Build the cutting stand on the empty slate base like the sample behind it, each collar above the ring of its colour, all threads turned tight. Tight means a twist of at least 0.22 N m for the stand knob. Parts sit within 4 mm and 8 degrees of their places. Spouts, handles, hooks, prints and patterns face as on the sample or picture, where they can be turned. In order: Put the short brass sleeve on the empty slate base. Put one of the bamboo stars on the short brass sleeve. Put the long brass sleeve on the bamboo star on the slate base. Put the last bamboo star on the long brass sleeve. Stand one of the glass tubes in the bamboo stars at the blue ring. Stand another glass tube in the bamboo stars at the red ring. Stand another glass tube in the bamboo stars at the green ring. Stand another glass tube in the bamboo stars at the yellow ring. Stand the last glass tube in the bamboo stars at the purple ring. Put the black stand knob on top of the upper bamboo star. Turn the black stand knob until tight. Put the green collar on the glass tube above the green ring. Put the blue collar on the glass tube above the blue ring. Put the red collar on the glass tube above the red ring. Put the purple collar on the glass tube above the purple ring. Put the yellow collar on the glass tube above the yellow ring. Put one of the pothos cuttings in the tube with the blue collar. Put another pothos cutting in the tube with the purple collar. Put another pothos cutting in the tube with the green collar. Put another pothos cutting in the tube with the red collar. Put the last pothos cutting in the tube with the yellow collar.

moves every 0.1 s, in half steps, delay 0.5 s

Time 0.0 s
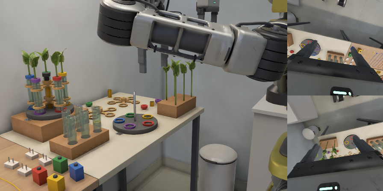C516 R562520533500600500443500418110e634470535 L507540461500600500443500418110e488502393

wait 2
R499500503501500502500
R497498507501500506500
R494496510502500511500
R490496515502500515500
R488494519504498519500
R484492521506498522500
R482488525506500526500
R481484530507498531500
R479480531509498534500
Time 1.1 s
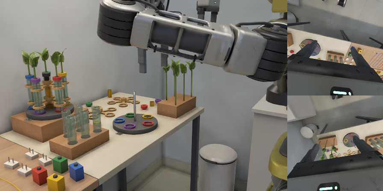C516 R561519534494600501443497418110e636471536 L507540461500600500443500418110e488502393

R477474532511498538500
R477468535511496542500
R478460537513496546500
R478452537515496549500e542548508
R478444534517494553500e539552507
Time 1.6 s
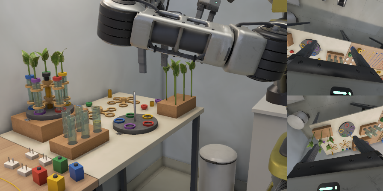C516 R557516541470595506446488416110e643476538 L507540461500600500443500418110e488502393

R482434529518494554500
R488426526520494558500
R495418524522494561500
R503408517526494564500
R514400508530492566500
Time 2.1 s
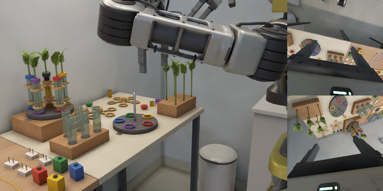C516 R550505551433572515457478413110e654488541 L507540461500600500443500418110e488503393

R519400500537492566500
R513420495545494560500e494568506
R496456489547496540500e490540506
R478488487547500521500e490512506
R474508488546502510500e495498503
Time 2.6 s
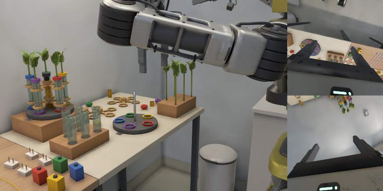C516 R549482557404520520476479405110e662508544 L507540461500600500443500418110e488502393

R474514483545500508500e498494504
R476520479545498508500e496496505
R479522473546498507500
R482526469547496509500
R487524466551496512500
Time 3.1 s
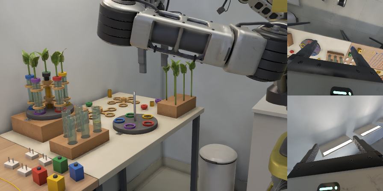C516 R548469555404475514483513402110e662522545 L507540461500600500443500418110e488503393

R495516464554496517500
R501502455561494524500e490508506 Le501500502
R505490446567494530500e481514511
R504486437570494535500e472514516
R503496431570494535500e465512516
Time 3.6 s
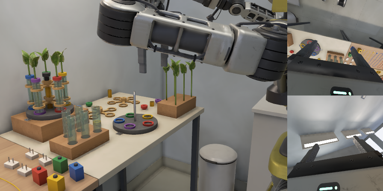C516 R543474548407464498482553417110e661521546 L507540461500600500443500418110e488502393

R502504422572492534500e461512516
R499516417572488534500e455506518
R500528414572486532500e454496516
R500540414571486530500e457490514
R500552418571484530500e454486513
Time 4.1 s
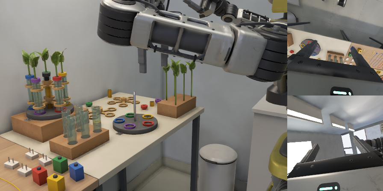C516 R543473533420451466465585461110e656524548 L507540461500600500443500418110e488502393

R500560426572480527500e459480513
R501568434571478525500e458474511
R503574447570478524500e463468508 Le501498502
R504580460568478520500e465468504
R504580475566478517500e469464502
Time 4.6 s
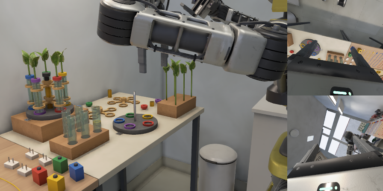C516 R543481510440466428439578513110e645524552 L507540461500600500443500418110e488502393

R503580486565476515500e470462501
R506576499563476512500e474462499
R507572512561478508500e479456496
R509566523557478506500e483456494
R509558532553480503500e484460493
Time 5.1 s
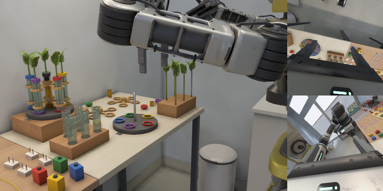C516 R544501495461511409419543540110e634517555 L507540461500600500443500418110e488502393

R509550539549482501500e486462492
R509542543547484500500e489468493
R510534545543484498500e490468492
R511528547539486495500e492468491
R510520545535488496500e497470490
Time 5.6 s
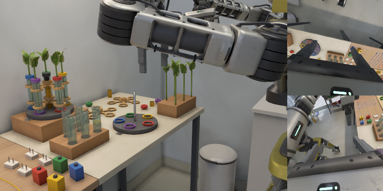C516 R546521497477558422408512536110e628506554 L507540461500600500443500418110e489502393

R511514542530490496500e497474490
R509510539527492495500e498478492
R508506533523494496500e499482494
R506504526519496496500e497486495
R505502520512496497500e500488496
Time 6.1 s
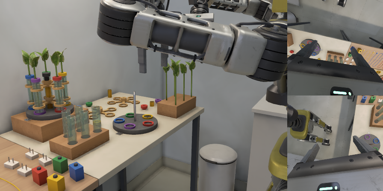C516 R549531510488585449403501524110e625497552 L507540461500600500443500418110e488502393

R504502514509498499500
hold
R501500502502500499500
hold
hold
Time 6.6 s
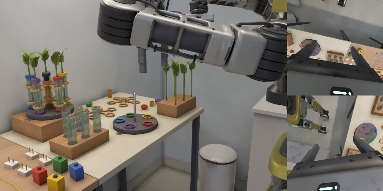C516 R551533519494595468402500518110e624492550 L507540461500600500443500418110e488502393

hold
B500500495
B500500484
B500500469
R503500501 B500500455
R504500502 L502500503 B500500443
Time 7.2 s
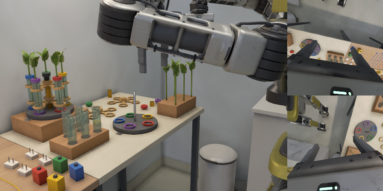C516 R551533520495596471402500518110e624491549 L507540461500600500443500418110e488502393

B500500435
B500500431
B500500429
B500500430
B500500435
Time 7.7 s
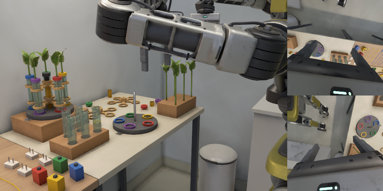C516 R559533524492596471403500526110e635491547 L510540469500600500437500423110e486502403

B500500444
B500500455
B500500467
R497500499 B500500482
L499500498 B502500495
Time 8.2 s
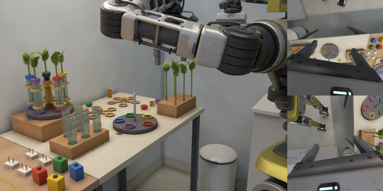C516 R586533532485595474413500550110e665491535 L525540492500600500419500442110e484502435

L496500498 B509500500
B520500501
B531500500
B541500500
B550500500
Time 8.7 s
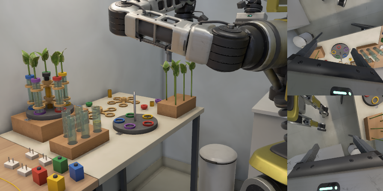C516 R603533534481595477422500563110e681491524 L536540503500600500411500455110e486502453

B557500500
B561500500
B564500501
B566500501
B565500500
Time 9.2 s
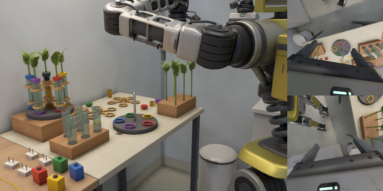C516 R597533545481596477422500563110e675491535 L529540514500600500411500455110e480502464

B562500500
B557500500
B551500500
B544500500
B535500500
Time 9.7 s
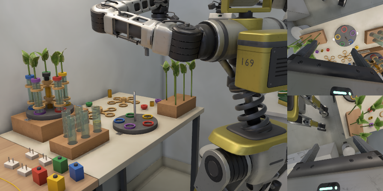C516 R581533575481596477422500563110e659491566 L514540544500600500411500455110e465502494

B524500500
B513500500
B503500503
B499500510
B499500520
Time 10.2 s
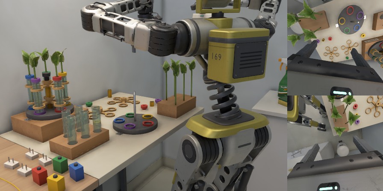C516 R567533603482595477422500563110e646491593 L500541572500600500411500455110e451502521

R497500499 B500500532
B501500543
R497500499 L499500498 B501500552
B500500560
L499500498 B500500566
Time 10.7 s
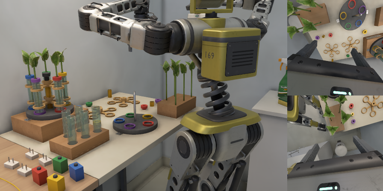C516 R563533608482595477421500562110e641491600 L497540577500600500411500454110e448502526

B500500572
B500500575
B500500577
B500500577
B500500576
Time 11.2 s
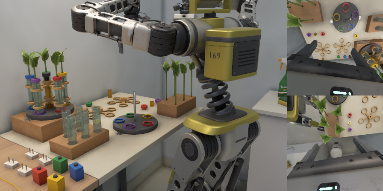C516 R545533606486595474412500547110e623491611 L485540564500600500421500439110e446502505

B500500572
B500500567
R500500500 B500500560
B500500552
B500500543
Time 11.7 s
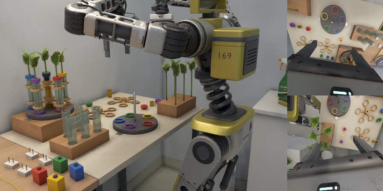C516 R516533596494596471402500520110e590491624 L471540538500600500441500419110e450502471

B500500533
R501500502 B500500522
L499500503 B500500510
R502500503
hold
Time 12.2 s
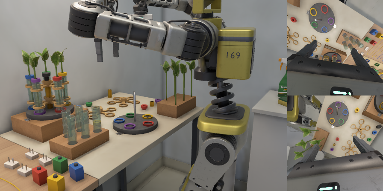C516 R495533581502596470400500496110e560490626 L465540514500600500463500407110e461502444

hold
L500500500
hold
hold
hold
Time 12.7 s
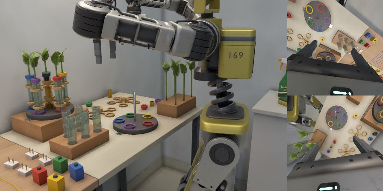C516 R490533576504596471401500489110e551491625 L464540507500600500469500405110e466502437

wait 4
R504518507500500500460
R509538515500500500460
R513558522497502499460
R517572529495504499475
R522582533493504500500
R525588534491506501500e542546519
R526592536490506499500e542546517
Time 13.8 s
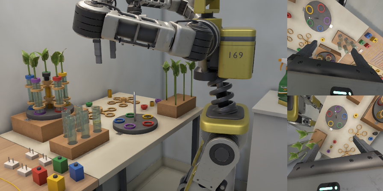C516 R490534577503596471401500489100e552491626 L464540507500600500469500405110e466502437

R526590536490506499500e540546513
R526590536488506500500e541544510
R526590536488508500500e536536506
R526592536490508499500
R523592535490506499500
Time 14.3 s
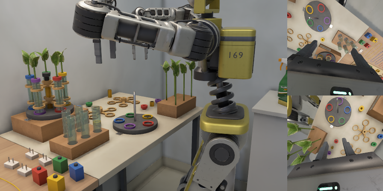C516 R495554585503594465400500492045e560503631 L464540507500600500469500405110e466502437

R522592533491506501500
R520590530491506501500
R518580526493506500500
R513568522496504500500
R509552515497502502500
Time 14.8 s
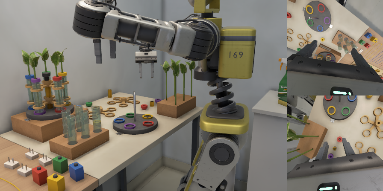C516 R502580595501589455400500499045e571514634 L464540507500600500469500405110e466502437

R507536508
R505518504
R501506502
hold
hold
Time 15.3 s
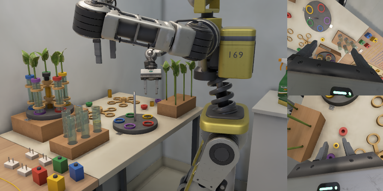C516 R507603602498586448400500504045e571520634 L464540507500600500469500405110e466502437

hold
R499512498
R497524499499500498500
R498530501
R500530500
R500526500
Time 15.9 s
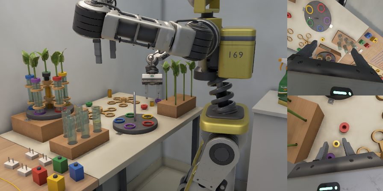C516 R508608604498585448400500504045e570522634 L464540507500600500469500405110e466502437

R500520500
R500510500
hold
R500500500
hold
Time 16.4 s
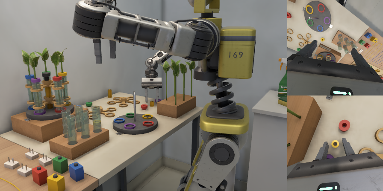C516 R508614604498585447400500504045e567523634 L464540507500600500469500405110e466502437

R500500500500500500460
R500500500500500500460
R500500500500500500468
hold
hold
hold
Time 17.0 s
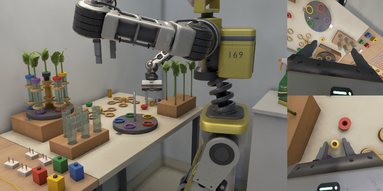C516 R508616604498585447400500504045e566524634 L464540507500600500469500405110e466502437

R500498500
R500484500
R498468497500498500500e522496501
R496460489500494500500
R492462479500488500500
R487456463500476500500
R484452446500466500500
R482448431500456500500
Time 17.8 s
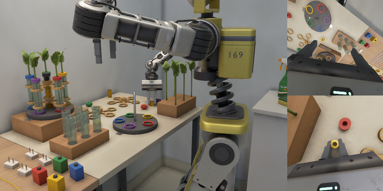C516 R508615604498585447400500504022e566524634 L464540507500600500469500405110e466502437

R482444422500448500500
R482444418500446500500
R482448418499448498500
R479448417500454500500e415474471
R478450416498464501500e420474466
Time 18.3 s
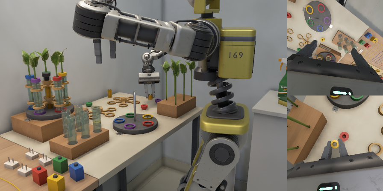C516 R506603596507585448401500487022e564522634 L464540507500600500469500405110e466502437

R477452414498480501500e430476465
R476452412
R473454411500500500500
R473458411499500498500
R475466419
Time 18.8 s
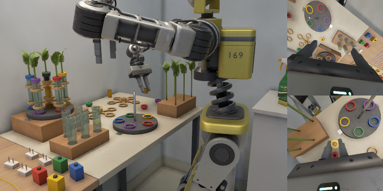C516 R500589574530585458418500442022e543517629 L464540507500600500469500405110e466502437

R478476432
R483488447
R487498463
R494502482e487494487
hold
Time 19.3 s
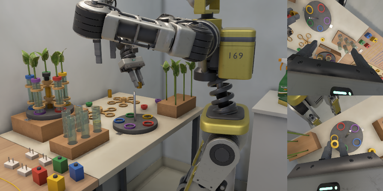C516 R493576549535585461424501435022e526512618 L464540507500600500469500405110e466502437

hold
hold
hold
R498510501
R498522501
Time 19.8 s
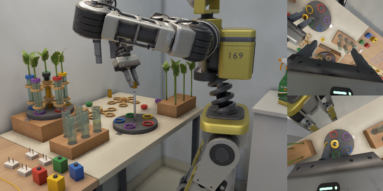C516 R489573537535585460424501435022e517510611 L464540507500600500469500405110e466502437

R500528500
R500528500
R500534500
R500544500
R500552500
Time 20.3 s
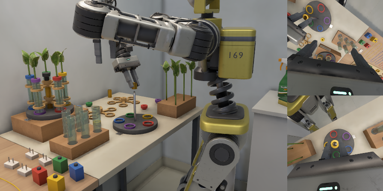C516 R489575537534585460424500435022e517510611 L464540507500600500469500405110e466502437

R500556500
R500558500
R500560500
R500560500e491524489
R500558500e495524491
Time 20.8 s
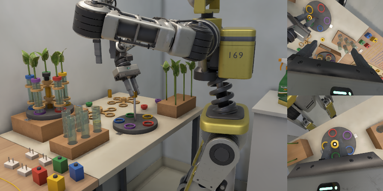C516 R489585537535585460424500435022e516515610 L464540507500600500469500405110e466502437

R500552500e499532494
R500548500e498528492
R500538500e495516491
R500526500e496510493
R500512500e503508501
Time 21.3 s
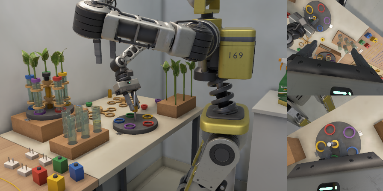C516 R489601537535585460424500435022e514524608 L464540507500600500469500405110e466502437

Re504506502
hold
hold
R501502502500500500531
hold
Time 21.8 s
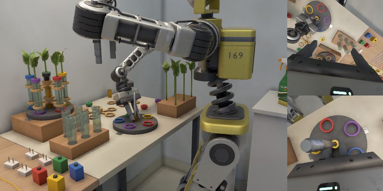C516 R489611537535585460424500435022e513530606 L464540507500600500469500405110e466502437

hold
hold
hold
hold
R498496501
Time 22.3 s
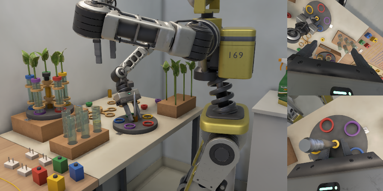C516 R489612537535585460424500435050e513531606 L464540507500600500469500405110e466502437

R494482506
R490468511
R489462516498504501500
R489466525498508501500
R487472538499514498500
R484478551499520498500
R481484570497530499500e541482541
R480488584496538498500e554490547
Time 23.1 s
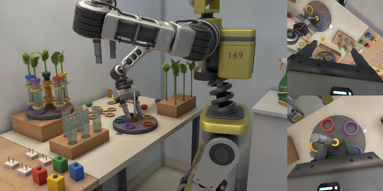C516 R488608538534585460424500435053e514529607 L464540507500600500469500405110e466502437

R476490593496546498500e561496548
R477494598496552498500e570498547
R477496598495558499500e566500540
R477500598493560500500
R478502599496560500500
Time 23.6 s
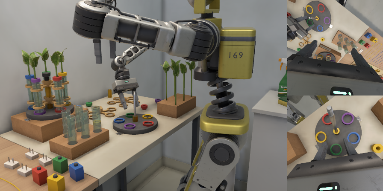C516 R484601550527584454414499449053e522524615 L464540507500600500469500405110e466502437

R478502599496558500500
R478504599494558501500
R477508602494558501500
R478510604495556503500
R479514601497550502500
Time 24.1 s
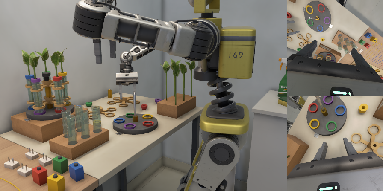C516 R478599577501581442400499497053e540524627 L464540507500600500469500405110e466502437

R480516591498540501500
R482518576499530503500e497506499
R488520554499520503500
R490518534499512503500
R496512516500506500500
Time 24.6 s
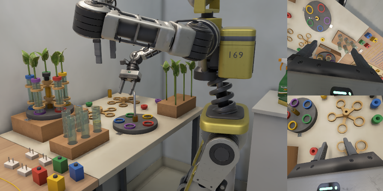C516 R472601605469578446413500550053e554526632 L464540507500600500469500405110e466502437

hold
hold
R501500497
hold
hold
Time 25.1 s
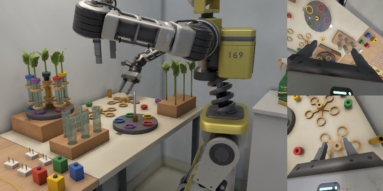C516 R468605623454576454429500571053e554529632 L464540507500600500469500405110e466502437

hold
R500512500
R501526497
R501532497
R499530498
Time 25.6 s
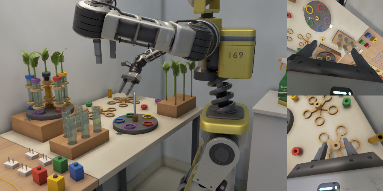C516 R468606624454576455430500571053e554529631 L464540507500600500469500405110e466502437

R500526500
R500520500
hold
R500502500
hold
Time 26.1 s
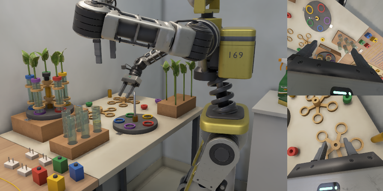C516 R468611623454576455430500571053e553532631 L464540507500600500469500405110e466502437

hold
R500502500500500500460
R500500500500500500460
R500500500500500500460
R500500500500500500490
R500500500500500500490
R500500500500500500490
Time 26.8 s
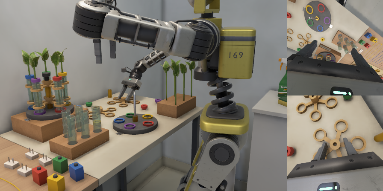C516 R468615623454576455430500571053e551534630 L464540507500600500469500405110e466502437

R500488500
R502468499
R503446493500494500500
R505430485500486500500
R507422468500480500500
R512420449500476500500
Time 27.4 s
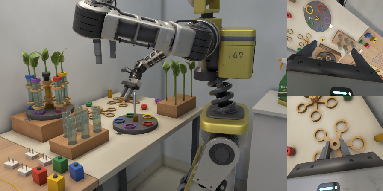C516 R468615623454576455430500571030e551534630 L464540507500600500469500405110e466502437

R515424431499470498500
R518432417497464499500e499468503
R519442407498462501500
R520450404500460500500
R521456402499460498500
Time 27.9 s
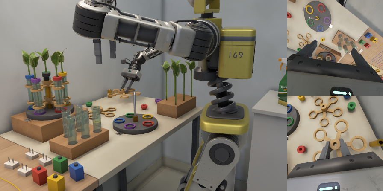C516 R469600620458577451424499565030e555527632 L464540507500600500469500405110e466502437

R522460401499460498500
R522464401500460500500
R521468399498462501500
R523474398497466499500e453484484
R525478397499470498500
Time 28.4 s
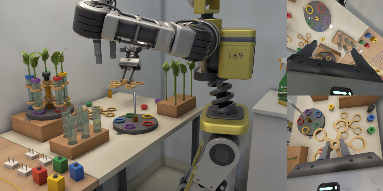C516 R474582597476577440407500536030e556519633 L464540507500600500469500405110e466502437

R525480397500474500500
R525484397500480500500
R523490405498488501500
R522498415
R520504435e475490485
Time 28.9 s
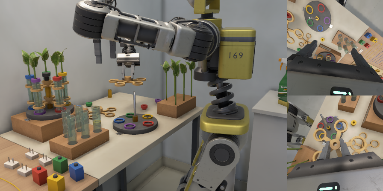C516 R480573569500576435400500501030e546516630 L464540507500600500469500405110e466502437

R516510456
R511510475500500500500
R506506490
hold
hold
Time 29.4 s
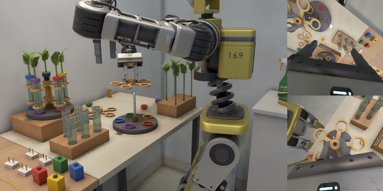C516 R486570543510576436401500485030e534513624 L464540507500600500469500405110e466502437

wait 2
R498510501
R497522502501500502500
R498528501
R501528502
R501536502
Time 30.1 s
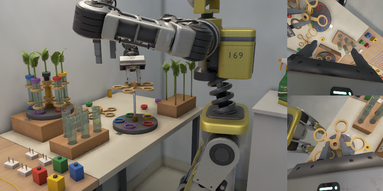C516 R489571536510576436401500485030e531512622 L464540507500600500469500405110e466502437

R498544501
R500552500
R500556500
R500560500
R500560500e487524489
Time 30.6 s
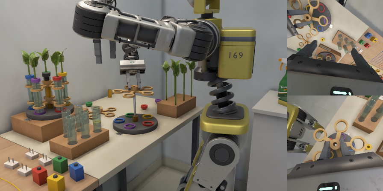C516 R488577536509577437401500485030e530515622 L464540507500600500469500405110e466502437

R500554500
R500548500
R500538500
R501526502
R500514500
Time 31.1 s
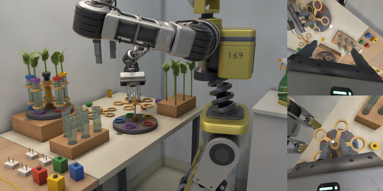C516 R488591536509577436401500485030e528523621 L464540507500600500469500405110e466502437

R500504500
hold
hold
R500502500500500500515
hold
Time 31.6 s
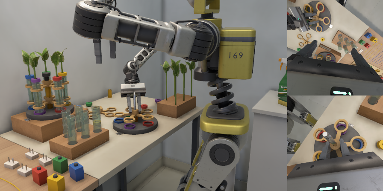C516 R488603536509577437401500485030e526528619 L464540507500600500469500405110e466502437

hold
hold
hold
hold
R499492505
R497476514
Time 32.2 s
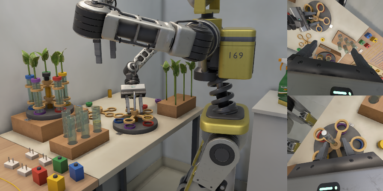C516 R488604536509577436401500485044e526529619 L464540507500600500469500405110e466502437

R495460524500504500500
R492454533500508500500
R485458549502516499500
R476466565502526499500
R469474581500536500500
R463480594497544499500
R459488599500550500500e559486525
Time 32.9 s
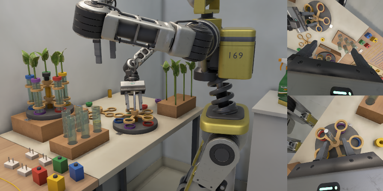C516 R488599539508577436401500486045e529526621 L464540507500600500469500405110e466502437

R457496600500556500500e553486519
R457500600500560500500
R459504599500560500500
R459504596500560500500
R458506594500560500500
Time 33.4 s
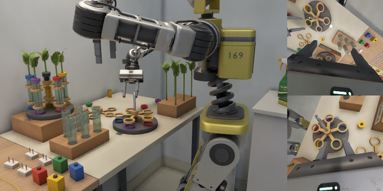C516 R481590558491577436401500514045e543522629 L464540507500600500469500405110e466502437

R460508593500560500500
R461510595500560500500
R463512594500560500500e500496500
R461512595500562500500e490502499
R459514599500562500500e482506497
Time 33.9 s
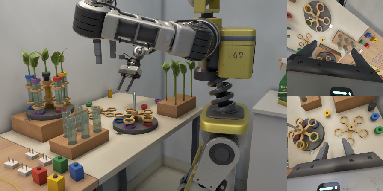C516 R469590586459577451424500564045e555519632 L464540507500600500469500405110e466502437

R458516602500560500500e474512495 Le500498500
R460520605500558500500
R460522605500554500500
R464524596500544500500
R469524581502536499500
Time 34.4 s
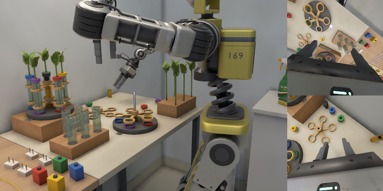C516 R459593612439577481471501596045e556518633 L464540507500600500469500405110e466502437

R477522563502526499500
R483520545500516500500
R490514527500510500500
R497508511
hold
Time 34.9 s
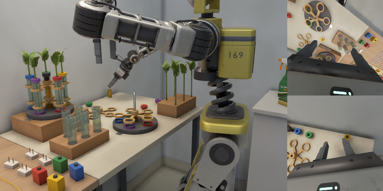C516 R448598640437576512520501598045e547522630 L464540507500600500469500405110e466502437

hold
R499500498
hold
hold
hold
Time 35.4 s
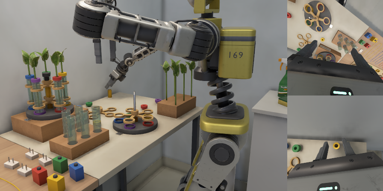C516 R444603650440577522535500594045e540526627 L464540507500600500469500405110e466502437

R502512499
R502526499
R502532499
R499530498
R500526500
R498518501
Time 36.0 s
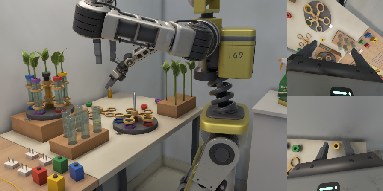C516 R444603650440577522535500594045e540526627 L464540507500600500469500405110e466502437

R500510500
hold
hold
hold
R500500500500500500460
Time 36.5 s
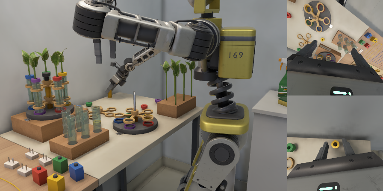C516 R444610650440577522535500594045e538530626 L464540507500600500469500405110e466502437

R500500500500500500460
R500500500500500500460
R500500500500500500478
hold
hold
hold
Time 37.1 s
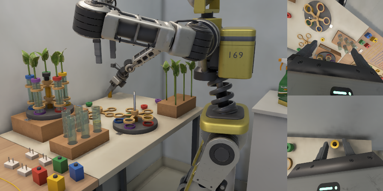C516 R444611650440577522535500594031e537531625 L464540507500600500469500405110e466502437

hold
R500490500
R499476498e500480504
R499464491e507474508
R501466478500498500500
R503468461500492500500
R504466440500484500500
R508464419500472500500
R512462402500460500500
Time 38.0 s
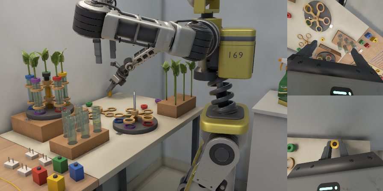C516 R444608650440577522535500594023e538529626 L464540507500600500469500405110e466502437

R517462392500450500500e526472512
R520462386500444500500e521472508 Le500502500
R525464385500438500500e519480505
R527464389498436501500
R530464394498434501500
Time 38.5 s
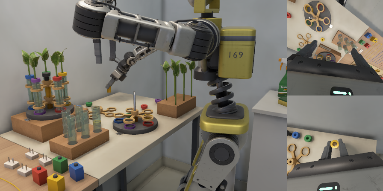C516 R446599634437577512519500598023e543523629 L464540507500600500469500405110e466502437

R534466396500434500500
R537466394500434500500
R540464395500434500500
R545464396499434498500
R551464398499436498500
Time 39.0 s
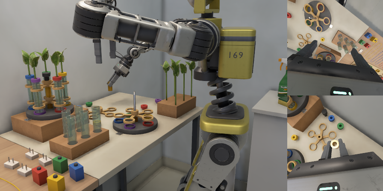C516 R452588604440576477465500594023e549518631 L464540507500600500469500405110e466502437

R555464400498442501500
R558464403498448501500e479486492
R560464406500458500500
R561466408499468498500
R558474414499480498500
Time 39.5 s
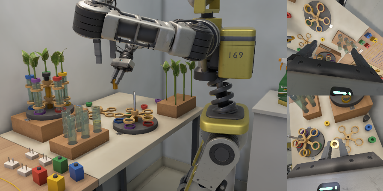C516 R463579575464577447417500556023e548519631 L464540507500600500469500405110e466502437

R552484423
R541492436
R530496452
R517498474
R507500489
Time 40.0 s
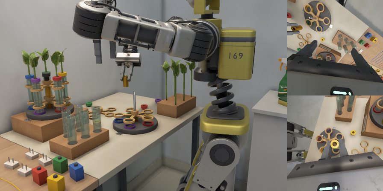C516 R479570549488577437402500518023e542516628 L464540507500600500469500405110e466503437

hold
hold
hold
hold
R498510501
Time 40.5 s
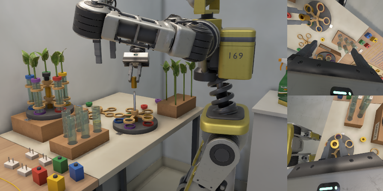C516 R488568536489577437401500517023e538513626 L464540507500600500469500405110e466503437

R498522501
R500528500
R501528502e492500495
R501536502503500501500e490504494
R500544500
R502552499500500500500
R500556500
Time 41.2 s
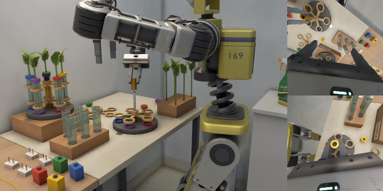C516 R488570536489577437401500517023e538514626 L464540507500600500469500405110e466503437

R500554500
R500548500
R500538500
R500526500
R501512502
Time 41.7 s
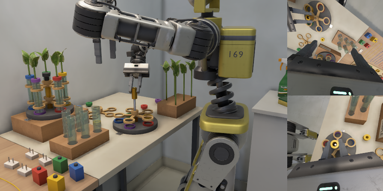C516 R488582536489577437401500517023e536518625 L464540507500600500469500405110e466502437

R501504502
hold
hold
R500500500500500500500
hold
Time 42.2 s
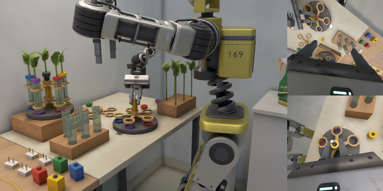C516 R488593536489577437401500517023e534524624 L464540507500600500469500405110e466502437

hold
hold
R500500500500500500531 L492508507498492492460
L484516512496480481460
L480524514494470471460
R501498502 L482528513493464465485
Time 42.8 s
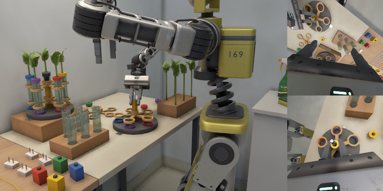C516 R488594536489577437401499517022e534524624 L464540507500600500469500405110e466502437

R502482511 L484532512497458460500
R502466520 L486532511501454458500
R498454529502502499500 L488532507504454456500
R495452538506504499500 L488530507508454455500
R484464544508506498500 L489530509512454458500
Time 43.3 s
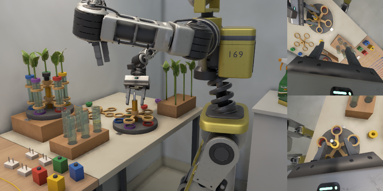C516 R488594536489577437401499517053e534524624 L461544510517599498486501401055e464504440

R475482548508508498500 L489530509516454460500
R459500552510510497500 L488532507519454461500
R446514558512512497500 L488534507521456462500
R434530560516516495500e471494487 L486534508523460468500e516546460
R424544564519518493500e457496479 L486532508521464473500e518540464
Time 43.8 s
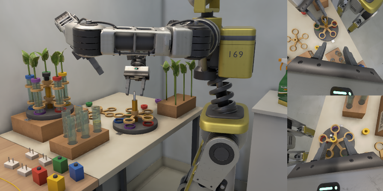C516 R487583544488579439402499519053e540520627 L457553512553583516529500404055e463515441

R418548562521520492500e446504472 L489526509518472480500
R416550559521520492500e443508466 L492522507513482487500
R414550556519520493500 L495512503506492494500
R417550552516518493500 L498504501502498499500
R424546545515516494500
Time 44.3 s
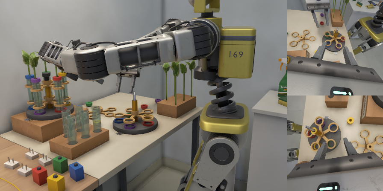C516 R473587559484586451405500531053e539518627 L454562515563556554565500424055e466529431

R435542536511512496500
R452534524508508498500 L500500500500500500500
R469526514506504499500
R485514506
R496506500
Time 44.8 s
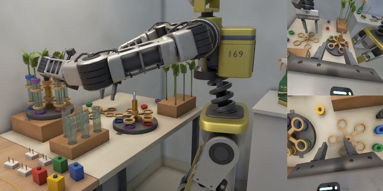C516 R451600575485594469412501547053e523521617 L452566516561545565573500432055e468535427

hold
hold
hold
R501512502
R503524501
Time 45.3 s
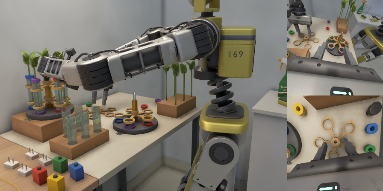C516 R441607579485596475414501551053e514527608 L452566516560545565573500432055e468535427

R502532499
R500530500
R500526500
R500518500
R500510500500502500500
hold
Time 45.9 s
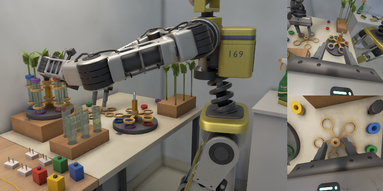C516 R441610579485596475414500551053e514529607 L452566516561545565573500432055e468535427

hold
R500500500500500500460
R500500500500500500460
R500500500500500500460
R500500500500500500490
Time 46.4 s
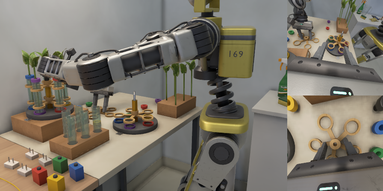C516 R441616579485596475414500552053e514533606 L452566516561545565573500432055e468535427

R500500500500500500490
R500500500500500500490
R500496500
R500480500
R502460499
R510440497
R519426496
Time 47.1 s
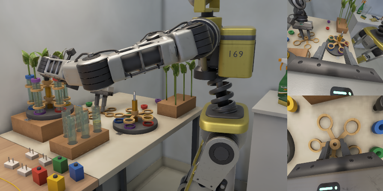C516 R441616579485596475415500552031e514533606 L452566516561545565573500432055e468535427

R529414494e528438535
R539410491e535436535
R550412487e542440536
R558416480e544444532
R562424470
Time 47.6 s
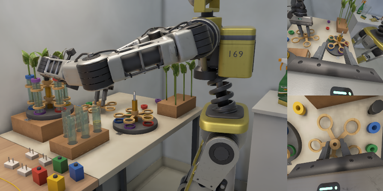C516 R443606579485596475415500552031e515527609 L452566516561545565573500432055e468535427

R565430461
R566440451
R569450443
R567462432
R564474424e503468493
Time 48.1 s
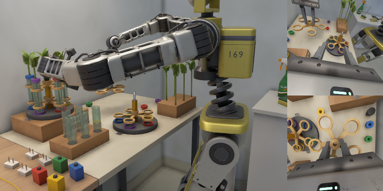C516 R455582575484596475415500552031e525511618 L452566516561545565573500432055e468536427

R559488419500498500500
R552502416
R545512422
R537520436
R527522456
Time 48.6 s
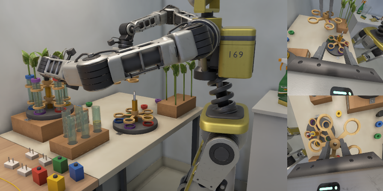C516 R474568560485596475415500552031e534501622 L452566516561545565573500432055e468536427

R517520474
R509512488
hold
R500500500
hold
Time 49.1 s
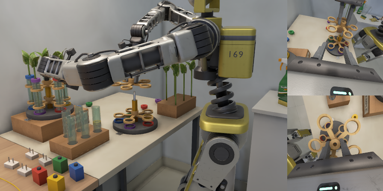C516 R486570540485596475414500552031e527496615 L452566516561545565573500432055e468535427

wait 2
R500512500498500501500
R500524500e496508500
R501528502500502500500e492506495
R498528501
R500534500
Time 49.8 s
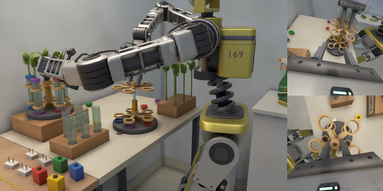C516 R488573537485596475414500552031e524497613 L452566516561545565573500432055e468535427

R500540500
R500538500
R500528500
R500514500
hold
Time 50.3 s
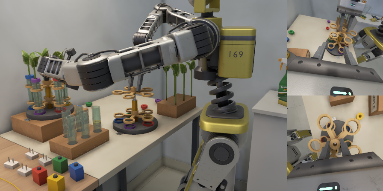C516 R488579537484596475415500552031e523499613 L452566516561545565573500432055e468536427

hold
R500502500500500500514 L501506486492500507500
L500512469483502515500
L500514461477502523500
R500498500 L502518457471502529500
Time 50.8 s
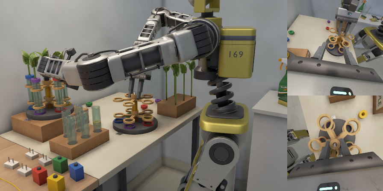C516 R488586537484595475415500552031e520503612 L452566516561545565573500432055e468535427

R502482503 L504522456464504533500
R502464508 L502526457460504535500
R501460513497496502500 L502532464465504535500
R500464519493492504500 L504534472471504529500
R493468532487488505500 L504532484478502522500
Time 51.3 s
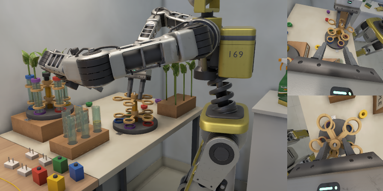C516 R488587537484595475415500552045e520504612 L453568509554561558573501431055e469532423

R486472543482484508500 L502528492485500514500e498492504
R479476554474476511500 L502516496492500507500e498494504
R474478562466468513500e589574556 Le499496503
R474480566460464515500e579598544 L500502500
R476482570459462513500e555584523
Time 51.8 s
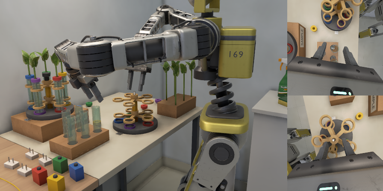C516 R488578541483594471413500549045e526501616 L454576500532589532570500429055e471525419

R473484572457462509500
R471482573455460506500
R472482570458464504500
R473484565463470501500
R478488553474480499500
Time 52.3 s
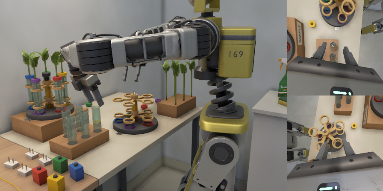C516 R482571557486579440403501524045e547516630 L454579499528592528570500429055e470523419

R485492537484488500500
R491496520494494501500
R497500507
hold
hold
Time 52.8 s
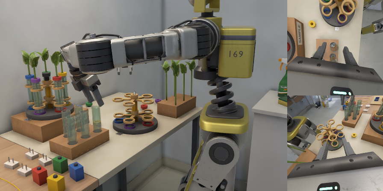C516 R475566576507549413400501493045e544528628 L454579499528592528570500429055e470523419

hold
L500512500498502501500
L502526499
L502532499
L500530500
L500526500
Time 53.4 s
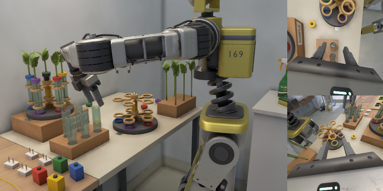C516 R473566580510545411401500489045e539530626 L454579499528592528570500429055e470523419

L500520500
L500510500
hold
L500500500
hold
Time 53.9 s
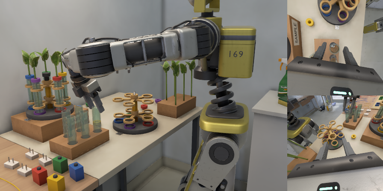C516 R473566580510546412401500489045e539529626 L454586499528592527570500428055e470526420

L500500500500500500460
L500500500500500500460
L500500500500500500460
L500500500500500500490
L500500500500500500490
L500500500500500500490
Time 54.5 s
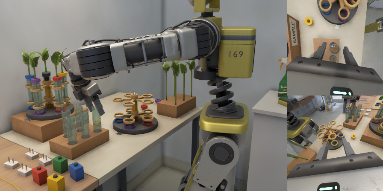C516 R473566580510546412401500489045e539529626 L454588499528592527570500428055e470527420

L500496500
L500480500
L500460500
L501444502
L501436502
L507432508
L515430514500502500500
L523432531500506500500
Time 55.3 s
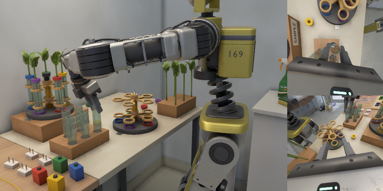C516 R473566580510546412401500489045e539529626 L454585499528592527570500428030e470526420

L529436548500508500500
L532444569500508500500e477470555
L535454582500508500500e474470574
L535466591500510500500e476478582
L535476593500508500500e481484586
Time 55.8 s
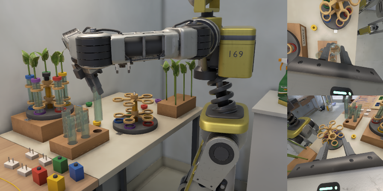C516 R473566580510546412401500489045e539529626 L456567501528592527569500428030e470520420

L531488588500506500500e487490580
L527498577e492494570
L519506556e497498553
L513510537
R500498500 L506506518
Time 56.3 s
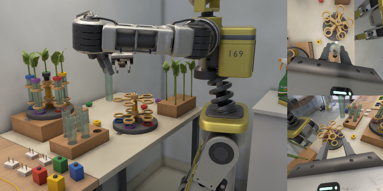C516 R473566580510546412401500489045e539529626 L466555522530592524562500422030e464513436

hold
L500500500
hold
hold
L500512500
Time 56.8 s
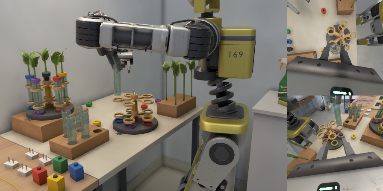C516 R473566580510546412401500489045e539530626 L472555538530592523561500421030e462511454

L500524500
L500530500
L500532500
L500544500
L500556500
L499562498
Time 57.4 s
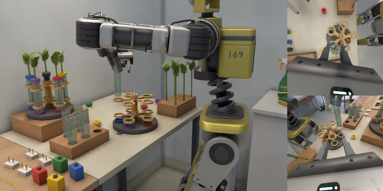C516 R473566580510546412401500489045e539530626 L472557538530592523561500421030e462512454

L500564500
L500562500
L500556500
L500546500
L500532500
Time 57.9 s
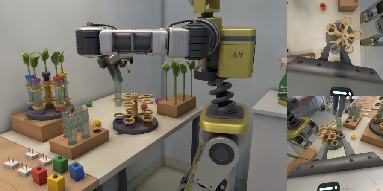C516 R473566580510546412401500489045e539530626 L471569538531592523561500421030e462518454

L500516500
hold
hold
L500500500
hold
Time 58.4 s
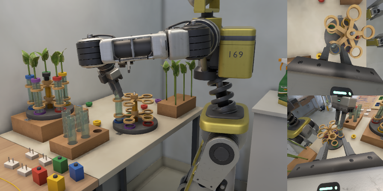C516 R473566580510546412401500489045e539530626 L471584538530592523561500421030e462526454

hold
hold
L500500500500500500522
hold
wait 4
L497494499
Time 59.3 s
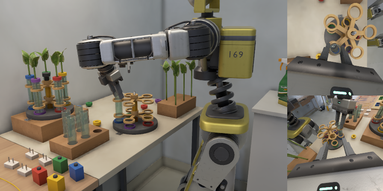C516 R473566580510546412401500489045e539530626 L472585538530592523561500421047e462527454

L494476494
L489464490
L486462485
L483466475499498503500
L475474461498496504500
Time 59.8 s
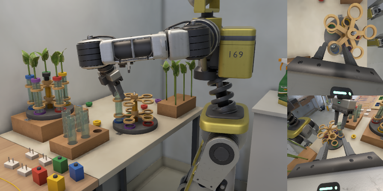C516 R473566580510546412401500489045e539530626 L472585538530592523561500421052e462527454

L466482443496494505500
L458486425493490509500
L452492412490486511500
L450498404490486511500
L451504401489486509500
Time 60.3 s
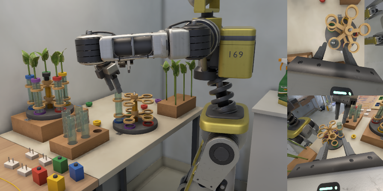C516 R473566580510546412401500489045e539530626 L468577535529593523562500421052e462523450

L453510398487484510500e525488432
L457514404489486509500e526490438
L463518415491490508500
L473522430491492505500
L482522450495494503500
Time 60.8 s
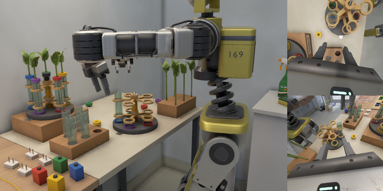C516 R473566580510546412401500489045e539530626 L457574514520596520569501428052e464519433

L491516468
L496508486498500501500
hold
hold
hold
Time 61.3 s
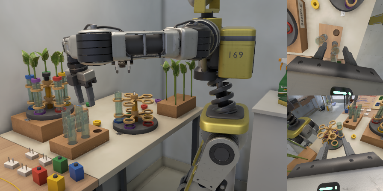C516 R473566580510546412401500489045e539530626 L446578490510599513577500436052e471518418

hold
L501512502501498502500
L501524502
L500530500500498500500
L500530500
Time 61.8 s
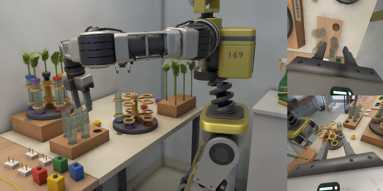C516 R473566580510546412401500489045e539530626 L445580485510599512578500437052e472519415

L500526500
L500520500
L500512500
hold
hold
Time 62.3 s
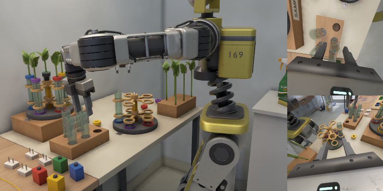C516 R473566580510546412401500489045e539530626 L445585486509599512579500438052e472521415

hold
L500498500500500500460
L500498500500500500460
L500500500500500500460
L500500500500500500490
L500500500500500500490
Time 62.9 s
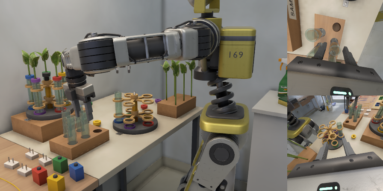C516 R473566580510546412401500489045e539530626 L445589486509599512579500438052e472522416

L500500500500500500490
L500488500
L500468500
L500450500
L501440502
L508436505500496500500e502470499
L519436512500494500500
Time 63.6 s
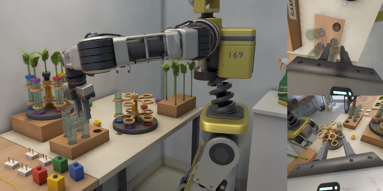C516 R473566580510546412401500489045e539530626 L445589486509599512579500438031e472522416

L535436523500492500500
L550436538500486500500
L565440550500482500500
L574448558500482500500
L581458561499480498500
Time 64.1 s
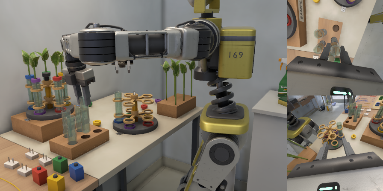C516 R473566580510546412401500489045e539530626 L446574486508599512580501440031e473517415

L583466565501478497500e481468551
L582472568502478499500e482464560
L582478568500480500500e483464569
L585486568500484500500e484468579
L586492570502486499500e488470586
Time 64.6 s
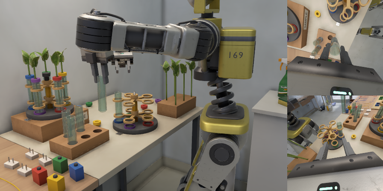C516 R473566580510546412401500489045e539530626 L462558499506599513588501452031e471510419

L582500563502490499500
L574508554
L558516540
L542518524
L525514511
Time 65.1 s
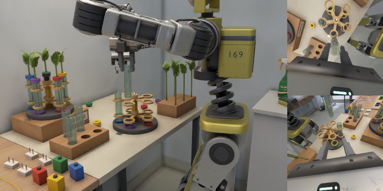C516 R473566580510546412401500489045e539530626 L486552517504599514595500468031e466500437

L509508504
hold
hold
L499498498
hold
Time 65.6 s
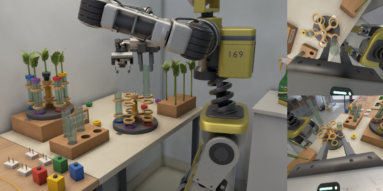C516 R473566580510546412401500489045e539530626 L502555528504599514596500471031e465497457

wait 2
L500512500498500501500
L500524500
L500530500
L500532500
L500544500
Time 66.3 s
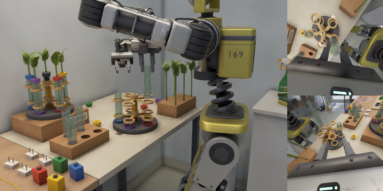C516 R473566580510546412401500489045e539530626 L503556528504599515596500471031e465497458

L500556500
L500562500
L500564500
L502562499e496526509
L500558500
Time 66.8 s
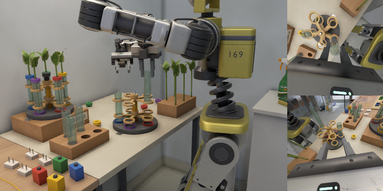C516 R473566580510546412401500489045e539530626 L503562528504599514596500471031e464500459

L500544500
L500530500
L500516500
hold
hold
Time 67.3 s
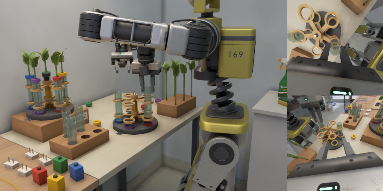C516 R473566580510546412401500489045e539530626 L503579528504599514596500471031e463508462

L500500500
hold
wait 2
L500500500500500500522
hold
hold
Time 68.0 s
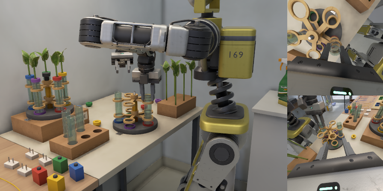C516 R473566580510546412401500489045e539530626 L503586529504599514596500471031e462512463

hold
hold
hold
L500494500
L499478498
L496464493
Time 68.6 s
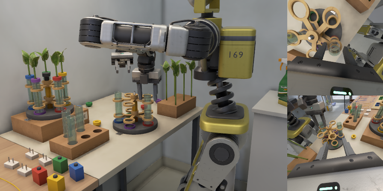C516 R473566580510546412401500489045e539530626 L503586529504599514596500471053e462512463

L494464490
L486470485499498498500
L475476478502498499500
L461482470503496498500
L445484458503494498500
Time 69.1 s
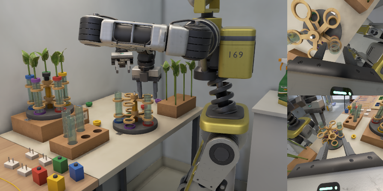C516 R473566580510546412401500489045e539530626 L502582528504599514596500471053e463511462

L430486449506494499500
L422490439508492498500
L418496437508490498500
L417498438509490499500e535510402
L417500438511490498500
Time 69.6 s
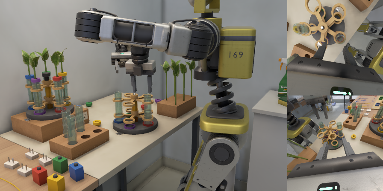C516 R473566580510546412401500489045e539530626 L495575522505599516596500474053e463507452

L417500435511490498500
L417504435509490499500
L416506436509490499500
L418508437509490499500
L419510434509490499500
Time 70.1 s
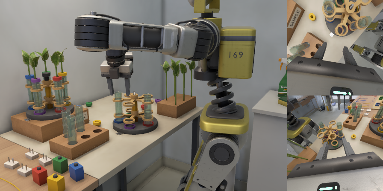C516 R473566580510546412401500489045e539530626 L473573506505597524598500482053e469510423

L424514436509492499500
L435516441507494500500e516506484
L448516452503496501500
L464516463503496501500
L481516476
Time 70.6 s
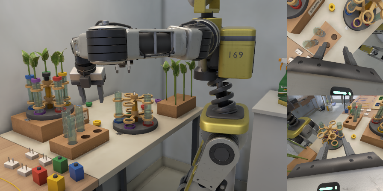C516 R473566580510546412401500489045e539530626 L450575488503594534600500491053e479516406

L493508488
hold
hold
hold
hold
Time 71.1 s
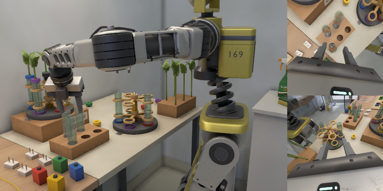C516 R473566580510546412401500489045e539530626 L436579474502592539600499496053e484518401

L501512502
L500524504
L499530503
L500530500
L500524500
L500518500
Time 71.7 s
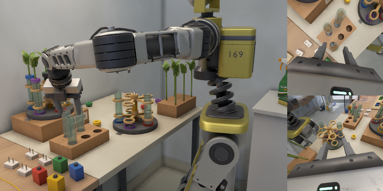C516 R473566580510546412401500489045e539530626 L435580473502592539600500496053e484518401

L500510500
hold
hold
L500500500
L500500500500500500460
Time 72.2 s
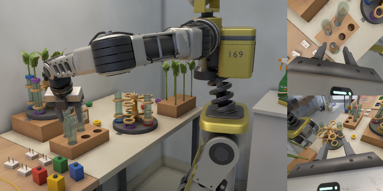C516 R473566580510546412401500489045e539530626 L436587474502592539600500496053e483521401

L500500500500500500460
L500500500500500500460
hold
hold
hold
L500500500500500500467
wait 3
L500496500
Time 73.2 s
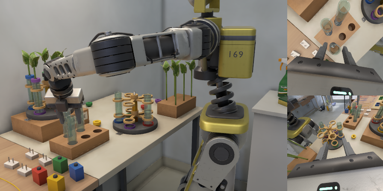C516 R473566580510546412401500489045e539530626 L436588474502592539600500496033e483521402

L500480500
L500462500
L500448500
L501442502
L505444509
L511448519500502500500
L520446534e493476509
L530440550500502500500
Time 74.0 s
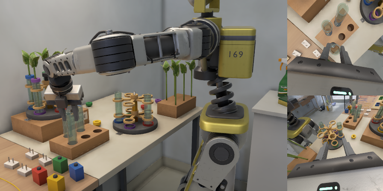C516 R473566580510546412401500489045e539530626 L436584474502592539600500496031e483520401

L539438563500502500500
L545442571500504500500
L548448576500504500500
L548452581500504500500
L549456583500504500500
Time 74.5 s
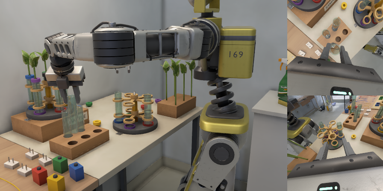C516 R473566580510546412401500489045e539530626 L438569478502592539600500495031e483515401

L551460582500506500500e470468555
L552466583e473462560
L553470585503504501500
L552476588503506501500
L552482588
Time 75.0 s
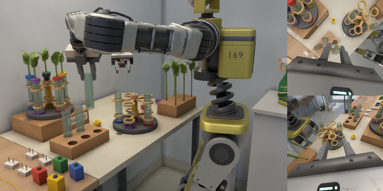C516 R473566580510546412401500489045e539530626 L450554498503592538600500492031e477508410

L553492589500504500500
L551500590500504500500e487476592
L549514590500504500500
L543528584
L534538573502502499500
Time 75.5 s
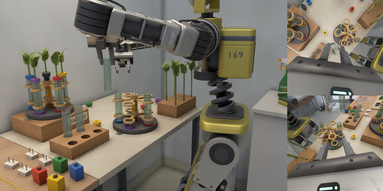C516 R473566580510546412401500489045e539530626 L465545521504592538599501488031e469500428

L523542558
L513536541
L507526528
L504514514501502502500
hold
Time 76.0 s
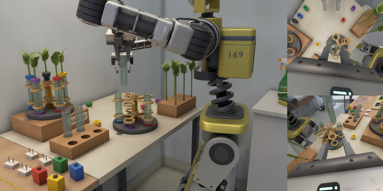C516 R473566580510546412401500489045e539530626 L479547545505593537599500484031e466495453

L499500498500500500500
L499498498
hold
hold
hold
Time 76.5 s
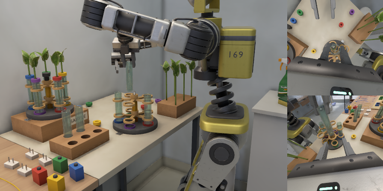C516 R473566580510546412401500489045e539530626 L483555556506592538599501483031e465499464

L500508500497500499500
L502516499
L502522499
L502524499
L500528500
L500534500
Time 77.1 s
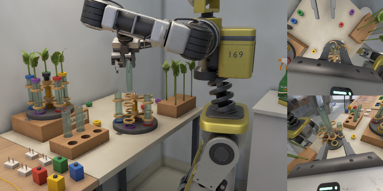C516 R473566580510546412401500489045e539530626 L482555556506592538599501483031e465499464

L500544500
L499554498e498518508
L500558500
L500556500
L500552500
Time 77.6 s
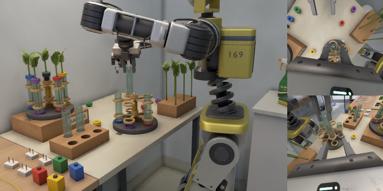C516 R473566580510546412401500489045e539530626 L483562556506593537599500483031e465501465

L500548500
L500536500
L499526498
L500514500
hold
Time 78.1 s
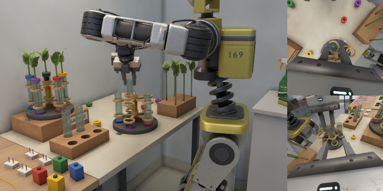C516 R473566580510546412401500489045e539530626 L483577556506593537599500483031e464507467

hold
hold
hold
L500502500
L500504500
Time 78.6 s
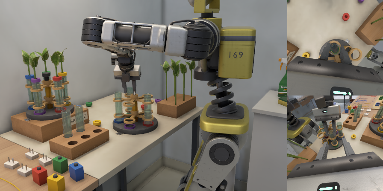C516 R473566580510546412401500489045e539530626 L483585556506593537599500483031e463512468

L500506500
L499506498
L499508498
L500512500
L500500500
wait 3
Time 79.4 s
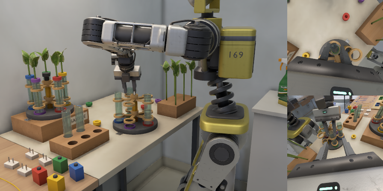C516 R473566580510546412401500489045e539530626 L483585556506593537599500483031e463513468

hold
hold
L502500499499500498522
hold
hold
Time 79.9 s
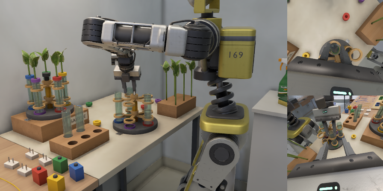C516 R473566580510546412401500489045e539530626 L482585556506593537599500483031e463513468

hold
hold
hold
L499492498
L498474492
L495462487
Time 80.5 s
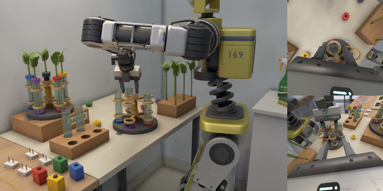C516 R473566580510546412401500489045e539530626 L483585555507593537599499483053e463513468

L492462482
L485472474500502500500
L472478465500504500500
L459484450500506500500
L447488434500508500500
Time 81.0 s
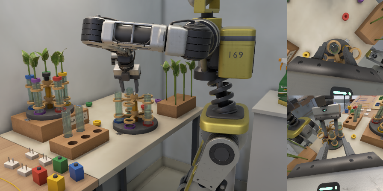C516 R473566580510546412401500489045e539530626 L482583555507593537599499483053e463512467

L436492424500510500500
L430496418500512500500
L429500416500514500500
L431502415500514500500e515510428
L431506415500514500500e518508436
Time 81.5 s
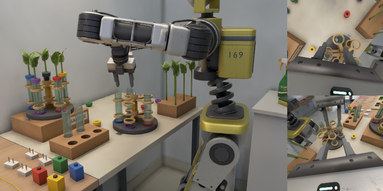C516 R473566580510546412401500489045e539530626 L476575546507593537598500481053e462509456

L429508416500514500500
L431512420500512500500
L438516430500510500500
L449518446500508500500
L462518464
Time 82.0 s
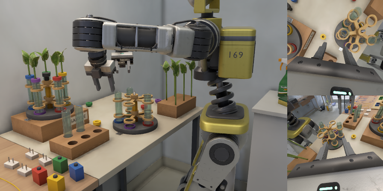C516 R473566580510546412401500489045e539530626 L458574524512592536595500470053e465512434

L476514479
hold
L497500499
hold
L500500500
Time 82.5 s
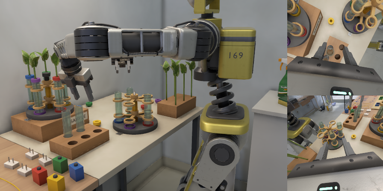C516 R473566580510546412401500489045e539530626 L440577504516592535592500460053e468517423

hold
hold
L500512500
L498526501502502499500
L498532501
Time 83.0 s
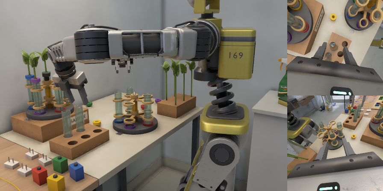C516 R473566580510546412401500489045e539530626 L437579501516592535592500460053e468518423

L501532502
L500526500
L500520500
L500510500
hold
hold
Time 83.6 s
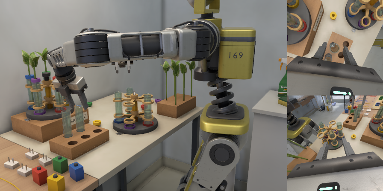C516 R473566580510546412401500489045e539530626 L437584501516592536591500459053e468520423

L500500500500500500460
L500500500500500500460
L500500500500500500460
L500500500500500500490
L500500500500500500490
L500500500500500500490
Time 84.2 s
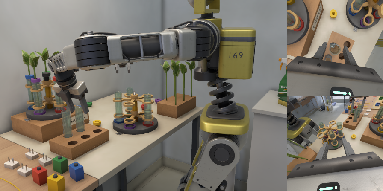C516 R473566580510546412401500489045e539530626 L437588501516592536591500459053e468522424

L500498500
L500480500
L500458500
L500444500e502468496
L503440501e502468496
L509436507500498500500
L517434513
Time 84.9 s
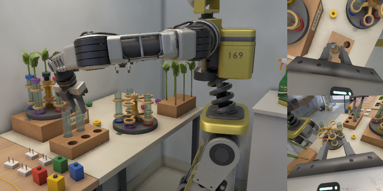C516 R473566580510546412401500489045e539530626 L437588501516592535591500459031e468522424

L530426524500498500500
L542418536500498500500
L552420544500496500500
L557426550500496500500
L564434553500496500500e497456527
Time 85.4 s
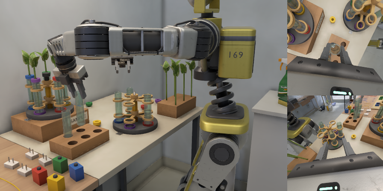C516 R473566580510546412401500489045e539530626 L438572502516592536592500460031e469515422

L569440557500496500500e498456532
L573452561502496499500e496462537
L577462563502496499500
L580472564500496500500
L583482565500494500500
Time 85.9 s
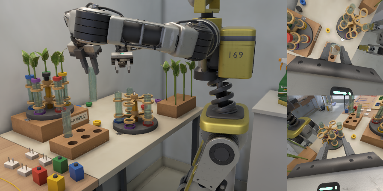C516 R473566580510546412401500489045e539530626 L451551513514592536593500463031e469506425

L584498564
L585510561500496500500
L583526558500496500500e504476570
L578538554502496499500e506482569
L567546542502496499500e506490561
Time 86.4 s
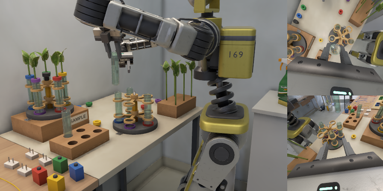C516 R473566580510546412401500489045e539530626 L473540530513592536594500467031e468495436

L553550531
L536544518
L522532510
L509516504
L503506501
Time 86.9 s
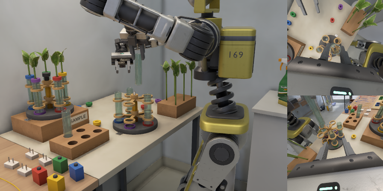C516 R473566580510546412401500489045e539530626 L495546546511592537596500470031e468488455

hold
hold
hold
L497506499498498501500
L497516499
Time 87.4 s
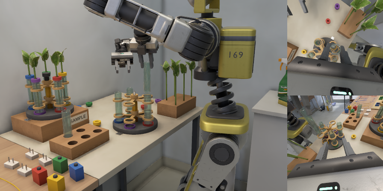C516 R473566580510546412401500489045e539530626 L503555550511592537596500471031e469489464

L499524498498500501500
L499528498
L500534500
L500544500
L500554500
L500560500
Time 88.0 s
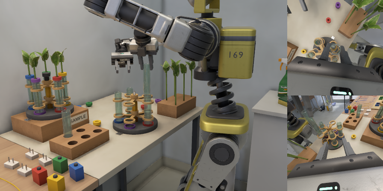C516 R473566580510546412401500489045e539530626 L502558550510592537596500472031e469489465

L500558500
L500554500e498518515
L500542500e498514513
L500530500
L502516499
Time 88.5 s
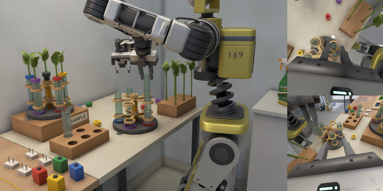C516 R473566580510546412401500489045e539530626 L502570550510593536596500471031e467494468

hold
hold
hold
hold
L498502501
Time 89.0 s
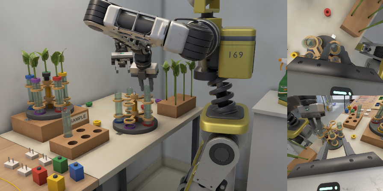C516 R473566580510546412401500489045e539530626 L502582550510593536596500472031e466500471

L498504501
L500506500
L499506498
L499504498
L500504500
L500506500
L500506500
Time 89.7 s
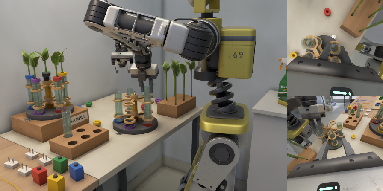C516 R473566580510546412401500489045e539530626 L502582550510593536596500472031e466501472

hold
hold
hold
L500500500500500500522
hold
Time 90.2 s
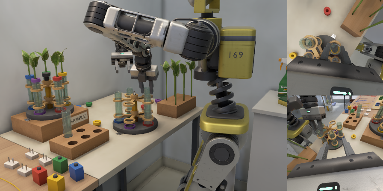C516 R473566580510546412401500489045e539530626 L502584549510593536596500472031e466502472

hold
hold
hold
hold
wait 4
L501488497
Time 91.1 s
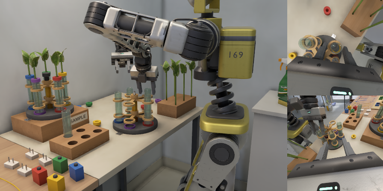C516 R473566580510546412401500489045e539530626 L502584549510593536596500472053e466502472

L498470492
L495462487
L488464484
L476470479
L463478469
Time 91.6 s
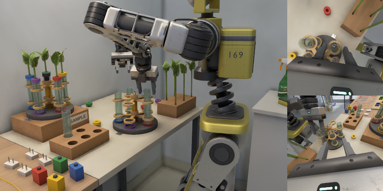C516 R473566580510546412401500489045e539530626 L502584549510593536596500472053e466502472

L449484458498500501500
L433486447496500500500
L420490436494500501500e502502425
L413494431492500502500
L411496432489500502500
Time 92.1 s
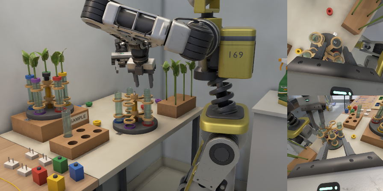C516 R473566580510546412401500489045e539530626 L498575545510593536596500472053e466497465

L413500431488500503500
L411502429489500504500
L411504429487500505500
L413506428486500504500
L413508428488502503500e509504472
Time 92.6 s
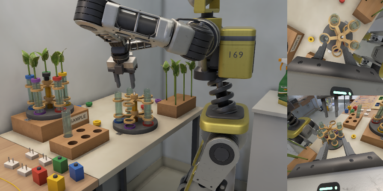C516 R473566580510546412401500489045e539530626 L478572529509594532596500472053e465498445

L413510428490502503500
L414510430490500503500
L419516434
L429520442497500502500
L444520452497500502500
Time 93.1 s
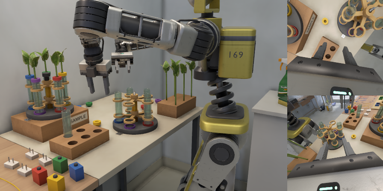C516 R473566580510546412401500489045e539530626 L453573509506598521596500471053e468502431

L462520467
L480516482
hold
hold
hold
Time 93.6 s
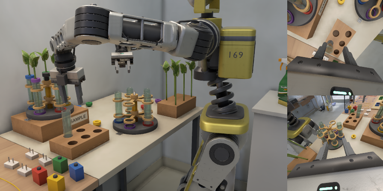C516 R473566580510546412401500489045e539530626 L432577491505599515596500471053e469505425

hold
hold
L498512501
L498526501
L500534500
L500532500502500499500
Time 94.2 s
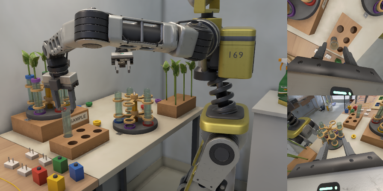C516 R473566580510546412401500489045e539530626 L428580488504599514596500471053e468508425

L500526500
L500520500e497500507
L500512500e499494505
hold
hold
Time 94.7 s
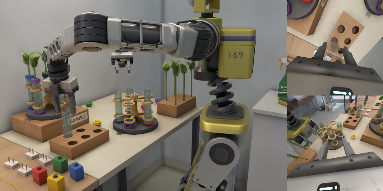C516 R473566580510546412401500489045e539530626 L428585488505599514596500471053e468510426

hold
L500500500500500500460
L500500500500500500460
L500500500500500500460
L502500499500500500470
hold
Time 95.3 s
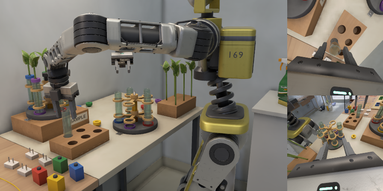C516 R473566580510546412401500489045e539530626 L428589488505599515596500471053e467511427

hold
hold
hold
L500490500
L500470500
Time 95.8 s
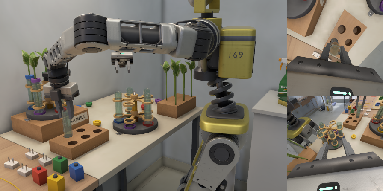C516 R473566580510546412401500489045e539530626 L428589488505599515596500471030e467511426

L500452500
L500442500
L505442504500498500500
L515446505
L530452512500496500500
L544454523500494500500
L559456533500492500500
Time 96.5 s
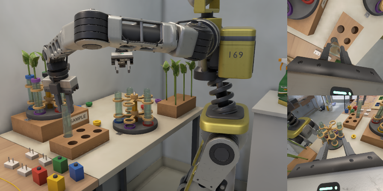C516 R473566580510546412401500489045e539530626 L428581488505599515596500471030e468508425

L573456540500490500500
L581460547499488498500
L583464550499488498500e504464519
L583468553500488500500e504460526
L584472555500486500500
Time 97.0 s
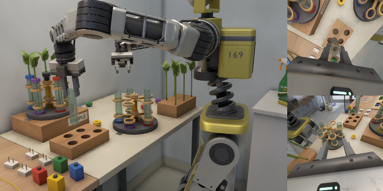C516 R473566580510546412401500489045e539530626 L436567492504599515597500475030e471502423

L584476555502486499500
L584480555502488499500
L580486553500490500500
L570494547500494500500
L555504537501496497500e502478546
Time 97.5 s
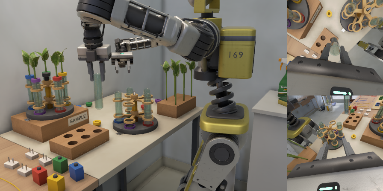C516 R473566580510546412401500489045e539530626 L458557505502599515599500486030e472493426

L537510527e500486535
L521510516500498500500e499494522
hold
L502500499
hold
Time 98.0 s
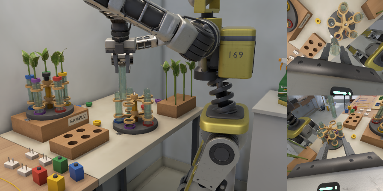C516 R473566580510546412401500489045e539530626 L479554519500599515600500495030e472484439

hold
hold
L498512501
L497526502
L498532501
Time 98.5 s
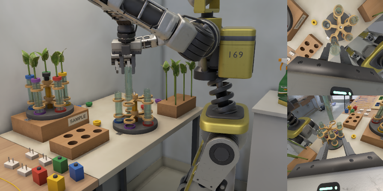C516 R473566580510546412401500489045e539530626 L483556521501599515600500496030e472482444

L500532500
L500542500
L500554500
L502562499
L502564499
L500562500e489524521
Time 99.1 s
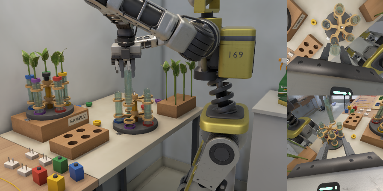C516 R473566580510546412401500489045e539530626 L483560522501599515600500496030e471484445

L500558500e491522520
L500546500
L500530500
L499514498
L500504500
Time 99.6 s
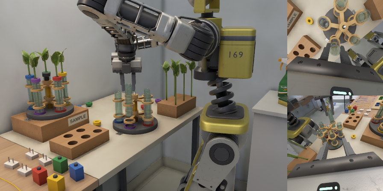C516 R473566580510546412401500489045e539530626 L483575522501599515600500496030e467491449

hold
L500502500
R499500503503500501500 L500502500500500500514
R505500516513500502500
R508498530524500502500
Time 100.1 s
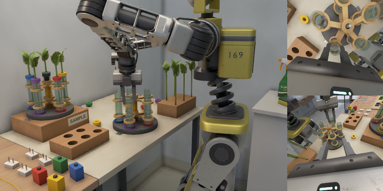C516 R473566580510546412401500489045e539530626 L483586522501599515600500496030e466495453

R510498541537500504500
R511502547548500506500 L500496500
R513506550555500507500 L501482497
R515506552558500507500 L500466496
R515504549555500507500 L499454494
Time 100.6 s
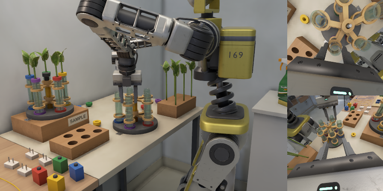C516 R474566582509551415401500489045e540529627 L483586522501599515600500496044e466496453

R513504546547500505500 L498444489
R511504538534500503500 L499432482
R510504529524500502500 L498426478e522462454
R506502518513500502500 L499430475
L501440478
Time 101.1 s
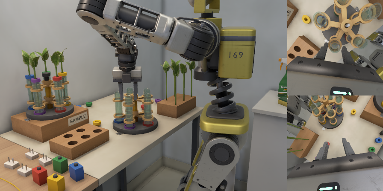C516 R478567595505585448401499489045e546520630 L483581521501599515600500496044e466494451

L500456484
L500470488
L500486493
hold
hold
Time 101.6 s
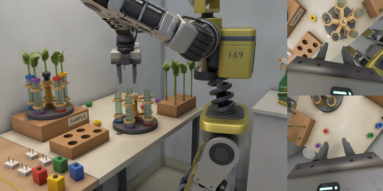C516 R480567603503596471401500489045e550516631 L483562516500599516600500496044e471485441

hold
hold
hold
hold
B500500497
B500500487
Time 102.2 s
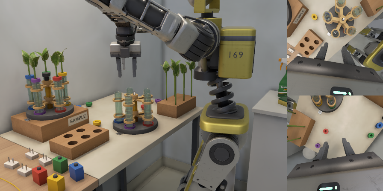C516 R480567603503595470401500489045e550516631 L483557513501599515600500496044e473483436

B500500474
R503500501 B500500461
R504500502 B500500449
L501500502 B500500439
B500500433
B500500429
B500500427
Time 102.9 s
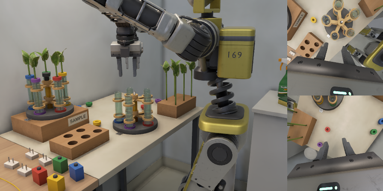C516 R486567608501595470400500494045e555516631 L483557518501599515600500491044e471483440

B500500427
B500500431
B500500438
B500500447
B500500457
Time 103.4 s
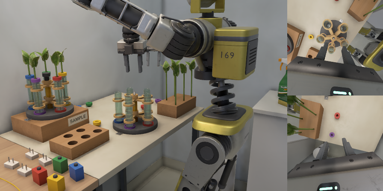C516 R514567624494595471402500519045e585516630 L490557538505599514594500467044e459483464

B500500470
B500500483
R497500499 L497500499
hold
R497500499
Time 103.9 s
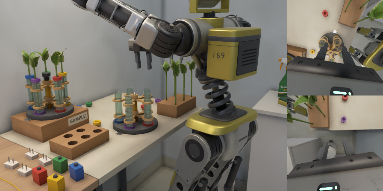C516 R544567633487595473409499542045e616516621 L500557555508599513584500446044e452483491

hold
hold
hold
hold
hold
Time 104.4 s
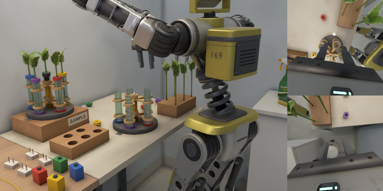C516 R550567634486595474411500546045e623516618 L502557557509599512581500442044e452483498

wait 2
L482508508502494499500
L465514519503486498500
L444522526505478497500
L427528529507470496500
L414532532511460496500
L407534532514450496500e485520471
L406534530514444496500e487518475
L408532529515444498500
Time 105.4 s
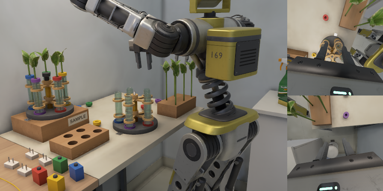C516 R550567634486595474411500545045e623516618 L498559559509599514584500446044e451485497

L408532525517442501500
L409530524518442503500e487534487
L413530522516442504500e488536495
L413530522515442505500e492528507
L413530519516442507500e492536510
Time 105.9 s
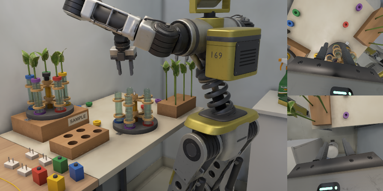C516 R550567634486595474411500546045e623516618 L475567568505596527599500484044e446492490

L412530517515442510500e494538517
L409530515513440511500
L408532517512440512500
L405536517512442512500
L401538514510444513500
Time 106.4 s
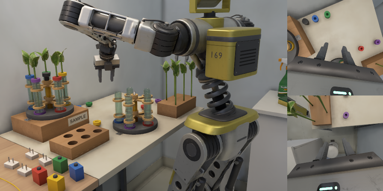C516 R550567634486595474411500546045e623516618 L450576574484591538593500538044e443500488

L402540512508450514500
L410540509505456513500
L428540508503466510500
L447540506501476506500e518534543
L470540504500488504500e515530533
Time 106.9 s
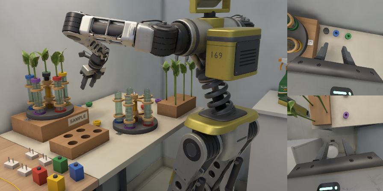C516 R550567634486595474411500546045e623516618 L425585579456584532559500581044e442509496

L488540503501496502500e511524522
L498540501500498500500e509524515
L500534500
L501520502
hold
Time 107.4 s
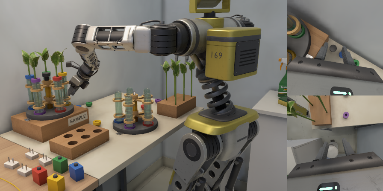C516 R550567634486595474411500546045e623516618 L403596581439577516525500597044e446520509

hold
hold
hold
L500512500501500502500
L501524502
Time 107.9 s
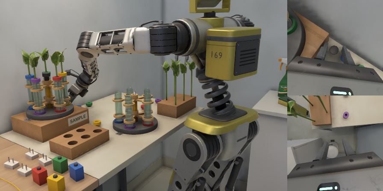C516 R550567634486595474411500546045e623516618 L401606582438577514522500597044e449526513

L503532501
L502530499
L500526500
L500520500
L500510500
hold
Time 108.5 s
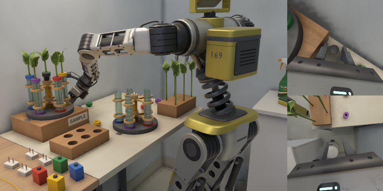C516 R550567634486595474411500546045e623516618 L402609582437576515523500597044e449528514

hold
L500500500500500500460
L500500500500500500460
L500500500500500500460
hold
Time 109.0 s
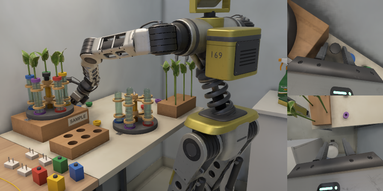C516 R550567634486595474411500546045e623516618 L402614582437576515523500597044e451532515

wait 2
L500490500
L502474499500502500500
L506460499500506500500
L515452498500512500500
L528444497500522500500
L541434494500532500500
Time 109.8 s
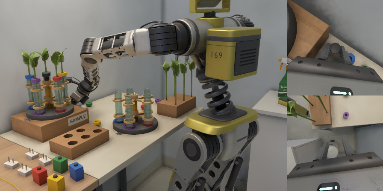C516 R550567634486595474411500546045e623516618 L402614582437576515523500597032e451532515

L553424492500542500500e471454424
L566422489500552500500e475454415
L573424487500558500500
L577432485499560498500
L578444482499562498500
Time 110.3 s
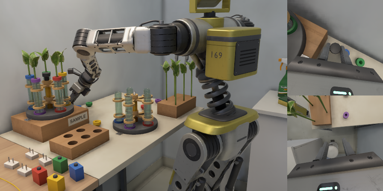C516 R550567634486595474411500546045e623516618 L406601581439576523535500594032e446524509

L577450477499564498500e497490413
L577454473499564498500e502490422
L578458470500562500500e507490433
L579464469500562500500e507504433
L579468465501564497500
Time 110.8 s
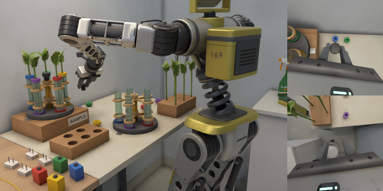C516 R550567634486595474411500546045e623516618 L425581577458576550577500564032e440511487

L580472462501564497500
L582476458500564500500
L585482452500564500500
L587486446499562498500
L589494442499562498500
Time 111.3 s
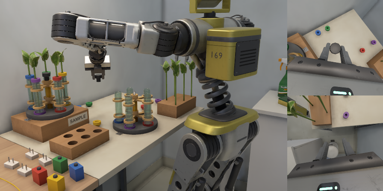C516 R550567634486595474411500546045e623516618 L447570569493576564599500511032e441509466

L592502436499560498500
L585512436499552498500
L569524440499542498500
L551528453499530498500e505506488
L532528467500520500500
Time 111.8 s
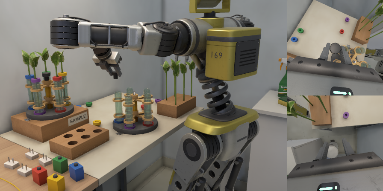C516 R550567634486595474411500546045e623516618 L470564556530576558589501454032e444512454

L515520482500512500500
L505510492
L502502499
hold
hold
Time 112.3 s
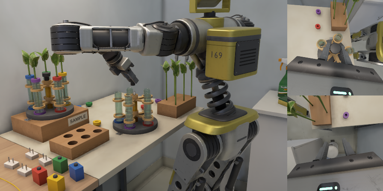C516 R550567634486595474411500546045e623516618 L489569541550576541563500423032e446515449

hold
L495506499499500503500
L492512498498500504500
L495518499
L498520501
L500512500
L500504500
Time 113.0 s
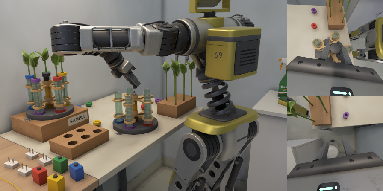C516 R550567634486595474411500545045e623516618 L490571539552576539561500420032e446516448

hold
hold
L497504499
L497506499
L497508499
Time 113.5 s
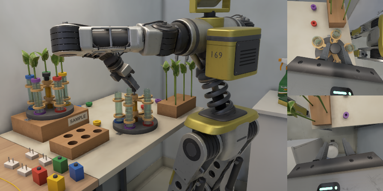C516 R550567634486595474411500546045e623516618 L489575539551577539561500420032e445516449

L497510499
L497508499
L497506499
L497506499
L497506499
L497504499
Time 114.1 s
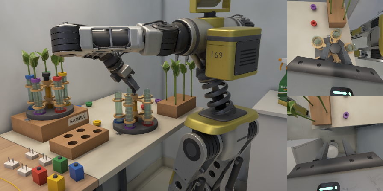C516 R550567634486595474411500546045e623516618 L489576539551577539561500420032e445517449

hold
hold
L500500500500500500500
hold
hold
hold
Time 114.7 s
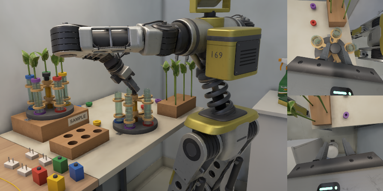C516 R550567634486595474411500546045e623516618 L489577539551577539560500420032e445517450

L500500500500500500522
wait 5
L496496498
L489482493
L485474490499498503500
L489478493498496504500
L493484497493494509500
L497490499489492513500
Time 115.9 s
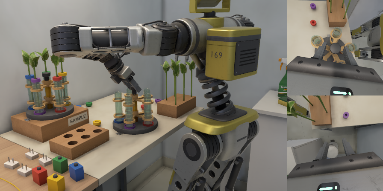C516 R550567634486595474411500546045e623516618 L489577539551577539560500420054e445517450

L500494500483488519500
L503496501476482526500
L504496502469476530500
L504494502466472532500e482442599
L502494503463472531500
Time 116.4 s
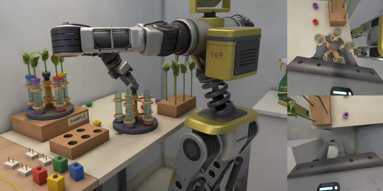C516 R550567634486595474411500546045e623516618 L486572537547580538563500422054e446516446

L504496502465476528500
L504500502470480520500
L503502501479484512500
L503502501486490508500
hold
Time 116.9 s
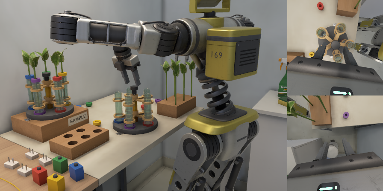C516 R550567634486595474411500546045e623516618 L487570537519595523576500435054e442507462

hold
hold
hold
hold
L500512500
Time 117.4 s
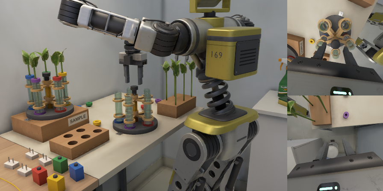C516 R550567634486595474411500545045e623516618 L488570538500600500586500449054e443497484

L502526499
L502532499e498506508
L500530500
L500524500
L500518500
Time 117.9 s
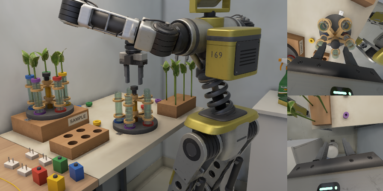C516 R550567634486595474411500546045e623516618 L488571538500600500586500449054e443497485

L500510500
hold
hold
L500500500502500499460
L500500500502500499460
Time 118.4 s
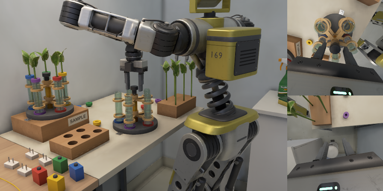C516 R550567634486595474411500546045e623516618 L488578538500600500586500449054e443499487

L500500500500500500460
hold
hold
hold
L500500500500504500500
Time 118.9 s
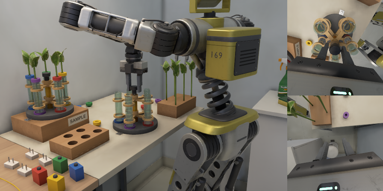C516 R550567634486595474411500546045e623516618 L488579538500600500586500449033e443500487

L500500500500522500500
L500500500500546500500
L500500500500572500500
L502500499500592500500e501498502
L502500499500602500500
L502500499500604500500
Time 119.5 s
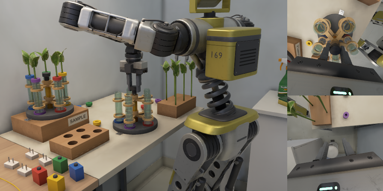C516 R550567634486595474411500546045e623516618 L488579538500600500584500446032e443500487

L502500499499602498500e501500502
L502500499499602498500
L502500499499604498500
L502500499499604498500
L501500497499602498500e501500502
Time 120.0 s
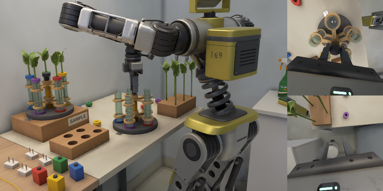C516 R550567634486595474411500546045e623516618 L488579538500600500522500402032e442501487

L501500497498602501500
L501500497498602501500
L501500497497604499500
L501500497497604499500e499500503
L501500497499598498500
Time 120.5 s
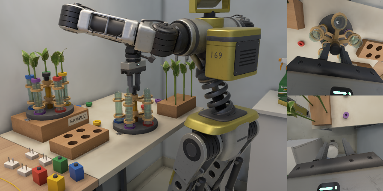C516 R550567634486595474411500546045e623516618 L488579538500600500432500427032e442502487

L501500497499582498500
L501500497498560501500
L501500497498532501500
hold
hold
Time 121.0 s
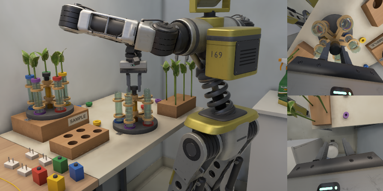C516 R550567634486595474411500546045e623516618 L488579538500600499401500515032e442502487

L499500498499500498514
hold
L500500500
Le503494505
L500500500498496501500
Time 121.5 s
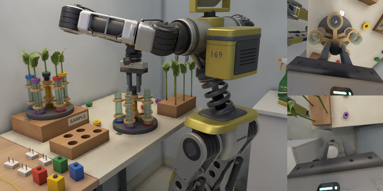C516 R550567634486595474411500545045e623516618 L488579538499600499413500550032e442503487

L500500500501478502500
L500500500501454502500
L500500500500426500500e503494501
L500500500500404500500
L500500500501394502500
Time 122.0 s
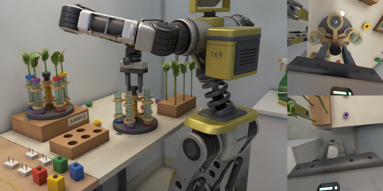C516 R550567634486595474411500546045e623516618 L488579538500600499413500550046e442503487

L500500500501392502500
L500500500503392501500e501496497
L500500500503392501500
L500500500500392500500
L500500500500392500500e500496500
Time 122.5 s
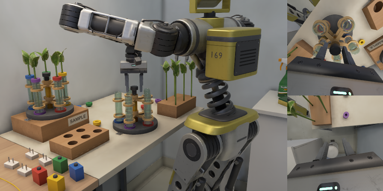C516 R550567634486595474411500546045e623516618 L488579538500600499401500489046e442502488

L500500500501392502500
L500500500501392502500
L500500500502392499500e501496497
L500500500502392499500
L500500500501392502500
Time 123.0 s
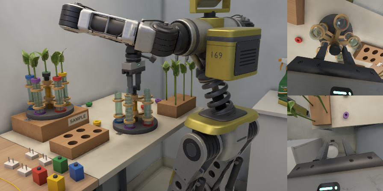C516 R550567634486595474411500546045e623516618 L488579538500600499458499409046e442502487

L500500500501392502500e502496503
L500500500500392500500
L500500500500392500500
L500500500501392502500e502494503
L500500500501392502500
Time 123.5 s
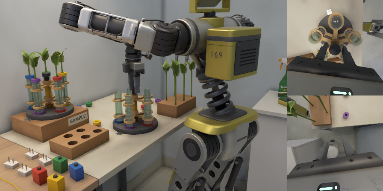C516 R550567634486595474411500545045e623516618 L488579538500600500555500417046e442501487

L500500500501394502500
L500500500501392502500e502494503
L500500500501392502500
L500498500500392500500
L500500500502392499500e502494499
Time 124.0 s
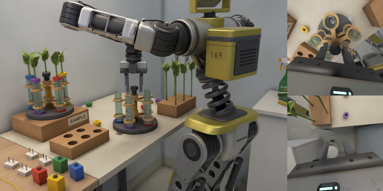C516 R550567634486595474411500545045e623516618 L488579538499600500600501503046e443500488

L500500500501392502500
L500500500501392502500
L500500500501396502500
L500500500500416500500
L500500500500440500500
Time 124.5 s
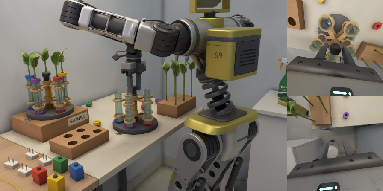C516 R550567634486595474411500546045e623516618 L488579538499600499550501587046e443499488

L500500500500468500500e504492502
L500500500500490500500
L500500500
hold
L500500500500500500460
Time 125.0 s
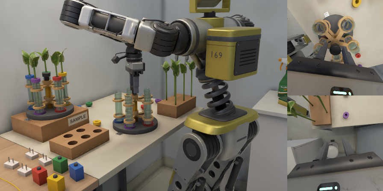C516 R550567634486595474411500546045e623516618 L488579538499600499463501593046e443499489

L500500500500500500460
L500500500500500500461
hold
hold
hold
L502500499500504500500
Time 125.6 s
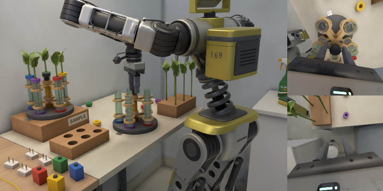C516 R550567634486595474411500546045e623516618 L488579538499600499455501589039e443498489

L502500499500522500500
L502500499499546498500
L502500499499576498500
L502500499499598498500
L502500499499606498500e500502500
L502500499498608497500
L501500497496610498500
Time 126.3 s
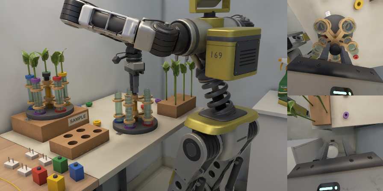C516 R550567634486595474411500546045e623516618 L488579538499600499465501594032e443498489

L501500497497610499500e499502503
L501500497497608499500
L501500497497608499500
L501500497497610499500e502498503
L501500497497610499500
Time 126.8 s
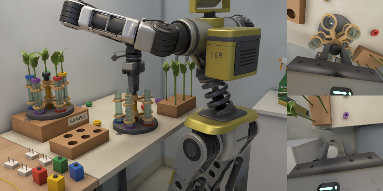C516 R550567634486595474411500546045e623516618 L488579538500600499554501584032e443499488

L501500497497608499500
L501500497496608498500
L501500497496610498500e498504501
L501500497498610497500
L499500498498608497500e501500497
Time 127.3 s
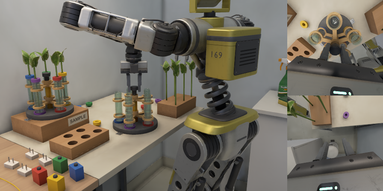C516 R550568634486595474411500545045e623516618 L488579538499600499600501498032e443500488

L499500498496608498500
L499500498496608498500
L499500498496608498500e501498502
L499500498497608499500
L499500498497608499500
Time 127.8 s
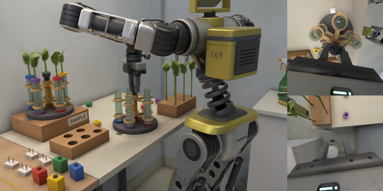C516 R550567634486595474411500546045e623516618 L488579538499600500551500414032e442501488

L499502498496608500500
L499502498496608500500e500502507
L499502498497608499500
L499502498497608499500e502498503
L500502500497608499500
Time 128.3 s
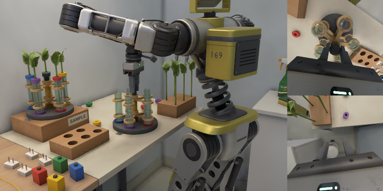C516 R550567634486595474411500546045e623516618 L488579538499600500453500412032e442501488

L500502500497604499500
L500502500499586498500
L500502500499562498500e500498500
L500500500499532498500
L500500500499510498500
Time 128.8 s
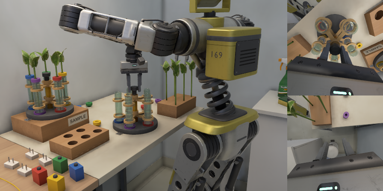C516 R550568634486595474411500545045e623516618 L488579538499600499400499494032e442502488

hold
hold
L500500500500500500514
hold
hold
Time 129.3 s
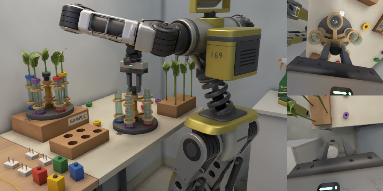C516 R550567634486595474411500546045e623516618 L488579538499600499413499549032e442503488

hold
L502500499499488498500
L500500500500466500500
L500500500503440501500
L500500500503414501500e501496497
L500500500500400500500
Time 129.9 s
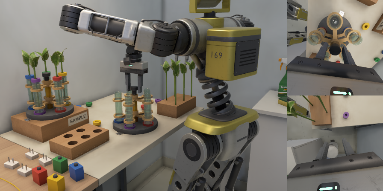C516 R550567634486595474411500546045e623516618 L488579538498600499413499550046e442503488

L500500500501394502500
L500502500501394502500e498500501
L500500500503394501500
L500500500503394501500e502494499
L500500500503394501500
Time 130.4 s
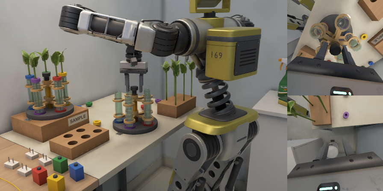C516 R550567634486595474411500545045e623516618 L488579538499600499400499509046e442503487

L500500500501394502500
L500500500501392502500e499500503
L500500500503392501500
L500500500503394501500e503492501
L500500500501394502500
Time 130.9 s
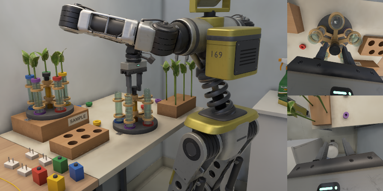C516 R550568634486595474411500545045e623516618 L488580538499600500439499421046e442502488

L500500500501394502500
L500500500503394501500
L500500500503394501500e500496500
L500500500501394502500
L500500500501392502500
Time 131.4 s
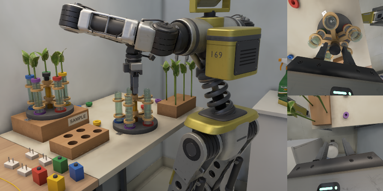C516 R550567634486595474411500545045e623516618 L488580538498600500534500406046e442501488

L500500500503392501500e502496499
L500500500503394501500
L500500500501394502500
L500500500500394500500e501496502
L500500500501394502500
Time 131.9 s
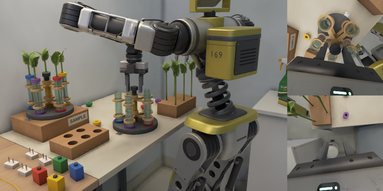C516 R550567634486595474411500546045e623516618 L488579538498600499598502479046e442501489

L500500500501392502500
L500500500503394501500e502498499
L500500500503394501500
L500500500501406502500
L500500500501426502500
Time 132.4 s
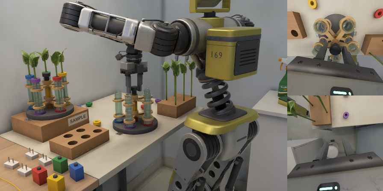C516 R550567634486595474411500546045e623516618 L488580538499600498570502571046e443500489

L500500500500454500500
L500500500500480500500
L500500500
hold
hold
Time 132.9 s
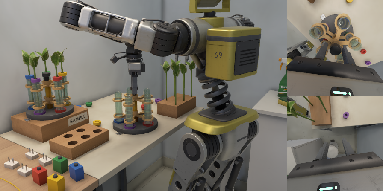C516 R550567634486595474411500546045e623516618 L488579538499600499481501598046e443500489

L500500500500500500460
L500500500500500500460
L500500500500500500467
hold
hold
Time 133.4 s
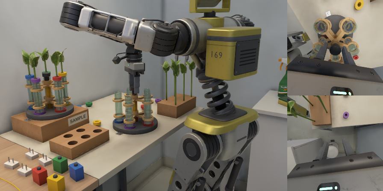C516 R550567634486595474411500546045e623516618 L488579538499600499460501592046e443500489

hold
L502500499500512500500e501496502
L502500499499534498500
L502500499499562498500
L502500499499586498500e499502498
L501500497496600498500
L501500497496606498500e501500502
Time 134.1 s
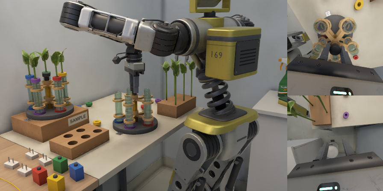C516 R550567634486595474411500546045e623516618 L488579538499600499461501592032e443500489

L501500497496608498500
L501500497497606499500
L501500497497606499500e502500503
L501500497496608500500
L501500497496608500500
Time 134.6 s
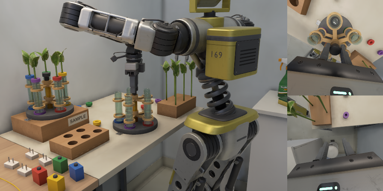C516 R550567634486595474411500546045e623516618 L488579538499600499531501595032e443500488

L501500497497606499500e501498502
L501500497497606499500
L501500497497606499500
L499500498497606499500
L499500498497608499500e500500500
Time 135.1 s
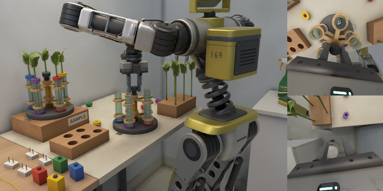C516 R550567634486595474411500546045e623516618 L488580538499600499597501524032e442501488

L499500498496608498500
L499500498496606498500
L499502498496606498500e501500502
L499502498496606498500
L499502498496606500500
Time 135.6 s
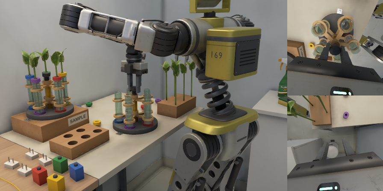C516 R550567634486595474411500546045e623516618 L488580538498600500572501431032e442502488

L499502498496608500500
L499502498496608500500e500498504
L499502498496606500500
L499502498496606500500
L499502498496606500500e501500506
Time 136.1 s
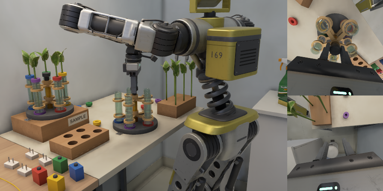C516 R550567634486595474411500546045e623516618 L488580538499600500480500402032e442502488

L499502498496608500500
L499502498497608499500
L500502500497594499500e500498504
L500502500497572499500
L500502500500546500500
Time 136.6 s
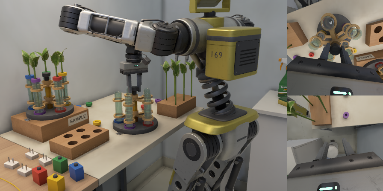C516 R550567634486595474411500546045e623516618 L488580538499600500407499464032e442503487

L500502500500522500500
hold
hold
L500502500500498500514
hold
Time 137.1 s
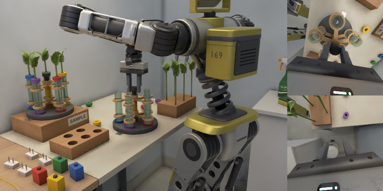C516 R550567634486595474411500546045e623516618 L488580538499600499411499545032e442503488

L500500500
hold
L500498500500496500500
L500500500500478500500
L500500500500454500500
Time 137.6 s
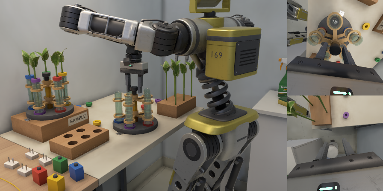C516 R550567634486595474411500546045e623516618 L488580538499600499413499550046e442503488

L500500500501426502500e500496500
L500500500503404501500
L501500502503394501500
L500500500501392502500e502494503
L500500500501392502500
L501500502503392501500
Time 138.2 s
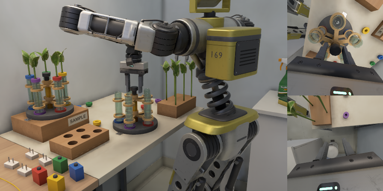C516 R550567634486595474411500546045e623516618 L488580538499600499406499534046e442503488

L500500500503392501500e499498498
L500500500503392501500
L500500500503392501500
L500500500500392500500e500498500
L500500500500392500500
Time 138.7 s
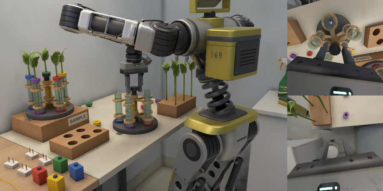C516 R550567634486595474411500546045e623516618 L488580538498600499419498442046e442502488

L500500500501392502500
L500500500501392502500e501498502
L500500500503394501500
L500500500504394502500e503494501
L500500500501392502500
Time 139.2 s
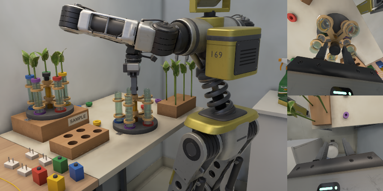C516 R550567634486595474411500545045e623516618 L488580538499600499507499400046e442502488

L500500500501392502500
L500500500501392502500e499498503
L499500498501392502500
L500500500503392501500e503492501
L500500500503392501500
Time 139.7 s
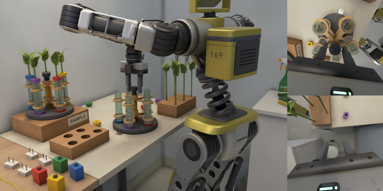C516 R550567634486595474411500545045e623516618 L488580538498600500589501454046e442502488

L500500500501392502500
L500500500501392502500
L500500500501392502500e501496502
L500500500501392502500
L500500500503396501500
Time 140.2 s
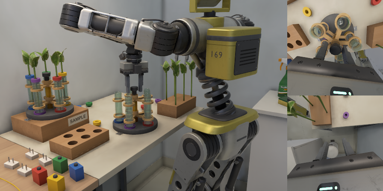C516 R550567634486595474411500546045e623516618 L488580538498600499586502551046e442501488

L500500500503416501500e502494499
L500500500500440500500
L500500500500468500500
L500500500
L500500500500498500500
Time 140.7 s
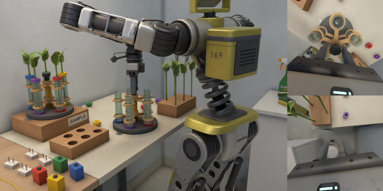C516 R550567634486595474411500546045e623516618 L488580538498600499501502600046e443501489

hold
hold
L500500500500502500460
L500500500500502500460
L500500500500500500460
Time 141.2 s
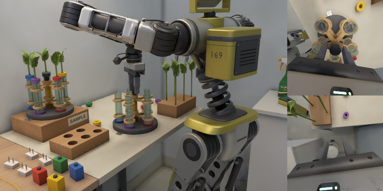C516 R550567634486595474411500546045e623516618 L488580538499600499455500589046e443500488

L502500499500500500490
L502500499500500500490
L502500499500500500490
L502500499500504500500
L502500499500522500500
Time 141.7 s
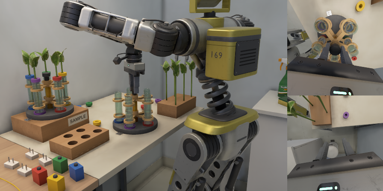C516 R550567634486595474411500546045e623516618 L488580538499600499455500589032e443500489

L502500499499546498500
L502500499499574498500
L502500499499596498500
L502500499496606498500e498500501
L501500497496608498500
L501500497497608499500
L501500497497608499500e501500502
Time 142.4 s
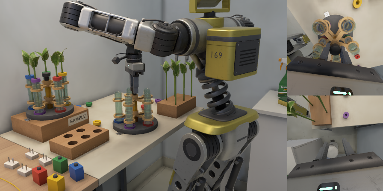C516 R550567634486595474411500546045e623516618 L488580538498600499471500596032e443500489

L501500497496610500500
L501500497496608500500
L501500497497608499500e502498503
L501500497497608499500
L501500497497608499500
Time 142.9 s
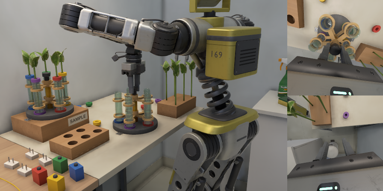C516 R550567634486595474411500546045e623516618 L488580538499600500562501578032e442502488

L501500497497608499500
L501500497497608499500e501498502
L499500498496608498500
L499500498496608498500
L499500498496608498500e500500500
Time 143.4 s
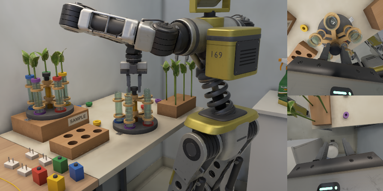C516 R550567634486595474411500546045e623516618 L488580538499600500599501488032e442502488

L499500498496608498500
L499500498495608499500
L499502498495608499500e500500504
L499502498496608498500
L499502498497608499500
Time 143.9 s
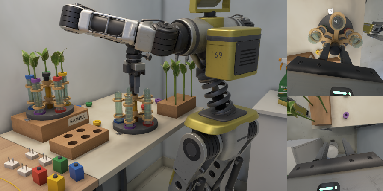C516 R550567634486595474411500546045e623516618 L488580538498600500542500409032e442503488

L499502498497608499500e503496505
L499502498497608499500
L499502498497608499500
L499502498497608499500
L500502500498604501500e501496506
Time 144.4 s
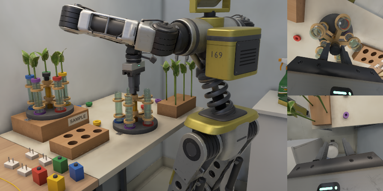C516 R550567634486595474411500546045e623516618 L488580538499600500444499417032e442503488

L500502500498586501500
L500502500497562499500
L500502500500532500500
L500502500500510500500
hold
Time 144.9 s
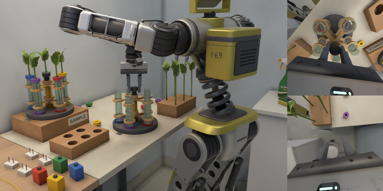C516 R550567634486595474411500546045e623516618 L488580538499600499400499504032e442504488

hold
L500502500500500500514
hold
L500500500
hold
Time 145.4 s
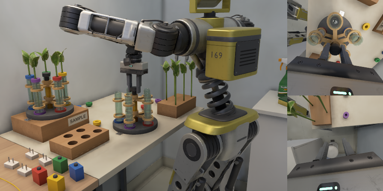C516 R550567634486595474411500546045e623516618 L488580538498600499413499550032e442503488

L500498500500486500500
L500500500500466500500
L500500500500440500500
L500500500501414502500e500496500
L500500500501398502500
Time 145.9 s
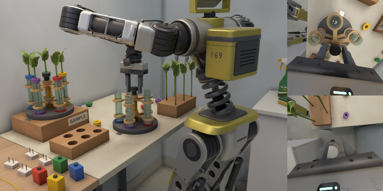C516 R550567634486595474411500545045e623516618 L488580538498600499413499550046e442503488

L500500500503394501500
L500500500503394501500e502496499
L500500500501394502500
L501500502501394502500
L500502500501394502500
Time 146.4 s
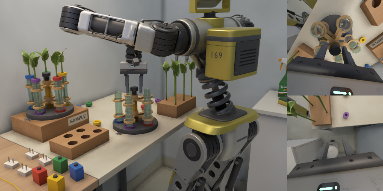C516 R550567634486595474411500546045e623516618 L488580538499600498400499499046e442503488

L500500500501394502500e500496500
L500500500503392501500
L500500500503392501500
L500500500501394502500e501496502
L500500500501394502500
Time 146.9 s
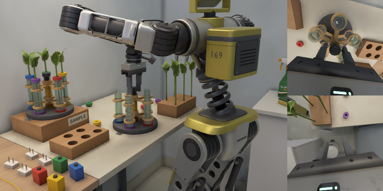C516 R550567634486595474411500546045e623516618 L488580538499600499447498415046e442503488

L500500500501394502500
L500500500501394502500e502494503
L500500500501394502500
L500500500501394502500
L500500500501392502500
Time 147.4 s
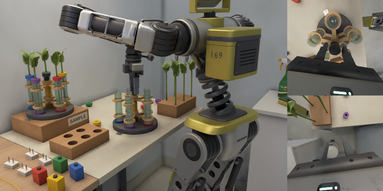C516 R550567634486595474411500546045e623516618 L488580538499600499544500410046e442503488

L500500500501392502500e501496502
L500500500501394502500
L500500500502394503500
L500500500502394503500e502494503
L500500500503394501500
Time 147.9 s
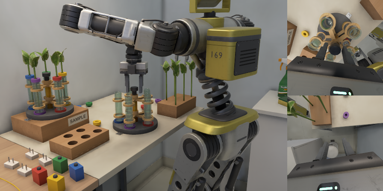C516 R550567634486595474411500546045e623516618 L488580538499600499599501489046e442502488

L500500500503394501500
L500500500501394502500
L500500500501392502500e503494505
L500500500501404502500
L500500500501428502500
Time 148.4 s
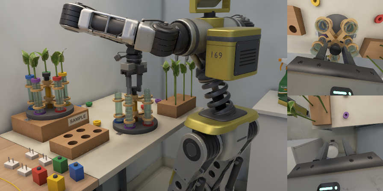C516 R550567634486595474411500546045e623516618 L488580538498600499562502578046e442501489

L500500500500454500500
L500500500500480500500
hold
hold
L500500500500500500460
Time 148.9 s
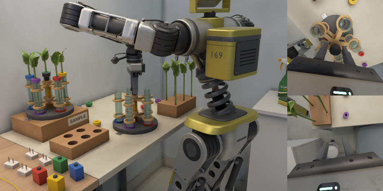C516 R550567634486595474411500546045e623516618 L488580538498600499474501596046e443501489

L500500500500500500460
L500500500500500500460
L502500499500502500490
L502500499500500500490
L502500499500500500490
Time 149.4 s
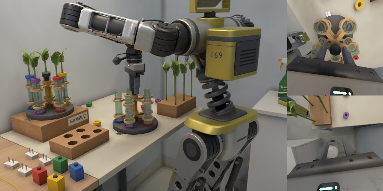C516 R550567634486595474411500546045e623516618 L488580538498600498460501592046e442501489

L502500499500508500500
L502500499499544498500
L502500499499584498500e499498498
L502500499498602497500
L501500497496606498500
L501500497496606498500
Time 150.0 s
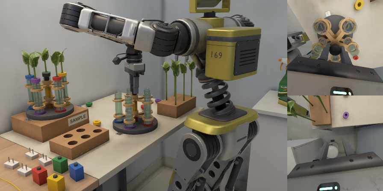C516 R550567634486595474411500546045e623516618 L488580538498600499461501592032e442501489

L501500497496606498500e501500502
L501500497496604500500
L501500497496604500500
L501500497497606499500e502498503
L501500497497606499500
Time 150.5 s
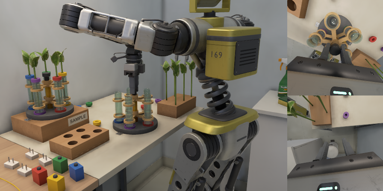C516 R550567634486595474411500546045e623516618 L488580538499600500540501592032e442502488

L501500497497606499500
L501500497497606499500
L501500497497606499500e501498502
L501500497496606498500
L499500498496606498500
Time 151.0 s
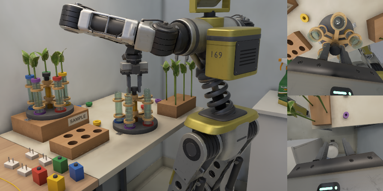C516 R550567634486595474411500546045e623516618 L488580538499600499599501517032e442502488

L499500498496604498500e500500500
L499500498496604498500
L499500498495604499500
L499500498495606499500e502496503
L499500498495606499500
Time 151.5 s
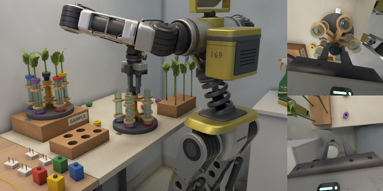C516 R550567634486595474411500546045e623516618 L488580538498600500567501426032e442502489

L499500498495606499500
L499502498496602500500
L499502498497584499500e502496503
L499502498497568499500
L499502498497560499500
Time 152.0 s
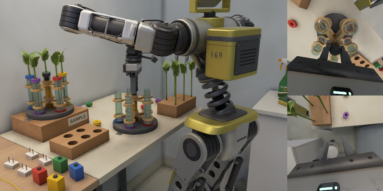C516 R550568634486595474411500545045e623516618 L488580538498600500475499403032e442503488

L499502498498558501500
L499500498498558501500
L499500498497560499500
L500500500497562499500
L500502500500562500500e503494505
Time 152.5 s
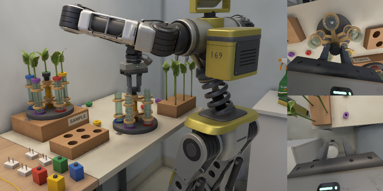C516 R550567634486595474411500546045e623516618 L488580538499600499413499451032e442503488

L500502500500560500500
L500500500500556500500
L500500500500538500500
hold
hold
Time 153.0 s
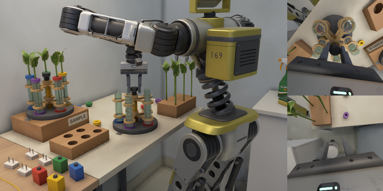C516 R550567634486595474411500545045e623516618 L488580538499600498400499502033e442504488

L501500502500502500524
hold
hold
hold
hold
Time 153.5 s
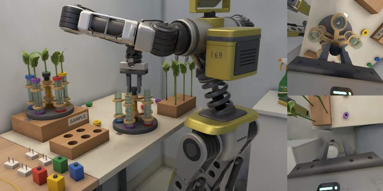C516 R550567634486595474411500545045e623516618 L488580538498600499406499533032e442503488

hold
L500498500
L500480500
L500460500
L501450506497490499500
L501454513497478499500
L498472524496474500500
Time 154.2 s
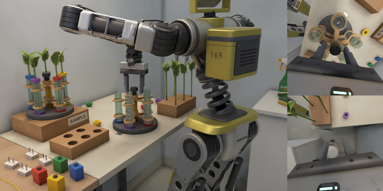C516 R550567634486595474411500546045e623516618 L488580538498600499406499534056e442503488

L493490532496472500500
L484504540496466500500
L478512546496458500500e507500535
L471520550494448501500e508500537
L468524552493440500500e508506537
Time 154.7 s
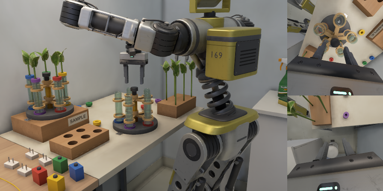C516 R550567634486595474411500546045e623516618 L488570540499600497403499524056e443499488

L466522548493436497500
L467520545493436497500
L467522543493438497500
L468520540493438497500
L467520538495436496500
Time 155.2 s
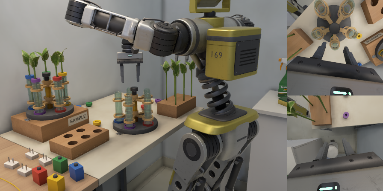C516 R550567634486595474411500545045e623516618 L483572552500600491401499484056e445498497

L467518538497436495500e502516515
L469518537496436493500e504510514
L469518537498436492500
L469518537499438494500
L468518536500438493500
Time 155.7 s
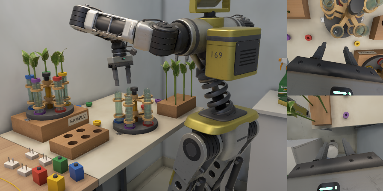C516 R550567634486595474411500546045e623516618 L473578564511599488428499430056e446503504

L468516536500436493500
L468516536500436493500
L468516536502436492500
L466518537503436493500
L463518536506436494500
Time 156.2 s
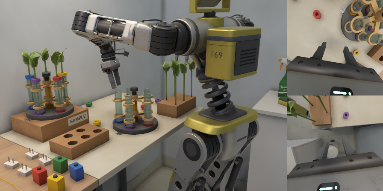C516 R550567634486595474411500546045e623516618 L465583574523597495481499402056e447507508

L465518535506438494500e499508498
L462518534506436494500e500504504
L461518537506436494500
L460520538507436496500
L459522536507436496500
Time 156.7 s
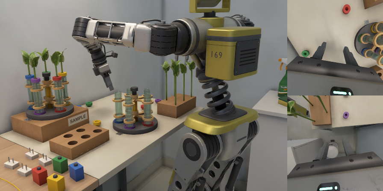C516 R550567634486595474411500546045e623516618 L456588584528595513542500409056e447513509

L457522537508436498500
L452522538508436498500
L448526538509436499500
L446530539507438500500
Re502500499 L445532537508442502500e522532538
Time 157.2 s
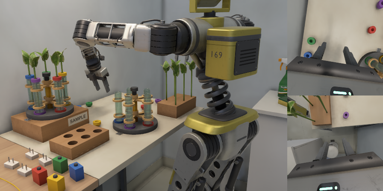C516 R550567634486595474411500546045e623516618 L445593594519592533586500449056e447515510

L448534531507450503500e522544533
L458534520505462501500
L472528512503474501500
L484514505501486502500
L496504500
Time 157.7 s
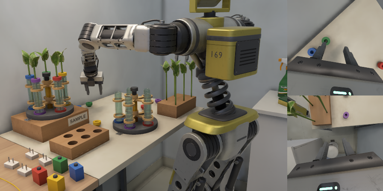C516 R550567634486595474411500546045e623516618 L431600605497589545600501507056e450519517

hold
hold
hold
L499514498
L499526498501500497500
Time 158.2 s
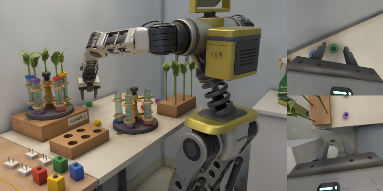C516 R550567634486595474411500546045e623516618 L423607609484588545594501533056e456528524

L499532498
L500530500
L502528499
L500522500
hold
hold
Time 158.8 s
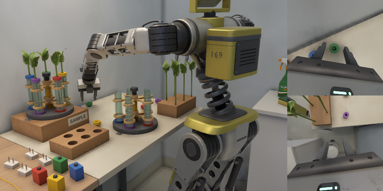C516 R550567634486595474411500546045e623516618 L423610609484588545595500533056e456530524

L500500500
hold
L500500500500500500460
L500500500500500500460
L500500500500500500460
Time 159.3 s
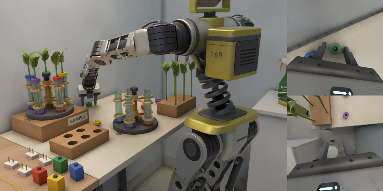C516 R550567634486595474411500545045e623516618 L423616608485588545595500533056e459536525

L500500500500500500490
L500500500500500500490
L500500500500500500490
L500496500
L500478500
L503458498
L511444491
L521436481500502500500e464434463
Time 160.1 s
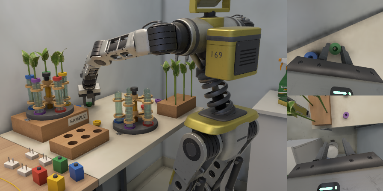C516 R550567634486595474411500546045e623516618 L423616608485588545595500533035e459536525

L539432468500510500500e457434444
L555432456499518498500e460438433
L566438447499524498500
L573444443499530498500e472452426
L577450438499536498500e475470422
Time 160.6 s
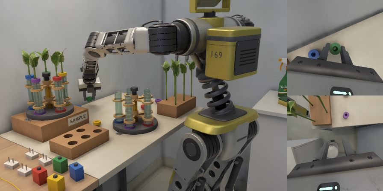C516 R550567634486595474411500546045e623516618 L424606607484588546595500532035e455527522

L578454435500538500500e479480422
L577458433500540500500e486480429
L580460434499540498500
L580464431497538499500
L579466430498536501500
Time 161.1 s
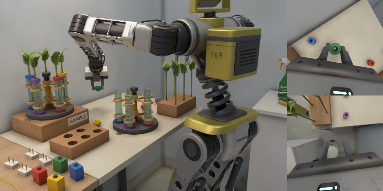C516 R550567634486595474411500546045e623516618 L441589594494588548599500512035e445511505

L578470428499532498500
L576476429499528498500
L571482435499518498500e504492456
L560490444499510498500
L543500458
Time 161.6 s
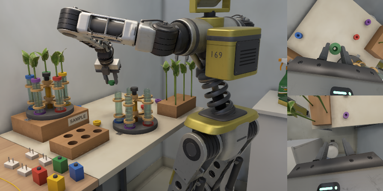C516 R550567634486595474411500545045e623516618 L462578575510588547597501477035e441505485

L528508472
L512508486
L504504495
hold
hold
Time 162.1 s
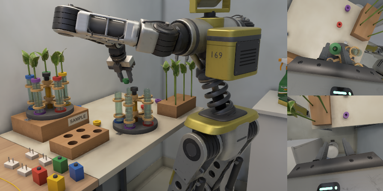C516 R550567634486595474411500546045e623516618 L480573558519588544592500460035e441504471

hold
L498512501
L498524501499500503500
L498528501
L500524500
L499514498
hold
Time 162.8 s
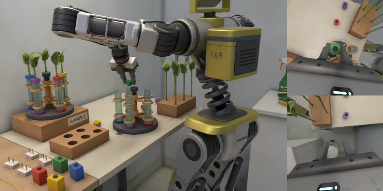C516 R550567634486595474411500545045e623516618 L483574555519588544592500460035e441505469

hold
hold
L500502500500500500522
hold
hold
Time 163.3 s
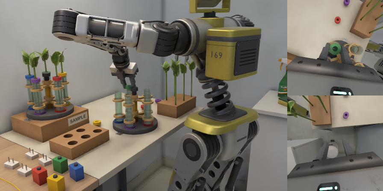C516 R550567634486595474411500546045e623516618 L482580555518588544592501460035e441507471

hold
hold
hold
L499488498
L495470491
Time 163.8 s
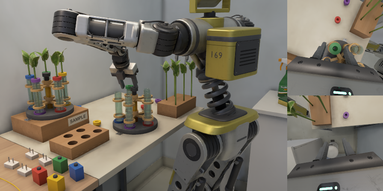C516 R550567634486595474411500546045e623516618 L482580555519588544592501460057e441507471

L490458487500498500500
L484456489502494499500
L472464496502490499500
L460476507502486499500
L447492520503480498500
L432506531506472499500
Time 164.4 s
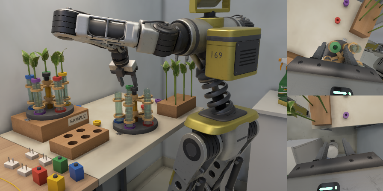C516 R550567634486595474411500546045e623516618 L482576554518588544592501460057e441506469

L420518541508464498500
L411528550511454498500
L407536555512448500500e492506542
L408542557513446502500e491510552
L411546558514444503500e492516561
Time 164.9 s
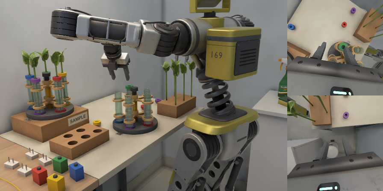C516 R550567634486595474411500546045e623516618 L471569556513586549596500474057e442506462

L413548557514444503500
L414550556512448505500
L414554556510452506500
L419556555509458507500
L422558553508464505500e512546579
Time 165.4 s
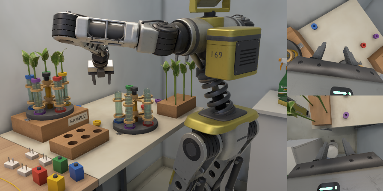C516 R550567634486595474411500546045e623516618 L446578570489581558598500519057e441509470

L429558549505476504500e517538571
L441556542502490503500
L457550533
L471540522
L485524514
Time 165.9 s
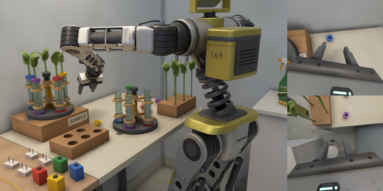C516 R550567634486595474411500546045e623516618 L423593585461575553580500559057e440519489

L496510505
hold
L500500500
hold
hold
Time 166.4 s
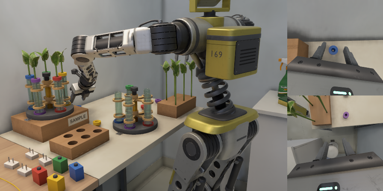C516 R550567634486595474411500545045e623516618 L410606594455573551576500566057e445529504

L502514499
L501526497
L499532498502500499500
L501530502
L500526500
L500518500
L499510498
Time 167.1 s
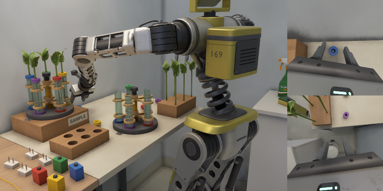C516 R550567634486595474411500546045e623516618 L410608594455573551576500565057e446531505

L500504500
hold
hold
L500500500500500500460
L500500500500500500460
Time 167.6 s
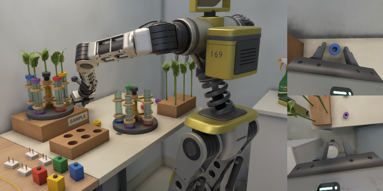C516 R550567634486595474411500546045e623516618 L410615594456573552576499565057e447536506

L500500500500500500460
L500500500500500500490
L500500500500500500490
L500500500500500500490
L500496500
L502482499
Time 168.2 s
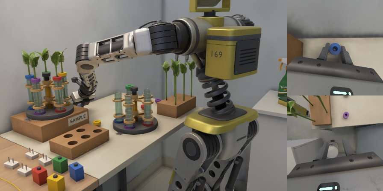C516 R550567634486595474411500546045e623516618 L410616594456573552576499565035e447536506

L503468498e490472494
L511460496e487468487
L522460489e486474476
L538452482500502500500e483470464
L553442476500510500500e481462456
L567434472500526500500e481452444
L578434467499544498500
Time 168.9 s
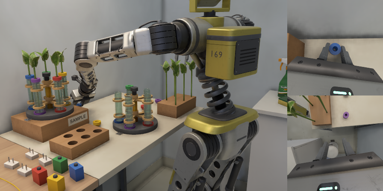C516 R550567634486595474411500545045e623516618 L411612594456573552576499565035e446533506

L583436467499556498500
L581440468500562500500
L576448471498562501500e500450449
L569454475497560499500e504452463
L559460479499556498500e504466467
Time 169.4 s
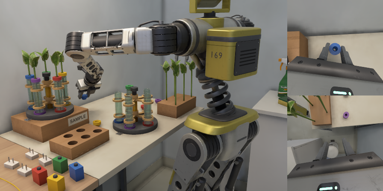C516 R550567634486595474411500546045e623516618 L422597589460573556581500558035e441523494

L553462480502550499500e502490468
L552464481502550499500e499520463
L556462481500556500500e498538469
L562458475500562500500e499526479
L564456474502564499500
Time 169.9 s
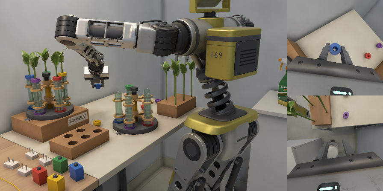C516 R550567634486595474411500545045e623516618 L443582580495574567600500508035e440510479

L564456474502566499500
L563458472500566500500
L560456471500564500500
L561458469500564500500
L558460465500564500500
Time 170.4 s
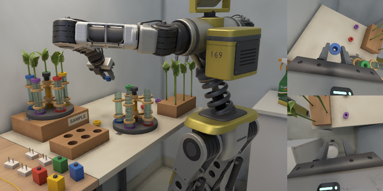C516 R550567634486595474411500545045e623516618 L459571574529574561591500458035e440513470

L558462461500562500500e501484537
L552466455500560500500
L539480451500552500500
L523494452499542498500
L504512451499540498500
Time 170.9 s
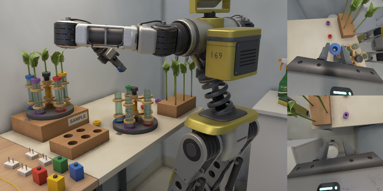C516 R550567634486595474411500546045e623516618 L476559566559573534550500413035e440513475

L486530453498540501500
L467550452498546501500
L454564450500554500500e501514521
L450566455500550500500e502506522
L452560463500542500500
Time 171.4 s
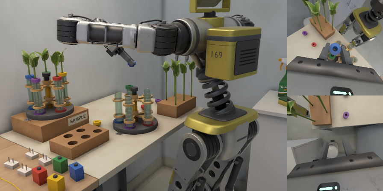C516 R550567634486595474411500545045e623516618 L487552554568573501500501400035e440511482

L460548472501530502500
L474534483501518502500
L486516492500510500500
hold
L500500500
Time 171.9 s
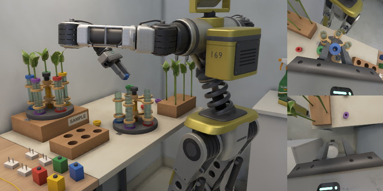C516 R550567634486595474411500545045e623516618 L479566541562573471457500410035e440515485

hold
hold
L499512503501498502500
L499526503
L498530501499500503500
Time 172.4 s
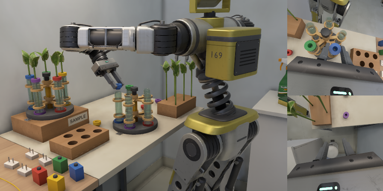C516 R550567634486595474411500546045e623516618 L472573537556573461443500418035e440518487

L500524500
L500514500500500500500
hold
hold
L500502500500500500522
hold
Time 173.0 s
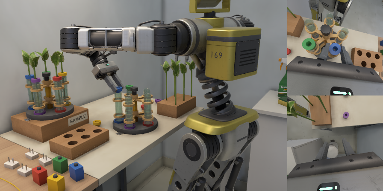C516 R550567634486595474411500546045e623516618 L472578537556574461443500418035e440520488

hold
hold
hold
hold
L498498501
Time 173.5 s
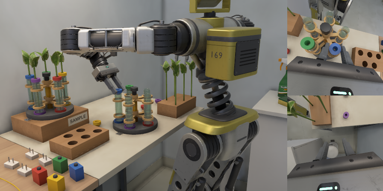C516 R550567634486595474411500545045e623516618 L472579537556573461443500418052e440521488

L492482507
L485466514
L486460520501498502500
L490460529502496503500
L498464548502492503500
L508472565503486505500
L520480584504482507500e515482556
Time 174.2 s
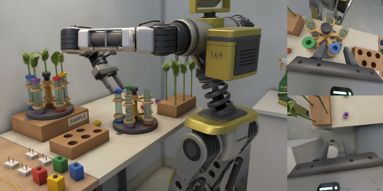C516 R550567634486595474411500546045e623516618 L471577538556573462443500418057e440520488

L529490597505478509500
L541506601505474513500
L550524596505472513500
L557542585505472513500
L561556571505472513500
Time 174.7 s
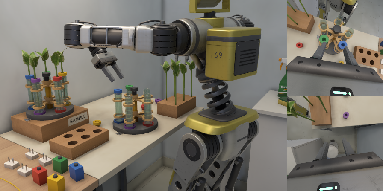C516 R550567634486595474411500546045e623516618 L471567551556576468450500413057e442516495

L561572557504474511500e520518537
L557584545504476511500
L550592538503482510500
L541594534501488506500
L530588531
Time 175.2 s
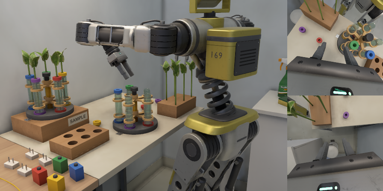C516 R550567634486595474411500545045e623516618 L484573576553583484473499404057e448516512

L520576530
L510556524
L506538518
L501520509
L499506503
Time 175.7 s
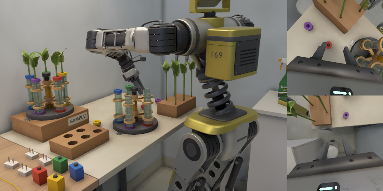C516 R550567634486595474411500545045e623516618 L497596587548588494489499401057e454524523

hold
hold
hold
L500512500500498500500
L500524500
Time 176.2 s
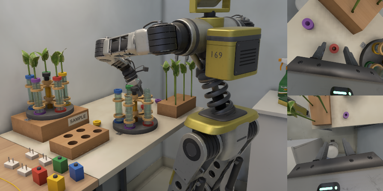C516 R550567634486595474411500545045e623516618 L499607592548588495489500401057e461533529

L502530499
L500530500
L500526500
L500520500
L500510500
hold
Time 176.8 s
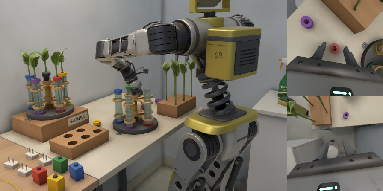C516 R550567634486595474411500546045e623516618 L499611592548588495490500400057e462535529

hold
hold
L500500500500500500460
L500500500500500500460
L500500500500500500460
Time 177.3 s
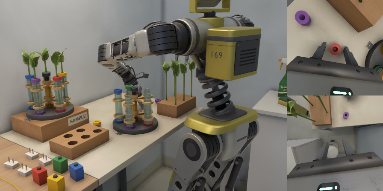C516 R550567634486595474411500546045e623516618 L499616592548588495490500400057e464539530

L500500500500500500490
L500500500500500500490
L500500500500500500490
L500496500
L499478498
L500456496
L501434486500504500500e474452488
L503420473500506500500e467442480
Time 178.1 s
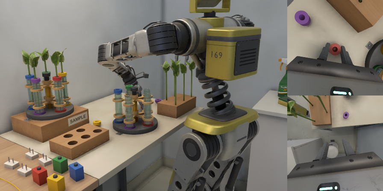C516 R550567634486595474411500546045e623516618 L499616592548588495490500400035e464539530

L502414457500510500500e462438467
L502412441499512498500e459442455
L504414428499514498500
L503420419499514498500
L502428413500514500500
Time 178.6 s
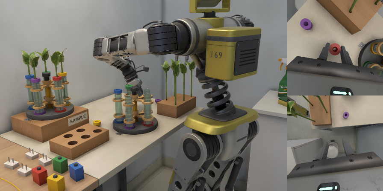C516 R550567634486595474411500546045e623516618 L500605590547588495488500401035e460533528

L503436407498514501500
L503444403497514499500
L503452398499512498500
L502464394499510498500e482482418
L505480395497508499500e485486416
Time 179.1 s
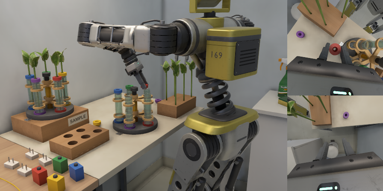C516 R550567634486595474411500546045e623516618 L500582572547588490477501403035e449517514

L508500404e490500424
L511518421e493512437
L510526443e496512454
L509522464500502500500
L506512483
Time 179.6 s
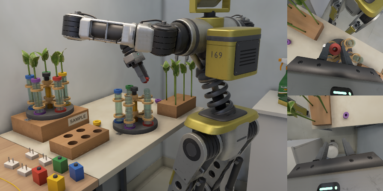C516 R550567634486595474411500546045e623516618 L501569544545588485467501406035e442509493

hold
hold
hold
hold
L498510501
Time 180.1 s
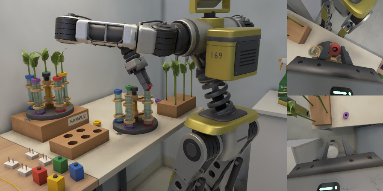C516 R550567634486595474411500546045e623516618 L504573528545588484465500406035e440511478

L498518501499500498500
L500520500
L500520500
L500518500
L500516500
hold
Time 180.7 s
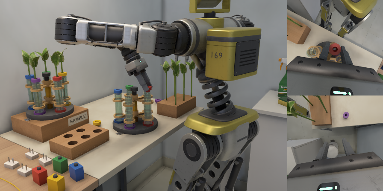C516 R550567634486595474411500546045e623516618 L504575527545588483465500406035e440511478

hold
L500502500500500500522
hold
hold
hold
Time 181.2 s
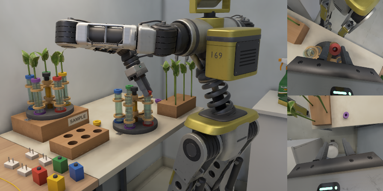C516 R550567634486595474411500545045e623516618 L504580527545587483465500406035e440514479

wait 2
L498498501
L493482504
L488464507
L487458513
L487460522
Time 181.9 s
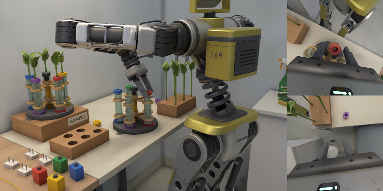C516 R550567634486595474411500546045e623516618 L504580527545587483465500406057e440514479

L492468537
L495478554500498500500
L500490574500494500500e506484561
L505498590499486498500
L512508602500478496500
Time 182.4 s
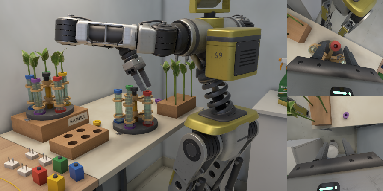C516 R550567634486595474411500546045e623516618 L501572530545588483465500406057e440512478

L517514606498472492500
L520520609499466491500
L523524610499462491500
L526528606501460490500e524516560
L527532605502458492500e525518555
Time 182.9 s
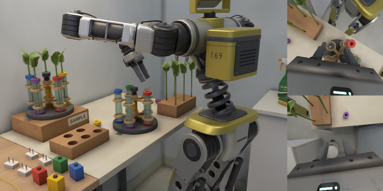C516 R550567634486595474411500546045e623516618 L501568549547587486472500404057e442508491

L529538604502456492500e527528554
L531542603504456491500e529536553
L530548598506458490500e532534551
L530556594504460491500e536538546
L526566587505462492500
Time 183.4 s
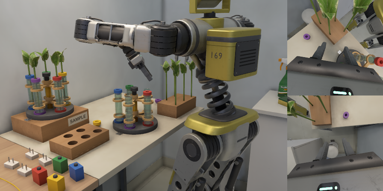C516 R550567634486595474411500545045e623516618 L507575578557582502505499400057e447513511

L523572577506464494500
L514576559504472495500
L508570544504478495500
L504558526503484498500
L501542513502490499500
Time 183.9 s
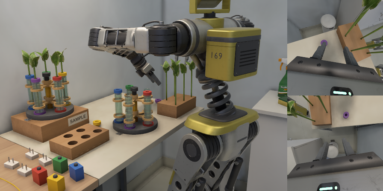C516 R550567634486595474411500546045e623516618 L516587605558577526542499409057e457522525

L499522505
hold
hold
hold
hold
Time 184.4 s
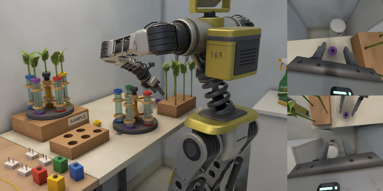C516 R550567634486595474411500545045e623516618 L519605618554574540560500420057e466536533

L500512500
L500524500502502499500
L501530502
L500530500
L500526500
L500520500
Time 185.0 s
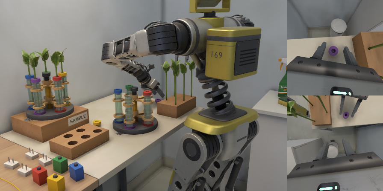C516 R550567634486595474411500546045e623516618 L519607618554574541561500421057e467538533

hold
L500502500
hold
hold
L500500500500500500460
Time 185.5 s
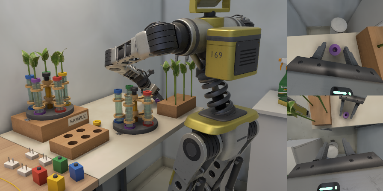C516 R550567634486595474411500546045e623516618 L519615618555573541560500420057e470544533

L500500500500500500460
L500500500500500500460
hold
hold
hold
L500500500500500500465
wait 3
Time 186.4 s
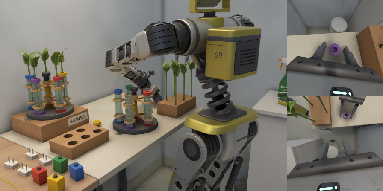C516 R550567634486595474411500546045e623516618 L519615618555573541560500420043e470545533

L499490498
L499472498
L495456491500504500500
L491452477500510500500
L485446460500516500500
L481438441500524500500
L478434424500530500500e447458454
L477434414500536500500e451460452
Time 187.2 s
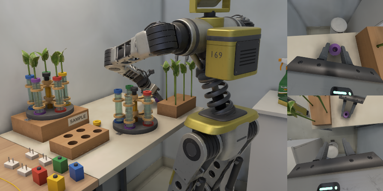C516 R550567634486595474411500546045e623516618 L519613618554573541560500420035e469542533

L474436409499542498500
L473438404499544498500
L471442401497544499500
L471444401498542501500
L471446401500538500500
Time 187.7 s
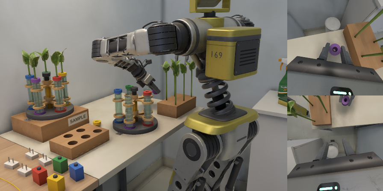C516 R550567634486595474411500545045e623516618 L515597605560573532546501411035e457532524

L470450399499534498500e474470436
L469454397499524498500
L469458397497514499500
L468464398
L466470399
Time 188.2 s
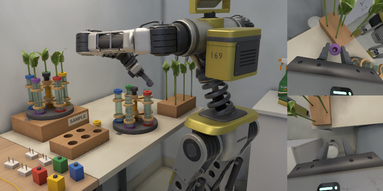C516 R550567634486595474411500546045e623516618 L507580579568573506509501400035e446524509

L465482398
L462494397
L461510407e514502399
L463526422e517504418
L469534444
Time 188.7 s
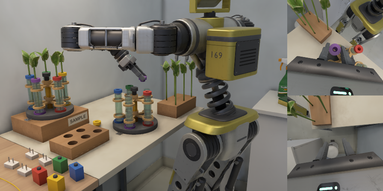C516 R550567634486595474411500546045e623516618 L498568552568573494490500400035e440518487

L477534465
L486524480
hold
hold
hold
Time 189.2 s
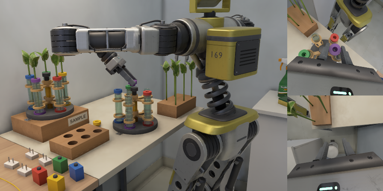C516 R550567634486595474411500546045e623516618 L488568526568573494490501400035e442518459

hold
hold
L500512500502500499500
L500524500
L500528500
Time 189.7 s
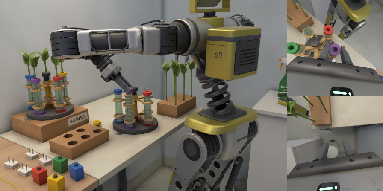C516 R550567634486595474411500546045e623516618 L485573521568573493490500400035e443520454

L500526500
hold
L500504500
hold
hold
L500502500500500500522
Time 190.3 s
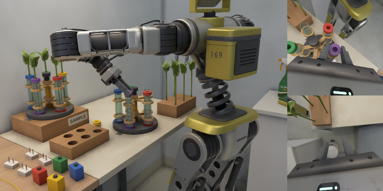C516 R550567634486595474411500546045e623516618 L485577521568573494490501401035e443521454

hold
hold
hold
hold
hold
L494490501
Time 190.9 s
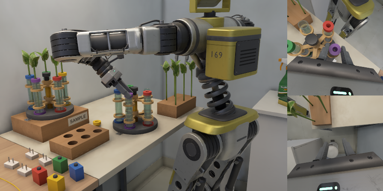C516 R550567634486595474411500546045e623516618 L485579521568573493490500401052e443521455

L485474502
L474464504500498504500
L463464508501494509500
L454472509500488516500
L445486509501484525500
L440502508499478533500
L438518505497474539500
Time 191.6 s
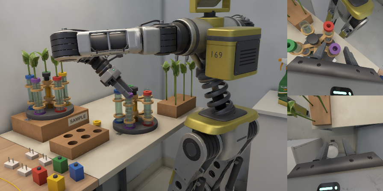C516 R550567634486595474411500546045e623516618 L484577521568573494490501400057e443521454

L438534505496472544500
L439546506492468549500
L442556511489468548500
L444564519486468548500e487498540
L450574530487474538500e479500559
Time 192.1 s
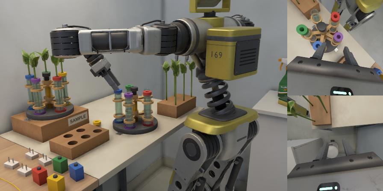C516 R550567634486595474411500546045e623516618 L470571523553585502503500400057e445518451

L459582541493484523500
L470584543495492512500
L480576540
L486562531
L491544524
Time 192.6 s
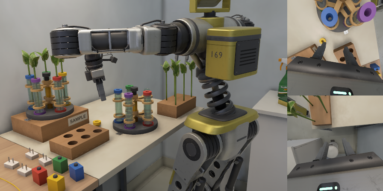C516 R550567634486595474411500546045e623516618 L454584526511599503532499405057e444518453

L495526515
L497510507
hold
L500500500
hold
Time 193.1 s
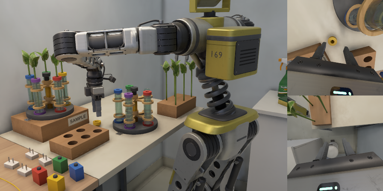C516 R550567634486595474411500545045e623516618 L446605537500600499540499408057e440523470

hold
L499512498
L498524497502500499500
L499530498
L501530497
L502526499
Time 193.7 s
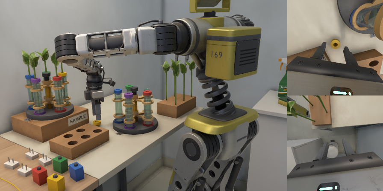C516 R550567634486595474411500546045e623516618 L445609539500600500539500408057e440525473

L500520500
L500510500
hold
L500500500
hold
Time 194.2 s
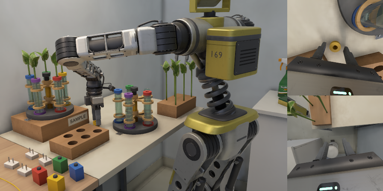C516 R550567634486595474411500546045e623516618 L445615538500600500539500408057e440527474

L500500500500500500460
L500500500500500500460
L500500500500500500460
hold
hold
hold
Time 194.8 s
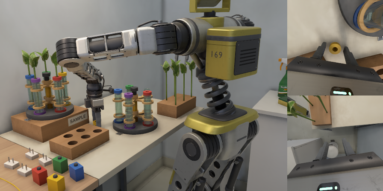C516 R550567634486595474411500546045e623516618 L445617538500600500539500408057e440528474

L500496500
L500478500e498484497
L502456499
L504432495
L508414490
L514402489
L521398492
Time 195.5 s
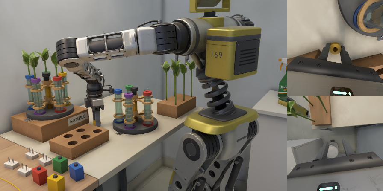C516 R550567634486595474411500545045e623516618 L445616538500600500539500408033e440528474

L532398495
L540400497498498501500
L552408502500494500500e501464502
L564416506499492498500
L579430511499492498500
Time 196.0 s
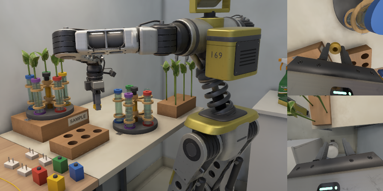C516 R550567634486595474411500546045e623516618 L448594536500600501539501408033e440521468

L589444517499492498500
L596464524499492498500
L601484529500492500500e504472586
L600508531500492500500e508478593
L596528532e513490597
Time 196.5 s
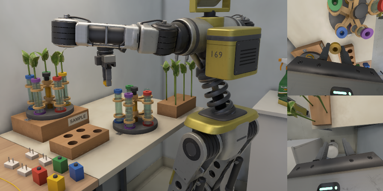C516 R550567634486595474411500546045e623516618 L462569537500600500543501410033e441512467

L580542529e515506589
L561548524e514516571
L541544515e510518548
L525532511e506514529
L512516505
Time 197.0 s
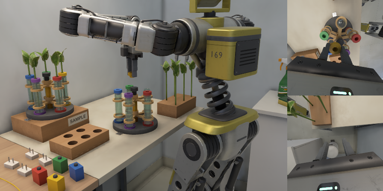C516 R550568634486595474411500545045e623516618 L489564544499600500550500413033e441505486

L503506501
hold
hold
hold
L500512500
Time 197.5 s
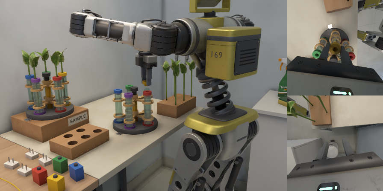C516 R550567634486595474411500545045e623516618 L502575548500600500550500413033e445508504

L499524498
L499528498
L499524498
L500514500
L500504500502500499500
hold
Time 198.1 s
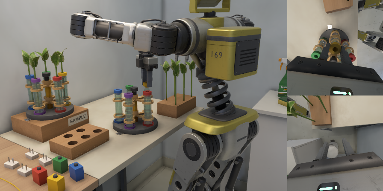C516 R550567634486595474411500546045e623516618 L502577548500600500550500413033e445509505

hold
R510494489491498505478 L501502502500500500515
R522488475482494508500
R531486466472492512500
R532488460463490515500 L500496500
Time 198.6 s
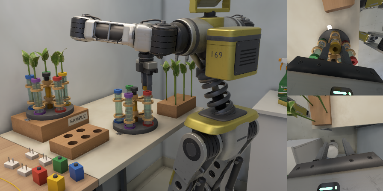C516 R550567634486595474411500546045e623516618 L501581548500600500550500413034e445511505

R535492456456488519500 L500480500
R534496452451486520500 L497460499
R530502449452486517500 L493450500500496500500
R523506449457488514500 L486446499501492497500
R514510452468492509500 L469440500502488496500
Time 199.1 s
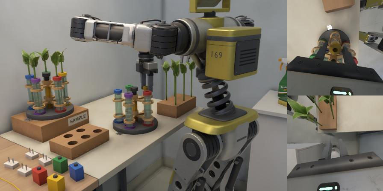C516 R555565628481589458409500541023e628517617 L502581548500600500550500413048e445512505

R507514456480494505500 L452432498503482493500
R496520458490496503500 L439428499505476492500e490476429
R491524461 L431426501505472492500
R492522467 L426426500508468493500
R493516476 L426426500509466492500
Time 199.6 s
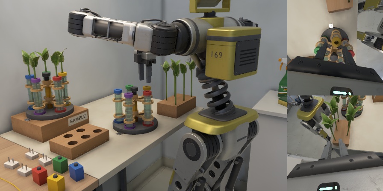C516 R562565614475560424405500531023e633523614 L499569548502600501553500415048e444507502

R495510487 L424428501509464492500
L421430500509464492500
R500500500 L419432501510464494500
L419432501510466494500
L417432501510468497500e506488478
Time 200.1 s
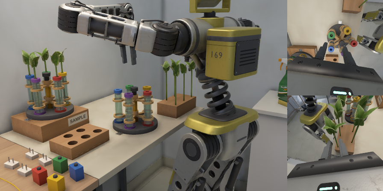C516 R561570604476554419404500528023e635526613 L481549548508599509573500432048e442502483

R500500500e498492501 L418434500508470498500e507482484
L427442499508476498500
L437450500506482499500
L452464501504488500500
L468476501503492501500
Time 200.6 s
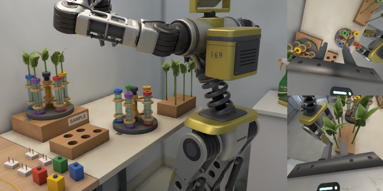C516 R561571603476554420404500528023e635526613 L459529548510597521591499460048e442501470

L482488501
hold
hold
hold
hold
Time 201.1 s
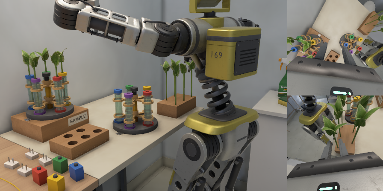C516 R561571603476554420404500529023e635525613 L442516548508596528597499477048e443497469

R497508488493500500500
R493516476489500497500
R493520472492500498500 L500500500
R492518470
R494516474497500499500
R493512481
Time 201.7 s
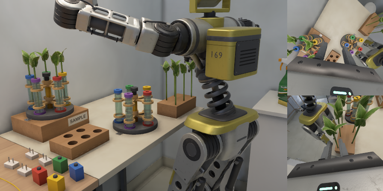C516 R561571603476554419404500529023e635525613 L441515548507596529598500478048e443497469

R497506490
hold
hold
R500500500500500500497
hold
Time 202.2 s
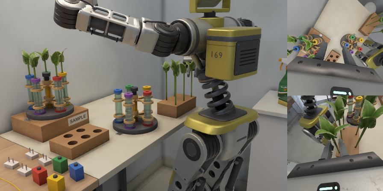C516 R559576595477549416404503528023e634527613 L441515548507596529598500478048e443497469

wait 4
R500498500500500500497
hold
R500500500501500502497
hold
R500500500500500500497
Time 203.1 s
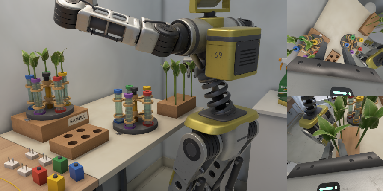C516 R558577595477549416404503528020e634528613 L441515548507596529598500478048e443497469

hold
R500500500500500500497
hold
R500500500500500500497
hold
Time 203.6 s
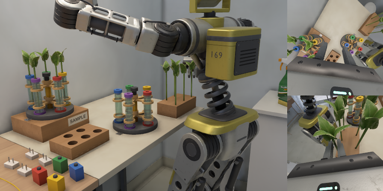C516 R558576595476549416404502528011e634528613 L441515548507596529598500478048e443497469

hold
R500500500500500500508
hold
hold
hold
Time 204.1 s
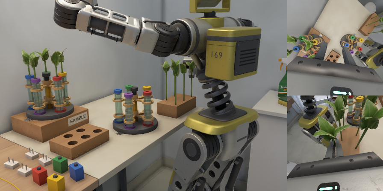C516 R558576595477549416404502528005e634528613 L441515548507596529598500478048e443497469

hold
R500482500
R500462500
R500452500
R500448500
R500446500
R501444502
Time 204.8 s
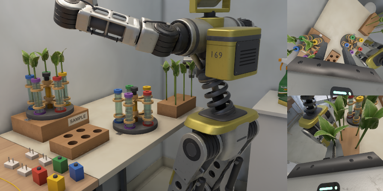C516 R558576595477549416404503528005e634528613 L441515548507596529598500478048e443497469

R503436505500502500500
R502422508
R502408508500502500500e504474500
R501398509500504500500e499472498
R495392508500504500500e494472501
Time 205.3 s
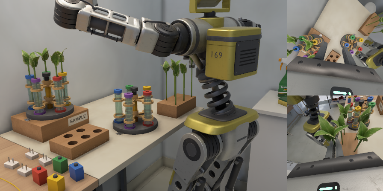C516 R558562595477550416404502528005e637524612 L441515548507596529598500478048e443497469

R490392503500504500500
R481394500500504500500
R473400493500506500500
R459412485500506500500
R446426476501506502500
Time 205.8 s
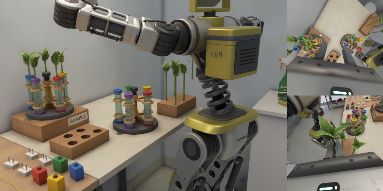C516 R559538597474550418405502531005e638519612 L441515548507596529598500478048e443496469

R434444463501506502500e453468514
R424460454501506502500e447466513
R417472447500506500500e440472512
R411480441500508500500e436474510
R413486435501508502500e439474506
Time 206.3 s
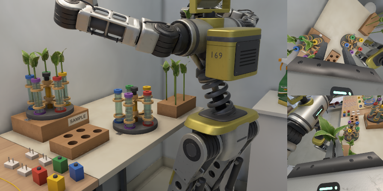C516 R551511595470551419407502536005e631511615 L441514548507596529598500478048e443497470

R416490433501506502500e437474503
R416498433501506502500e434476499
R414508433501508502500
R416518433501508502500
R417528435501506502500
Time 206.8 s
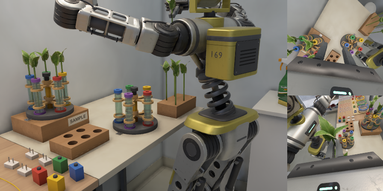C516 R529502581466552422409502541005e615503618 L441515548507596529598500478048e443497469

R419540439501506502500
R421548442502506499500e430492484
R423556445502506499500
R424560447501506502500
R427564448
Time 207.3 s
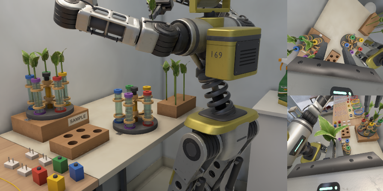C516 R506504562461553424411501546005e597497618 L441515548507596529598500478048e443497469

R429566451501504502500
R438562458
R448554463
R461544474500502500500
R474530483500502500500
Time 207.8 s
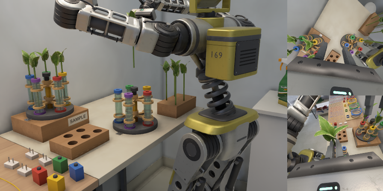C516 R485517546458553427413501550005e576497614 L441515548507596529598500478048e443497469

R486516492
hold
hold
hold
hold
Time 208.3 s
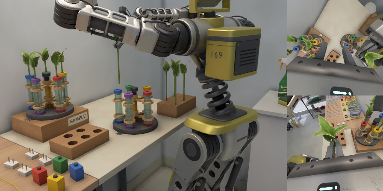C516 R470532536457554428414500551005e560502607 L441515548507596529598500478048e443497469

R501510502
R501522502e501504502
R501528502
R500530500
R500538500
R500546500
R500554500
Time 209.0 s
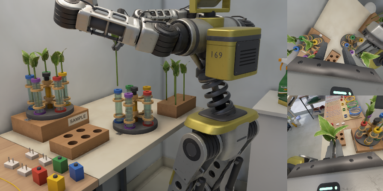C516 R469534536456554428414500552005e558504606 L441515548507596529598500478048e443497469

R500558500
R500560500
R500562500
R500562500
R500560500
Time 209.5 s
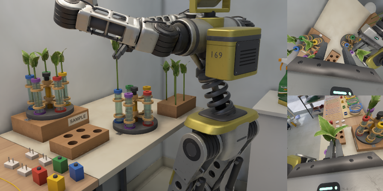C516 R469543536456554428414500552005e558508607 L441515548507596529598500478048e443497469

R500556500
R500550500
R500538500
R500528500
R500514500
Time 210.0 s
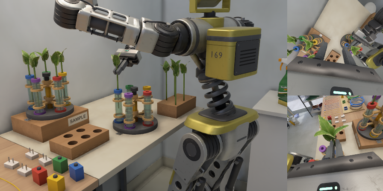C516 R469560536456554428414500552005e557519607 L441515548507596529598500478048e443497469

R500504500
hold
hold
R500500500500500500518
hold
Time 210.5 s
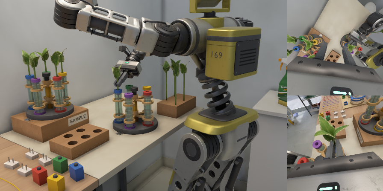C516 R469572536456554428414500552005e557527607 L441515548507596529598500478048e443497469

hold
hold
hold
hold
R505494509
R513484522
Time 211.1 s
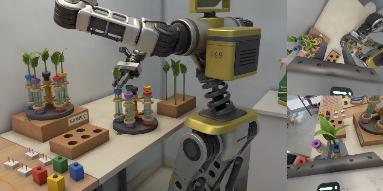C516 R469573536456554428414500552023e557527606 L441515548507596529598500478048e443497469

R520474534
R525470541e536476525
R527468545
R527468545
R523462540
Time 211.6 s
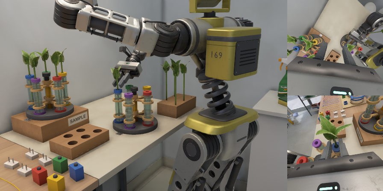C516 R470572537456554428414500552023e557527607 L441515548507596529598500478048e443497469

R520454534
R519438528
R516418523
R513408518
R509412515
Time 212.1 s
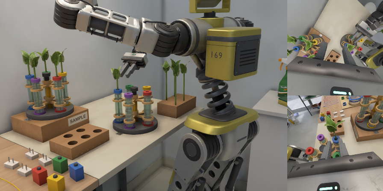C516 R477563549456554428415500552023e567522613 L441515548507596529598500478048e443497469

R505428513
R503450510e505468497
R501470506e503478498
R499488503
hold
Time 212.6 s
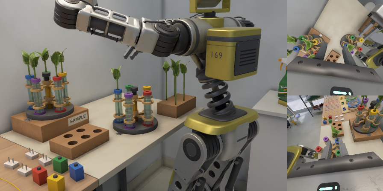C516 R482543555456554428414500552023e574513616 L441515548507596529598500478048e443497469

hold
hold
hold
B496500500
B486500500
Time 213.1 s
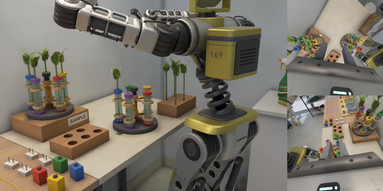C516 R482533557456554428414500552023e576506616 L441515548507596529598500478048e443497469

B471500500
B457500501
B448500501
B444500501
B444500500
B449500500
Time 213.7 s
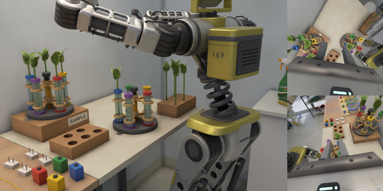C516 R484533555456553428414500552023e577506614 L443515546507596528598499478048e445497468

B458500501
B471500501
B486500500
hold
hold
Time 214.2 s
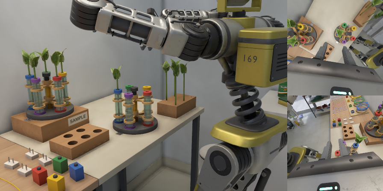C516 R503533531457554428414500551023e594506593 L461514522507596529598500478048e462497446

hold
hold
hold
hold
hold
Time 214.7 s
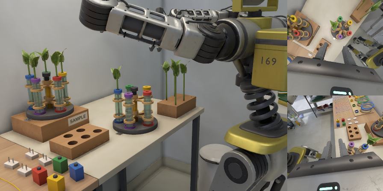C516 R509533523457554428414500551023e603506582 L468515514507596529598500478048e471497435

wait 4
R515498514 L502518492504504500500
R534498531 L503538482511506498500
R554498547 L503556470519512493500
R568500560 L505570465527518491500
R576502569500500500500 L504580460535522489500
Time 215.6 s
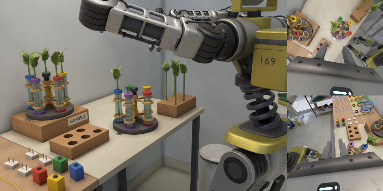C516 R509533523457554428414500551023e602506582 L468515514507596529598500478048e471497435

R579504574500504500500e590512511 L503584459539528484500
R578508577500512500500e600504504 L498586457542530480500
R576512578500520500500e605508496 L493586457542530477500
R575516579501526497500 L488584456540528477500
R571522581501530497500 L482582457536526479500
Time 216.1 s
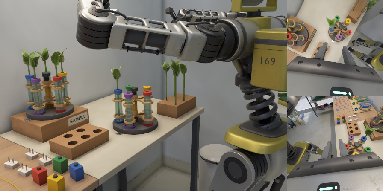C516 R522533535456553428414500552023e615508586 L468529507515589543595500467048e471507421

R568528583500532500500 L481574460529522483500
R564534585500534500500 L483562464522518487500
R560542585500532500500 L487544470514512489500
R554550584499528498500 L489530478508508493500
R545560580501520497500 L495516491503504498500
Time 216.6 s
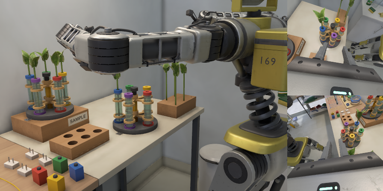C516 R543536556444554437425500566023e643511586 L467552495545561565582498443048e481519400

R536566572502510499500
R518566554500504500500e498510504 L500500500
R503562536500502500500e485508509
R485554514
R474546495
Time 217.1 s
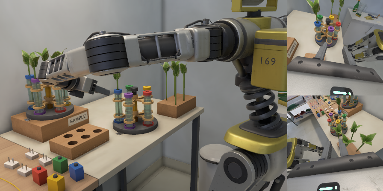C516 R560547579429554455447500585023e665517578 L462565487559545567575500434048e480521402

R465538484
R461532477
R463526478
R472520484
R484512493
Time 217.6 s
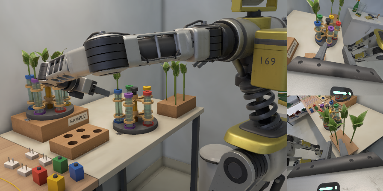C516 R562564589427554457450500586023e665521578 L462565487559545567575500434048e479521402

hold
R500500500
hold
hold
hold
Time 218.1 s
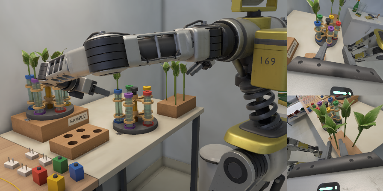C516 R553571584427554457449500586023e658524581 L462565487559545567575500434048e479521402

hold
R490506494495500499500
R478514487491500496500
R472518484493500497500
R475518485497500499500
R480516486
R485512490
R490506494
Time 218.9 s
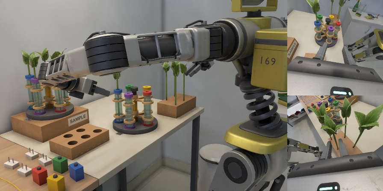C516 R551572583428553456450503586023e657524582 L463565487559545567575500434048e479521402

hold
R500500500
hold
R500500500500500500497
hold
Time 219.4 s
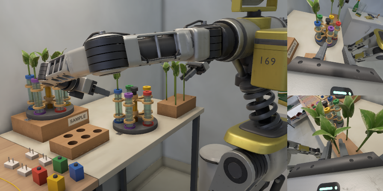C516 R545576580428553455449505586023e651527584 L462565487559545567575500434048e479521402

R500500500500500500497
hold
R500500500500500500497
hold
R500500500500500500497
hold
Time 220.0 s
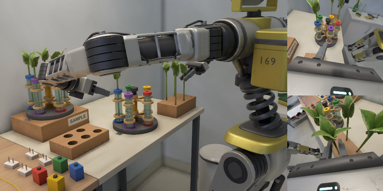C516 R545577580428553455450505586020e651527584 L462565487559545567575500434048e479521402

R500500500500500500497
hold
R500500500500500500497
hold
hold
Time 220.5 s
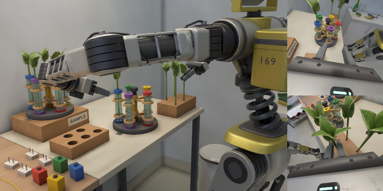C516 R545577580428553455450505586011e651527584 L462565487559545567575500434048e479521402

hold
R500480500
R500460500500500500508e503478501
R500448500e509472499
R502448499e504478500
R502446499e511480498
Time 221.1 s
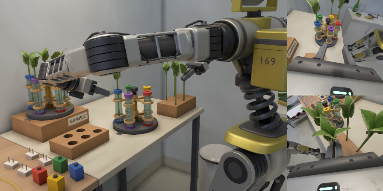C516 R545577580428553455450505586005e651527584 L462565487559545567575500434048e479521402

R502442499e510478497
R508434498500502500500e519478493
R515420498501504502500e526472489
R518408494501506502500e530470487
R515396491500508500500e527466486
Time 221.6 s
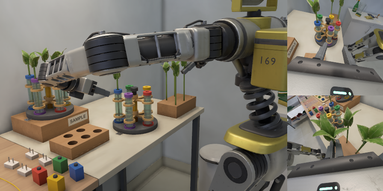C516 R545567580428553455450505586005e652522584 L462566487559545567575500434048e479520402

R512390488502510499500
R508390486503510501500
R500394481501512502500
R489400474501512502500
R475416466503510501500
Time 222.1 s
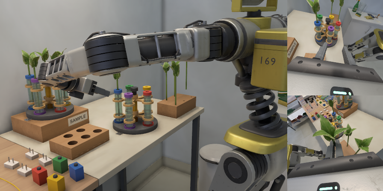C516 R548546579426553458452504588005e657515582 L462565487559545567575500434048e479520402

R462436460502508499500e469454502
R448460452500508500500e460452503
R438480446501508502500
R425498440501508502500
R416510436501508502500
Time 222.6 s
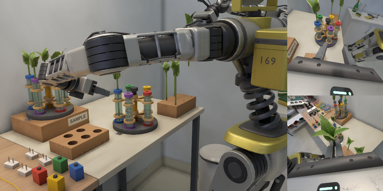C516 R549517574422553467462502592005e660506579 L463565487559545567575500434048e479520402

R412520434501506502500
R415526434501504502500e413446487
R416532436
R416536436500502500500
R414538437
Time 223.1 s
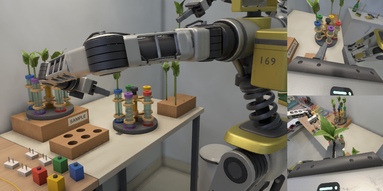C516 R534507560420554474469501595005e648493580 L463565487559545567575500434048e479521402

R414540437
R417544438
R420546440e402468433
R429546447e411472425
R438542455e425476424
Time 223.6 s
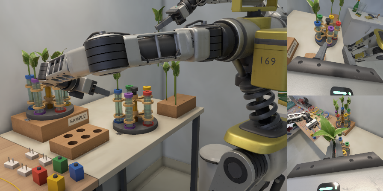C516 R510515542419554477472500596005e623480577 L462565487559545567575500434048e479521402

R456534468e441482432
R472524480500500500500e461490451
R485514490e480496475
Re493500492
hold
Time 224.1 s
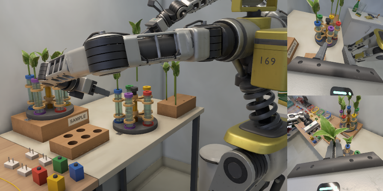C516 R488527526419554477473500596005e596472561 L462566487559545567575500434048e479521402

hold
hold
R501508502
R499516503502500499500
R498524501
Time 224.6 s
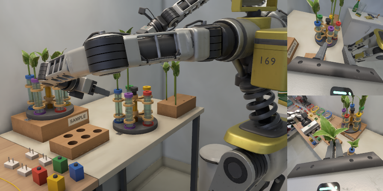C516 R481533520419554477473500596005e586469550 L462565487559545567575500434048e479520402

R498526501
R499534503
R500540500
R500552500
R500560500
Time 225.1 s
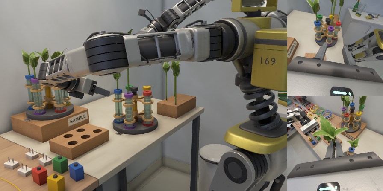C516 R481535521419555477472500596005e586471553 L462565487559545567575500434048e479521402

R500564500e488568526
R500564500
R500564500
R501562502
R500558500
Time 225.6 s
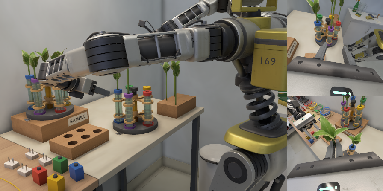C516 R481547521419555477473500596005e584487564 L462565487559545567575500434048e479521402

R500554500e497550507
R500542500e497536502
R500530500e498526501
R502516499
hold
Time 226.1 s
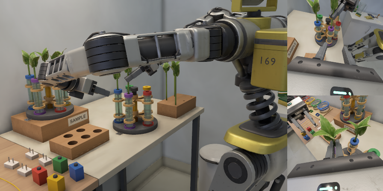C516 R481564521419555477473500596005e581506570 L462565487559545567575500434048e479521402

R500500500
hold
hold
Re506520506
Re510540508
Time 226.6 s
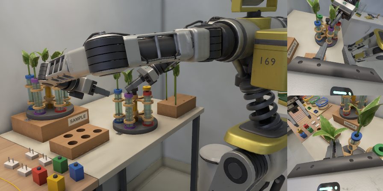C516 R481573521419554477473500596005e580516571 L462565487559545567575500434048e479521402

Re512554509
Re513558506
Re514560503
Re512554500
hold
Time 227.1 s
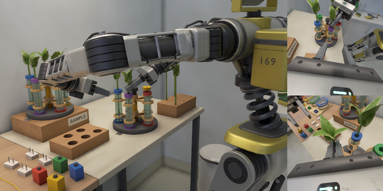C516 R481573521419555477473500596005e581517571 L462565487559545567575500434048e479521402

hold
hold
R500500500500500500518
hold
hold
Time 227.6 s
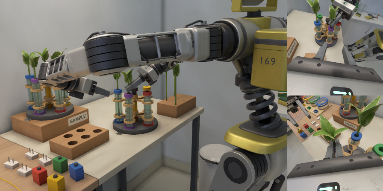C516 R481573521420555477472500596005e584532573 L462565487559545567575500434048e479521402

hold
hold
hold
R507494503
R523484507
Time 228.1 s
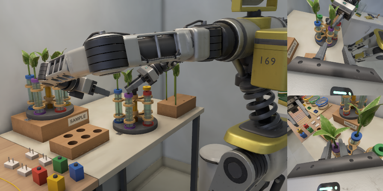C516 R481573521419555477472500596023e585532573 L462565487559545567575500434048e479521402

R539474512
R548468514
R549466515
R549466513
R553464515
R563460521500498500500e559466528
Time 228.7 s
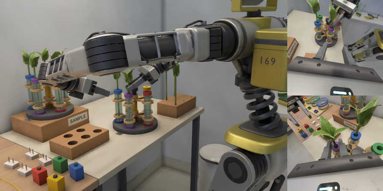C516 R483571521420555477473500596023e586531574 L462565487559545567575500434048e479521402

R575456525500496500500e573458529
R585452526500494500500e589454529
R593454531500494500500e603452520
R596458536499494498500e615452513
R594464542499492498500e626462504
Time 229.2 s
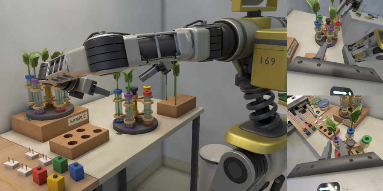C516 R497562525419555477473500596023e598527581 L462565487559545567575500434048e479521402

R596472548500492500500e628472489
R592484557498492501500e631488478
R585496566498494501500
R579508574500494500500
R571520581500494500500
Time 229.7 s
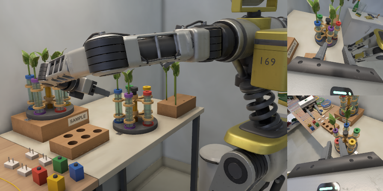C516 R520549533420555474469500595023e624515588 L462566487559545567575500434048e479521402

R557528585
R542538582
R523548570
R501552553
R483554534
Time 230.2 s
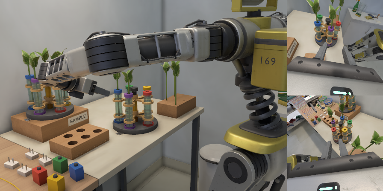C516 R545546549422554469463500593023e659514581 L462565487559545567575500434048e479521402

R470554516
R463550501
R459540490
R459530485e460506519
R466524485e461498516
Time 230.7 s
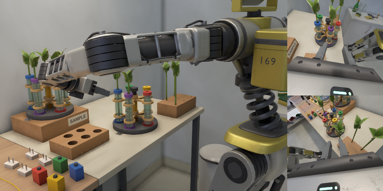C516 R554557569422554467461500592023e668521576 L463565487559545567575500434048e479521402

R475516489e474498511
hold
hold
hold
R500500500
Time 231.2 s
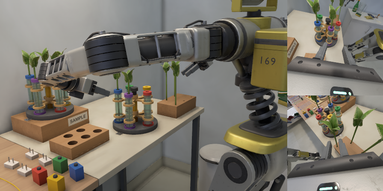C516 R544569569422554467461500592023e657525582 L462565487559545567575500434048e479521402

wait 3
R490510494495498499500
R478518490489498497500
R474520488490500499500
R474518488
R477516488
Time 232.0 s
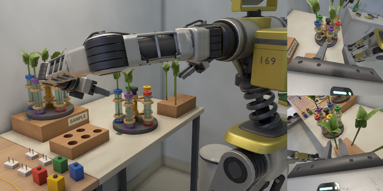C516 R541571568422554467461500592023e654524583 L462565487559545567575500434048e479520402

R482512492
R491506496
hold
hold
R500500500500500500497
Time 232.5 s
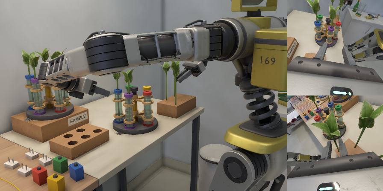C516 R536575565423552464461506592023e648527585 L462565487559545567575500434048e479520402

hold
R500500500500500500497
hold
R500500500500500500497
hold
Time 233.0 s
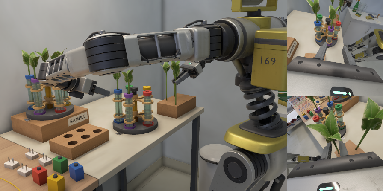C516 R533577564423553464461506592023e645528585 L462565487559545567575500434048e479520402

R500500500500500500497
hold
R500500500500500500497
hold
R500500500500500500497
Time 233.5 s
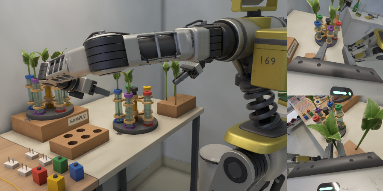C516 R533577564423553464461506592014e645528585 L462565487559545567575500434048e479520402

hold
hold
R500500500500500500508
hold
hold
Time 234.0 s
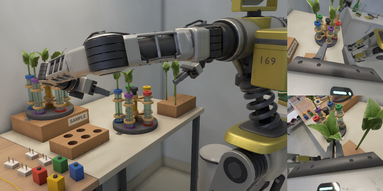C516 R533577564423553464461506592006e645528585 L462565487559545567575500434048e479520402

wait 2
R500482500
R500462500
R500450500
R500448500
R500448500
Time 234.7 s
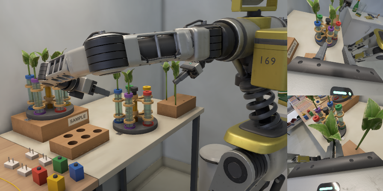C516 R533577564423552464461506592005e645528585 L462565487559545567575500434048e479520402

R497448499
R486444497500502500500
R473438490501504502500
R458430483503506501500e459446506
R442424481503510501500
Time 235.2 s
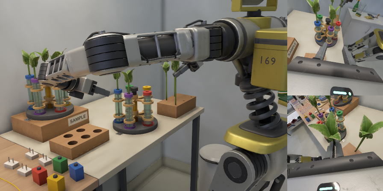C516 R533567564423553464461506592005e646523585 L462565487559545567575500434048e479520402

R428426480503512501500
R419434478503514501500
R412442480503514501500
R405450482503514501500
R402464484503514501500
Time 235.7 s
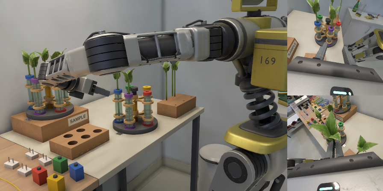C516 R528551562422553466463505593005e642514586 L463565487559545567575500434048e479520402

R399478486503514501500e402452460
R405492489503512501500
R419504492502508499500
R442512497500506500500
R462516499501504502500
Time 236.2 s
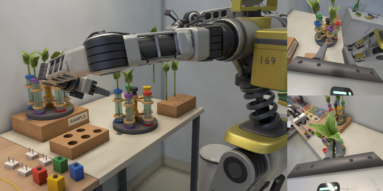C516 R505533557419553478475502597005e620496584 L463565487559545567575500434048e479520402

R481510500
hold
hold
hold
hold
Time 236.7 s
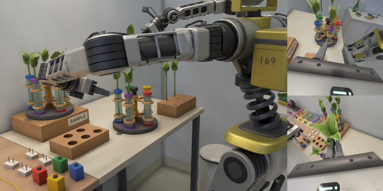C516 R482532554417554486484501599005e598490575 L462565487559545567575500434048e479520402

hold
R503510501501500497500
R503518501500500496500
R502524499
R500528500
R500536500
R500542500
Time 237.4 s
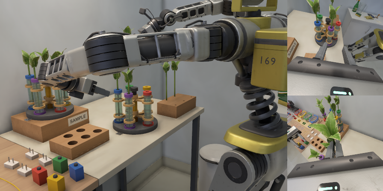C516 R480533554417554487484500599005e595490574 L462565487559545567575500434048e479520402

R500552500
R502560499
R502564499e486520499
R500564500e491548512
R498564501e495570519
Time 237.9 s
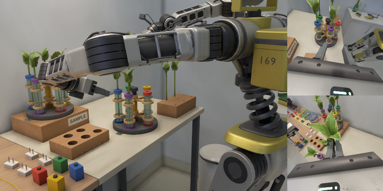C516 R480540554418555487485500599005e594492574 L462565487559545567575500434048e479520402

R499562503e498566515
R500558500e499556510
R500552500e500552507
R501542502e498540504
R501530502
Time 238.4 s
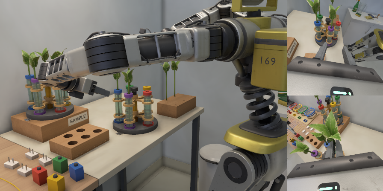C516 R480556554418555487484500599005e591499575 L462565487559545567575500434048e479520402

R500516500
hold
hold
R500502500500500500518 L491490517498500501500
L483480538496500505500
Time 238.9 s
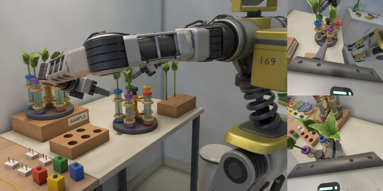C516 R480571554418555487484500599005e590514578 L462565487559545567575500434048e479520402

L482468560491500508500
R503498501 L491454575489500509500
R518488503 L510446583487500513500
R534476506e518496510 L526444582483500515500e478474546
R544468507e542478519 L543442577482500517500
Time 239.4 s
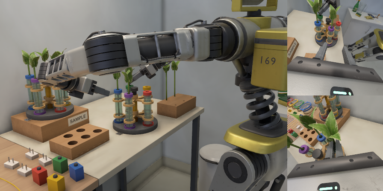C516 R480573554418555487485500599016e590516578 L462565488559546567575500434048e479520403

R549466508 L558442566481500518500
R551466507 L574446549481498518500
R551464507 L585450533479498519500
R556460508500498500500 L594456517478500518500
R562452510500494500500e559434505 L594462502478500518500e501458525
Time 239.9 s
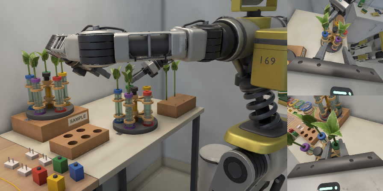C516 R484571554418555487485500599023e594515580 L462552508554559560575499433048e472517415

R564454511499492498500 L585472491481500516500e503458517
R561458513500490500500e553422487 L574480484484500512500e504468514
R559462516500490500500e566468498 L569484480486500511500
R564462525500490500500e591534516 L575484474486500511500
R576462530500486500500e605570519 L585486466485500514500
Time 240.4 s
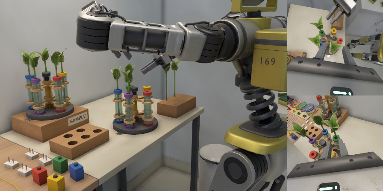C516 R498561557417555487484500599023e609508585 L483538520541578547575500433048e470508424

R583468542500484500500 L592490459485500514500
R584474552500482500500 L594494451486500511500
R582484563500480500500 L590498451487500510500
R578492572500478500500 L581502456491500505500
R570504579500478500500 L566504470496500500500e514468515
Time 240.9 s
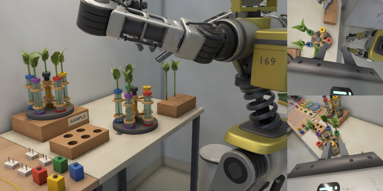C516 R515549561419555480476500597023e628497585 L505532515530589534575500434048e471499429

R563514583500480500500 L547506481497500499500
R555526588500482500500 L525504492
R547534591500482500500 L511500498
R535542586502484499500
R525552581502486499500e456516512
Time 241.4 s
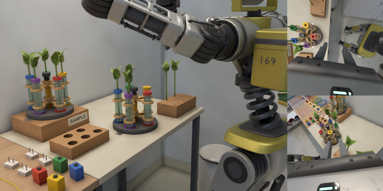C516 R538543576423555466460500592023e652513584 L529531503519595523575501434048e474488434

R510556564500490500500e446514516
R496556544500492500500
R480552521
R470550501502498499500
R466544485
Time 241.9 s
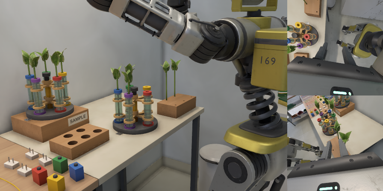C516 R553550600430554453445500583023e651520584 L536532501519596522575500434048e476484436

R463536478
R467528475
R472522480
R483514487
hold
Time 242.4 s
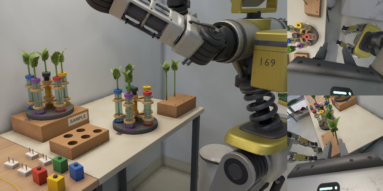C516 R551564610433554449439500579023e638525587 L536532501520596522575500434048e476485436

R499500498
hold
hold
R491508493496500500500
R482514485490500499500
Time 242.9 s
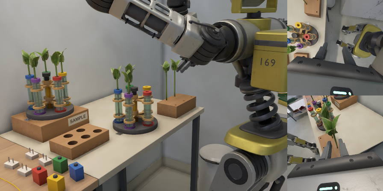C516 R543571604433554449439500579023e634528587 L536532501520596522575500434048e476485436

R475518482490500499500
R477518481
R481516483
R486512488
R491506493
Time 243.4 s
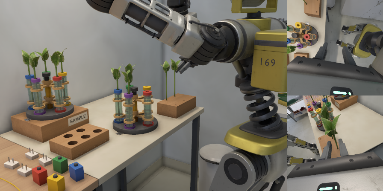C516 R541573603433553448439502579023e633529587 L536532501520596522575500434048e476485436

hold
hold
R500500500500500500497
hold
R500500500500500500497
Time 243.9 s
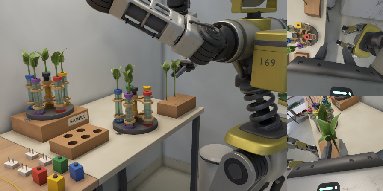C516 R536577599434552446439505579023e629532587 L536532501520596522575500434048e476485436

hold
R500500500500500500497
hold
R500500500500500500497
hold
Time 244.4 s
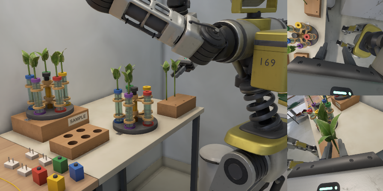C516 R536577599434552446439505579017e629532587 L536532501520596522575500434048e476485436

R500500500500500500497
hold
R500500500500500500497
hold
hold
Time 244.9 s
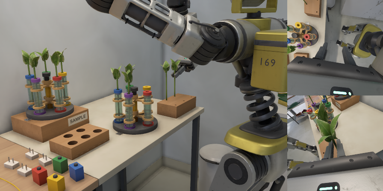C516 R536577599434552446439505579011e629532587 L536532501520596522575500434048e476485436

hold
R500480500
R500462500500500500508
R500452500
R500450500
R503448501
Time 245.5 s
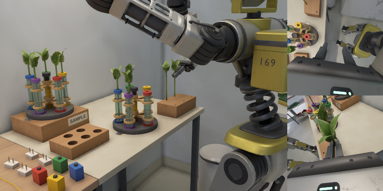C516 R536577599434552446439505579005e629532587 L536532501520596522575500434048e476485436

R504450500e510468501
R511452498e514470501
R518452494
R523446480
R524438462 L500500500
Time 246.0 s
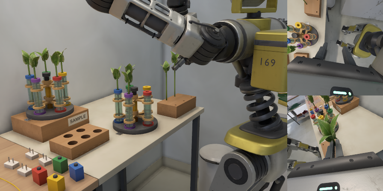C516 R536566599434552446439505579005e631528587 L536532501520596522575500434048e476485436

R521434441
R513432425
R501436416500498500500
R492440412500496500500
R481444409501492502500
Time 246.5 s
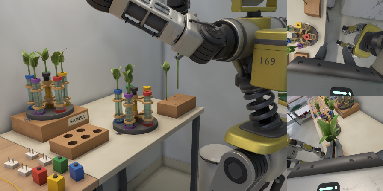C516 R540551596433552446439505579005e637520587 L536532501520596522575500434048e476485436

R472448410503488501500e476470503
R461452411503486501500e456466505
R451458413503484501500e440468505
R441464416501484502500e426474504
R432472421502484503500e417476501
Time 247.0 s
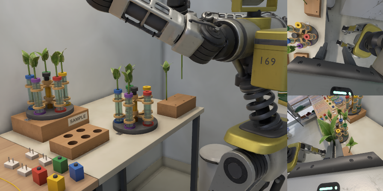C516 R541534574435552445438504578005e647514585 L536532501520596522575500434048e476485436

R427482427504486502500e408476494
R421494430503488501500e402482488
R419510434501490502500e406490483
R422526439501494502500e414502481
R435540450
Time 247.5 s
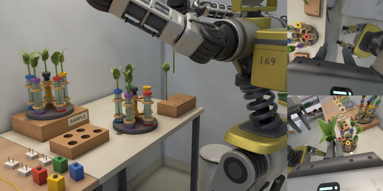C516 R528522550443553438427502569005e633505586 L536532501520596522575500434048e476484436

R450546460
R469542472
R483532480
R494518490
hold
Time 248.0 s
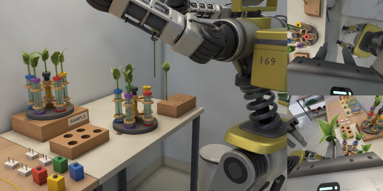C516 R507525532448554434421500561005e608502583 L536532501520596522575500434048e476484436

hold
hold
hold
hold
hold
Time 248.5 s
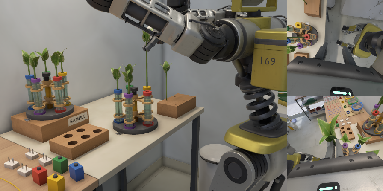C516 R501533526448554434421500562005e599505581 L536532501520596522575500434048e476484436

R499510503
R499522503
R499528503497500499500
R500528500
R500536500500500500500
R500546500
R500554500
R502560499
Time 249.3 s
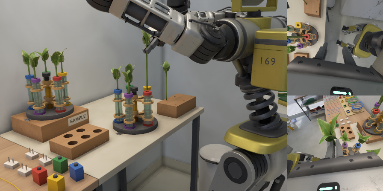C516 R501536526448554434421500562005e599507581 L536532501520596522575500434048e476484436

R502562499
R500560500
R500560500e497526499
R500560500
R500556500
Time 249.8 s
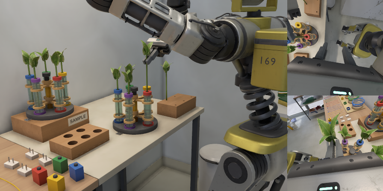C516 R501548526448554433421501562005e599513582 L536532501520596522575500434048e476484436

R498550501
R500540500
R500528500
R500514500
hold
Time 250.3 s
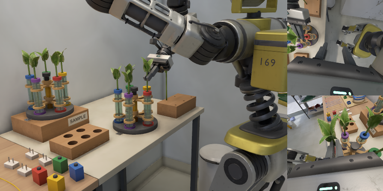C516 R501565526448554433421500562005e598522582 L536532501520596522575500434048e476485436

R500500500
hold
hold
hold
hold
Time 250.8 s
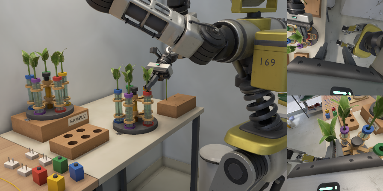C516 R501573526448554433421500562005e598528581 L536532501520596522575500434048e476485436

hold
R499500503
hold
R500500500
hold
R500500500500500500518
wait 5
R506494506
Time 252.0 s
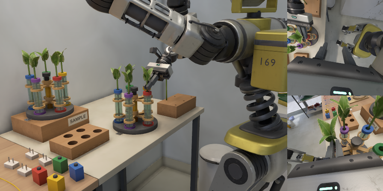C516 R501573527448554433421500562012e598528581 L536532501520596522575500434048e476485436

R516484519
R524474532
R529470536
R530468538
R531466540
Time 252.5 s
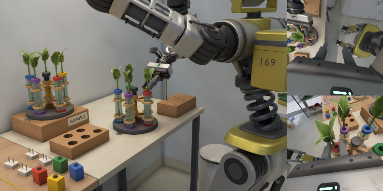C516 R501573527448554433421500562023e598528581 L536532501520596522575500434048e476485436

R535460544
R540450551
R544442558e551466512
R544438567500502500500e552468509
R544442574500504500500e552478506
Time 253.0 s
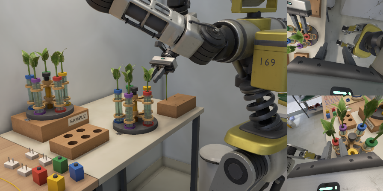C516 R507566535448554434422500562023e606525584 L536532501520596522575500434048e476485436

R543448579500504500500e546480503
R541456585502506499500e540484502
R541468592501506497500e537490499
R541484597500506500500
R541502597500506500500
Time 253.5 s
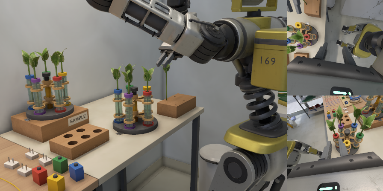C516 R518552550447554434422500563023e619518587 L536532501520596522575500434048e475484436

R541518592500506500500
R540536588500506500500
R535548575500506500500
R526556556500506500500
R514560536
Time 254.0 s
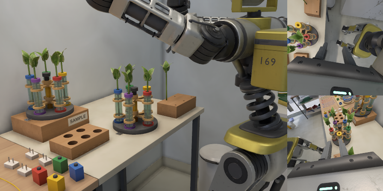C516 R530541574444554437425500567023e630515588 L536532501520596522575500434048e476485436

R502560515
R486556497502500499500
R474552483e481514500
R466544474
R466536469
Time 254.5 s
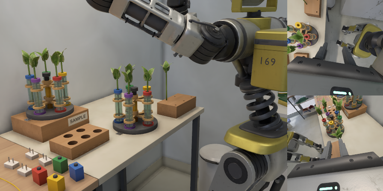C516 R540551595440554440429500571023e633521588 L536532501520596522575500434048e476485436

R470530469
R476522475
R484514484
R493506492
hold
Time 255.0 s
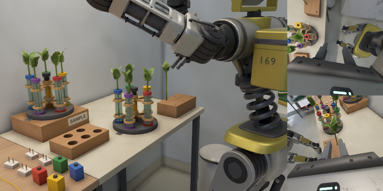C516 R536566594440554441430500571023e629526588 L536532501520596522575500434048e476484436

hold
hold
hold
R491508493495500499500
R482516485489500497500
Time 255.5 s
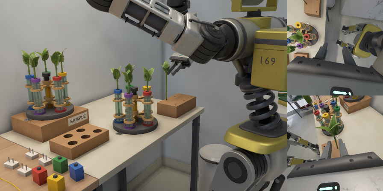C516 R530571588440554441430500571023e626529587 L536532501520596522575500434048e476484436

R478520478490500499500
R481518479
R484514481
R486512485
R493508492
hold
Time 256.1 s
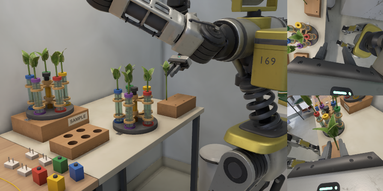C516 R528573586441552438430504571023e623531587 L536532501520596522575500434048e476484436

R500500500
hold
R500500500500500500497
hold
R500500500500500500497
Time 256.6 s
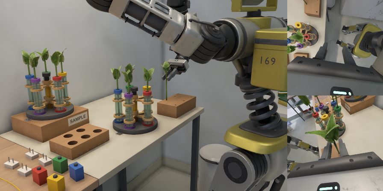C516 R524577583441551438430505571023e620533586 L536532501520596522575500434048e476484436

hold
R500500500500500500497
hold
R500500500500500500497
hold
R500500500500500500497
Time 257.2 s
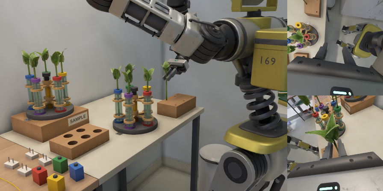C516 R524577583441551438430505571017e621533586 L536532501520596522575500434048e476484436

hold
R500500500500500500497
hold
hold
hold
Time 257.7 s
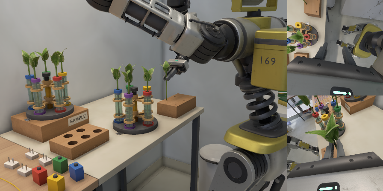C516 R524577583441551438430505571006e621533586 L536532501520596522575500434048e476484436

R500480500
R500460500500500500508
R500450500
R500450500
R500448500e503466505
R499444498e507466503
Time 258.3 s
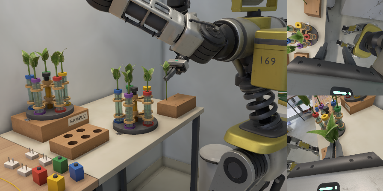C516 R524576583441551438430505571005e621533586 L536532501520596522575500434048e476484436

R495434491
R492424482502500499500
R482418466
R470418450503500501500
R459426436504500502500
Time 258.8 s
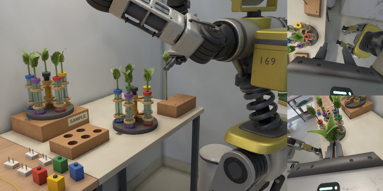C516 R524562583441551438430505571005e622527587 L536532501520596522575500434048e476484436

R452438426
R445454419503500501500e457462491
R441466416503500501500e451464487
R445478423503500501500e450472486
R452490435
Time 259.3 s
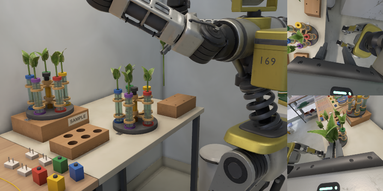C516 R519541574441552439430503571005e622517588 L536532501520596522575500434048e476484436

R464502451501500502500
R476510468
R489508486
R498504497
hold
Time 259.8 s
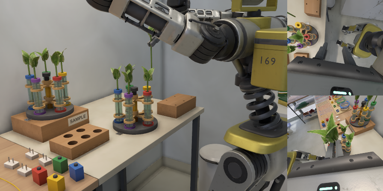C516 R504531552441554440430501571005e610507585 L536532501520596522575500434048e476484436

hold
hold
R501510502
R501522502
R501528502
R501530502
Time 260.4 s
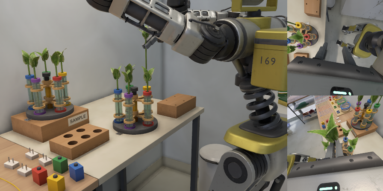C516 R500533546440554441430500571005e605507583 L536532501520596522575500434048e476484436

R502536499
R502546499
R500554500
R498560501
R500560500
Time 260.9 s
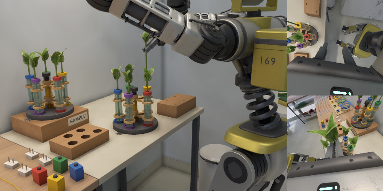C516 R500538547440554441430500571005e605509584 L536532501520596522575500434048e476484436

R500560500
R500560500
R500560500e496528498
R500556500e493524497
R500550500
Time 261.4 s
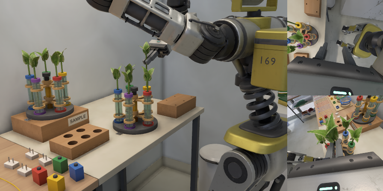C516 R500552547440554440430500571005e605516584 L536532501520596522575500434048e476484436

R500540500
R500528500
R500514500
hold
R500500500
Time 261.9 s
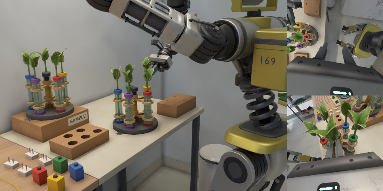C516 R500568547440554440430501571005e604525584 L536532501520596522575500434048e476484436

hold
R500500500500500500538
hold
hold
hold
hold
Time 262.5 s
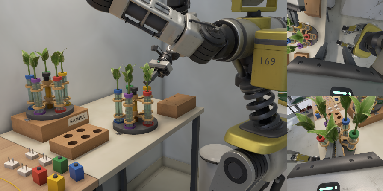C516 R500573547440554441430500571005e604529583 L536532501520596522575500434048e476484436

hold
R503498501
R512490512
R524478525
R533470532
R535468535
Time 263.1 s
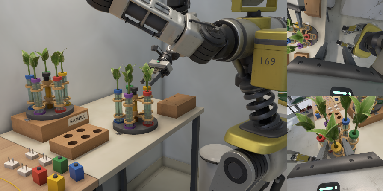C516 R500573547440554441430500571043e604529583 L536532501520596522575500434048e476484436

R535470535
R539474538
R546482542
R553488550
R556496555
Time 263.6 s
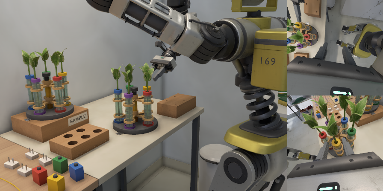C516 R506568552440554441430500571043e609527585 L536532501520596522575500434048e476485436

R554504556e546494503
R542504547e533494501
R528502532e519502500
R514502515502500499500
hold
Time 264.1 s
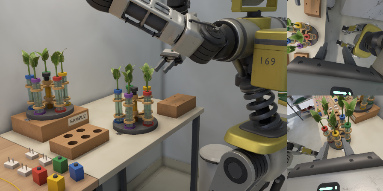C516 R518562564440554441430500571043e621525587 L536532501520596522575500434048e476485436

hold
hold
hold
hold
hold
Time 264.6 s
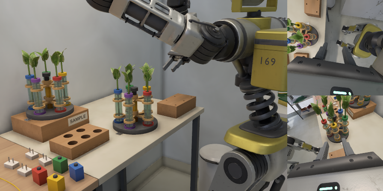C516 R527563573440554441430500571043e629524588 L536532501520596522575500434048e476485436

hold
hold
hold
hold
hold
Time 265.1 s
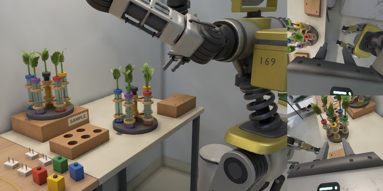C516 R527563573440554441430500571043e629524588 L536532501520596522575500434048e476485436

hold
hold
hold
hold
hold
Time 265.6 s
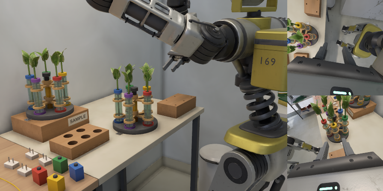C516 R527563573440554441430500571043e629524588 L536532501520596522575500434048e476485436

done
